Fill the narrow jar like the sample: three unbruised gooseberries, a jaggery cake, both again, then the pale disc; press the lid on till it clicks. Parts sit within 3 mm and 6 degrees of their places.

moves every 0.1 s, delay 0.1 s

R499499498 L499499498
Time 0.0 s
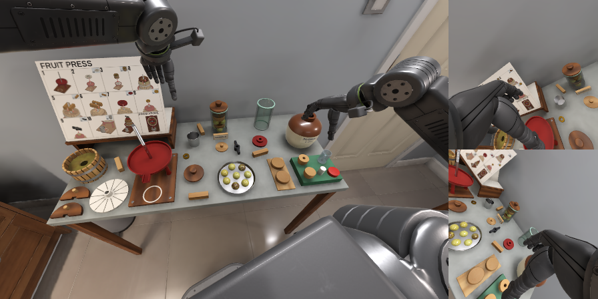C550 R567582341500600500457500590080t513490603i518589604m503590605r489590602l476588586e619567265 L462559353500600500544500410081t513510603i518411604m503410605r489410602l476412586e428508269

B500497500
B501490500
B502480500
R503501501 B504470500
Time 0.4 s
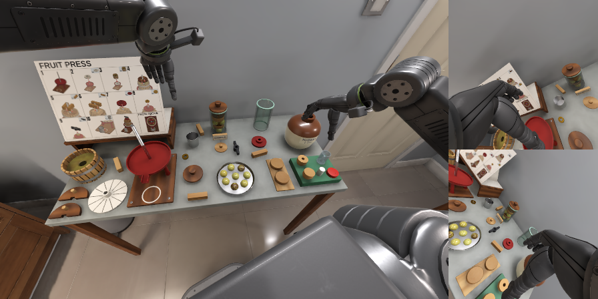C550 R567582341500600500457500590080t513490603i518589604m503590605r489590602l476588586e619567265 L462559354500600500544500410081t513510603i518411604m503410605r489410602l476412586e429508270

B505461500
B505454500
L502500500 B505449500
B506446500
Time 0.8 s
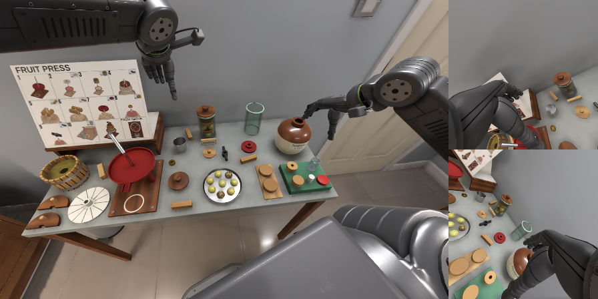C550 R567583341500600500457500590080t513490603i518589604m503590605r489590602l476588586e617567264 L462559353500600500544500410081t513510603i518411604m503410605r489410602l476412586e426508268

B506445501
B506445501
B505448500
B505453500
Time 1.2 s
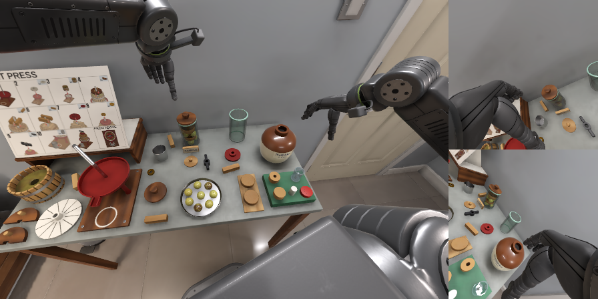C550 R566583341500600500457500590080t513490603i518589604m503590605r489590602l476588586e618567265 L462559353500600500544500410081t513510603i518411604m503410605r489410602l476412586e428508269

B504460500
B504467500
B503476500
B502486500
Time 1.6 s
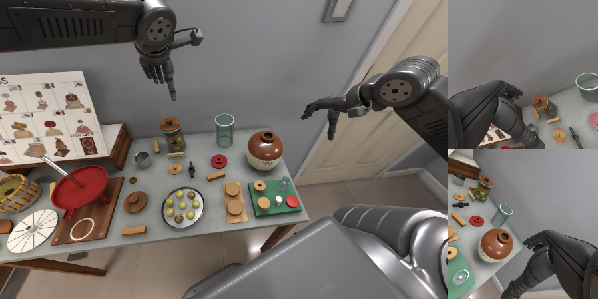C550 R566583341500600500457500590080t513490603i518589604m503590605r489590602l476588586e617567264 L461559353500600500544500410081t513510603i518411604m503410605r489410602l476412586e426508268

hold
hold
hold
hold
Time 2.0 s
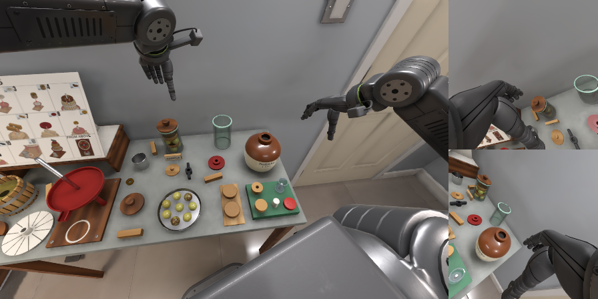C550 R566582341500600500457500590080t513490603i518589604m503590605r489590602l476588586e619567265 L461559353500600500544500410081t513510603i518411604m503410605r489410602l476412586e428508269

hold
hold
hold
hold
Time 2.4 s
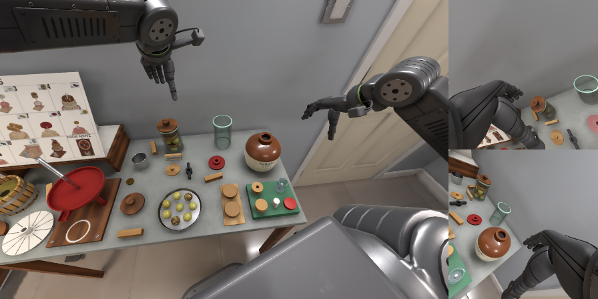C550 R567583341500600500457500590080t513490603i518589604m503590605r489590602l476588586e618567265 L462559353500600500544500410081t513510603i518411604m503410605r489410602l476412586e428508269

hold
Rm500497500
Ri498500500m500480498r500487501l500496502
Ri496500500m501457483r500463494l502476506
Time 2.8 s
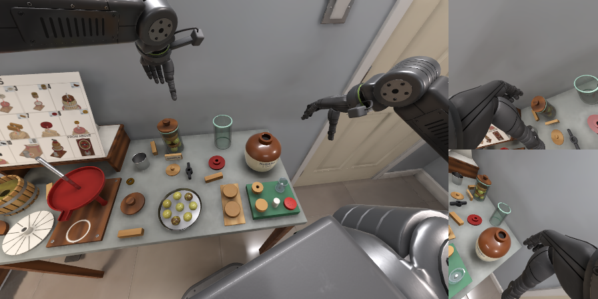C550 R567582341500600500457500590080t513490603i518589604m503588605r489590602l476588586e619567265 L462559353500600500544500410081t513510603i518411604m503410605r489410602l476412586e428508269

Ri495500500m502452463r502447471l505451493
Rm501469462r502458456l506449470
Rm501488476r502481462l504469460
Rr501496482l502492471
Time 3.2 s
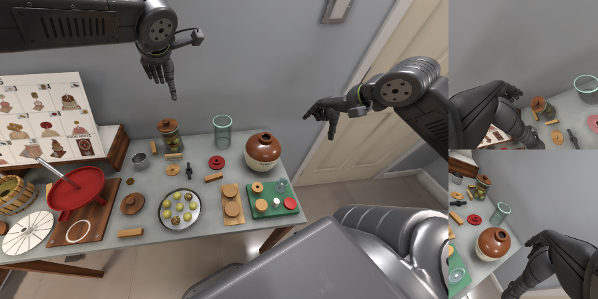C550 R567582341500600500457500590061t513490603i513588604m505538569r491534569l482534572e619567265 L462559353500600500544500410081t513510603i518411604m503410605r489410602l476412586e428508269

Rm500499495l500501489
Rr500500498l501500498
Rm500500497r500500496l500500497 L494500499
Rr500501497 L487499499
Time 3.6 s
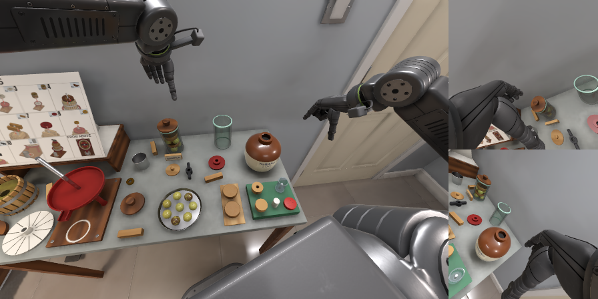C550 R567583341500600500457500590060t513489603i513587604m505537563r492534559l482532552e619567265 L462559353500600500544500410081t513510603i518411604m503410605r489410602l476412586e428508269

Rr500500498 L472499500
L458499500
L444499499
L436499498e465505485
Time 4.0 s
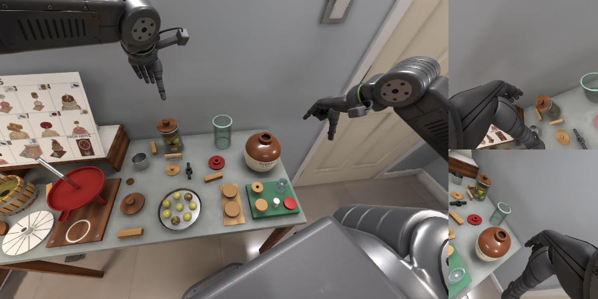C550 R566583341500600500457500590060t513489603i513587604m505537562r492534556l482532550e619567265 L453559354500600500543500410081t513510603i518411604m503410605r489410602l476412586e423509268

L434500496e465505483
L437500494e468505483
L449500493
L462500493
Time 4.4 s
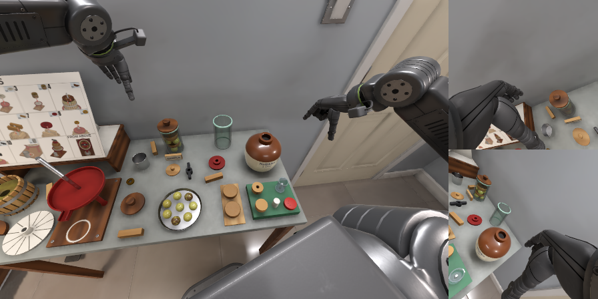C550 R567583341500600500457500590060t513489603i513587604m505537562r492534556l482532550e619567265 L433559353500600500543500410081t513510603i518411604m503410605r489410602l476412586e412510263

L477500495
L488499497
L495499498
hold
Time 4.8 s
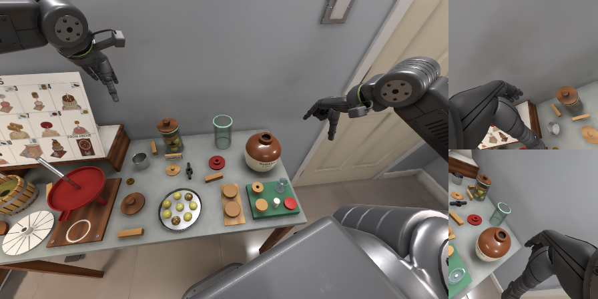C550 R567583341500600500457500590060t513489603i513587604m505537562r492534556l482532550e619567265 L425559352500600500543500410081t513510603i518411604m503410605r489410602l476412586e407512260

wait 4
L499498497
hold
hold
hold
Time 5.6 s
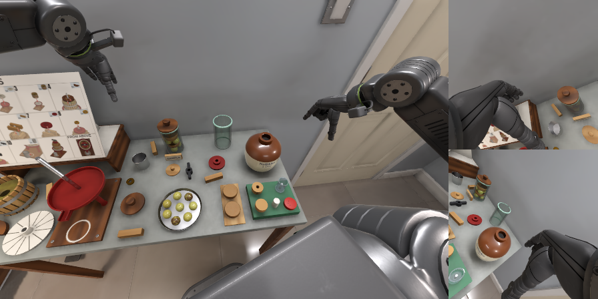C550 R567583341500600500457500590060t513489603i513587604m505537562r492534556l482532550e619567265 L425559352500600500544500410081t513510603i518411604m503410605r489410602l476412586e407511259

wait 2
R499501499
R499503499499501502500
R498506499499502503500e498508501
R496509500498503505500e498512501
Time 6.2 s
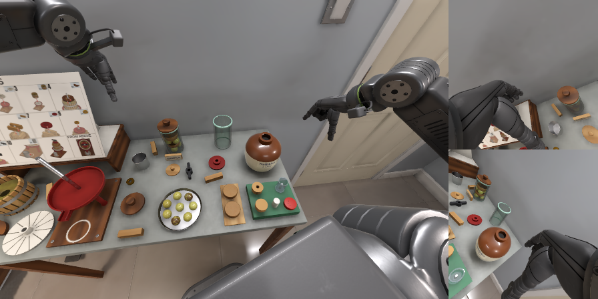C550 R567583341500600500457500590060t513489603i513587604m505537562r492534556l482532550e619567265 L425559352500600500544500410081t513510603i518411604m503410605r489410602l476412586e407511259

R494513501498504506500e497516501
R490517501497505508500e495518503
R487521502496505510500e493523504
R482524502495505511500e492526505
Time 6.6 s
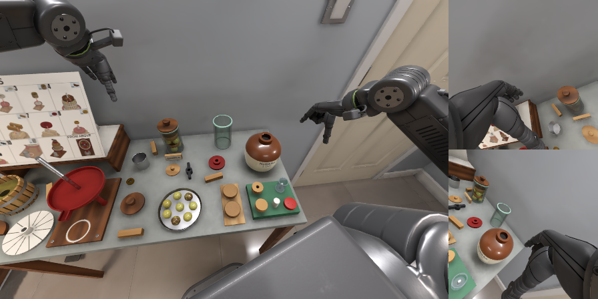C550 R565587342493600497460500592060t513489603i513587604m505537562r492534556l482532550e618571265 L425559352500600500544500410081t513510603i518411604m503410605r489410602l476412586e407511259

R476526503495505513500e489529507
R469528503494504514500e487532510
R461529503494504515500e483535513
R452529503493502516500e480537517
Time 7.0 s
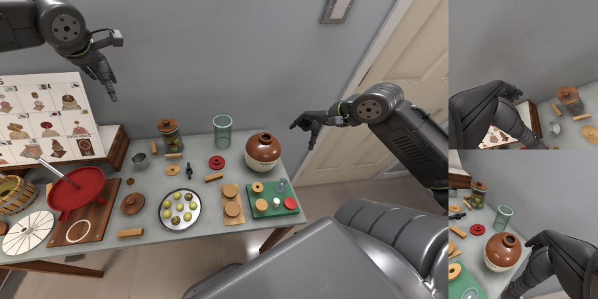C550 R556597343477597491466501594060t513489603i513587604m505537562r492534556l482532550e614583268 L425559352500600500544500410081t513510603i518411604m503410605r489410602l476412586e407511259

R442526502493501517500e476538521
R432523500493499518500e471538525
R422519498493496518500e467536530
R413514494493494517500e462534535
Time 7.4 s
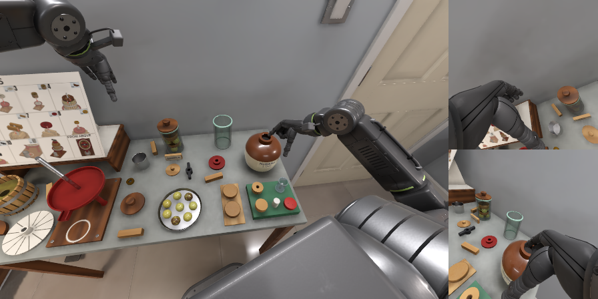C550 R540605344462591485467502594060t513489603i513587604m505537562r492534556l482532550e608592273 L425559352500600500544500410081t513510603i518411604m503410605r489410602l476412586e407511259

R406508489493491516500e458530540
R400501483495489514500e454525544
R397495476496487512500e451518547
R397490468498485510500e448511550
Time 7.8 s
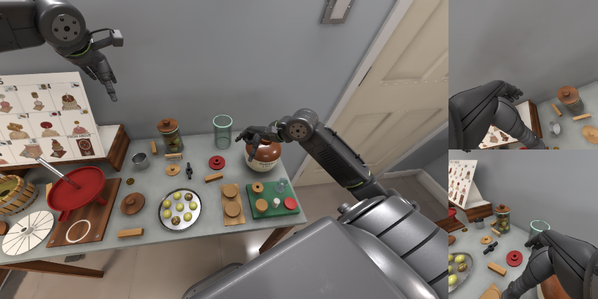C550 R511608341449582474459503591060t513489603i513587604m505537562r492534556l482532550e595602285 L425559352500600500544500410081t513510603i518411604m503410605r489410602l476412586e407511259

R399487460499483508500e447503551
R405486453501481505500e447494552
R413487448504481503500e447485551
R423490444506481500500e448477549
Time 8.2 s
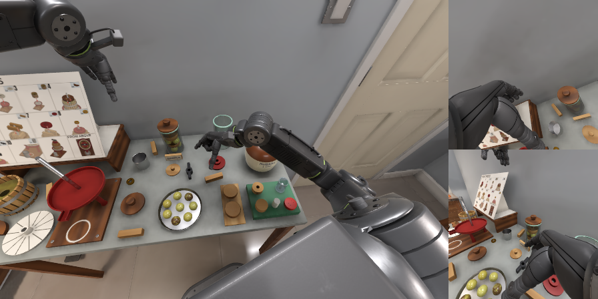C550 R478605330447576463443501582060t513489603i513587604m505537562r492534556l482532550e579604302 L425559352500600500544500410081t513510603i518411604m503410605r489410602l476412586e407511259

R434496442508481497500e450470546
R446502443510482494500e452464543
R458509448512483492500e456459539
R470515455513485491500e460454535
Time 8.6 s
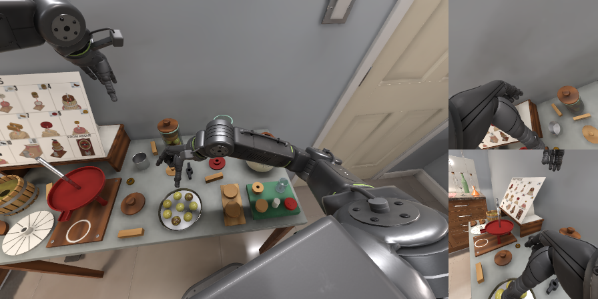C550 R456604312458581459427497568060t513489603i513587604m505537562r492534556l482532550e562596317 L425559351500600500544500410081t513510603i518411604m503410605r489410602l476412586e407511259

R481520464514486490500e464450530
R491524473515488489500e468448525
R499527484516491488500e472447521
R505528493516493488500e475449516
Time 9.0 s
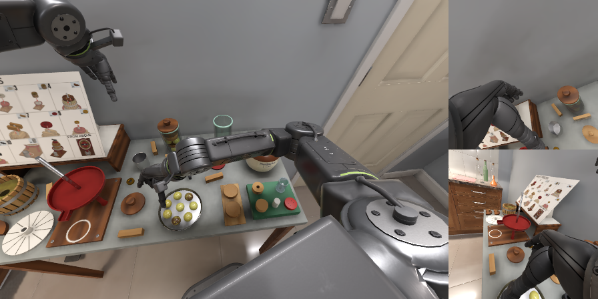C550 R448611299475591468416496554060t513489603i513587604m505537562r492534556l482532550e548577329 L425559351500600500544500410081t513510603i518411604m503410605r489410602l476412586e407511259

R510527502516495488500e478451512
R514525509516496488500e482454509
R516521514515497489500e484456506
R517518517513498490500e489462504
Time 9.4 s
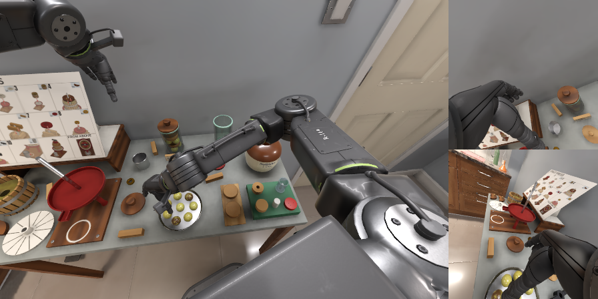C550 R451619299487597482413497549060t513489603i513587604m505537562r492534556l482532550e543566332 L425559351500600500544500410081t513510603i518411604m503410605r489410602l476412586e407511259

R516514518511499492500e491466502
R515511517510500493500e493471501
R512508514508500495500e494478500
R509505510506500496500e496484500
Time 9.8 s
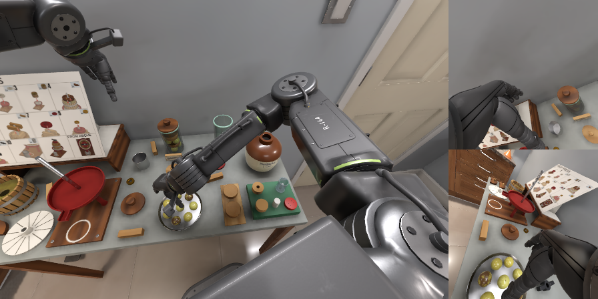C550 R457625306497600496412499548060t513489603i513587604m505537562r492534556l482532550e539553333 L425559351500600500544500410081t513510603i518411604m503410605r489410602l476412586e407511259

R506502506e496490499
Re497495499
hold
hold
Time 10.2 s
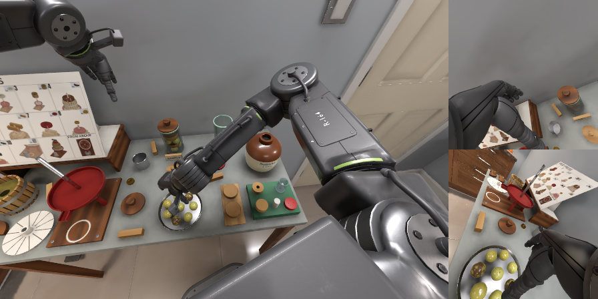C550 R458626308500600500412500547060t513489603i513587604m505537562r492534556l482532550e539551333 L425559351500600500544500410081t513510603i518411604m503410605r489410602l476412586e407511259

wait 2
R500500499
Rt500504501i500495501
R500501499t500510501i500490501
R501503499t500511501i500488500
R501506499t500513500i500492499
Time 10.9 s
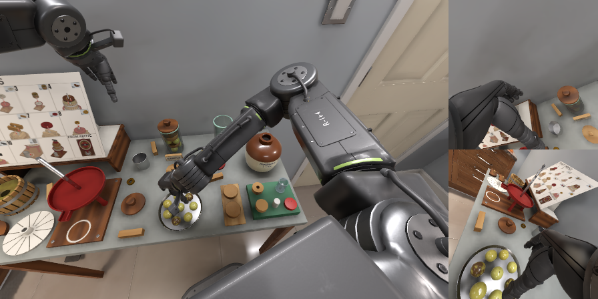C550 R458626309500600500412500547053t513493604i513582606m505537562r492534556l482532550e538551333 L425559351500600500544500410081t513510603i518411604m503410605r489410602l476412586e407511259

R501510499t500512500i500492499
R500514499t500512500i500489500
R500518499t500506500i500494500
R500521499t500504500i500495500
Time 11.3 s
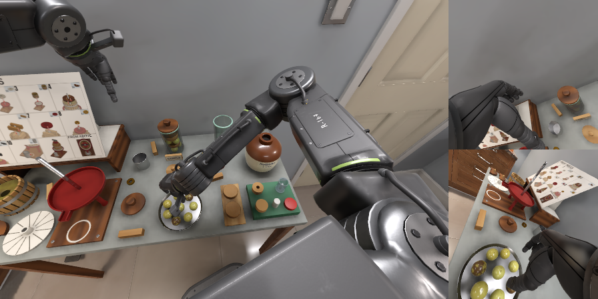C550 R458629309500600500412500547032t513508604i513570605m505537562r492534556l482532550e538553333 L425559351500600500544500410081t513510603i518411604m503410605r489410602l476412586e407511259

R501523499t500503500i500497500
R501523499
R501521498t500501500e497514499
R500519498t500510498i501489498m500500499r500500498l500501499
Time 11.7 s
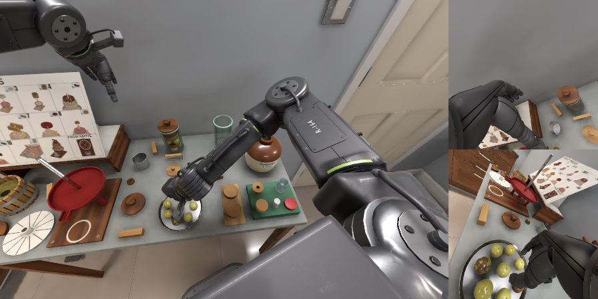C550 R458636309500600500412500547025t513513605i513564605m505537562r492534556l482532550e538559332 L425559351500600500544500410081t513510603i518411604m503410605r489410602l476412586e407511259

R500516498t500501500i500499500m501500500r500500499l500501500
R500513499i500502500m500500501l500500501
R501510499t500497501m500500501r500500501
R501507499
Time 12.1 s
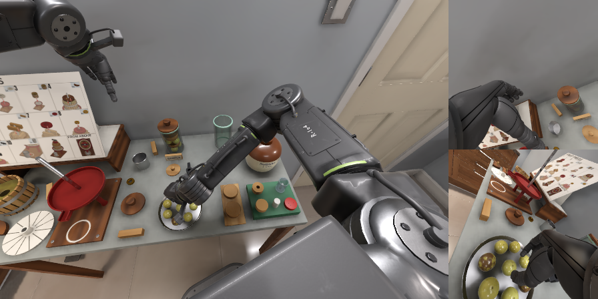C550 R458642308500600500412500547020t513516604i513561605m506537562r492534555l482533550e537563332 L425559351500600500544500410081t513510603i518411604m503410605r489410602l476412586e407511259

hold
hold
R500500500
hold
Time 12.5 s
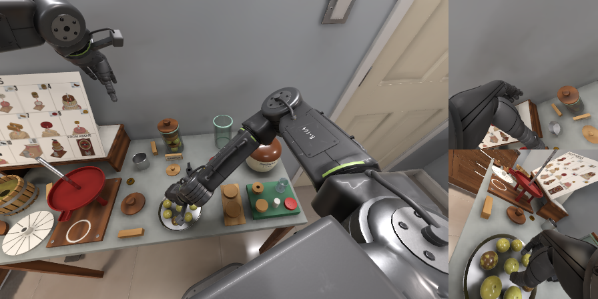C550 R459644308500600500412500547022t513515605i513564605m505537563r492534556l482533550e537564332 L425559351500600500544500410081t513510603i518411604m503410605r489410602l476412586e407511259

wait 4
R501499498
hold
hold
hold
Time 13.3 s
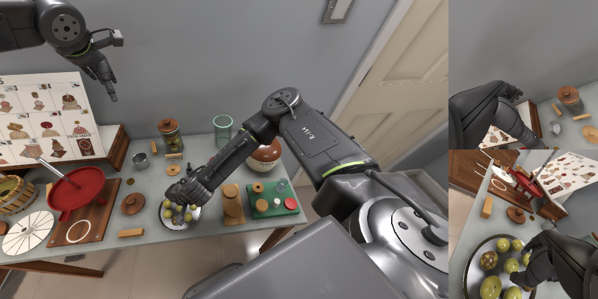C550 R459644308500600500412500547022t513515605i513564605m505537563r492534556l482533550e537564332 L425559351500600500544500410081t513510603i518411604m503410605r489410602l476412586e407511259

R500508500
R500517500
R500520500
R501518499
R501512500501500500500
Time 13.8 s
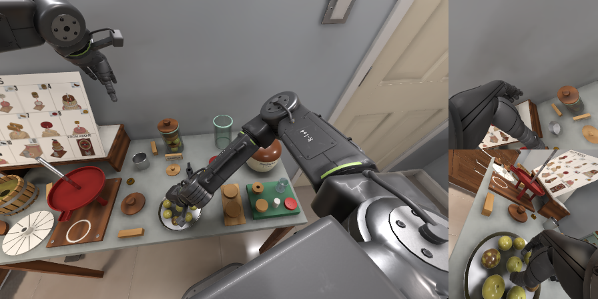C550 R458649309500600500412500547022t513515605i513564605m505537563r492534556l482533550e536568331 L425559351500600500544500410081t513510603i518411604m503410605r489410602l476412586e407511259

R501506499e496502499
hold
hold
hold
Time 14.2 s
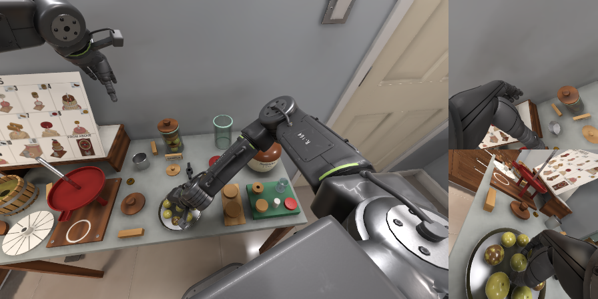C550 R459651309500600500412500547022t513515605i513564605m505537563r492534556l482533550e536569331 L425559351500600500544500410081t513510603i518411604m503410605r489410602l476412586e407511259

hold
Rt500507500i500496500
hold
Ri500496500
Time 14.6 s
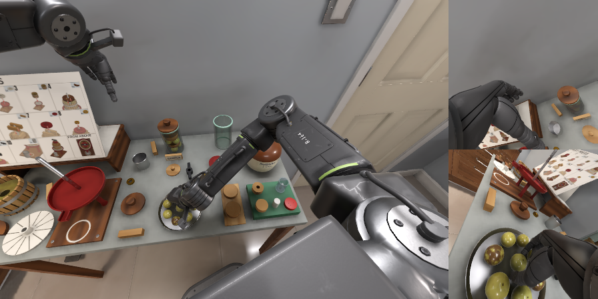C550 R459651309500600500412500547019t513518605i513562605m505537563r492534556l482533550e536569331 L425559351500600500544500410081t513510603i518411604m503410605r489410602l476412586e407511259

Ri500499500
Rt500504499i500496500m500500499r500500499l500500499
Rm500500497r500500498l501500498
R500495499t500505499i500495499
R501486500i500495499m500500497r500500497l501500498
R504471506500501500500m500500497l500500498
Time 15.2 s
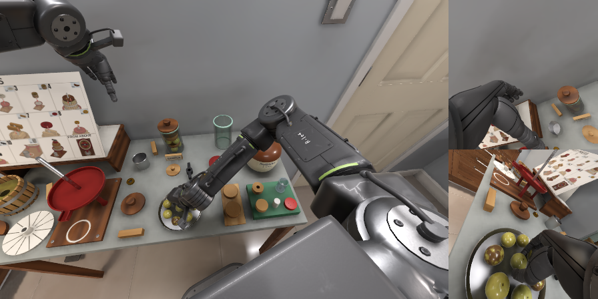C550 R459651309500600500412500547015t513521604i513561605m505537560r492534554l482533549e536569331 L425559351500600500544500410081t513510603i518411604m503410605r489410602l476412586e407511259

R509455516500502500500
R516446531500504500500r500501498l500501499e528452506
R523445544500505500500
R528449555500507500500
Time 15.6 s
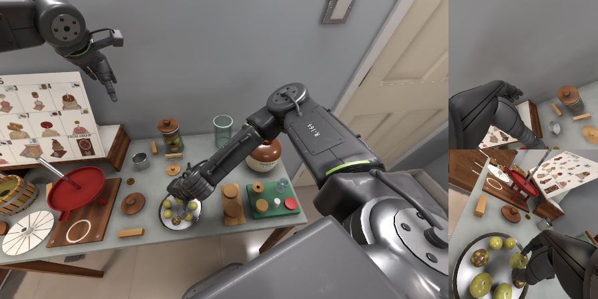C550 R462637315500600501413500550014t513521605i512560605m505537557r492534551l482533547e544555333 L425559351500600500544500410081t513510603i518411604m503410605r489410602l476412586e407511259

R532455562500508500500
R534461566500509500500
R535465569500509500500e543478490
R535470570500509500500
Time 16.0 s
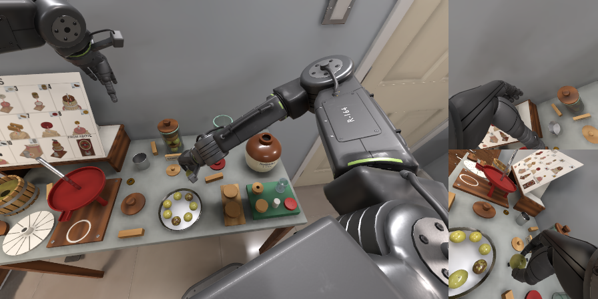C550 R472623335500600500418500557014t513521605i512560605m505537557r492535551l482534547e560544331 L425559351500600500544500410081t513510603i518411604m503410605r489410602l476412586e407511259

R536474572500509500500e533494490
R536477572500509500500e527497491
R537481573500509500500
R538484574500509500500
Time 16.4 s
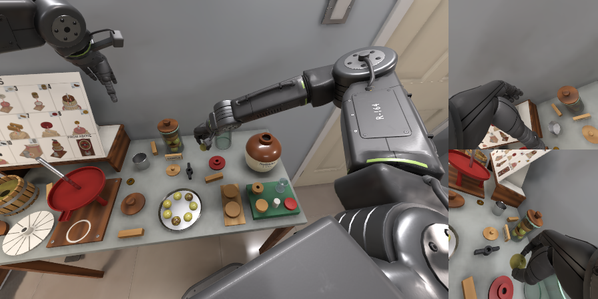C550 R483614359500600499424500565014t513521605i512560605m505537557r492535551l482534547e570541327 L425559351500600500544500410081t513510603i518411604m503410605r489410602l476412586e407511259

R538489574501509500500
R536495571501509500500
R533503566501509500500
R527510553501508499500
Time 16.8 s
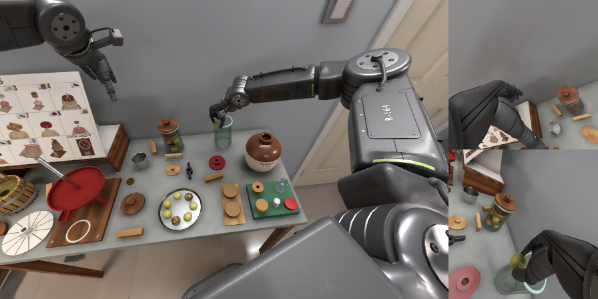C550 R494611380500600499430500571014t513521605i512560605m505537557r492535551l482534547e571542327 L425559351500600500544500410081t513510603i518411604m503410605r489410602l476412586e407511259

R518514535
R510513519
R504509507
hold
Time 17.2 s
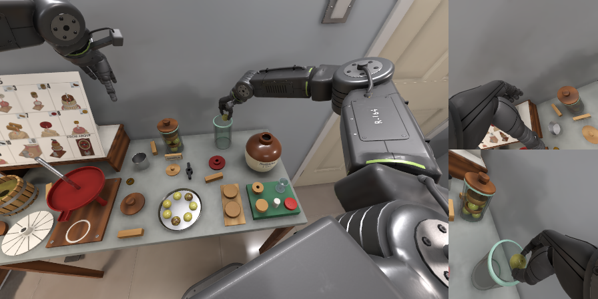C550 R501615394500600499435501576014t513521605i512560605m505537557r492535551l482534547e569547328 L425559351500600500544500410081t513510603i518411604m503410605r489410602l476412586e407511259

hold
hold
hold
hold
hold
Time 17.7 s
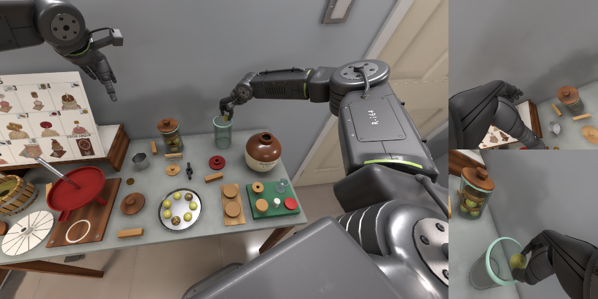C550 R501616395500600500435500576014t513521605i512560605m505537557r492535551l482534547e568547329 L425559351500600500544500410081t513510603i518411604m503410605r489410602l476412586e407511259

R499499497
hold
hold
R499498498
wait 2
Rt500502500i501498500
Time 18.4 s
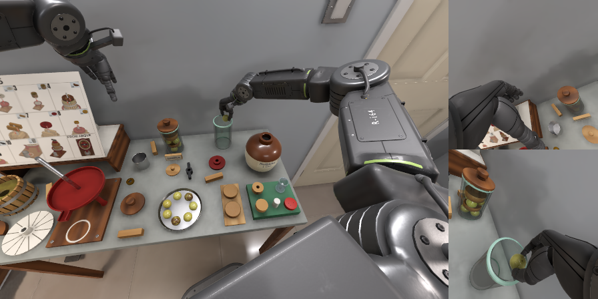C550 R501616394500600500435500576014t513521605i512560605m505537557r492535551l482534547e568547329 L425559351500600500544500410081t513510603i518411604m503410605r489410602l476412586e407511259

R500498498t500499500i500499500
R500497498i500501500e498497500
R499495498t500498500i500502500e496495501
R496490494t500494500i500505500m500500501r500500501l500500501
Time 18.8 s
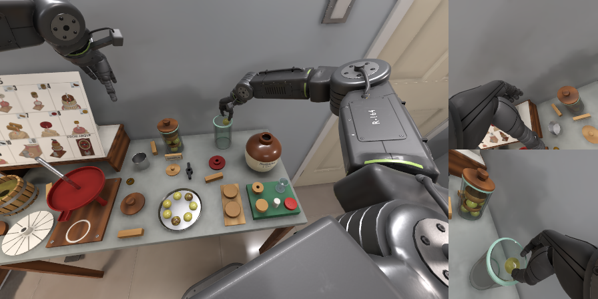C550 R501616394500600500435500576015t512520605i513561605m505537557r492535551l482534547e568546329 L425559351500600500544500410081t513510603i518411604m503410605r489410602l476412586e407511259

R492486486500499500500i500503500m500500503r500500502
R482486469500497500500m500500504l500499502
R471489451500495500500r500500502l500499502
R462497437500493500500m500500502l500499502
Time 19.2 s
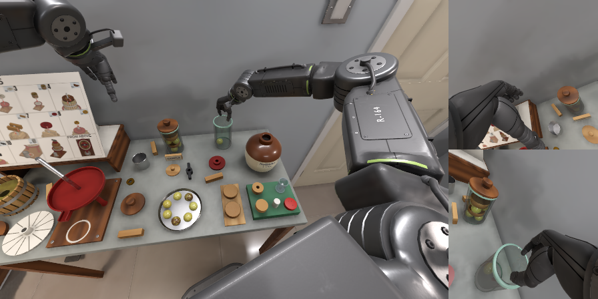C550 R498613389500600500434500575022t512515605i513564605m505537561r492535553l482533548e569544328 L425559351500600500544500410081t513510603i518411604m503410605r489410602l476412586e407511259

R457503430500493500500r500500502e493492501
R455509428500493500500m500500501e486497504
R455514427500493501500e480501506
R456518427499492501500r500499501
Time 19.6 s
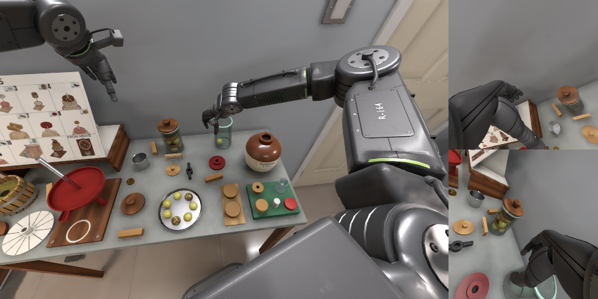C550 R482614365501600501428500569022t512515605i513564605m505537562r492534555l482532550e566541329 L425559351500600500544500410081t513510603i518411604m503410605r489410602l476412586e407511259

R456521427499492501500
R457524429499493500500
R457528430500493500500
R458533432500493501500e453528508
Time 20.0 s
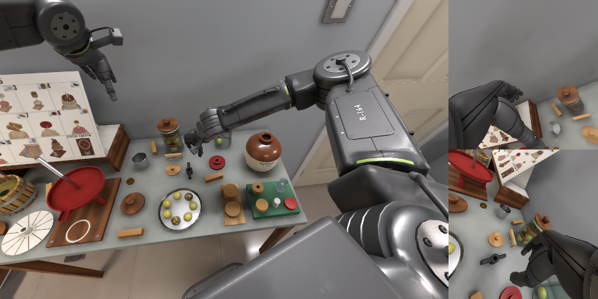C550 R470620345501600500423500564022t512515605i513564605m505537562r492534555l482532550e559544331 L425559351500600500544500410081t513510603i518411604m503410605r489410602l476412586e407511259

R460538435500493501500e449533504
R465543442500494501500e453536501
R472545452500495501500
R481539467
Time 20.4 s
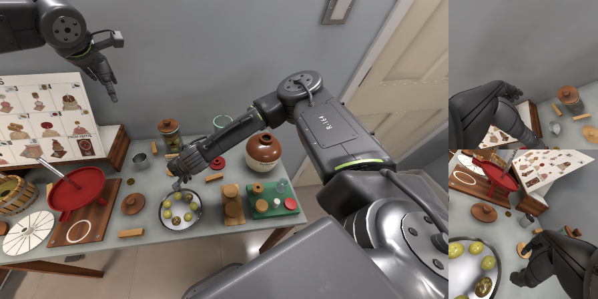C550 R457635324500600500418500558022t512515605i513564605m505537562r492534555l482532550e540558333 L425559351500600500544500410081t513510603i518411604m503410605r489410602l476412586e407511259

R490530481
R496519491
hold
hold
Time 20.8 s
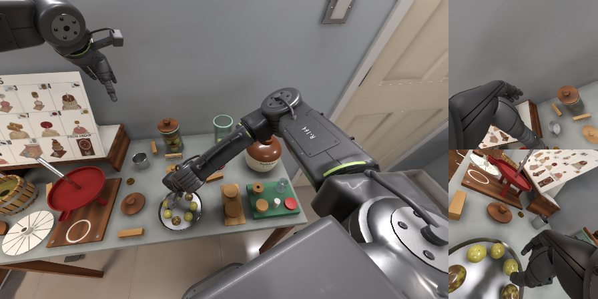C550 R454643319500600500417500556022t512515605i513564605m505537562r492534555l482532550e536565331 L425559351500600500544500410081t513510603i518411604m503410605r489410602l476412586e407511259

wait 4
R501499500
hold
R501499500
hold
hold
R501509500
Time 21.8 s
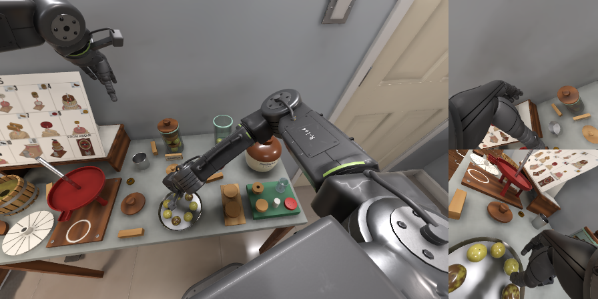C550 R454643319500600500417499556022t512515605i513564605m505537562r492534555l482532550e536565331 L425559351500600500544500410081t513510603i518411604m503410605r489410602l476412586e407511259

R501518500499500499500
R501522500
R501519500
R501512499e496507498
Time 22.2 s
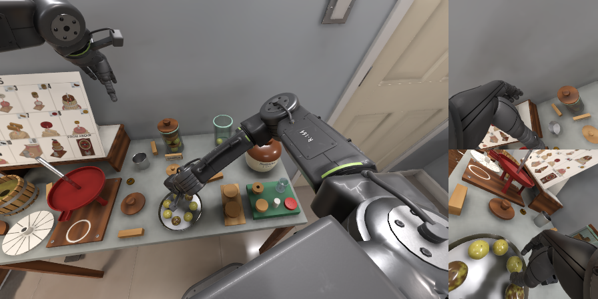C550 R454648320500600499417501556022t512515605i513564605m505537562r492534555l482532550e536568331 L425559351500600500544500410081t513510603i518411604m503410605r489410602l476412586e407511259

Re497503499
hold
hold
hold
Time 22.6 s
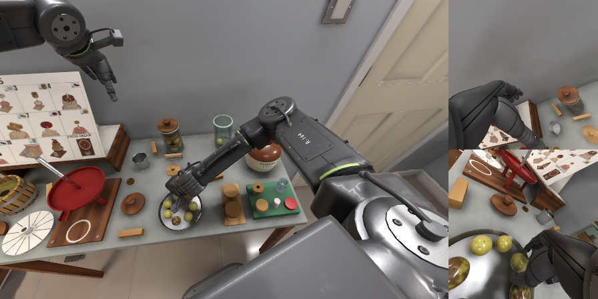C550 R454651319501600499417501556022t512515605i513564605m505537562r492533555l482532550e535569331 L425559351500600500544500410081t513510603i518411604m503410605r489410602l476412586e407511259

Rt500506500i500495500
hold
Ri500495500
Rt500500499
Rt501504499i501495499m500500499r500500499
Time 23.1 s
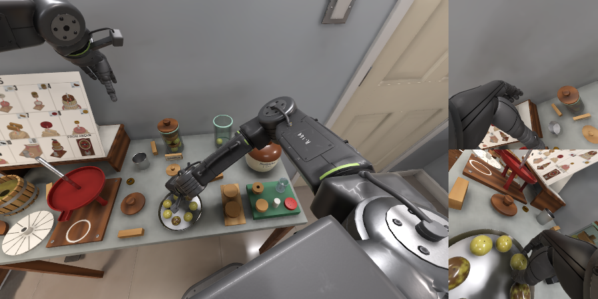C550 R454651319501600499417501556017t512519605i513560605m505537562r492533555l482532550e535569330 L425559351500600500544500410081t513510603i518411604m503410605r489410602l476412586e407511259

Rm500500498r500500498l500501498
R500495499t500506499m500500497r500500497l501500498
R501486500
R504471505m500500498l500501498e508477505
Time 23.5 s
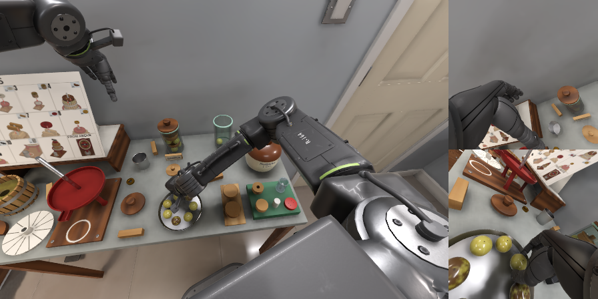C550 R454650319500600499417501556016t513519604i513559605m505537560r492534553l482533548e535569330 L425559351500600500544500410081t513510603i518411604m503410605r489410602l476412586e407511259

R510454515501498500500m500500498r500501498l500501499e517462507
R517445528501497500500t501504500l500501499e528451507
R525443541500496500500e539448504 Le501502502
R531447552500495500500e545449500
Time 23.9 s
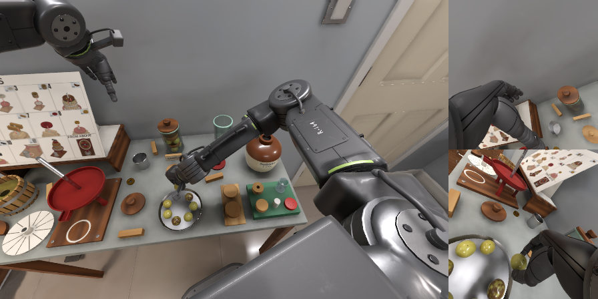C550 R458637325500600500416500555016t512520604i513559605m505537558r492534551l482534547e540560332 L425559351500600500544500410081t513510603i518411604m503410605r489410602l476412586e407511259

R535453559500494500500e544452495
R537459563500494501500e543467493
R538464565500494501500e544481491
R538468566500494501500e536492492
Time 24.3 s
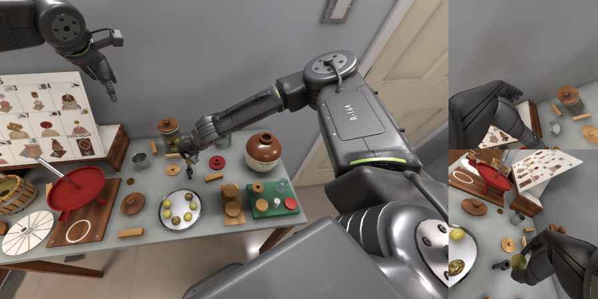C550 R469622344500600500413500549016t513520605i513559605m505537558r492534551l482534546e554545332 L425559351500600500544500410081t513510603i518411604m503410605r489410602l476412586e407511259

R538474565501493500500
R537478564501493500500
R537482564501493500500
R537486563500493501500
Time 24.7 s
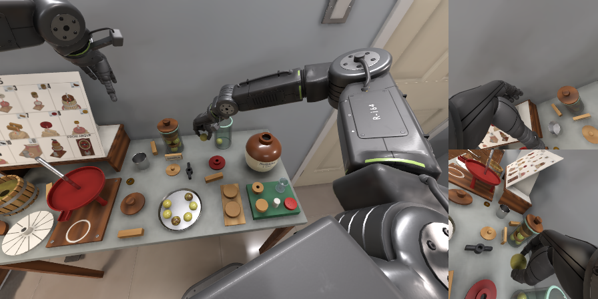C550 R482613368500600500409500542016t513520605i513559605m505537558r492534551l482534546e567544329 L425559351500600500544500410081t513510603i518411604m503410605r489410602l476412586e407511259

R537490563500493501500
R536496560501493501500
R533503555501494500500
R526510544501495500500
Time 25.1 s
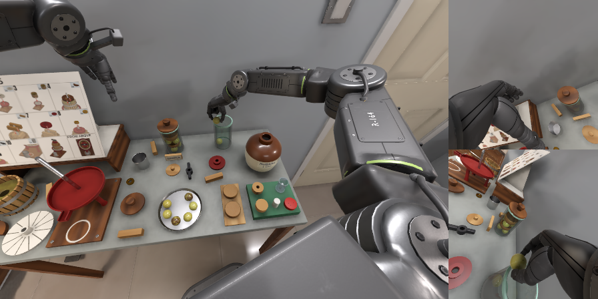C550 R492611386499600499407500536016t513520605i513559605m505537558r492534551l482534546e567549329 L425559351500600500544500410081t513510603i518411604m503410605r489410602l476412586e407511259

R518515529
R509514515
R504509506
hold
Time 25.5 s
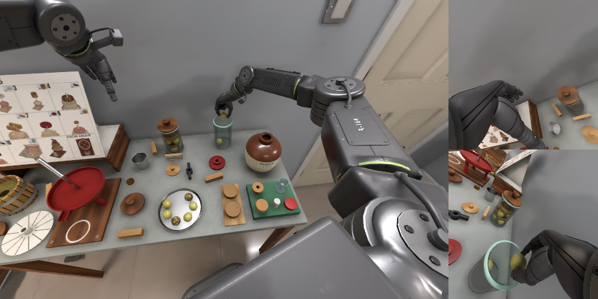C550 R499616397499600500406499533016t513520605i513559605m505537558r492534551l482534546e562557330 L425559351500600500544500410081t513510603i518411604m503410605r489410602l476412586e407511258

hold
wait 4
R499498497
hold
hold
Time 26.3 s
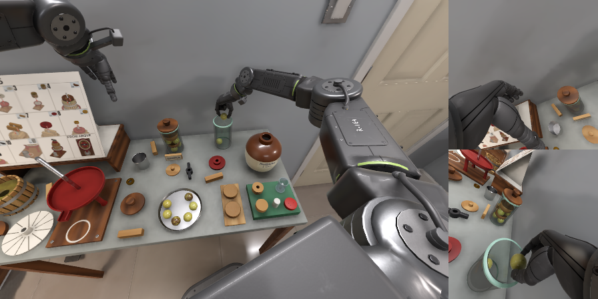C550 R499616397499600500406500533016t513520605i513559605m505537558r492534551l482534546e562557330 L425559351500600500544500410081t513510603i518411604m503410605r489410602l476412586e407511259

hold
R499498498t500503499i500497499
R499497498t500501500i500499500
Rt500499500i500501500
R499496497t500499500i500501500e497496501
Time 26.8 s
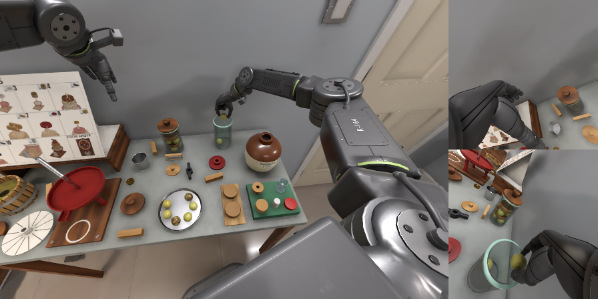C550 R498616397500600500406500533016t513519605i513560605m505537558r492534551l482534546e562557330 L425559351500600500544500410081t513510603i518411604m503410605r489410602l476412586e407511259

R497491492t500498500i500502500
R492487483500499500500t500496500i500503500m500500502r500500502l500500501
R483486466500497500500m500500503l500499502
R474490449500494500500i500502500m500500504
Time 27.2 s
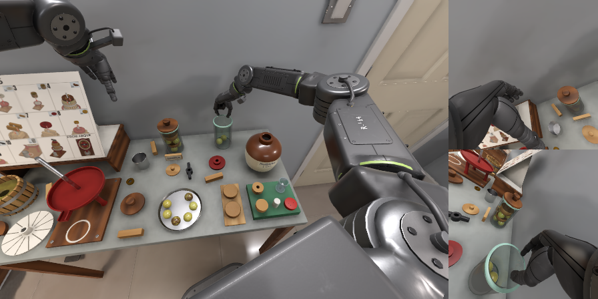C550 R497613394499600500405499533020t513517605i513562605m505537558r492534552l482534547e563554330 L425559351500600500544500410081t513510603i518411604m503410605r489410602l476412586e407511259

R466495434500492500500r500500502l500499502e511484497
R461501426500491500500e507484497
R459506422500491500500m500500501e498486500
R459510420499491500500r500500501l500500501e490486502
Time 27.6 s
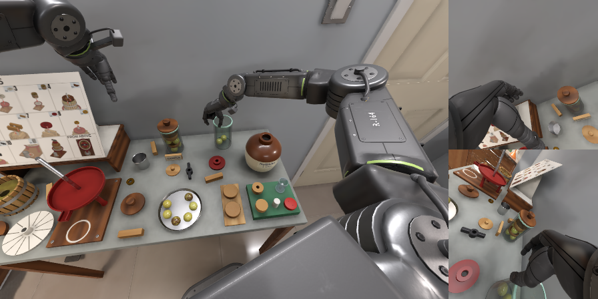C550 R486612374500600501403500525022t513515605i513563605m505537562r492534554l482533549e568549329 L425559351500600500544500410081t513510603i518411604m503410605r489410602l476412586e407511259

R459513420499491500500
R459516420499491500500
R460519420499491500500
R460521421499491500500
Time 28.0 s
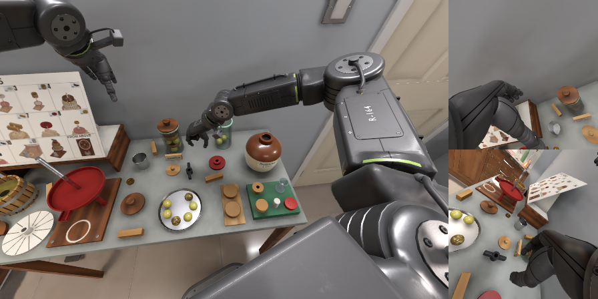C550 R473617350500600501401500516022t513515605i513563605m505536562r492534555l482533550e564544330 L425559351500600500544500410081t513510603i518411604m503410605r489410602l476412586e407511259

R461524422499491500500
R461527423499492500500
R462531425500492501500
R463535428500492501500
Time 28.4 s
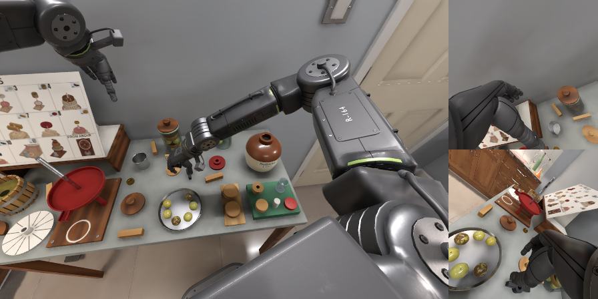C550 R461625325501600500400501506022t513515605i513563605m505536562r492534555l482533550e552546332 L425559351500600500544500410081t513510603i518411604m503410605r489410602l476412586e407511259

R467539436500493501500
R472542446500494501500
R481538462e471539493
R489531477e482528494
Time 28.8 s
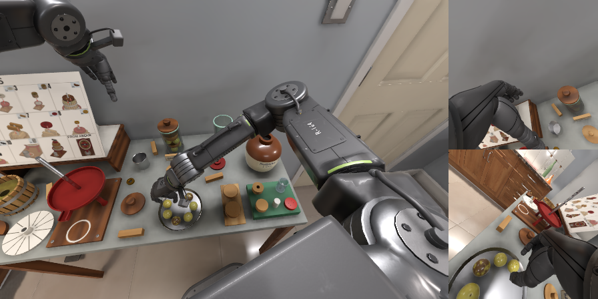C550 R450638306501600501400501498022t513515605i513563605m505536562r492534555l482533550e538560332 L425559351500600500544500410081t513510603i518411604m503410605r489410602l476412586e407511259

R496519489
hold
hold
hold
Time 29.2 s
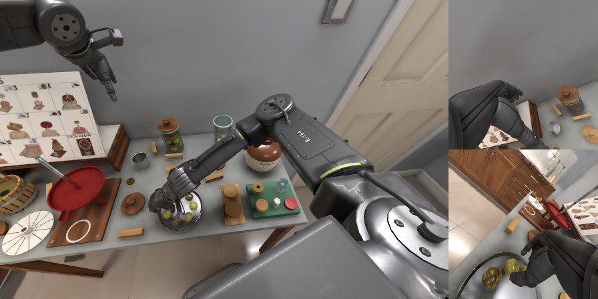C550 R448644302500600501400500497022t513515605i513563605m505536562r492534555l482533550e533568331 L425559351500600500544500410081t513510603i518411604m503410605r489410602l476412586e407511259

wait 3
R501500500
hold
R501500500
R501500500
hold
hold
R500508500
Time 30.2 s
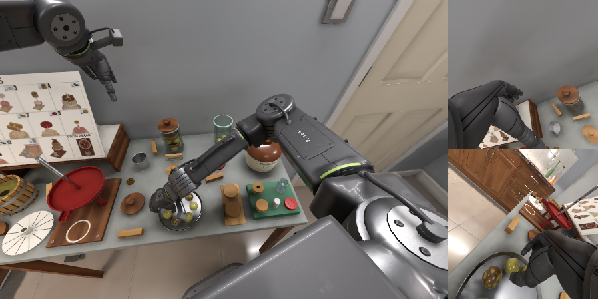C550 R448644302500600501400500497022t513515605i513563605m505536562r492534555l482533550e533568331 L425559351500600500544500410081t513510603i518411604m503410605r489410602l476412586e407511259

R500516500499500500500
R500519500
R500517500
R500511499
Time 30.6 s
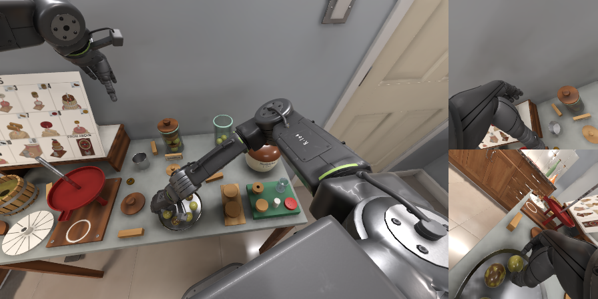C550 R448649302500600500400500497022t513515605i513563605m505536562r492534555l482533550e533570330 L425559351500600500544500410081t513510603i518411604m503410605r489410602l476412586e407511259

hold
R501502499
hold
hold
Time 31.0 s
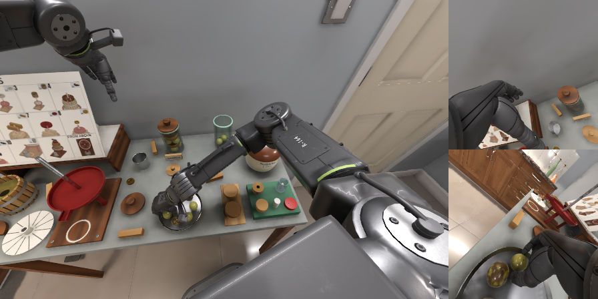C550 R448651302500600500400500497022t513515605i513563605m505536562r492534555l482533550e533573329 L425559351500600500544500410081t513510603i518411604m503410605r489410602l476412586e407511259

hold
Rt500506500i500496500
hold
Ri500496500
Rt500505500i500496500
Rt500503499i500498499
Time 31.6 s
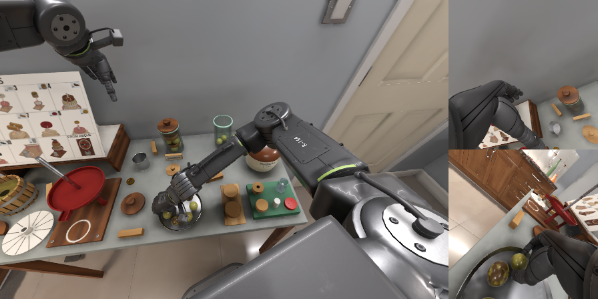C550 R448651302500600500400500497016t513520605i513560605m505536562r492534555l482533550e533573329 L425559351500600500544500410081t513510603i518411604m503410605r489410602l476412586e407511259

Rt500504499i500496499m500500498r500500498l500500498
R500494499t500505499i500495499m500500497l501500498
R501485500r499500498
R505470506500503500500m500500497r499500498l501501498
R511455517500508500500
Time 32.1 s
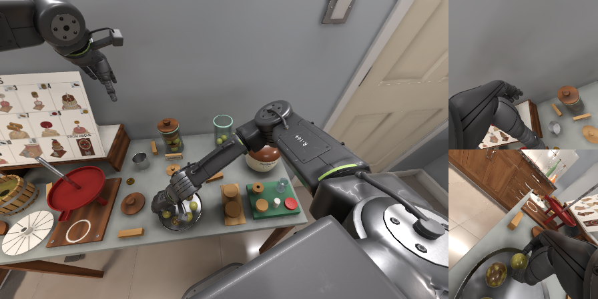C550 R449647303500600500400500498015t513521605i512560605m505537559r491534553l482533548e534570330 L425559351500600500544500410081t513510603i518411604m503410605r489410602l476412586e407511259

R519447529500516500500e531464509
R526447541500523500500e540465507
R532452549500529500500e543472503
R535458555500532500500e545477500
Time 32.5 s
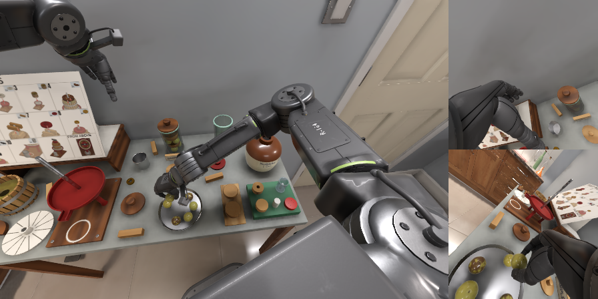C550 R454633312500600500401500515015t513521605i512560605m505537558r491534552l482534547e542562332 L425559351500600500544500410081t513510603i518411604m503410605r489410602l476412586e407511259

R537464558500534500500e543482497
R538469561500535500500e540483496
R539472562500536500500
R540476563501536499500
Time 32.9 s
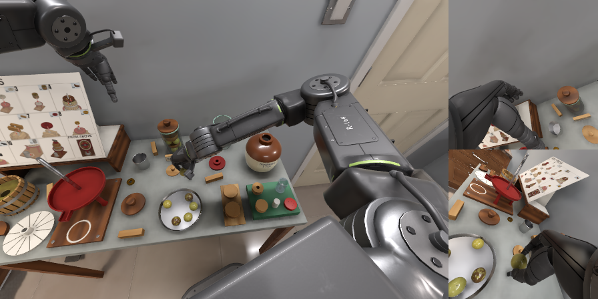C550 R467620334499600499416500554015t513521605i512560605m505537558r491534552l482534547e559554331 L425559351500600500544500410081t513510603i518411604m503410605r489410602l476412586e407511259

R540477564501536499500
R540481565501536499500
R541483565500536500500e516493495
R541486565500537500500e509494497
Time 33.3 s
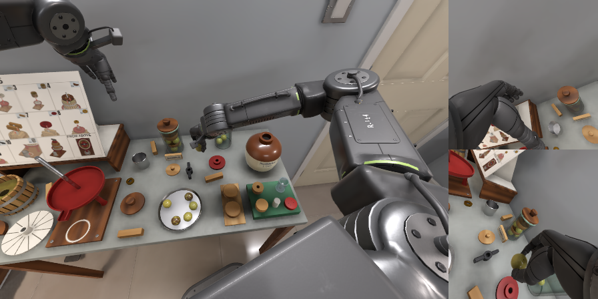C550 R478614352500600500440500580015t513521605i512560605m505537558r491534552l482534547e566552330 L425558351500600500544500410081t513510603i518411604m503410605r489410602l476412586e407511259

R541489565501537500500e503496499
R541493565501538499500e497499501
R539498563501537499500e491502503
R537504558501536499500e487504504
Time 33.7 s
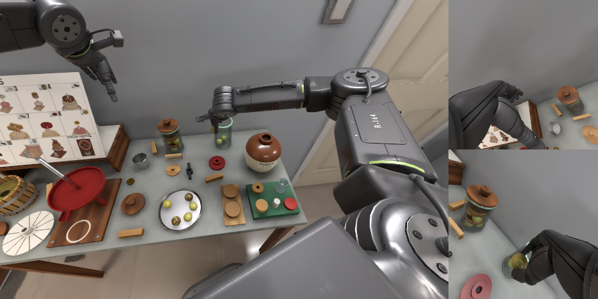C550 R491611373499600499476501597015t513521605i512560605m505537558r491534552l482534547e569551329 L425559351500600500544500410081t513510603i518411604m503410605r489410602l476412586e407511259

R530510547501529500500
R521514533501519500500
R512514519
hold
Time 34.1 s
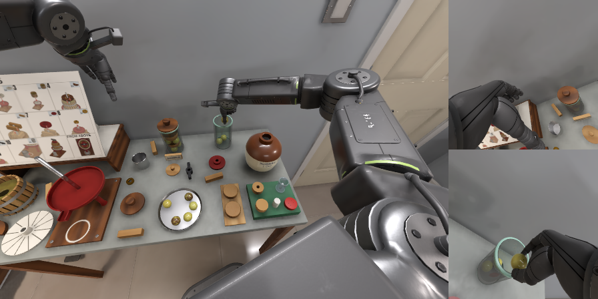C550 R501614388499600499507501600015t513521605i512560605m505537558r491534552l482534547e565552330 L425558351500600500544500410081t513510603i518411604m503410605r489410602l476412586e407511259

R502504502
hold
hold
hold
hold
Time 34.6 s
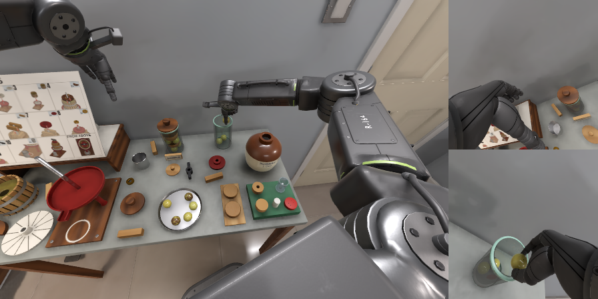C550 R501616389499600500508500600015t513521605i512560605m505537558r491534552l482534547e565553330 L425558351500600500544500410081t513510603i518411604m503410605r489410602l476412586e407511259

hold
R499499498
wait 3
R500498498t499504499i501496499r500500499
Rt500501500i500499500r500500499
R500497499t500499500i500501500r500500501
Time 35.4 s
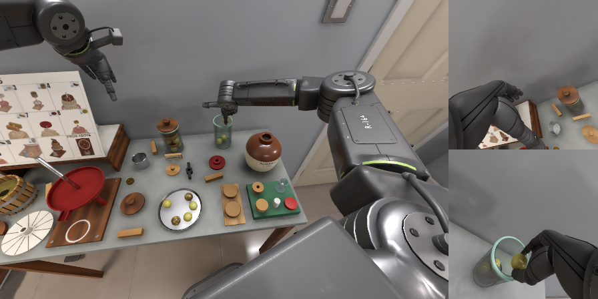C550 R501616389499600500507500600015t512521605i513560605m505537558r491534551l482534547e565553330 L425558351500600500544500410081t513510603i518411604m503410605r489410602l476412586e407511259

R500496498t501499500i500502500r500500501
R500491494500498500500t500498500i500502500
R500487487500493500500t500497500i500503500
R501489473500481500500t500491500i500508500m500500502r500500501l500500501
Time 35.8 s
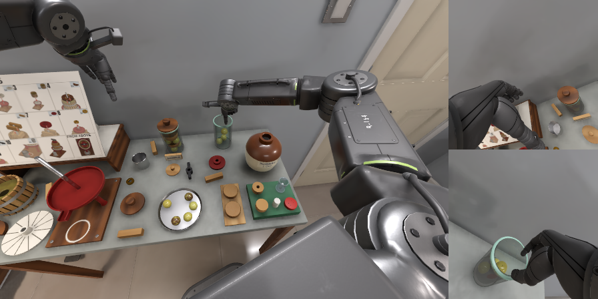C550 R501614388499600500506500600017t512519605i512562605m505537558r491534552l482534547e565552330 L425558351500600500544500410081t513510603i518411604m503410605r489410602l476412586e407511259

R503494459500469500500t500486500i500513500m500500503r500500502l500499502
R503502447500459500500t500483500i500517500m500500504e543499482
R504508440500454500500t500486500i500512500r500500502l500499502e543501479
R504514437499452500500i500506500e539501478
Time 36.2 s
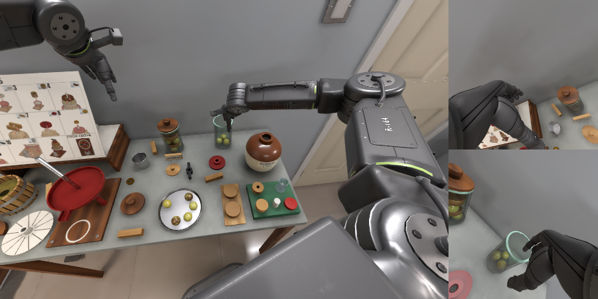C550 R502613376500600500473500596040t512504605i512577605m505536561r492534554l482533549e575552326 L425559351500600500544500410081t513510603i518411604m503410605r489410602l476412586e407511259

R503519436499452500500l500500501
R503522436499453500500r500500501
R503524437499453500500
R503526438500454500500
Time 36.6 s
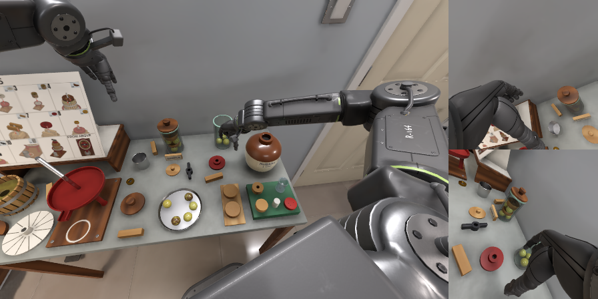C550 R503620354501600500424501565048t512498605i512580605m505536562r492534555l482533550e589553318 L425559351500600500544500410081t513510603i518411604m503410605r489410602l476412586e407511259

R503529440500456501500t500501500
R503531443499457501500
R503533447499459501500e498505501
R502535452499462500500e492505506
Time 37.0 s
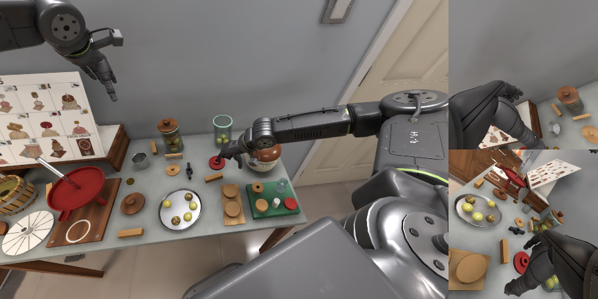C550 R504630336501600500402501522047t513499605i512580605m505536562r492534555l482533550e593556316 L425559352500600500544500410081t513510603i518411604m503410605r489410602l476412586e407511259

R502536459500467500500e489508508
R501533470500478500500e491514506
R501527481
R500517489499495500500
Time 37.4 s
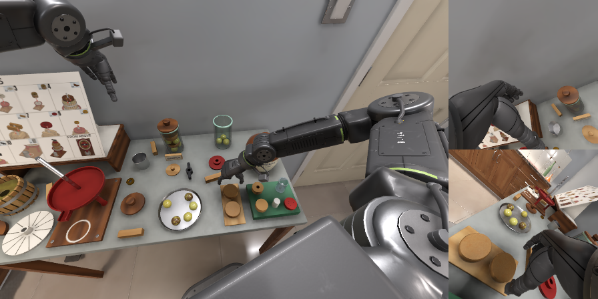C550 R505640326500600500400501494047t513499605i512580605m505536562r492534555l482533550e591558317 L425559352500600500544500410081t513510603i518411604m503410605r489410602l476412586e407511259

hold
hold
R500500498500500500500
R500500499
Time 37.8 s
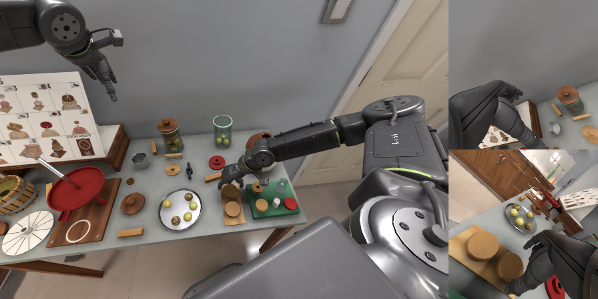C550 R505643324500600500400500492047t513499605i512580605m505536562r492534555l482533550e589560318 L425559352500600500544500410081t513510603i518411604m503410605r489410602l476412586e407511259

hold
R500504499
R499513500
R499519501
R499520500
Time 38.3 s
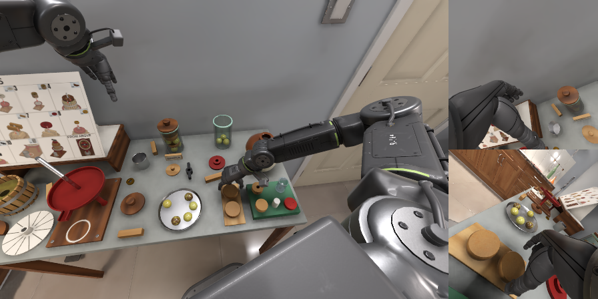C550 R505646324500600500400500492047t513499605i512580605m505536562r492534555l482533550e588561318 L425559352500600500544500410081t513510603i518411604m503410605r489410602l476412586e407511259

R500515500
R500508499501501501500
hold
hold
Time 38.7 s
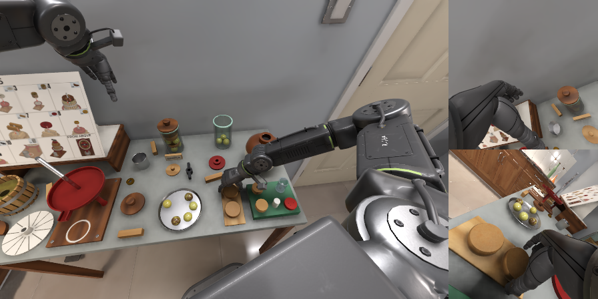C550 R505650325500600500400500492047t513499605i512580605m505536562r492534555l482533550e587563319 L425559351500600500544500410081t513510603i518411604m503410605r489410602l476412586e407511259

R500499498500500500500
hold
hold
hold
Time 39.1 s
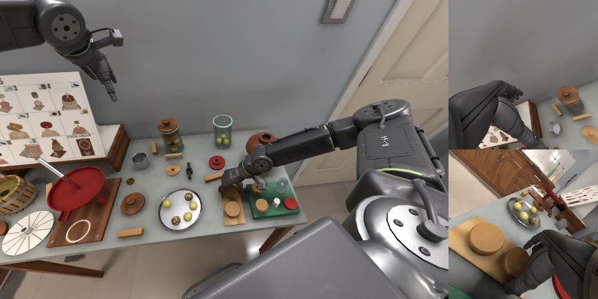C550 R505650325500600500400500492047t513499605i512580605m505536562r492534555l482533550e587563319 L425559352500600500544500410081t513510603i518411604m503410605r489410602l476412586e407511259

Rt500501500i500497500
Rt500503500i500495500
R499500499t500503500i500495500
Rt500503500i500495500
Rt500503500i500495500
Ri500495500
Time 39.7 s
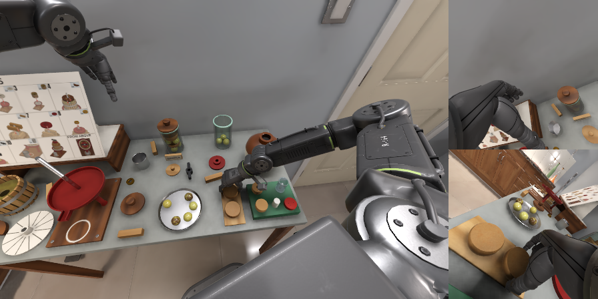C550 R505650325500600500400500492040t513502605i512574605m505536562r492534555l482533550e587563319 L425559352500600500544500410081t513510603i518411604m503410605r489410602l476412586e407511259

Rt500503500i500495500
Ri500495500
Rt500499500i500499500
Rt500504500i500495500m500500499r500500499l500500499
R500497499i501495500m500500497r500500497l501500498
R500489499t501506500i501494500
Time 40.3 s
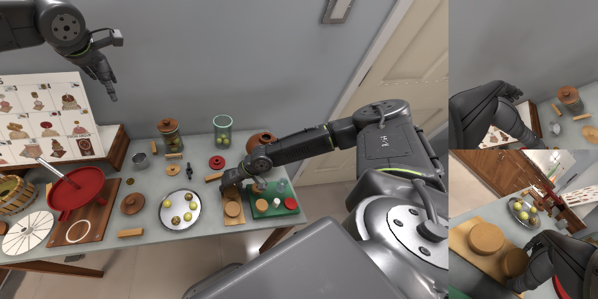C550 R505651325500600500400500492037t512504605i512570605m505537561r492534555l482533549e587563319 L425559351500600500544500410081t513510603i518411604m503410605r489410602l476412586e407511259

R499478501500501500500i501494500m500500497l501500498
R498461509500505500500t500506500m500500497r500500498l500500498
R497447519500511500500r500500498
R496441532500521500500m500500498r500500498l500501498
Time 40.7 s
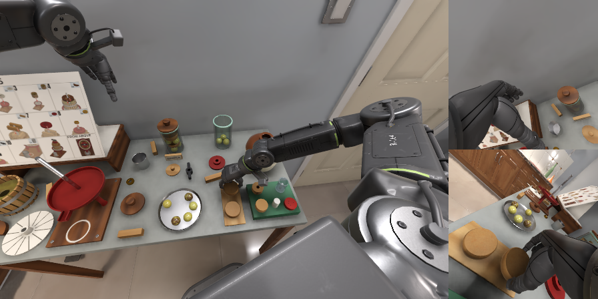C550 R504643327500600500400500495036t513504605i513569606m505537558r492534552l482533547e589561318 L425559351500600500544500410081t513510603i518411604m503410605r489410602l476412586e407511259

R494442543500528500500
R493448552500534500500e499483502
R493454559501538500500r500501499e492484507
R492460563501540500500
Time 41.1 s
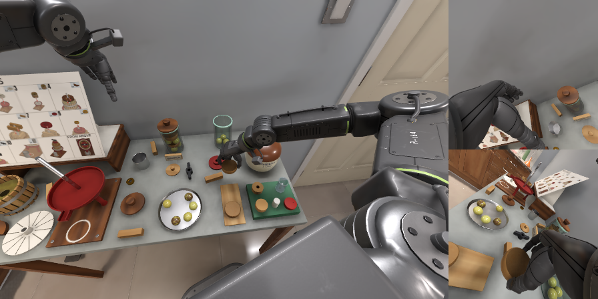C550 R502623343500600499405500531036t513505605i513569606m505537556r492534550l482534545e592554316 L425559352500600500544500410081t513510603i518411604m503410605r489410602l476412586e407511259

R492464566501541500500
R491469567501542500500
R491474568501542500500
R491480569501543500500e459492523
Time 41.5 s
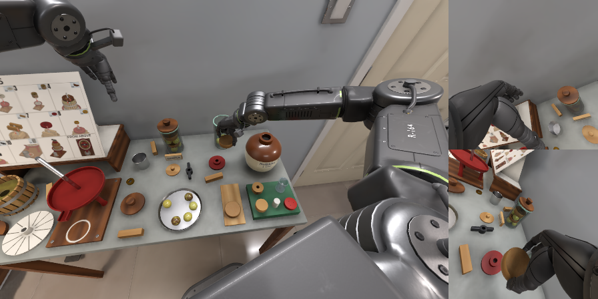C550 R500614362500600499424501565036t513505605i513569606m505537556r492535550l482534545e587552319 L425559351500600500544500410081t513510603i518411604m503410605r489410602l476412586e407511259

R491486569501544500500
R492494565501542500500
R493502557502539500500
R495510541502528499500
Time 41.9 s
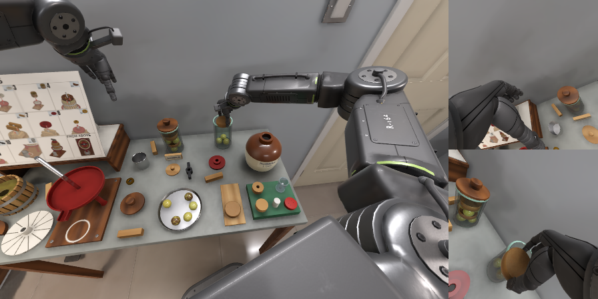C550 R498610386500600499467501595036t513505605i513569606m505537556r492535550l482534545e571549328 L425558351500600500544500410081t513510603i518411604m503410605r489410602l476412586e407511259

R496514526502516499500
R498512512
R499508505
hold
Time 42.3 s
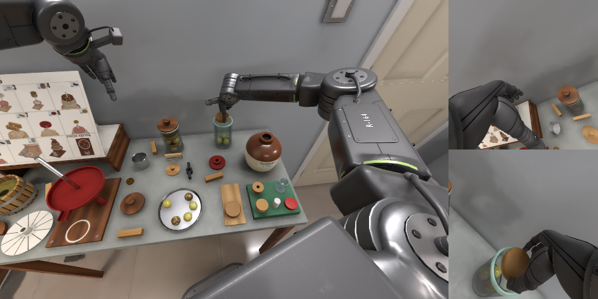C550 R497614393500600500481500598036t513505605i513569606m505537556r492535550l482534545e564552330 L425558351500600500544500410081t513510603i518411604m503410605r489410602l476412586e407511258

R500501499
hold
Rt501506500
R502500499499501504500
R505503501498501510500
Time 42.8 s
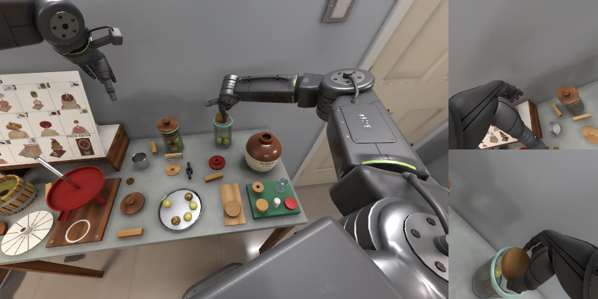C550 R497614393500600500481500598036t513505605i513569606m505537556r492535550l482534545e564552330 L425558351500600500544500410081t513510603i518411604m503410605r489410602l476412586e407511259

R506504501498501513500
R505503500498500510500
hold
hold
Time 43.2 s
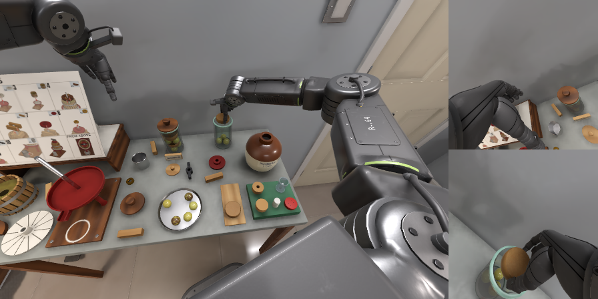C550 R498616394489599498482500598036t513505605i513569606m505537556r492535550l482534545e568554329 L425558351500600500544500410081t513510603i518411604m503410605r489410602l476412586e407511259

hold
hold
R500498499t501504500i500495500
R500497499t500501500i500498500
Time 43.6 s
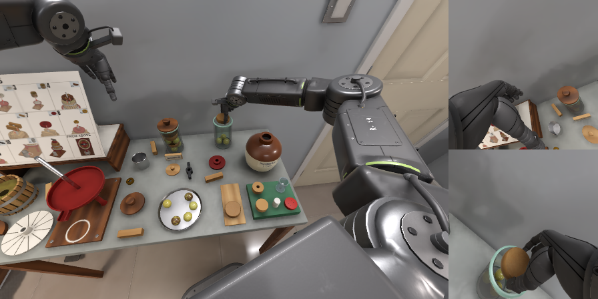C550 R498616394488599497482500598036t513505605i513569606m505537556r492535550l482534545e569554329 L425558351500600500544500410081t513510603i518411604m503410605r489410602l476412586e407511259

Rt500499500i500501500
Rt500499500i500502500
Rt500498500i500502500
Rt500495500i500507500m500500502r500500502l500500501
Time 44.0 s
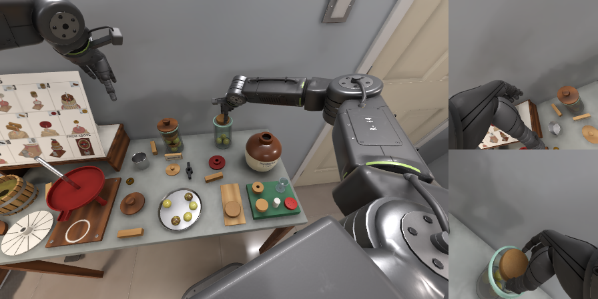C550 R498615394488599497482500598037t513503605i513571606m505537556r492535550l482534545e569554329 L425558351500600500544500410081t513510603i518411604m503410605r489410602l476412586e407511259

Rt499497500i500507500m500500504r500499502l500500502
Rm500500505r500498503l500500503
R499498498t499503500i500498500m500500505r500499504l500499504
R497493494500499500500t500509500i500491500
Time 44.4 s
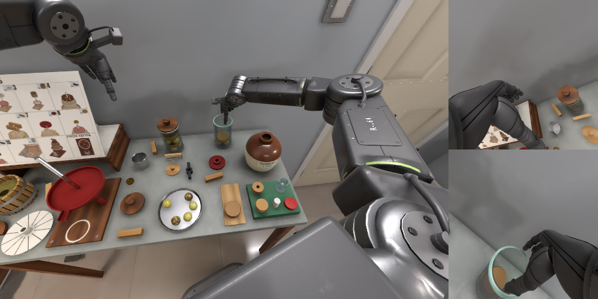C550 R498615394488599497482500598044t513500605i513578606m505536560r492533552l482534548e569554329 L425558351500600500544500410081t513510603i518411604m503410605r489410602l476412586e407511259

R493487487500495500500t500511500i500489500
R484486474501483499500t500511500i500490500e505491497
R475488460501471498500t500502500i500498500e505491498
R468494449501461498500t501515498i501484497m500500498r500501499l501500499
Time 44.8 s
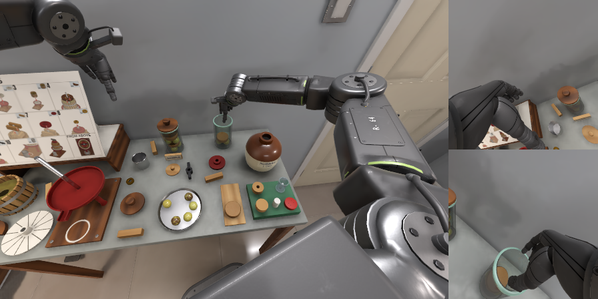C550 R496612391488599497476500597029t512510605i513567606m505536563r492533555l482533550e570553328 L425558351500600500544500410081t513510603i518411604m503410605r489410602l476412586e407511259

R464499444501457498500t501500500i500498500m500500499r500500501l501500500
R462504441501455498500t500502500r500500501
R461507440502454498500m500500501
R461510439502454499500e486504506
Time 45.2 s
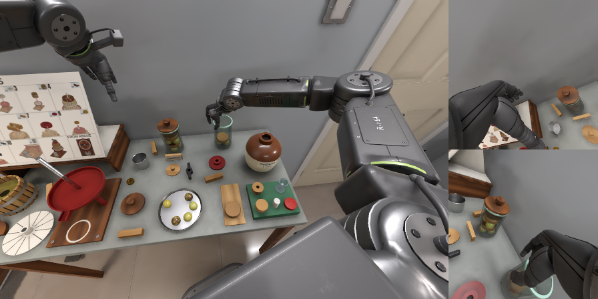C550 R484613372494600494432500573022t513515605i513562606m505536562r492534556l483533550e570552328 L425559351500600500544500410081t513510603i518411604m503410605r489410602l476412586e407511259

R461512438502455499500e479505507
R461514438502455499500
R461516438502456500500
R462518439502456500500
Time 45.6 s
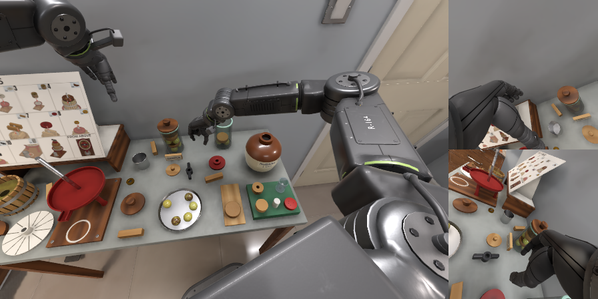C550 R472617353499600495405500532023t513515605i513564606m505536562r492534556l483533550e564554330 L425559351500600500544500410081t513510603i518411604m503410605r489410602l476412586e407511259

R462520439502456500500
R463523440501456500500
R463525440501456501500e453524503
R464529441501457502500
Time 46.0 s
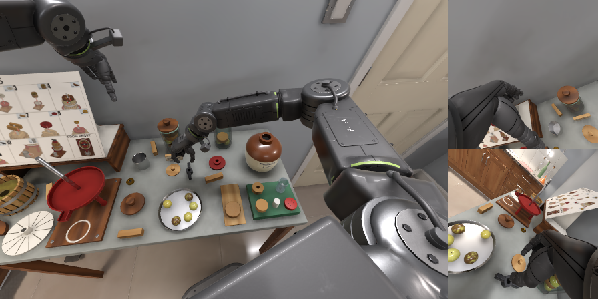C550 R460623334502600497401501483023t513515605i513564606m505536562r492534556l483533550e551561332 L425559351500600500544500410081t513510603i518411604m503410605r489410602l476412586e407511259

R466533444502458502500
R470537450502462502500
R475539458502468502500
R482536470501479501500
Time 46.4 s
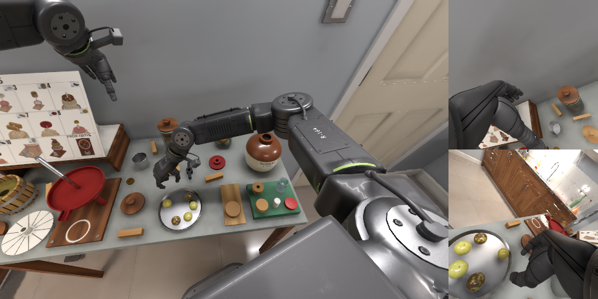C550 R451632319501600499416501446023t513515605i513564606m505536562r492534556l483533550e539568331 L425558351500600500544500410081t513510603i518411604m503410605r489410602l476412586e407511259

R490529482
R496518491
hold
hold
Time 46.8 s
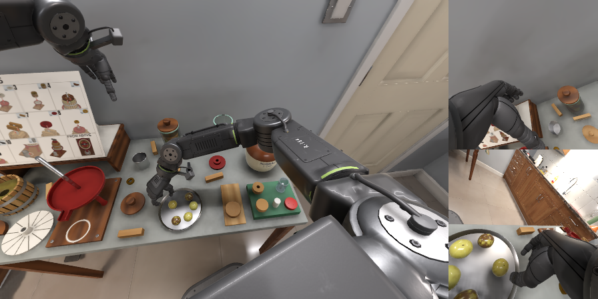C550 R446643312500600500427500431023t513515605i513564606m505536562r492534556l483533550e531576328 L425559351500600500544500410081t513510603i518411604m503410605r489410602l476412586e408511259

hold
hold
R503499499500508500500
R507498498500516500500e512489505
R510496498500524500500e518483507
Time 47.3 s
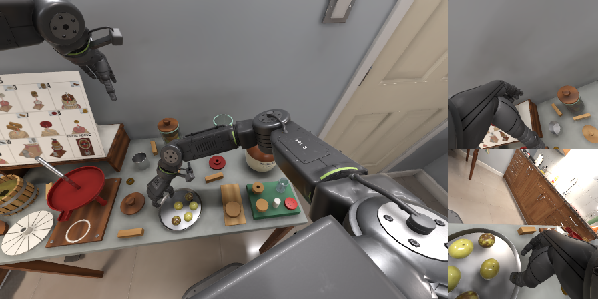C550 R446643311500600500426500432023t513515605i513564606m505536562r492534556l483533550e531576328 L425559351500600500544500410081t513510603i518411604m503410605r489410602l476412586e408511259

R513496498500529500500
R513496497500531501500
R513496496499530501500
R512496495499530501500
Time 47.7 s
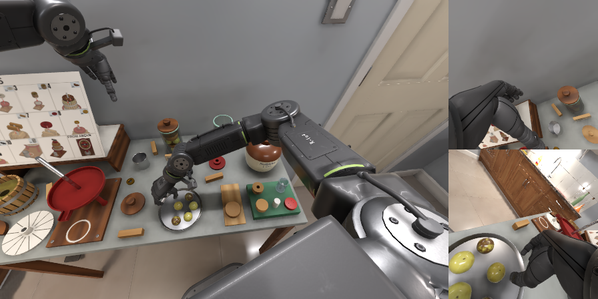C550 R450643311501600501408501460023t513515605i513564606m505536562r492534556l483533550e539569331 L425559351500600500544500410081t513510603i518411604m503410605r489410602l476412586e407511259

R512497496499530500500
R512499496500531500500
R512500497500531501500
R510502498500528501500
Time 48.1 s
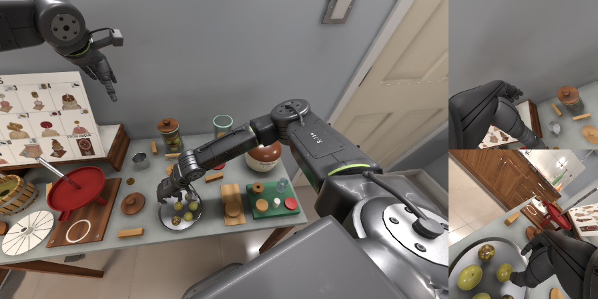C550 R453642310501600500401501488023t513515605i513564606m505536562r492534556l483533550e544572331 L425559351500600500544500410081t513510603i518411604m503410605r489410602l476412586e407511259

R508504499500523501500
R506504499500515501500
R503502499
hold
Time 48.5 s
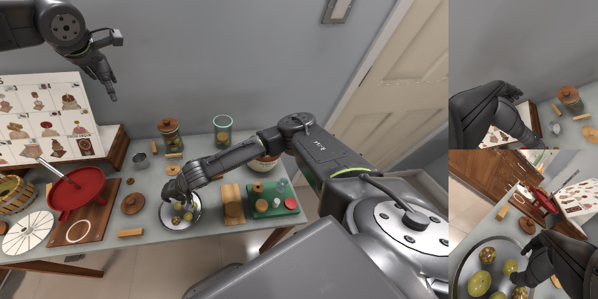C550 R456644310500600499401500516023t513515605i513564606m505536562r492534556l483533550e549580328 L425559351500600500544500410081t513510603i518411604m503410605r489410602l476412586e407511259

hold
hold
R501509498501501499500
R501517498
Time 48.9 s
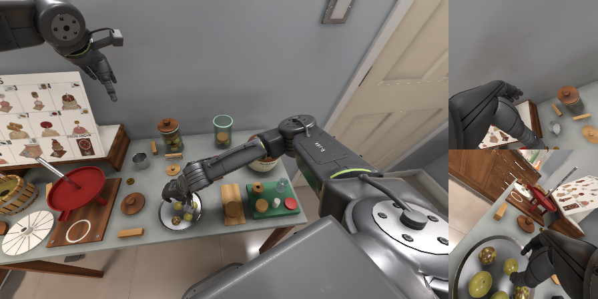C550 R456644310499600500402499518023t513515605i513564606m505536562r492534556l483533550e549580328 L425559351500600500544500410081t513510603i518411604m503410605r489410602l476412586e407511259

R501521498
R501518499
R501512499
hold
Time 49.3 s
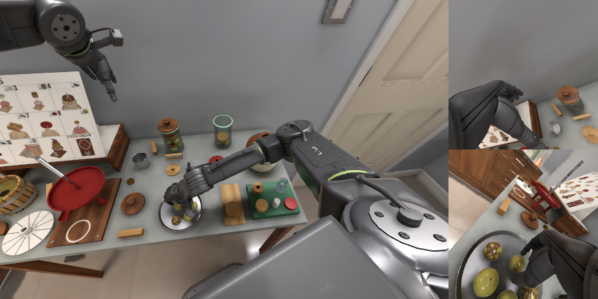C550 R457650310500600500402500518023t513515605i513564606m505536562r492534556l483533550e548583326 L425559351500600500544500410081t513510603i518411604m503410605r489410602l476412586e407511259

hold
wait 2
Rt500504500i500496500
Rt500506500i500494500
Ri500494500
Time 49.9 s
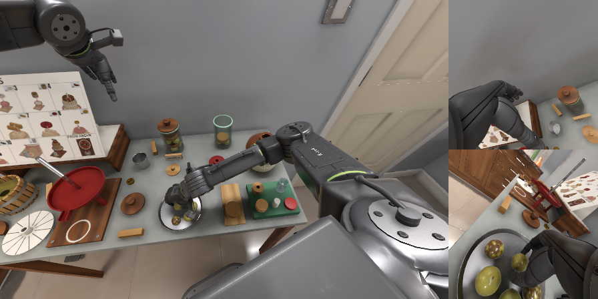C550 R457651310500600500402500519020t513516605i513562606m505536562r492534556l483533550e548584326 L425559351500600500544500410081t513510603i518411604m503410605r489410602l476412586e407511259

Rt500505500i500493500
Rt500503499i500495499r500500499
Rt500504499i500494498m500500498r500500498l500500498
R500498500t500505499i501495498m500500497r500500497
R500490500i501496499l500500498
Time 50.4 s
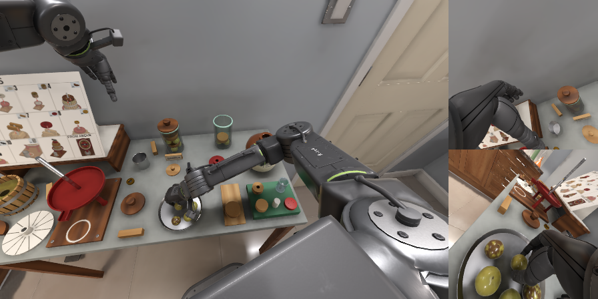C550 R457651310500600500402500519016t513518605i512558605m506536561r492534554l482533549e548584326 L425559351500600500544500410081t513510603i518411604m503410605r489410602l476412586e407511259

R501478502m500500497r500500498l500500498
R507461511e509472510
R513448524e518460512
R521443540e528452511
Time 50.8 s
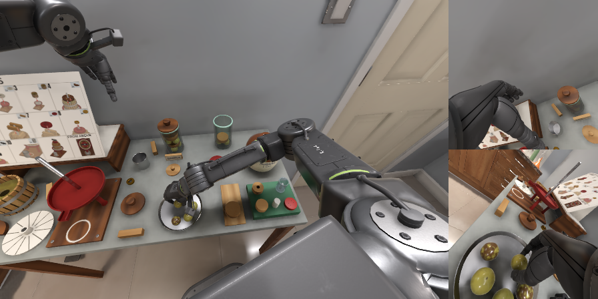C550 R458643312500600501402500519016t512519605i513558605m506537558r492533552l482533547e551577329 L425559351500600500544500410081t513510603i518411604m503410605r489410602l476412586e407511259

R528446552500501500500m500500499r500501499l500501499e535450507
R533453561e537455502
R536459567e537464497
R537465570499501500500e535472494
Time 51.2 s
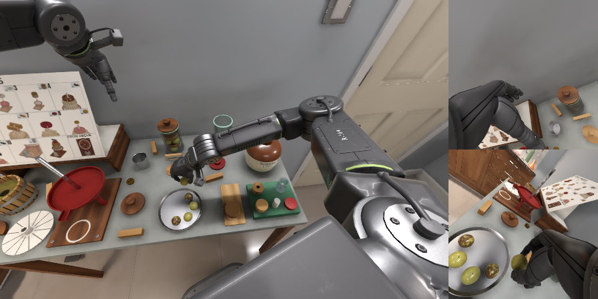C550 R465628326500600501402500519016t512519605i513558605m506537557r492534551l482533546e560566330 L425559351500600500544500410081t513510603i518411604m503410605r489410602l476412586e407511259

R538470573500502500500e529480493
R538475573e521487494
R539479574e515494495
R539482575500501500500e506497498
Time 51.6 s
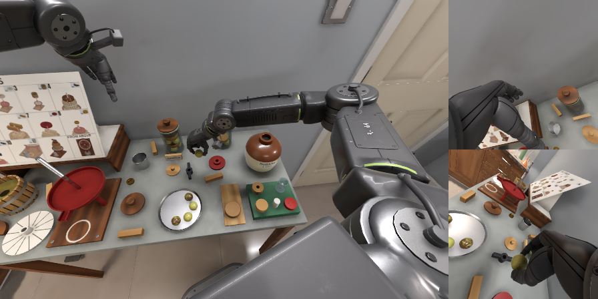C550 R477619349500600500402500521016t512519605i513558605m506537557r492534551l482534546e570558328 L425559351500600500544500410081t513510603i518411604m503410605r489410602l476412586e407511259

R539487575
R537492571500501500500
R534498563
R526504547501501500500
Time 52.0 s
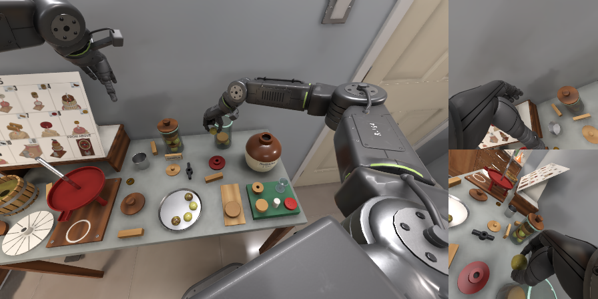C550 R491614377500600499402500522016t512519605i513558605m506537557r492534551l482534546e570559328 L425559351500600500544500410081t513510603i518411604m503410605r489410602l476412586e407511259

R517508531
R509507516
hold
hold
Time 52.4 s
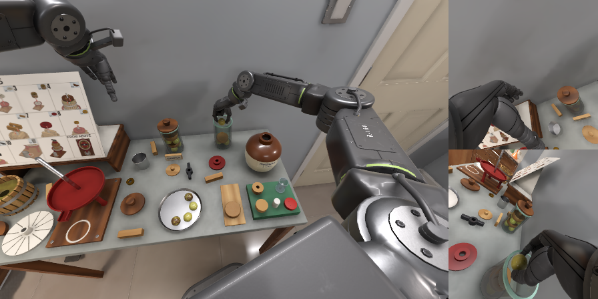C550 R496616387500600499403500523016t512519605i513558605m506537557r492534551l482534546e568561328 L425559351500600500544500410081t513510603i518411604m503410605r489410602l476412586e407511259

hold
hold
R499499498t501504499i500497499
R499498498t500501500i500499500
R499497498t500499500i500501500
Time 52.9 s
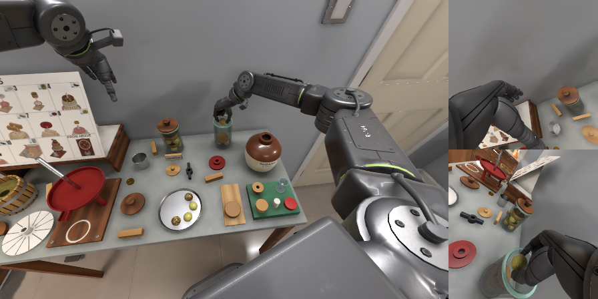C550 R497616388500600500403500523016t512519605i513558605m506537557r492534551l482534546e568561329 L425559351500600500544500410081t513510603i518411604m503410605r489410602l476412586e407511259

R499495497t500498500i500501500
R498491492t500497500i500503500m500500501
R495487483t500496500i500505500m500500503r500500502l500500501
R488487464500499500500i500504500m500500504r500499502l500499502
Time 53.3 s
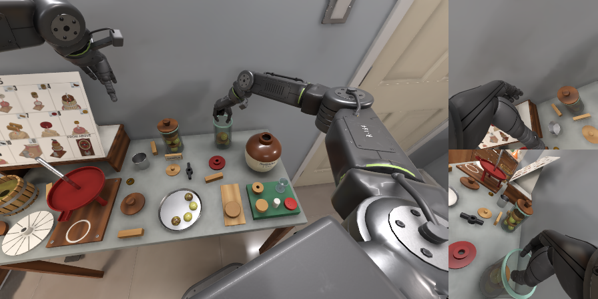C550 R496614387500600500403500523019t512517605i513560605m506536558r492534551l482534546e569560328 L425559351500600500544500410081t513510603i518411604m503410605r489410602l476412586e407511259

R482490446500497500500t500499500r500499503e520489493
R476497430500496500500m500500502l500499502e519490493
R473503420500496500500e515493494
R472510416499496500500m500500501r500500501l500500501e510495496
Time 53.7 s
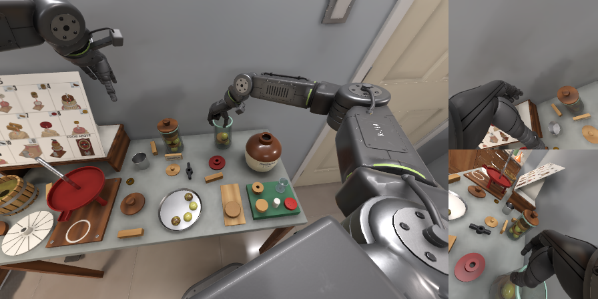C550 R492612373500600501402500521022t512515605i513564605m506536561r492533554l482533548e574557326 L425559351500600500544500410081t513510603i518411604m503410605r489410602l476412586e407511259

R471514414499495501500l500500501
R471518415499495501500
R471521415499495501500
R472524416499496500500
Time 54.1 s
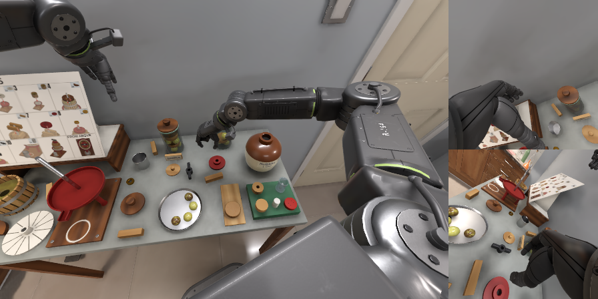C550 R483616347501600501401500516022t512515605i513564605m506536562r492533555l482532549e576556326 L425559351500600500544500410081t513510603i518411604m503410605r489410602l476412586e407511259

R473528417499496500500
R473532420499496501500
R474537423499496501500
R477542432499496501500
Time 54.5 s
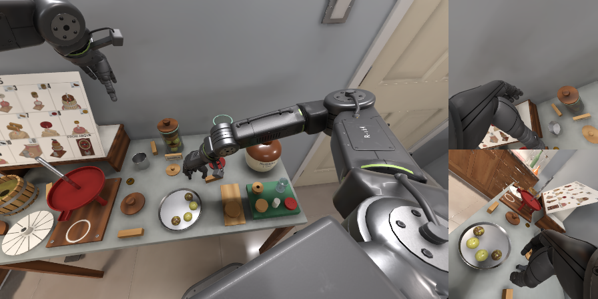C550 R473626318501600501401501511022t512515605i513564605m506536562r492533555l482532549e566566328 L425559351500600500544500410081t513510603i518411604m503410605r489410602l476412586e407511259

R481545443500497501500
R487540461
R492532476
R497519489
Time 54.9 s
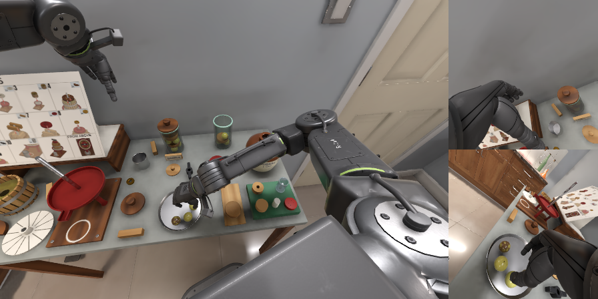C550 R468639302501600500400500508022t512515605i513564605m506536562r492533555l482532549e559577327 L425559351500600500544500410081t513510603i518411604m503410605r489410602l476412586e407511259

R499510495
hold
hold
hold
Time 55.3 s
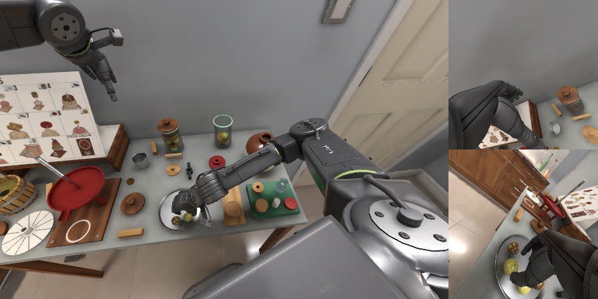C550 R466644300500600500400500508022t512515605i513564605m506536562r492533555l482532549e557582326 L425559351500600500544500410081t513510603i518411604m503410605r489410602l476412586e407511259

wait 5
R501508500e499500500
R502516500499499500500
R502519500
R501517499
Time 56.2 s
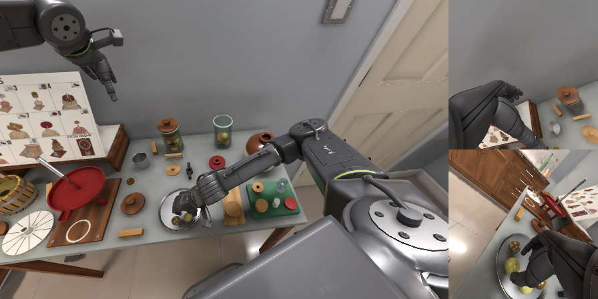C550 R467647300500600500400500508022t512515605i513564605m506536562r492533555l482532549e557583326 L425559351500600500544500410081t513510603i518411604m503410605r489410602l476412586e407511259

R501511499
hold
R500502499
hold
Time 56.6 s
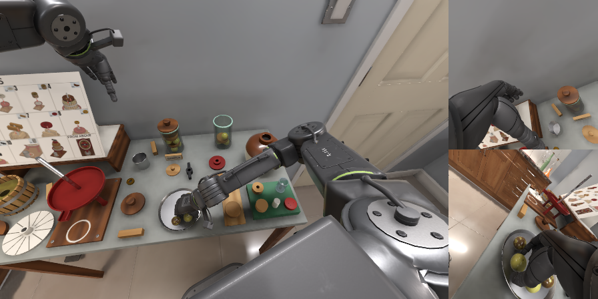C550 R467651300500600499400500507022t512515605i513564605m506536562r492533555l482532549e557584325 L425559351500600500544500410081t513510603i518411604m503410605r489410602l476412586e407511259

hold
hold
Rt500505500i500495500
hold
Rt500505500i500495500
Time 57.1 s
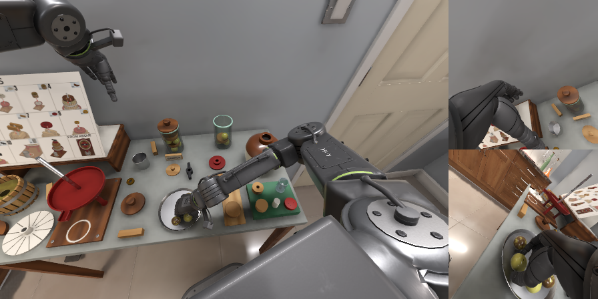C550 R467651300500600499400500507018t512518605i513561605m506536562r492533555l482532549e557584325 L425559351500600500544500410081t513510603i518411604m503410605r489410602l476412586e407511259

Rt500505500i500495500
Rt500504499i500496499
Ri501495499m500500498r500501498l501501499
R501494500t501506499i501493499m500500497r500500498l501501498
R501485500i501494499
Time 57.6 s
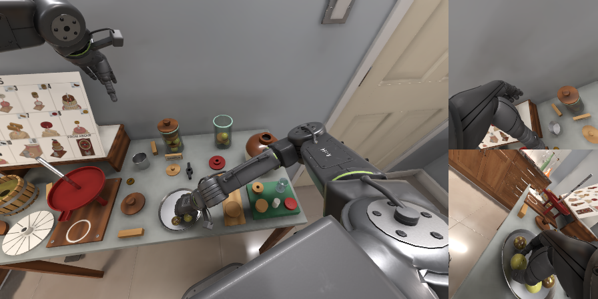C550 R467651300500600499400500507016t512519604i513559605m506536561r492534554l482533549e557584325 L425559351500600500544500410081t513510603i518411604m503410605r489410602l476412586e407511259

R503469507501501500500m500500498r499500498l500500498
R507453520501503500500
R513444537500506500500
R518444551500509500500
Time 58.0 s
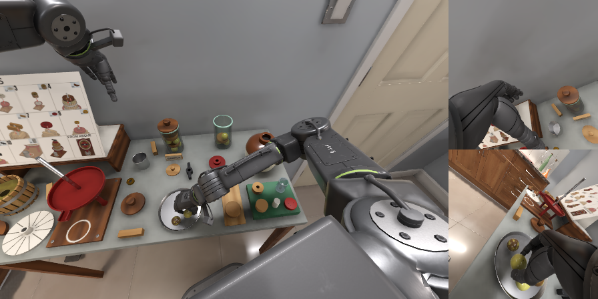C550 R468643302500600500400500508015t513520605i513558605m506537559r492534552l482533547e559579327 L425559351500600500544500410081t513510603i518411604m503410605r489410602l476412586e407511259

R523449561500510500500e534454501
R525455569500511500500e533459497
R526461573500512500500t500506499m500500499r500501499e529463495
R527466576500513500500
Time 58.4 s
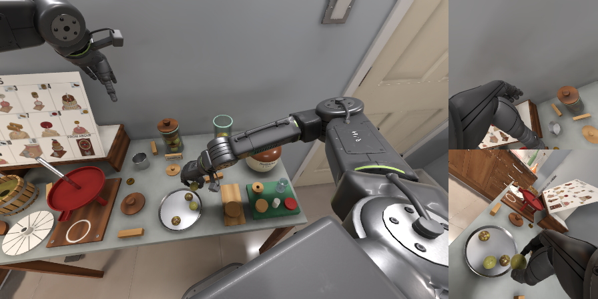C550 R475625324500600500402500520015t513520605i513558605m506537559r491534552l482533547e572562327 L425559351500600500544500410081t513510603i518411604m503410605r489410602l476412586e407511259

R527470577501513500500
R528474579501513500500
R528477579501513500500
R529481580500513500500
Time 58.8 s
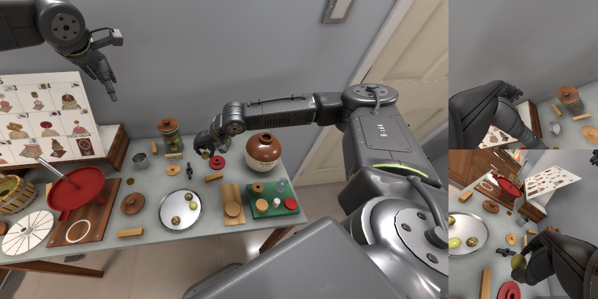C550 R483616346500600500405500532015t513520605i513558605m506537558r491534551l482533547e577557325 L425559351500600500544500410081t513510603i518411604m503410605r489410602l476412586e407511259

R529484581501513500500
R529489581501513500500
R528495578501513500500
R526503573501513500500e475504511
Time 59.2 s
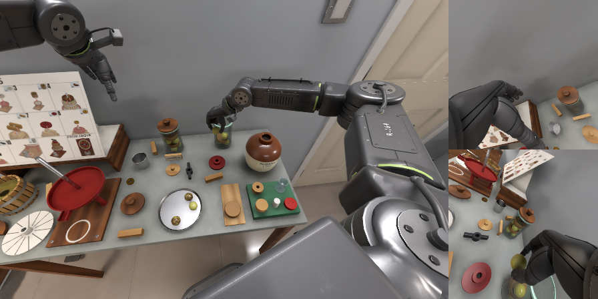C550 R492611372500600500411500545015t513520605i513558605m506537558r491534551l482533547e577556325 L425559351500600500544500410081t513510603i518411604m503410605r489410602l476412586e407511259

R521509559501511499500
R514514540
R508514522
R503510509
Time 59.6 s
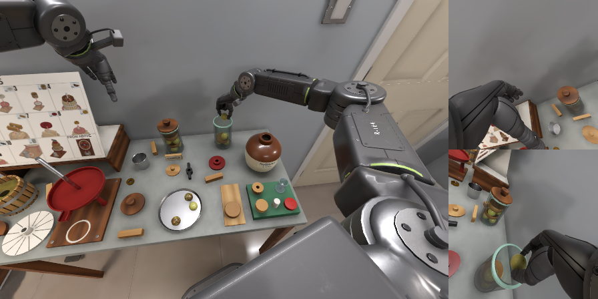C550 R500613393500600499417500556015t513520605i513558605m506537558r491534551l482533547e570557328 L425559351500600500544500410081t513510603i518411604m503410605r489410602l476412586e407511259

hold
R500502499
hold
hold
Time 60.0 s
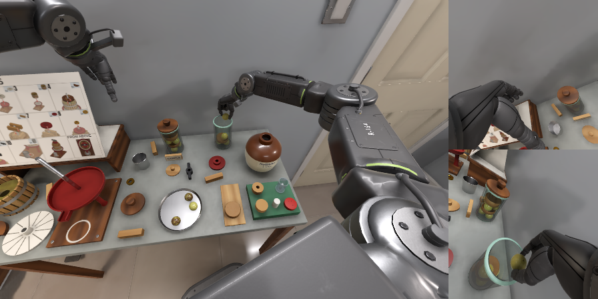C550 R500616396500600500417500556015t513520605i513558605m506537558r491534551l482533547e569559328 L425559351500600500544500410081t513510603i518411604m503410605r489410602l476412586e407511259

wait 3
R499498498
hold
hold
R499499498
hold
hold
R500498498t500503500i500497500
R500497498t499500500i500499500
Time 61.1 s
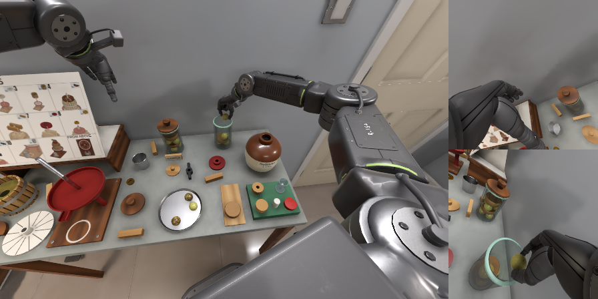C550 R500616396500600500417500556015t513520605i513558605m506537558r491534551l482533547e569559328 L425559351500600500544500410081t513510603i518411604m503410605r489410602l476412586e407511259

R500496498t500499500i500501500
R499495497t500498500i500502500
R497491492t500498500i500503500
R494487483t500496500i500504500m500500501
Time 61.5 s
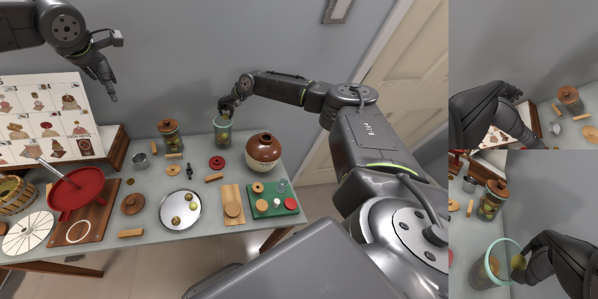C550 R500615395500600500417500556018t512518605i513560606m506536558r491534551l482533547e569558328 L425559351500600500544500410081t513510603i518411604m503410605r489410602l476412586e407511259

R488487465m500500502r500500502l500500501
R482490447t500498500m500500503r500499503l500499502
R477497432m500500503r500499504
R473503423r500500502l500500501
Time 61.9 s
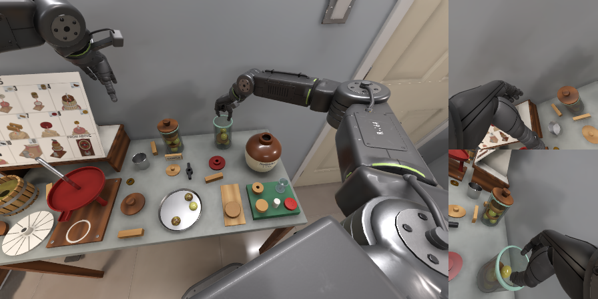C550 R497612387501600501418500557023t512515605i513564606m506536559r491534552l482533547e573556327 L425559351500600500544500410081t513510603i518411604m503410605r489410602l476412586e407511259

R471510418m499500502r500500502l501500501
R470515416499500501500e502504499
R471519416l500500501e495508502
R471522416l500500501e488513505
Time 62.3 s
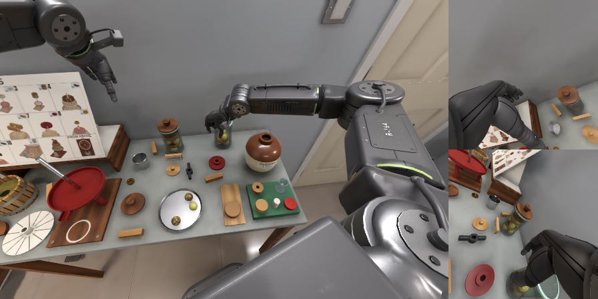C550 R489614363501600501418500557023t512515605i513564606m505536562r492534555l482533549e577556325 L425559351500600500544500410081t513510603i518411604m503410605r489410602l476412586e407511259

R472525417e480520507
R472528419e473525509
R472533422
R473538425
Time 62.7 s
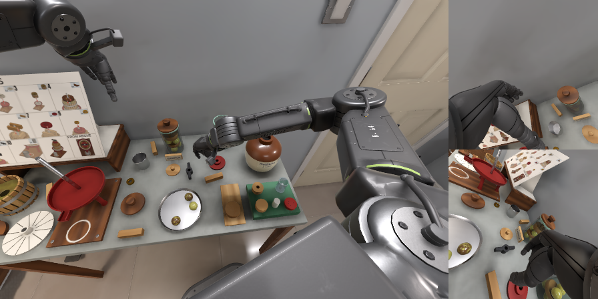C550 R480622337500600501418500557023t512515605i513564606m505536562r492534556l482532550e572561327 L425559351500600500544500410081t513510603i518411604m503410605r489410602l476412586e407511259

R476543434
R481545445
R487540461
R493531477e484523495
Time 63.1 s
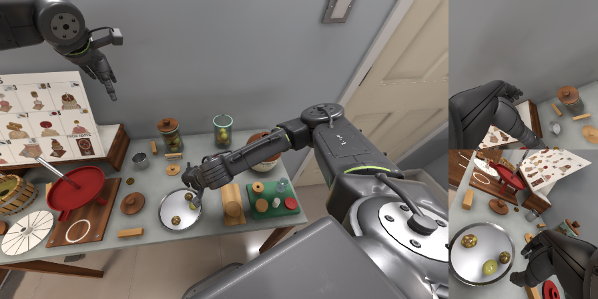C550 R472635315500600500418500557023t512515605i513564606m505536562r492534556l482532550e560574328 L425558351500600500544500410081t513510603i518411604m503410605r489410602l476412586e407511259

R497519489
hold
R500504498
hold
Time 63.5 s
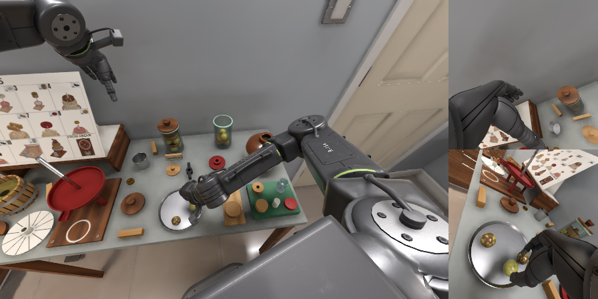C550 R470644309500600500418500557023t512515605i513564606m505536562r492534556l482532550e556580327 L425559351500600500544500410081t513510603i518411604m503410605r489410602l476412586e407511259

hold
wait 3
R501499500
hold
hold
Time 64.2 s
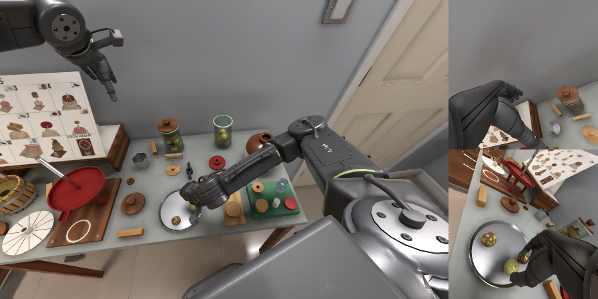C550 R470644310500600500418500557023t512515605i513564606m505536562r492534556l482532550e556580327 L425559351500600500544500410081t513510603i518411604m503410605r489410602l476412586e407511259

hold
R501509499
R502517499
R502520499
R502517499
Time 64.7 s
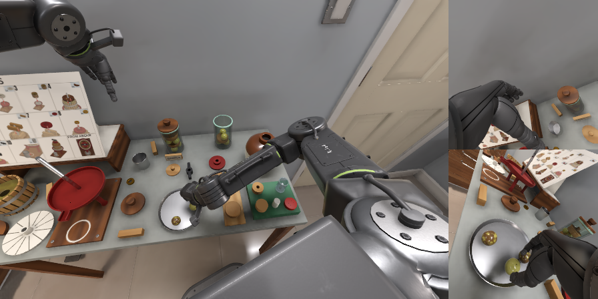C550 R470647310500600500418500557023t512515605i513564606m505536562r492534556l482532550e556582326 L425559351500600500544500410081t513510603i518411604m503410605r489410602l476412586e407511259

R501511499
hold
R500502499
hold
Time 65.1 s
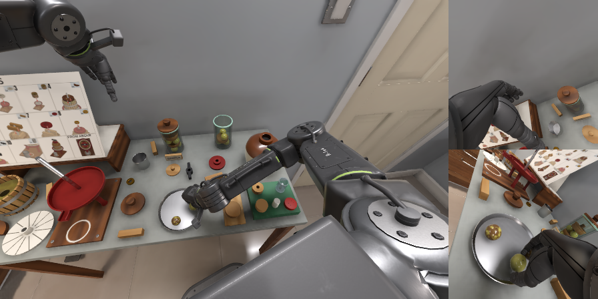C550 R471651310500600500418500557023t512515605i513564606m505536562r492534556l482532550e557584325 L425559351500600500544500410081t513510603i518411604m503410605r489410602l476412586e407511259

hold
hold
Rt501506500i500494500
hold
Rt501506500i500494500
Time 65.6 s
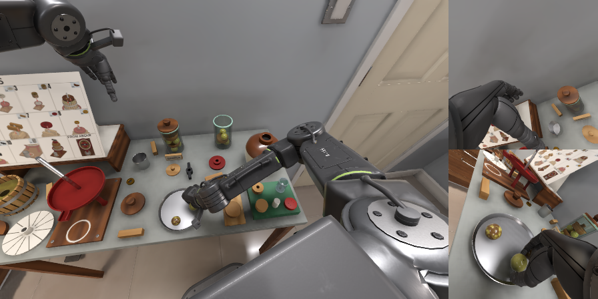C550 R471651310500600500418500557019t512517605i513562606m505536562r492534556l482532550e556584325 L425559351500600500544500410081t513510603i518411604m503410605r489410602l476412586e407511259

Rt500503500i500496500
Rt500505499i500494499m500500499r500500499l500500499
Rm500500498r500500498l500501498
R500494499t500507498i500492498m501500497r500500497l501500498
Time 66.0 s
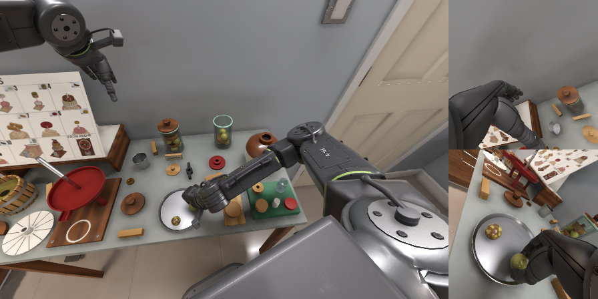C550 R471651310500600500418500557016t513519605i513559606m505536562r492534555l482532550e556584325 L425559351500600500544500410081t513510603i518411604m503410605r489410602l476412586e407511259

R500485500l501501498
R502470507500501500500i501494499m500500498r500500498e504480507
R505454518500503500500m500500498r500501498l500501499e511468510
R510445533500507500500e517461509
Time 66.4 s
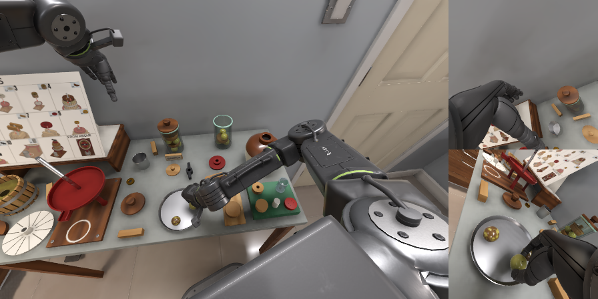C550 R471647310500600500418500557014t513520604i512558605m506536559r492534553l482533547e557582326 L425559351500600500544500410081t513510603i518411604m503410605r489410602l476412586e407511259

R514444548500511500500e525458507
R517449559500514500500
R519456567500515500500
R520462572500516500500
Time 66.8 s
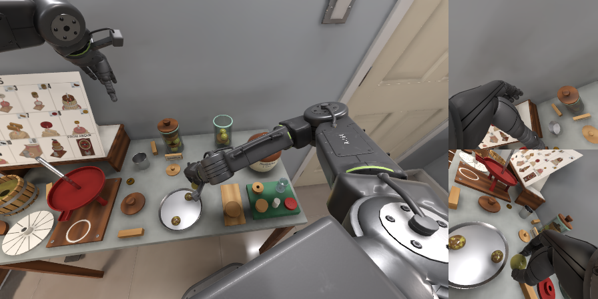C550 R474630324500600500424500565014t513520604i513558606m506536558r492534551l482534547e564569329 L425559351500600500544500410081t513510603i518411604m503410605r489410602l476412586e407511259

R521468575500517500500
R522473577501517500500
R522477578501518500500e505483500
R522481578501518500500
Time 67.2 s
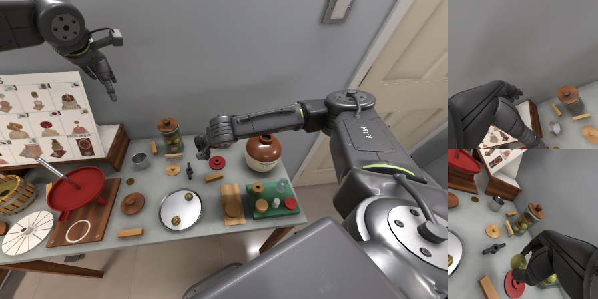C550 R482618351500600499439500579014t513520604i513558606m506536558r492534551l482534547e571560327 L425559351500600500544500410081t513510603i518411604m503410605r489410602l476412586e407511259

R522484579501518500500
R522489577501518500500
R520495572501517500500
R517501559501514499500
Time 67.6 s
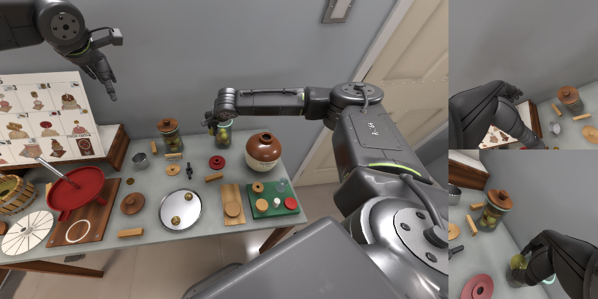C550 R489613376499600499456500590014t513520604i513558606m506536558r492534551l482534547e569558328 L425559351500600500544500410081t513510603i518411604m503410605r489410602l476412586e407511259

R512507542501510499500
R507508525
hold
hold
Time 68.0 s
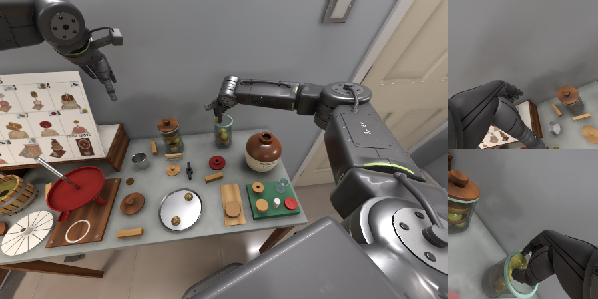C550 R493615390500600499465501594014t513520604i513558606m506536558r492534551l482534547e566559329 L425559351500600500544500410081t513510603i518411604m503410605r489410602l476412586e407511259

R500501500
R500500499
hold
hold
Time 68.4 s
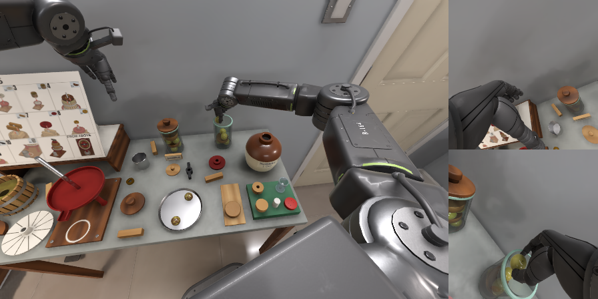C550 R493616391500600500466500594014t513520604i513558606m506536558r492534551l482534547e565559330 L425558351500600500544500410081t513510603i518411604m503410605r489410602l476412586e407511259

hold
R499499498
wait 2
R499498498t500503500i500497500
R500497498t499500500i500499500
R500496498t500499500i500501500
R500495498t500498500i500502500
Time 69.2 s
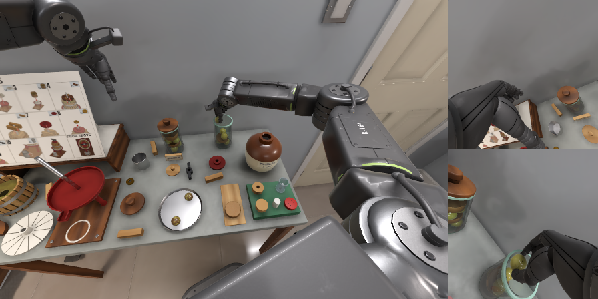C550 R493616391500600500466500594015t512520605i513559606m506536558r492534551l482534547e565559329 L425559351500600500544500410081t513510603i518411604m503410605r489410602l476412586e407511259

R501491493500498500500t500498500i500503500
R502487486500495500500t500493500i500507500m500500502r500500502l500500501
R504486470500484500500t500488500i500511499m500500503r500499502e524492492
R507489454500472500500t501484500i500515499m500500504r500499503e536491487
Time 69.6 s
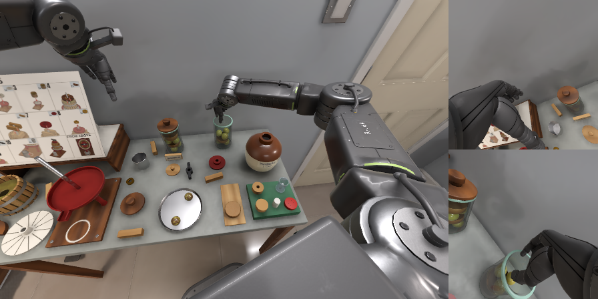C550 R493613389500600500464500593019t512517605i513562606m506536558r492534552l482534547e567558329 L425559351500600500544500410081t513510603i518411604m503410605r489410602l476412586e407511259

R509495440500462500500t501485500i500514500r500500502l500500501
R511501433500458500500i500510500r500500502l500500501
R511506429500456500500t500495500l500500501
R511510429499456500500
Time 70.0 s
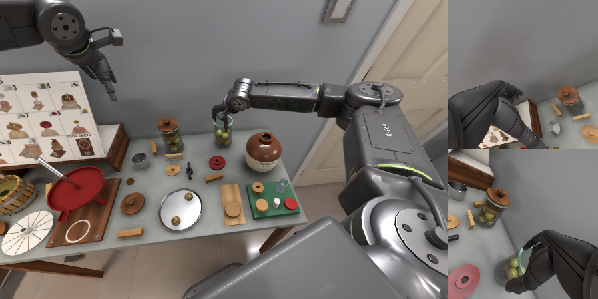C550 R495611373500600501434500575044t513500605i513579606m506536562r492534555l482534548e579556324 L425559351500600500544500410081t513510603i518411604m503410605r489410602l476412586e407511259

R511513428499456500500
R510516429499457500500m500500501
R510518429499457501500e520503485
R510521429499457501500e515503488
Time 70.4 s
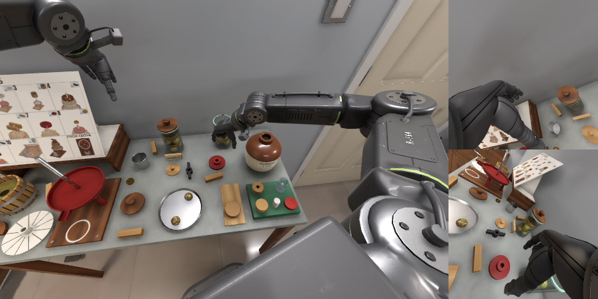C550 R499615351501600501407500536047t513499605i513580605m506536562r492534555l482534549e590557318 L425559351500600500544500410081t513510603i518411604m503410605r489410602l476412586e407511259

R510524430499457500500
R510527431499458500500
R510531433499458500500
R510535435499460500500
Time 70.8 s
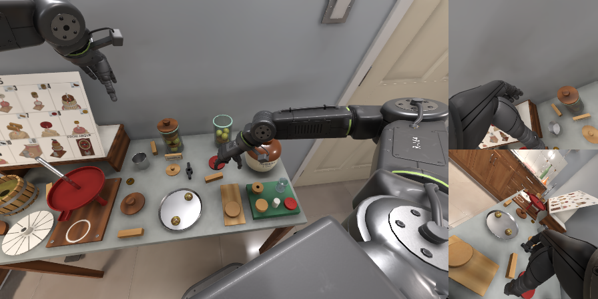C550 R502623329500600501400500490047t513499605i513580605m506536563r492534555l482534549e594559314 L425559352500600500544500410081t513510603i518411604m503410605r489410602l476412586e407511259

R508540442499464500500
R507542452499470500500l500499501
R504538466499480500500
R503530480
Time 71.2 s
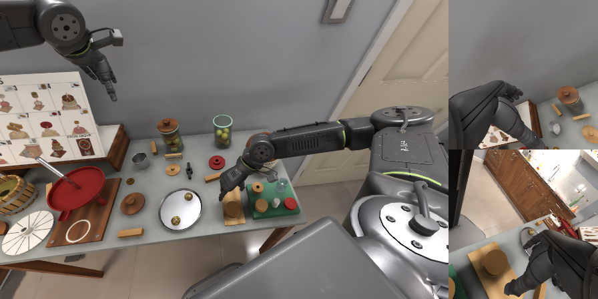C550 R505635311500600501413500451047t513499605i513580605m506536563r492534555l482534549e592564315 L425559352500600500544500410081t513510603i518411604m503410605r489410602l476412586e407511259

R501519490l501500501
hold
hold
hold
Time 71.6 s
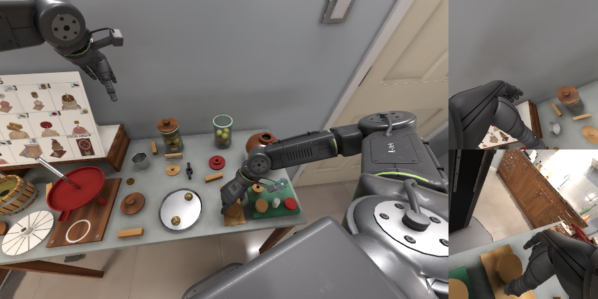C550 R506643306500600500417500444047t513499605i513580605m506536563r492534555l482533550e590568316 L425559352500600500544500410081t513510603i518411604m503410605r489410602l476412586e407511259

hold
R501508499
R502516500500499500500e492504504
R502520500e492506504
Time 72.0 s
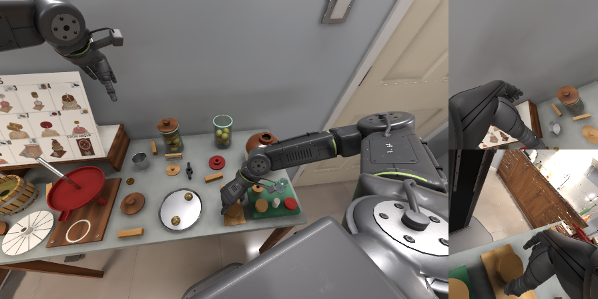C550 R506644306500600500418500443047t513499605i513580605m506536563r492534555l482533550e590568316 L425559352500600500544500410081t513510603i518411604m503410605r489410602l476412586e407511259

R501518500
hold
R500506499
hold
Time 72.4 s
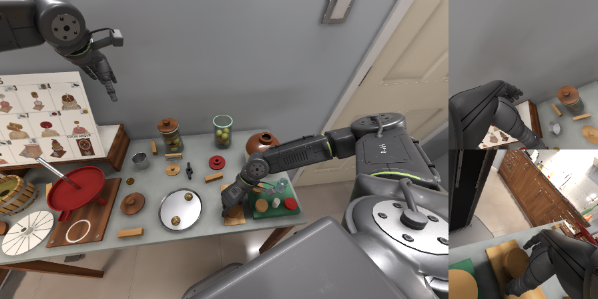C550 R506650306500600500418499443047t513499605i513580605m506536563r492534555l482533550e588570317 L425559352500600500544500410081t513510603i518411604m503410605r489410602l476412586e407511259

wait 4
Rt500502500i500498500
Rt500504500i500495500
hold
Rt500503500i500496500
Rt500503500i500495500
Rt500503500
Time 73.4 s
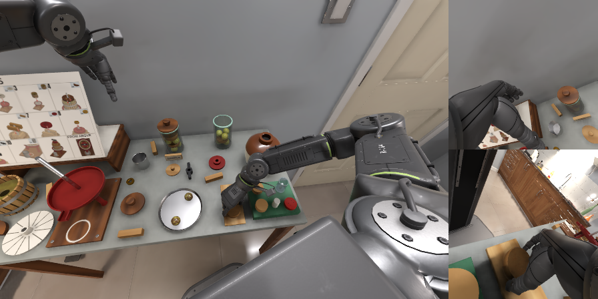C550 R506650306500600500418500443040t513503605i513575605m506536563r492534555l482533550e588570317 L425559352500600500544500410081t513510603i518411604m503410605r489410602l476412586e407511259

Rt500503500i500496500
Rt500503500i500495500
Rt500499500i500499500
Rt500502500i500496500m500500499r500500499l500500499
R500497499t500505500i500495500m500500497r500500498l500500498
R499489499t500506500
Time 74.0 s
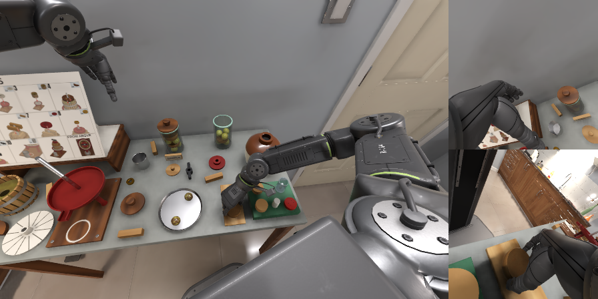C550 R506650306500600500418500443036t513504605i513571605m506536562r492534555l482533550e588570317 L425559352500600500544500410081t513510603i518411604m503410605r489410602l476412586e407511259

R499476502t500506500i500494500m500500497r500500497l500500498
R497458513501504499500t500506500m500500497l500500498
R496444527501508499500r500500498
R494440544500514500500m500500498r500500498l500500498
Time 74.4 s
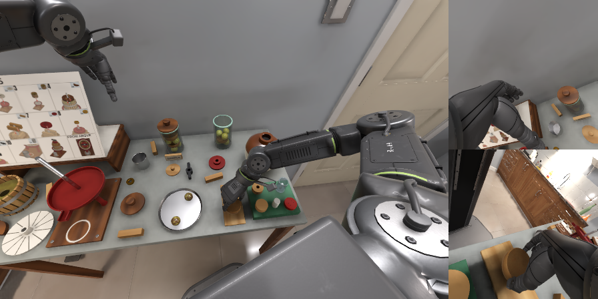C550 R506642309500600500417500445035t513505605i512570606m506536558r492534552l482533547e590568316 L425559352500600500544500410081t513510603i518411604m503410605r489410602l476412586e407511259

R493442558500518500500
R492449568500521500500e497482505
R491455573500523500500m500501499r500501499l500501499e491483509
R490461577500524500500
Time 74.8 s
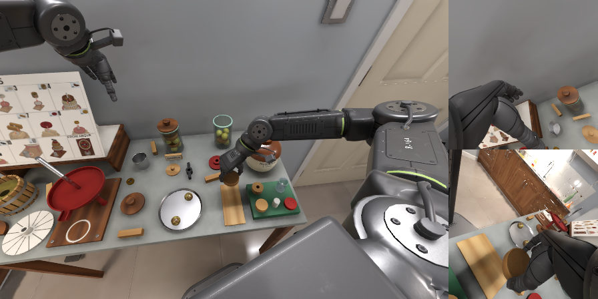C550 R503623331500600500406500465035t513505605i512570606m506537557r492534550l482533546e591560316 L425559352500600500544500410081t513510603i518411604m503410605r489410602l476412586e407511259

R490466579501524500500
R490471581501525500500
R489475582501525500500
R489480583501526500500e463494522
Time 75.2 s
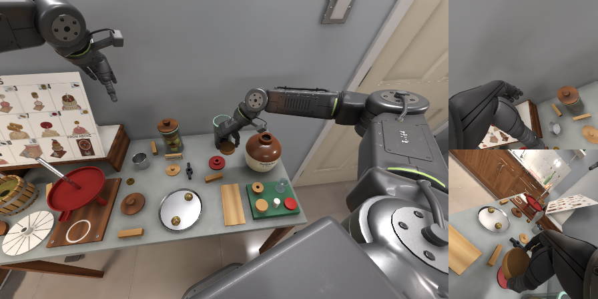C550 R501614353500600500401500488035t513506605i512570606m506537556r492534550l482534545e587558320 L425559351500600500544500410081t513510603i518411604m503410605r489410602l476412586e407511259

R489486583501526500500e458495522
R490494580502526500500
R491502572502524500500
R494511553502517500500
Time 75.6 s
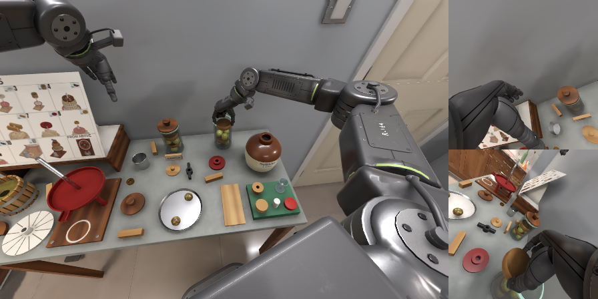C550 R497610383500600499402500519035t513506605i512570606m506537556r492534550l482534545e571557328 L425559351500600500544500410081t513510603i518411604m503410605r489410602l476412586e407511259

R496516534502510499500
R498513517502505499500
R499508506
hold
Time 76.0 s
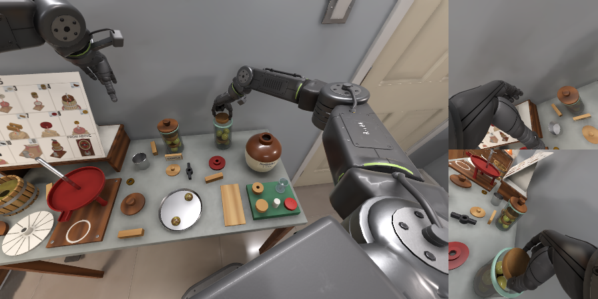C550 R496614392500600500404500528035t513506605i512570606m506537556r492534550l482534545e565559329 L425559351500600500544500410081t513510603i518411604m503410605r489410602l476412586e407511258

hold
hold
hold
R499502499
R499505500
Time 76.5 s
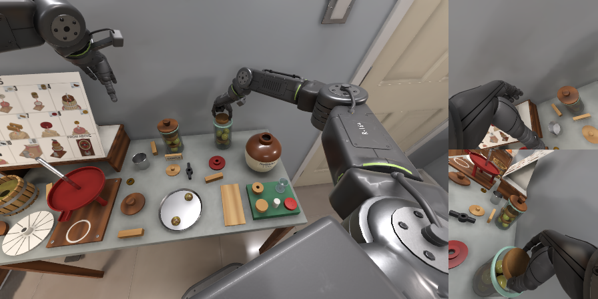C550 R496615392501600500404501528035t513506605i512570606m506537556r492534550l482534545e565559330 L425559351500600500544500410081t513510603i518411604m503410605r489410602l476412586e407511259

R500505500501500501500
hold
hold
hold
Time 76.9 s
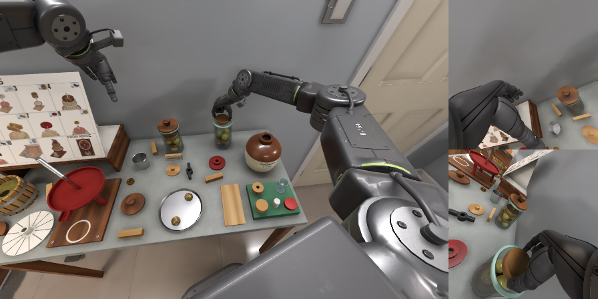C550 R496616392500600501404500528035t513506605i512570606m506537556r492534550l482534545e564560330 L425559351500600500544500410081t513510603i518411604m503410605r489410602l476412586e407511259

hold
R499498498t500503500i501497500
Rt500501500i500499500
Rt500499500i500501500
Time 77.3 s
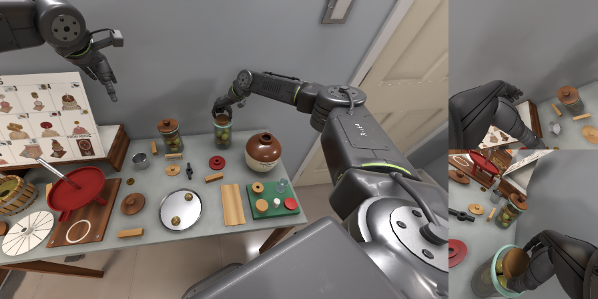C550 R496616392500600501404499528036t513505605i513570606m506537556r492534550l482534545e564560329 L425559351500600500544500410081t513510603i518411604m503410605r489410602l476412586e407511259

R500498498t500498500i500502500
Rt500497500i500503500
Rt500495500i500507500m500500502r500500502l500500501
Rt500497500m500499504r500499503l501499502
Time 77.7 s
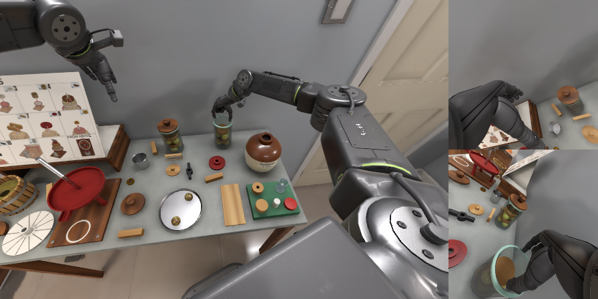C550 R496616392500600501404499528039t513503605i512573606m506537556r492534550l482534545e564560330 L425559351500600500544500410081t513510603i518411604m503410605r489410602l476412586e407511259

Rm500500504r500499504l500499503
R498495497t500506500i500494500m500500505r500500504l500499504
R494489494500499499500t500511500i500489500
R483486485502496499500t500511500
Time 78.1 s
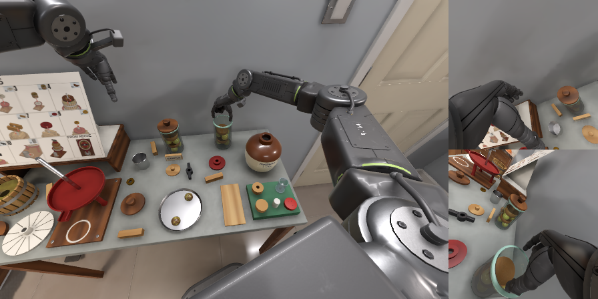C550 R496615392500600501404499528040t513503605i512574606m506537561r492534554l482533549e565560329 L425559351500600500544500410081t513510603i518411604m503410605r489410602l476412586e407511259

R467488473506493498500t500510500i500490500e494489503
R452495461509489498500t500508500i500489500e492490502
R443504453510487498500t500508500i500495500e483493505
R440513450510486498500t500498500i500497500e477498505
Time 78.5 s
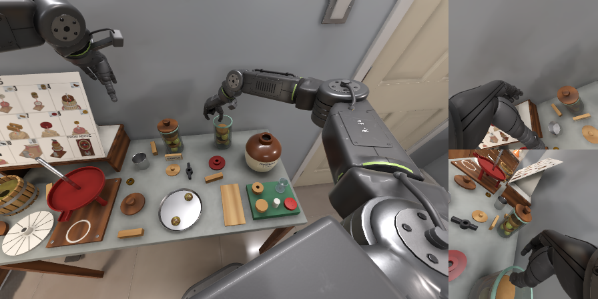C550 R485613384502600508402500520021t512515605i512561606m506537563r492534555l482533550e564557330 L425559351500600500544500410081t513510603i518411604m503410605r489410602l476412586e407511259

R439519449511486499500t501510498i502486497m500500499r500500499l501500499e470501506
R440525449511486499500t500502500i500497500r500499500l501500500e466505505
R441530450511486500500t501507499i501494499e462509504
R443535451510487501500t500500501i499506501r500500501e457514503
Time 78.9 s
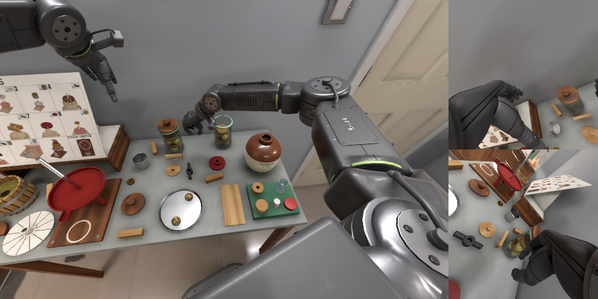C550 R464621367501598522400501503012t513521604i513554605m506537562r492533555l482533550e553558332 L425559351500600500544500410081t513510603i518411604m503410605r489410602l476412586e407511259

R445541454510487501500m500500501
R452545458509488501500
R460549465507490501500
R472545474505493501500
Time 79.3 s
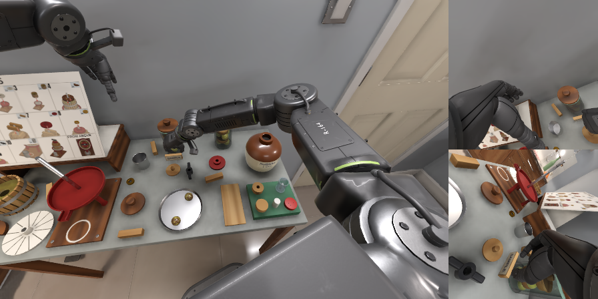C550 R449632356498595530400501491014t513521605i513558605m506537563r492534556l483533550e542561332 L425559351500600500544500410081t513510603i518411604m503410605r489410602l476412586e407511259

R483537484
R492525491
hold
R500505498
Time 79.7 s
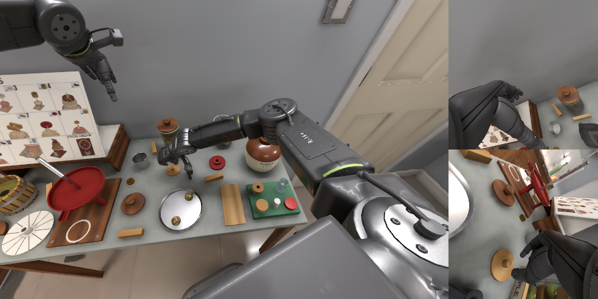C550 R443644351496594533401501487014t513521605i513558605m506537563r492534556l483533550e535570330 L425559351500600500544500410081t513510603i518411604m503410605r489410602l476412586e407511259

hold
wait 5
R502500499
hold
hold
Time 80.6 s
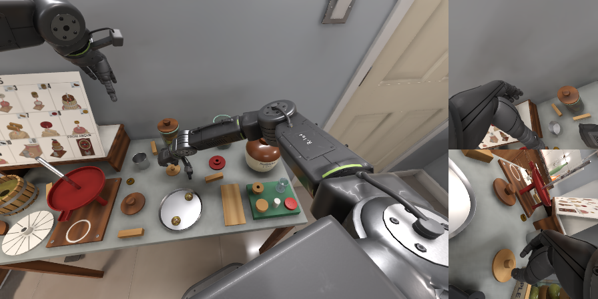C550 R443645351496594533401500487014t513521605i513558605m506537563r492534556l483533550e534571330 L425559351500600500544500410081t513510603i518411604m503410605r489410602l476412586e407511259

R501499499
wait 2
R500507500501500500500
R499515501
R499518500501500501500
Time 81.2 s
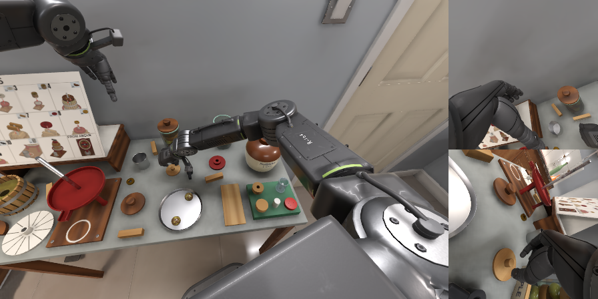C550 R443645351496594533401500487014t513521605i513558605m506537563r492534556l483533550e534571330 L425559351500600500544500410081t513510603i518411604m503410605r489410602l476412586e407511259

R500516500
R500510499
hold
hold
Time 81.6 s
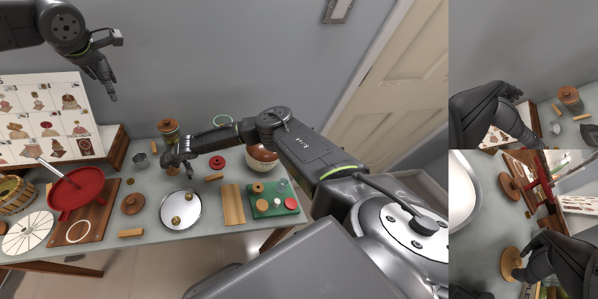C550 R443651351495594534401500487014t513521605i513558605m506537563r492534556l483533550e533575329 L425559351500600500544500410081t513510603i518411604m503410605r489410602l476412586e407511259

hold
hold
Rt500507500i500494500
hold
Rt500507500
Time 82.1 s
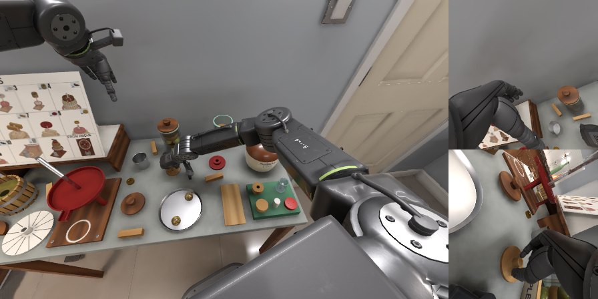C550 R443651352495594534401500487010t513523605i513556606m506537563r492534556l483533550e533575329 L425559351500600500544500410081t513510603i518411604m503410605r489410602l476412586e407511259

Rt500507500i501494500
Rt500503499i501497500
Rt500506498i501494498m500500499r500500499
R501500498t500508497i501491497m500500497r500500497l500500498
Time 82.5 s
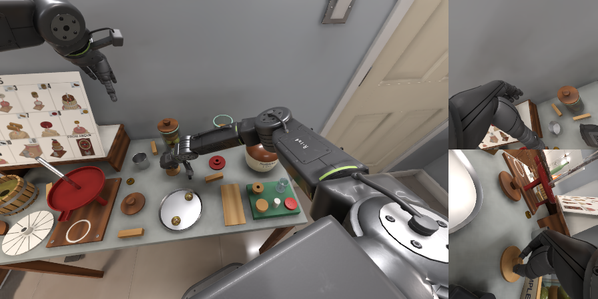C550 R443651352495594534401500487004t513528605i513553606m506537563r492534556l483533550e533575329 L425559351500600500544500410081t513510603i518411604m503410605r489410602l476412586e407511259

Ri501492497
R501495498t501510497i501491497m500500497l500500498
R501486498m500500497r500500498l500500498e500489503
R506472495r500500498
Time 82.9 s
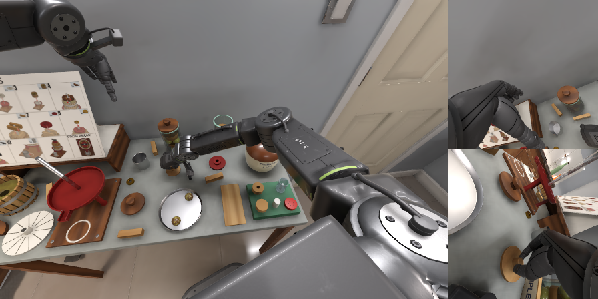C550 R443650351495594534401500487003t513528605i513551605m506537559r492534553l482533548e533574329 L425559351500600500544500410081t513510603i518411604m503410605r489410602l476412586e407511259

R516457489
R530448482m500500497r500500498l500500498
R544445477
R555447475
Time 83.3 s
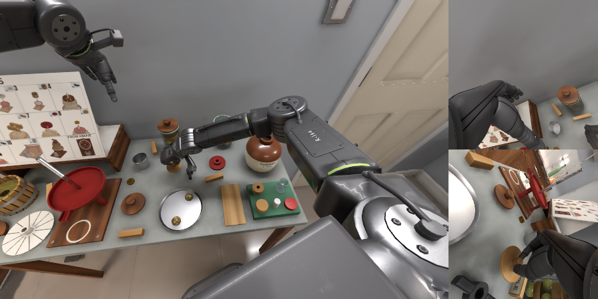C550 R449638348495594534401499487003t513528605i513551605m506537557r492534551l482533546e540569331 L425559351500600500544500410081t513510603i518411604m503410605r489410602l476412586e408511259

R563451475m500500498r500501498l500501499
R568455479e569469490
R572458484499500499500e573471482
R573461495e572472475 Le501501502
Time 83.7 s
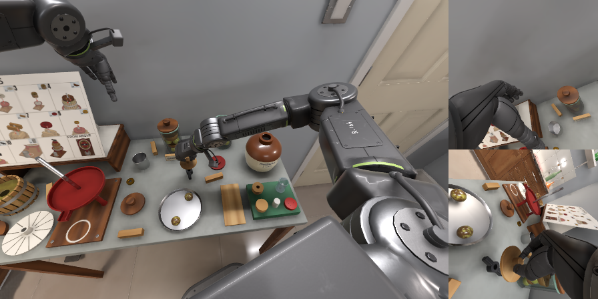C550 R471620341495594535401499487003t513528605i513552605m506537554r492534549l482534544e567557329 L425558351500600500544500410081t513510603i518411604m503410605r489410602l476412586e407511259

R573463508r499501499l500501499
R566468526
R557474544
R543480560
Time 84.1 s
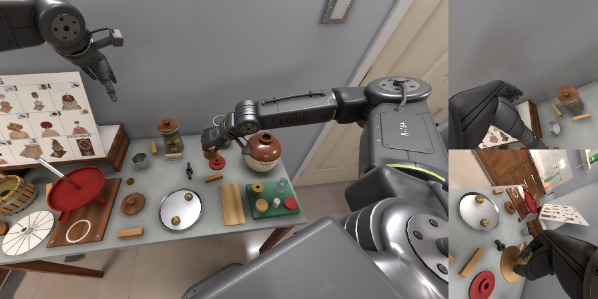C550 R493610347495594534401500487003t513528605i513552605m506537554r491535548l482535544e587551320 L425559352500600500544500410081t513510603i518411604m503410605r489410602l476412586e407511259

R529486571
R516492575
R506497574
R499503570e462507521
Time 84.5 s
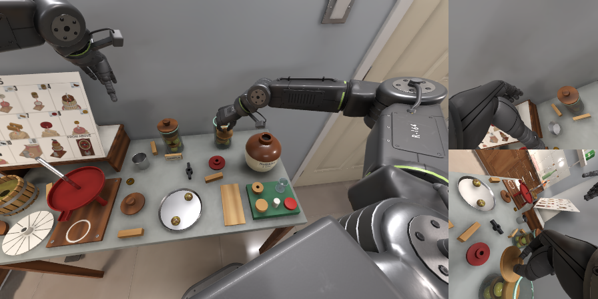C550 R500607368495594533401500486003t513528605i513552605m506537554r491535548l482535544e587551319 L425559352500600500544500410081t513510603i518411604m503410605r489410602l476412586e407511259

R494508564e456509523
R492512551
R492513536
R495512520
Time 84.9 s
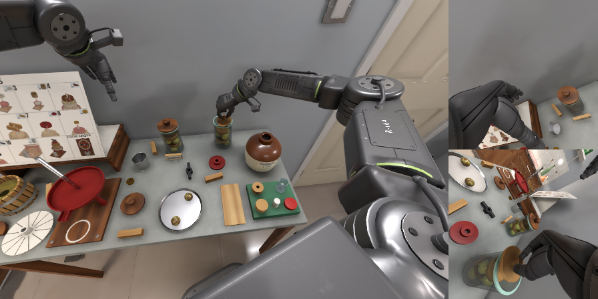C550 R499610387495594533401500486003t513528605i513552605m506537554r491535548l482535544e576553326 L425559351500600500544500410081t513510603i518411604m503410605r489410602l476412586e407511259

R497508509
hold
hold
hold
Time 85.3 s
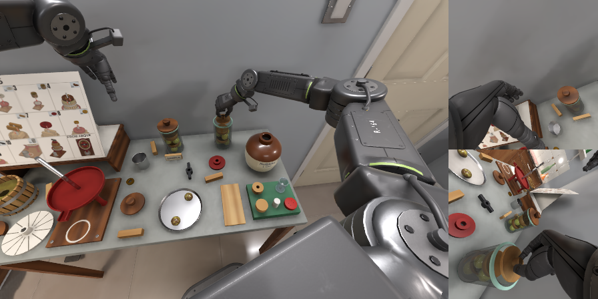C550 R498612392495594534401500487003t513528605i513552605m506537554r491535548l482535544e571556328 L425559351500600500544500410081t513510603i518411604m503410605r489410602l476412586e407511259

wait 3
R499499498
hold
hold
R498504499
R498510499
R499518499
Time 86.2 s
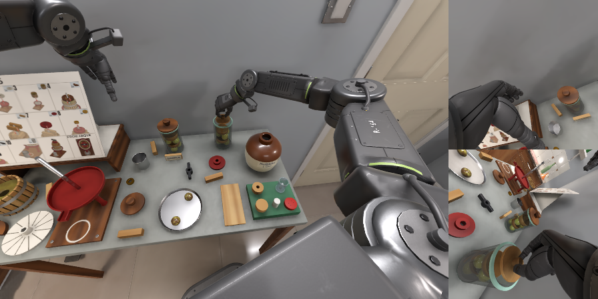C550 R497613392495594534401500487003t513528605i513552605m506537554r491535548l482535544e571556328 L425559351500600500544500410081t513510603i518411604m503410605r489410602l476412586e407511259

R499523499
R500524498
R500522498
R500518498
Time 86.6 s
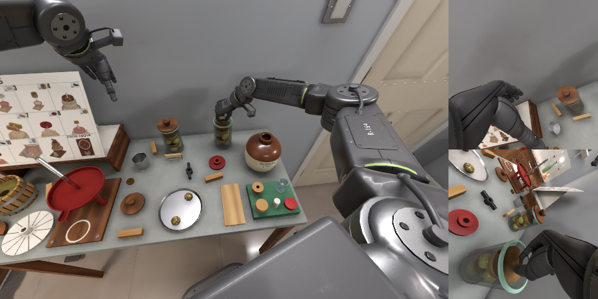C550 R497620392495594534401500487003t513528605i513552605m506537554r491535548l482535544e569560328 L425559351500600500544500410081t513510603i518411604m503410605r489410602l476412586e407511259

R500512498
R500507498
hold
hold
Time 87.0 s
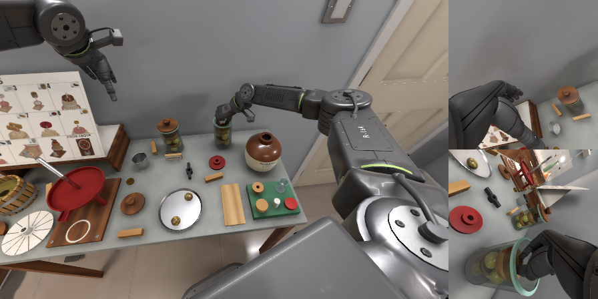C550 R497624392495594534401500487003t513528605i513552605m506537554r491535548l482535544e569562328 L425559351500600500544500410081t513510603i518411604m503410605r489410602l476412586e407511259

hold
hold
R499498499t502508498i501493498
R499496499t501503499i501497499
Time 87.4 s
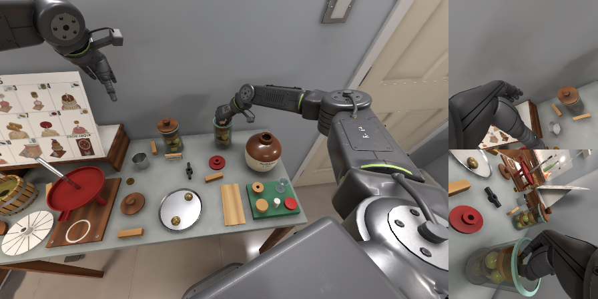C550 R497625392495594534401500487003t513528605i513552605m506537554r491535548l482535544e569562328 L425559351500600500544500410081t513510603i518411604m503410605r489410602l476412586e407511259

R499489499t500499500i500501500
R499480497i500501500
R494468493500501499500t499498500i499502500e502482501
R487461487499503499500t500498500i500502500e502474501
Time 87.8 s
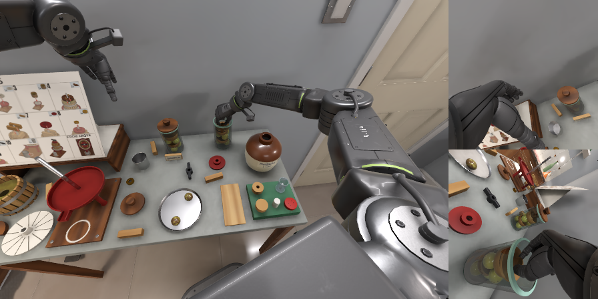C550 R497622392495594534401500487006t513527605i513553606m506537554r491535548l482535544e569561328 L425559351500600500544500410081t513510603i518411604m503410605r489410602l476412586e407511259

R476466477496508499500t500495500i500504500
R467477469494513500500t500495500m500500502r500500501l500499503
R460487463492516500500m500499506r500499505
R457494460491517500500l501498505
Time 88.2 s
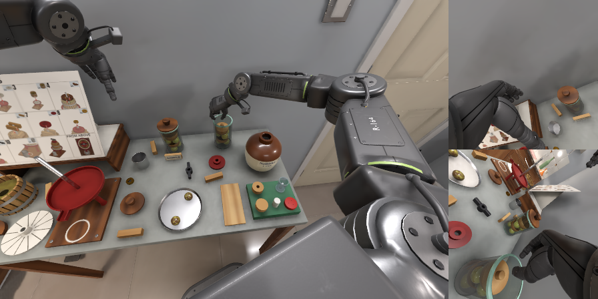C550 R491611386499595531400500494011t513523605i513557606m506537554r491535548l482535544e569552329 L425558351500600500544500410081t513510603i518411604m503410605r489410602l476412586e407511259

R456499458491518501500m499500505l501499503e475479506
R454502456491519501500m499500503r500500503l500500501e469478506
R452504454491519502500l500500501
R451506453491520502500m500500502
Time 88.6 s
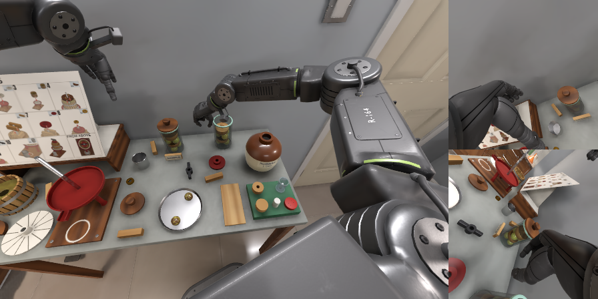C550 R475612372504598521401501516013t513521605i513558606m505536561r491534554l482533548e559544331 L425559351500600500544500410081t513510603i518411604m503410605r489410602l476412586e407511259

R449508451490521503500r500500501
R446509449490522504500l500500501
R444511447490522505500e450509503
R443513446490523506500e448514501
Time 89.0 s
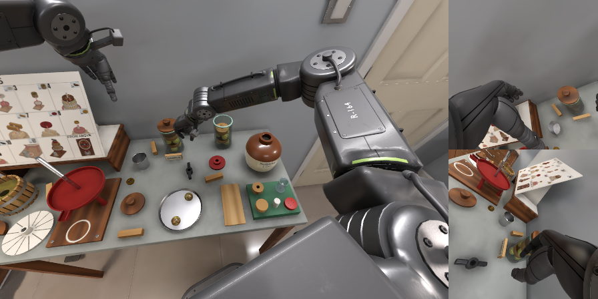C550 R459614356505599509407501538013t513521605i513558606m505536562r491534555l482533549e546544332 L425559351500600500544500410081t513510603i518411604m503410605r489410602l476412586e407511259

R443516445491523506500e445520498
R443518445491523507500e442523494
R444521445491523508500
R445523446492523508500
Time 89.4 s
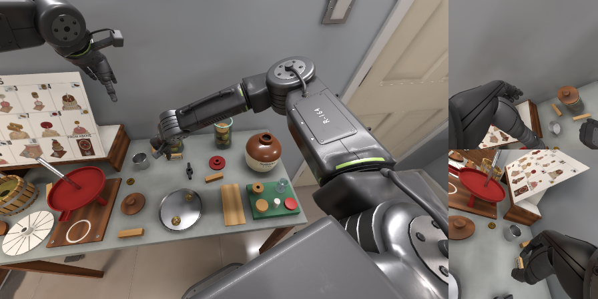C550 R443619341501600499418501557013t513521605i513558606m505536562r491534555l482533550e533548332 L425559351500600500544500410081t513510603i518411604m503410605r489410602l476412586e407511259

R446527446492523509500
R448531448493523509500e444539475
R454536453494520508500e448540471
R461538460496517507500e459543470
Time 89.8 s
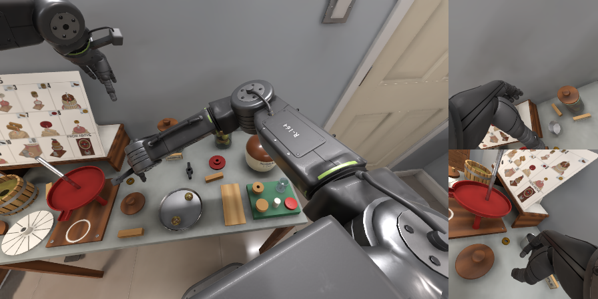C550 R423629322490599491437501578013t513521605i513558606m505536562r491534555l482533550e510562324 L425559351500600500544500410081t513510603i518411604m503410605r489410602l476412586e408511259

R473535472497511505500e475543475
R485528484e487540481
R495518493
R500510497500501501500
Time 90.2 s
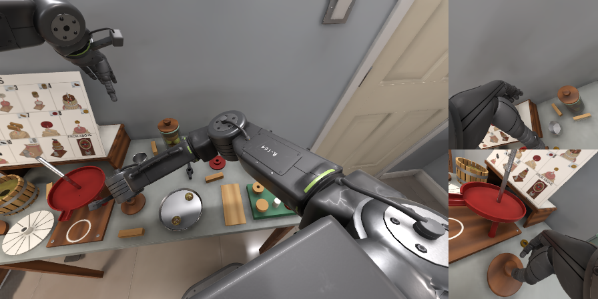C550 R414640313484598489447501585013t513521605i513558606m505536562r491534555l482533550e504575317 L425559351500600500544500410081t513510603i518411604m503410605r489410602l476412586e408511259

hold
hold
hold
hold
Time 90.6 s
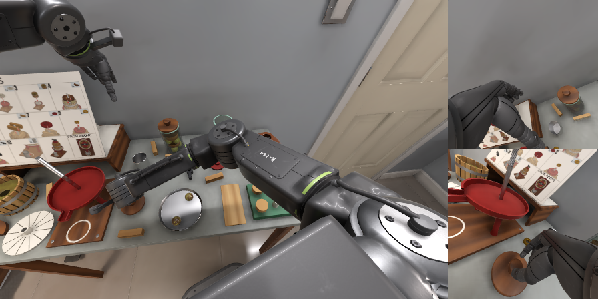C550 R413642313483598489448501585013t513521605i513558606m505536562r491534555l482533550e504576317 L425559351500600500544500410081t513510603i518411604m503410605r489410602l476412586e408511259

R501499500
hold
R502499501
R502499501
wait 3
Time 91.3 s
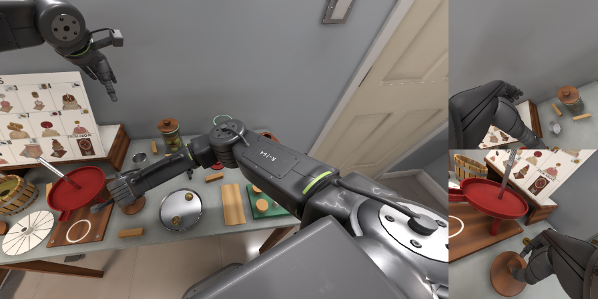C550 R414642313483598489448501585013t513521605i513558606m505536562r491534555l482533550e504576317 L425559351500600500544500410081t513510603i518411604m503410605r489410602l476412586e408511259

R501501499t500496500i500504500
R501503499501500501500t500492500i500508500e503509498
R501510499e504518495
R501516499e505525492
R501519499e504525491
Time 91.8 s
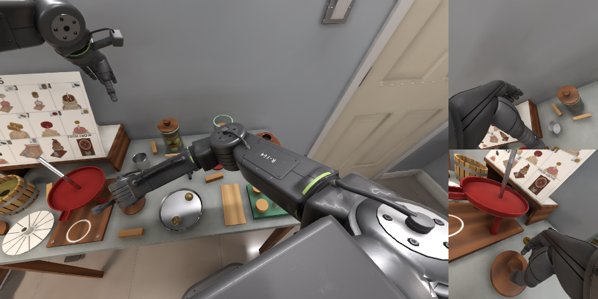C550 R414644313482598489447500585024t513514605i513565606m505537563r491534555l482533550e504578317 L425559351500600500544500410081t513510603i518411604m503410605r489410602l476412586e408511259

R501517499e502521491
R501511499
hold
hold
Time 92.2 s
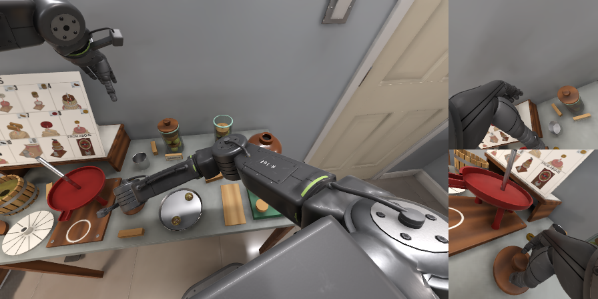C550 R414649313482598490448500585025t513513605i513566606m505537563r491534555l482533550e506585314 L425559351500600500544500410081t513510603i518411604m503410605r489410602l476412586e408511259

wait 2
Rt500507500i500494500
hold
Rt500507500
Rt500506500i500494500
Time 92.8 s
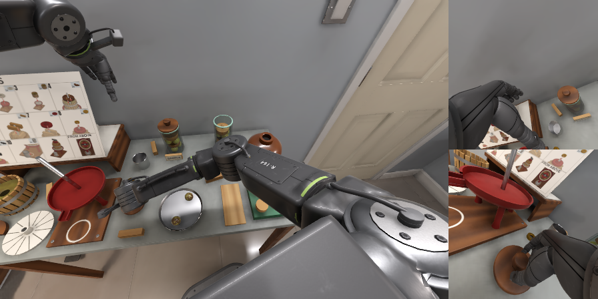C550 R414649313482598490448499585019t513518605i513562606m505537563r491534555l482533550e506586314 L425559351500600500544500410081t513510603i518411604m503410605r489410602l476412586e408511259

Rt500506500i500494500
Rt500501499i500498499
Rt500506498i500494498m500500499l501500500
Rt501510497i501490497m500500497r500500498l501500498
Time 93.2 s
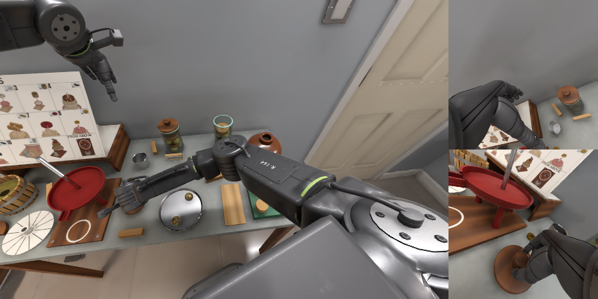C550 R414649313482598490448499585014t513521605i513559605m505537562r491534555l482533550e506586314 L425559351500600500544500410081t513510603i518411604m503410605r489410602l476412586e408511259

Rt501513497i501488497
Rm500500497r500500498
R501494500m500500497r500500498l501500498
R502485500r500500498
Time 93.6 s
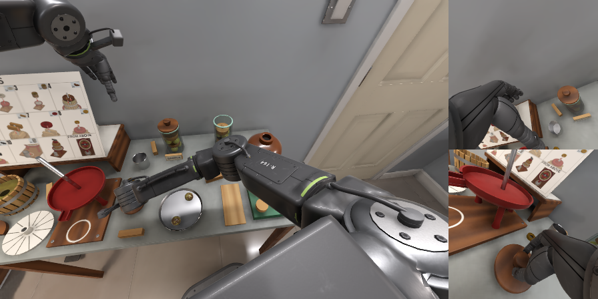C550 R414649313482598490448500585012t513523604i512557605m505537559r492534553l482533548e506586314 L425559351500600500544500410081t513510603i518411604m503410605r489410602l476412586e408511259

R506469505m500500497r500500498l500500498
R515451513r500500498l500500498
R527441524e530468530
R538440535m500500498r500500498l500500498e542466533
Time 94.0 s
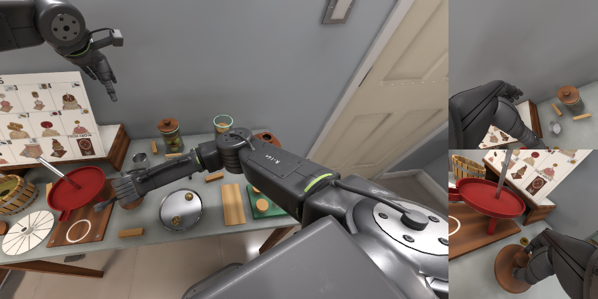C550 R416639315482598490448499585012t513523604i512557605m505537556r492534551l482533545e508582317 L425559351500600500544500410081t513510603i518411604m503410605r489410602l476412586e408511259

R548446543e551467532
R555453549499500500500e559471528
R559461553m500501498r500501498l500501499e564473523
R562466556e565476517
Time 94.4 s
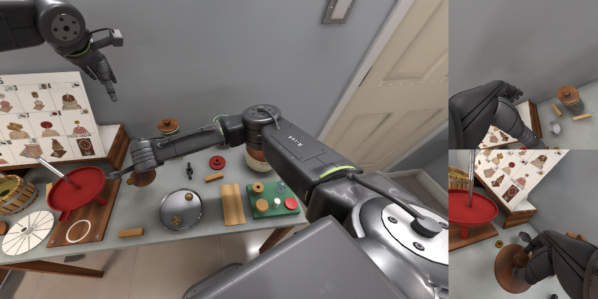C550 R431622329482598490448499585012t513523604i512557605m505537554r492534549l482533544e523572327 L425559351500600500544500410081t513510603i518411604m503410605r489410602l476412586e408511259

R563471558e566479511
R564475559e564479506
R564480559
R564482559
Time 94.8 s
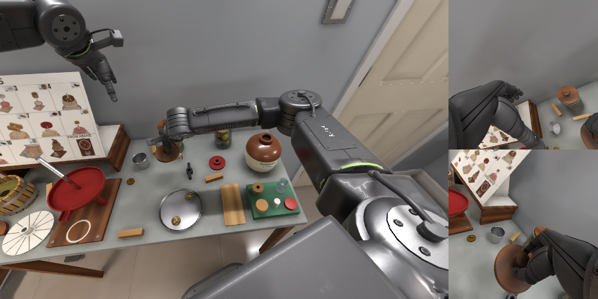C550 R450613348482598489448500585012t513523604i512557605m505538553r492535548l482534543e544565332 L425559351500600500544500410081t513510603i518411604m503410605r489410602l476412586e407511259

R565485559
R565488559
R565491559e539492491
R565494559e532494491
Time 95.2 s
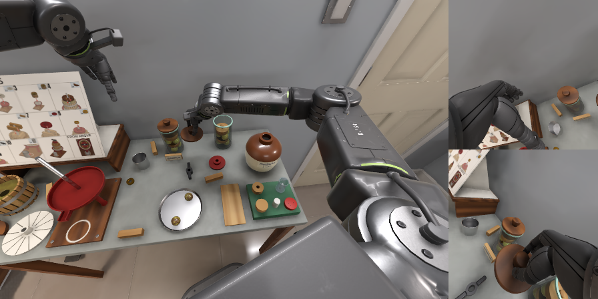C550 R473609370482598489447500585012t513523604i512557605m505538553r492535548l482534543e565560329 L425559351500600500544500410081t513510603i518411604m503410605r489410602l476412586e407511259

R563497558e525496492
R559501554e517500494
R549505544t500511497r500501499l500501499
R535508531
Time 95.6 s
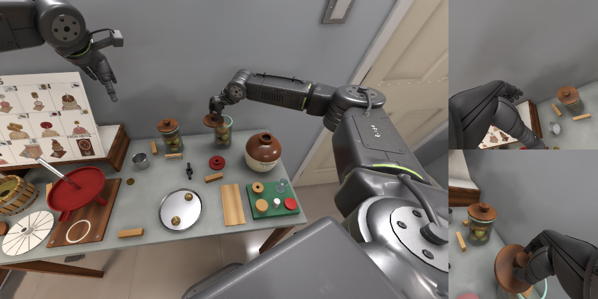C550 R492609388482598488448500585012t513523604i512557605m505538553r492535547l482534543e573559327 L425559351500600500544500410081t513510603i518411604m503410605r489410602l476412586e407511259

R521508518
R510505508
hold
R501500500
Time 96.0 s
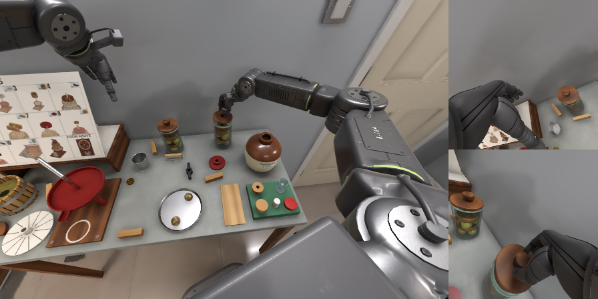C550 R498611392482598489448500585012t512523604i512557605m505538553r492536547l482535542e573560326 L425559351500600500544500410081t513510603i518411604m503410605r489410602l476412586e407511259

hold
hold
R499501497
R498503496
R498506496
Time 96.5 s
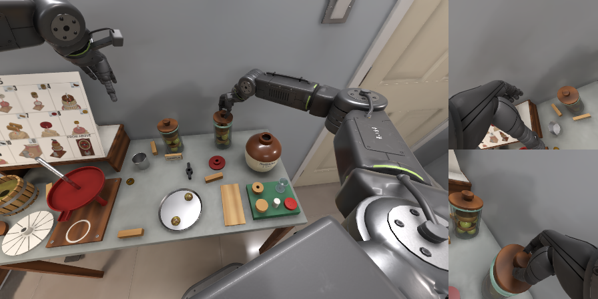C550 R498612392482598489448500585012t512523604i512557605m505538553r492536547l482535542e573561326 L425559351500600500544500410081t513510603i518411604m503410605r489410602l476412586e407511259

R499509497
R499509498
R499508498
R499506498
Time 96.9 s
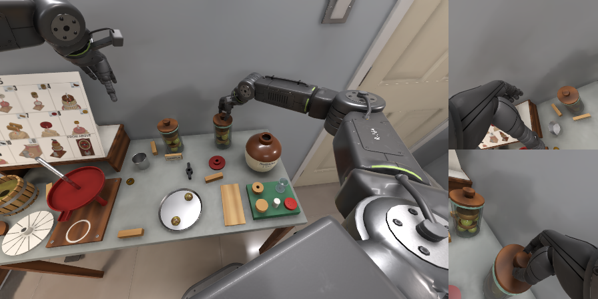C550 R498614392482598489448500585012t512523604i512557605m505538553r492536547l482535542e573562326 L425559351500600500544500410081t513510603i518411604m503410605r489410602l476412586e407511259

R500505498
R500505499
hold
hold
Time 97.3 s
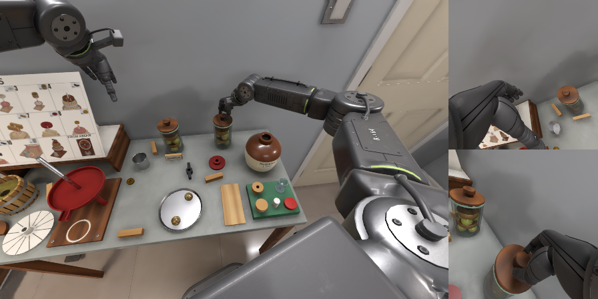C550 R498615392482598489448500585012t512523604i512557605m505538553r492536547l482535542e573562327 L425559352500600500544500410081t513510603i518411604m503410605r489410602l476412586e407511259

R500502499
R500501499
R499499499
R500498499
hold
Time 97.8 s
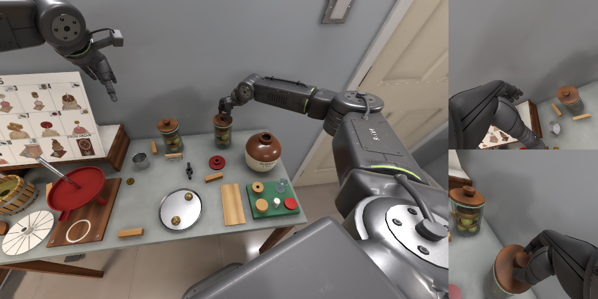C550 R498615392482598489448500585012t512523604i512557605m505538553r492536547l482535542e573562327 L425559352500600500544500410081t513510603i518411604m503410605r489410602l476412586e407511259

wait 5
R499497499
hold
hold
hold
R500497498
hold
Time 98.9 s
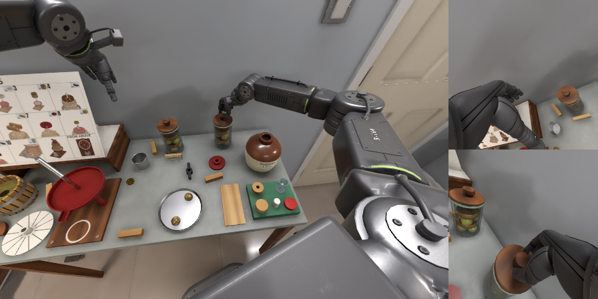C550 R498615392482598489448500585013t512522604i512557605m505538553r492536547l482535542e573562326 L425559351500600500544500410081t513510603i518411604m503410605r489410602l476412586e407511259

hold
R500498499t500509498i501492498
Rt500503500i500497500
Rt500499500i500501500
R500496498t500499500i500501500
R500490498t500499500i500502500
R500482497t500498500i500502500
R501474493t500494500i500505500m500500501r500499501l500500501
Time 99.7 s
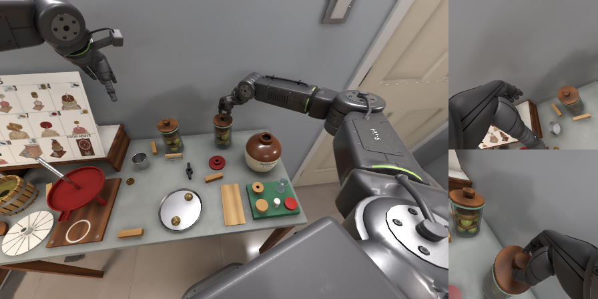C550 R498613392482598489448500585017t512520605i512560605m505538553r492536547l482535542e573562326 L425559351500600500544500410081t513510603i518411604m503410605r489410602l476412586e407511259

R503468486t500488500i500511500m500499505r500498503l501498502
R507467475t500490500i500509500m500498506r500499505l500499503
R511469465m500499506r500499504l501498505e525485489
R514475456t501498500m500500505
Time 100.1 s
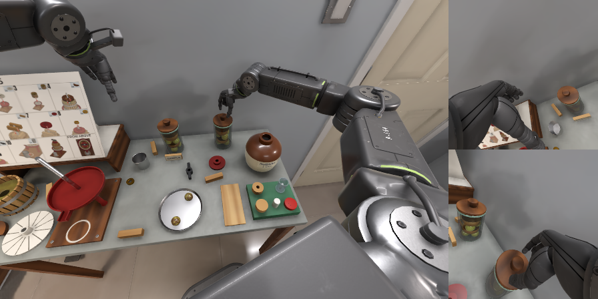C550 R499604387482598489448500585030t512510605i512570605m505536558r492534550l482534545e577559325 L425559351500600500544500410081t513510603i518411604m503410605r489410602l476412586e407511259

R515481453r500501503l500500503
R513488458i501500500r500501503l500500502
R510492468m500500501
R506496480l500500501
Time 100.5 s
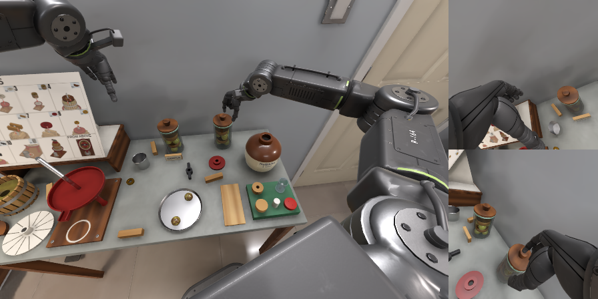C550 R504598374482598490448499585032t513509605i512570605m505536562r492535554l482533549e587555320 L425559351500600500544500410081t513510603i518411604m503410605r489410602l476412586e407511259

R502498489r500499501l500500501
hold
hold
hold
hold
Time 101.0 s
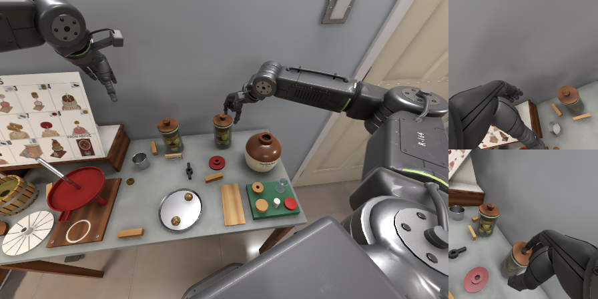C550 R505597371482598489448500585032t513509605i513570605m505536562r492534555l482533550e590555317 L425559351500600500544500410081t513510603i518411604m503410605r489410602l476412586e407511259

hold
hold
R499499497
hold
R499499497
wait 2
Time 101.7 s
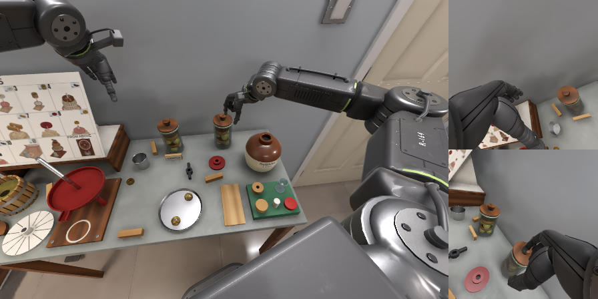C550 R505597370482598489448500585032t513509605i513570605m505536562r492534555l482533550e590555317 L425559351500600500544500410081t513510603i518411604m503410605r489410602l476412586e407511259

hold
hold
hold
hold
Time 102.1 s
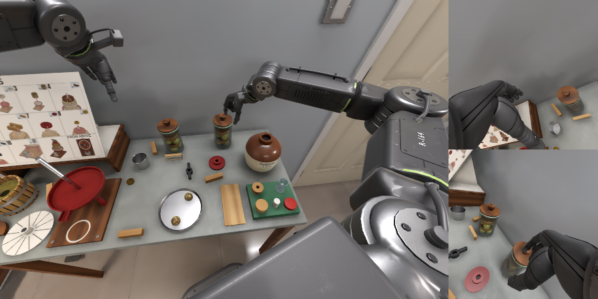C550 R505597370482598489448500585032t513509605i513570605m505536562r492534555l482533550e590555317 L425559351500600500544500410081t513510603i518411604m503410605r489410602l476412586e407511259

hold
hold
hold
hold
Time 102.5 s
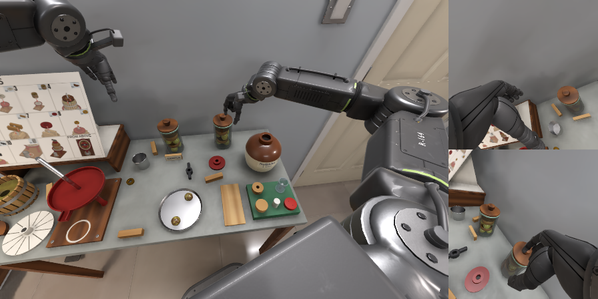C550 R505597370482598489448500585032t513509605i513570605m505536562r492534555l482533550e590555317 L425559351500600500544500410081t513510603i518411604m503410605r489410602l476412586e407511259

done
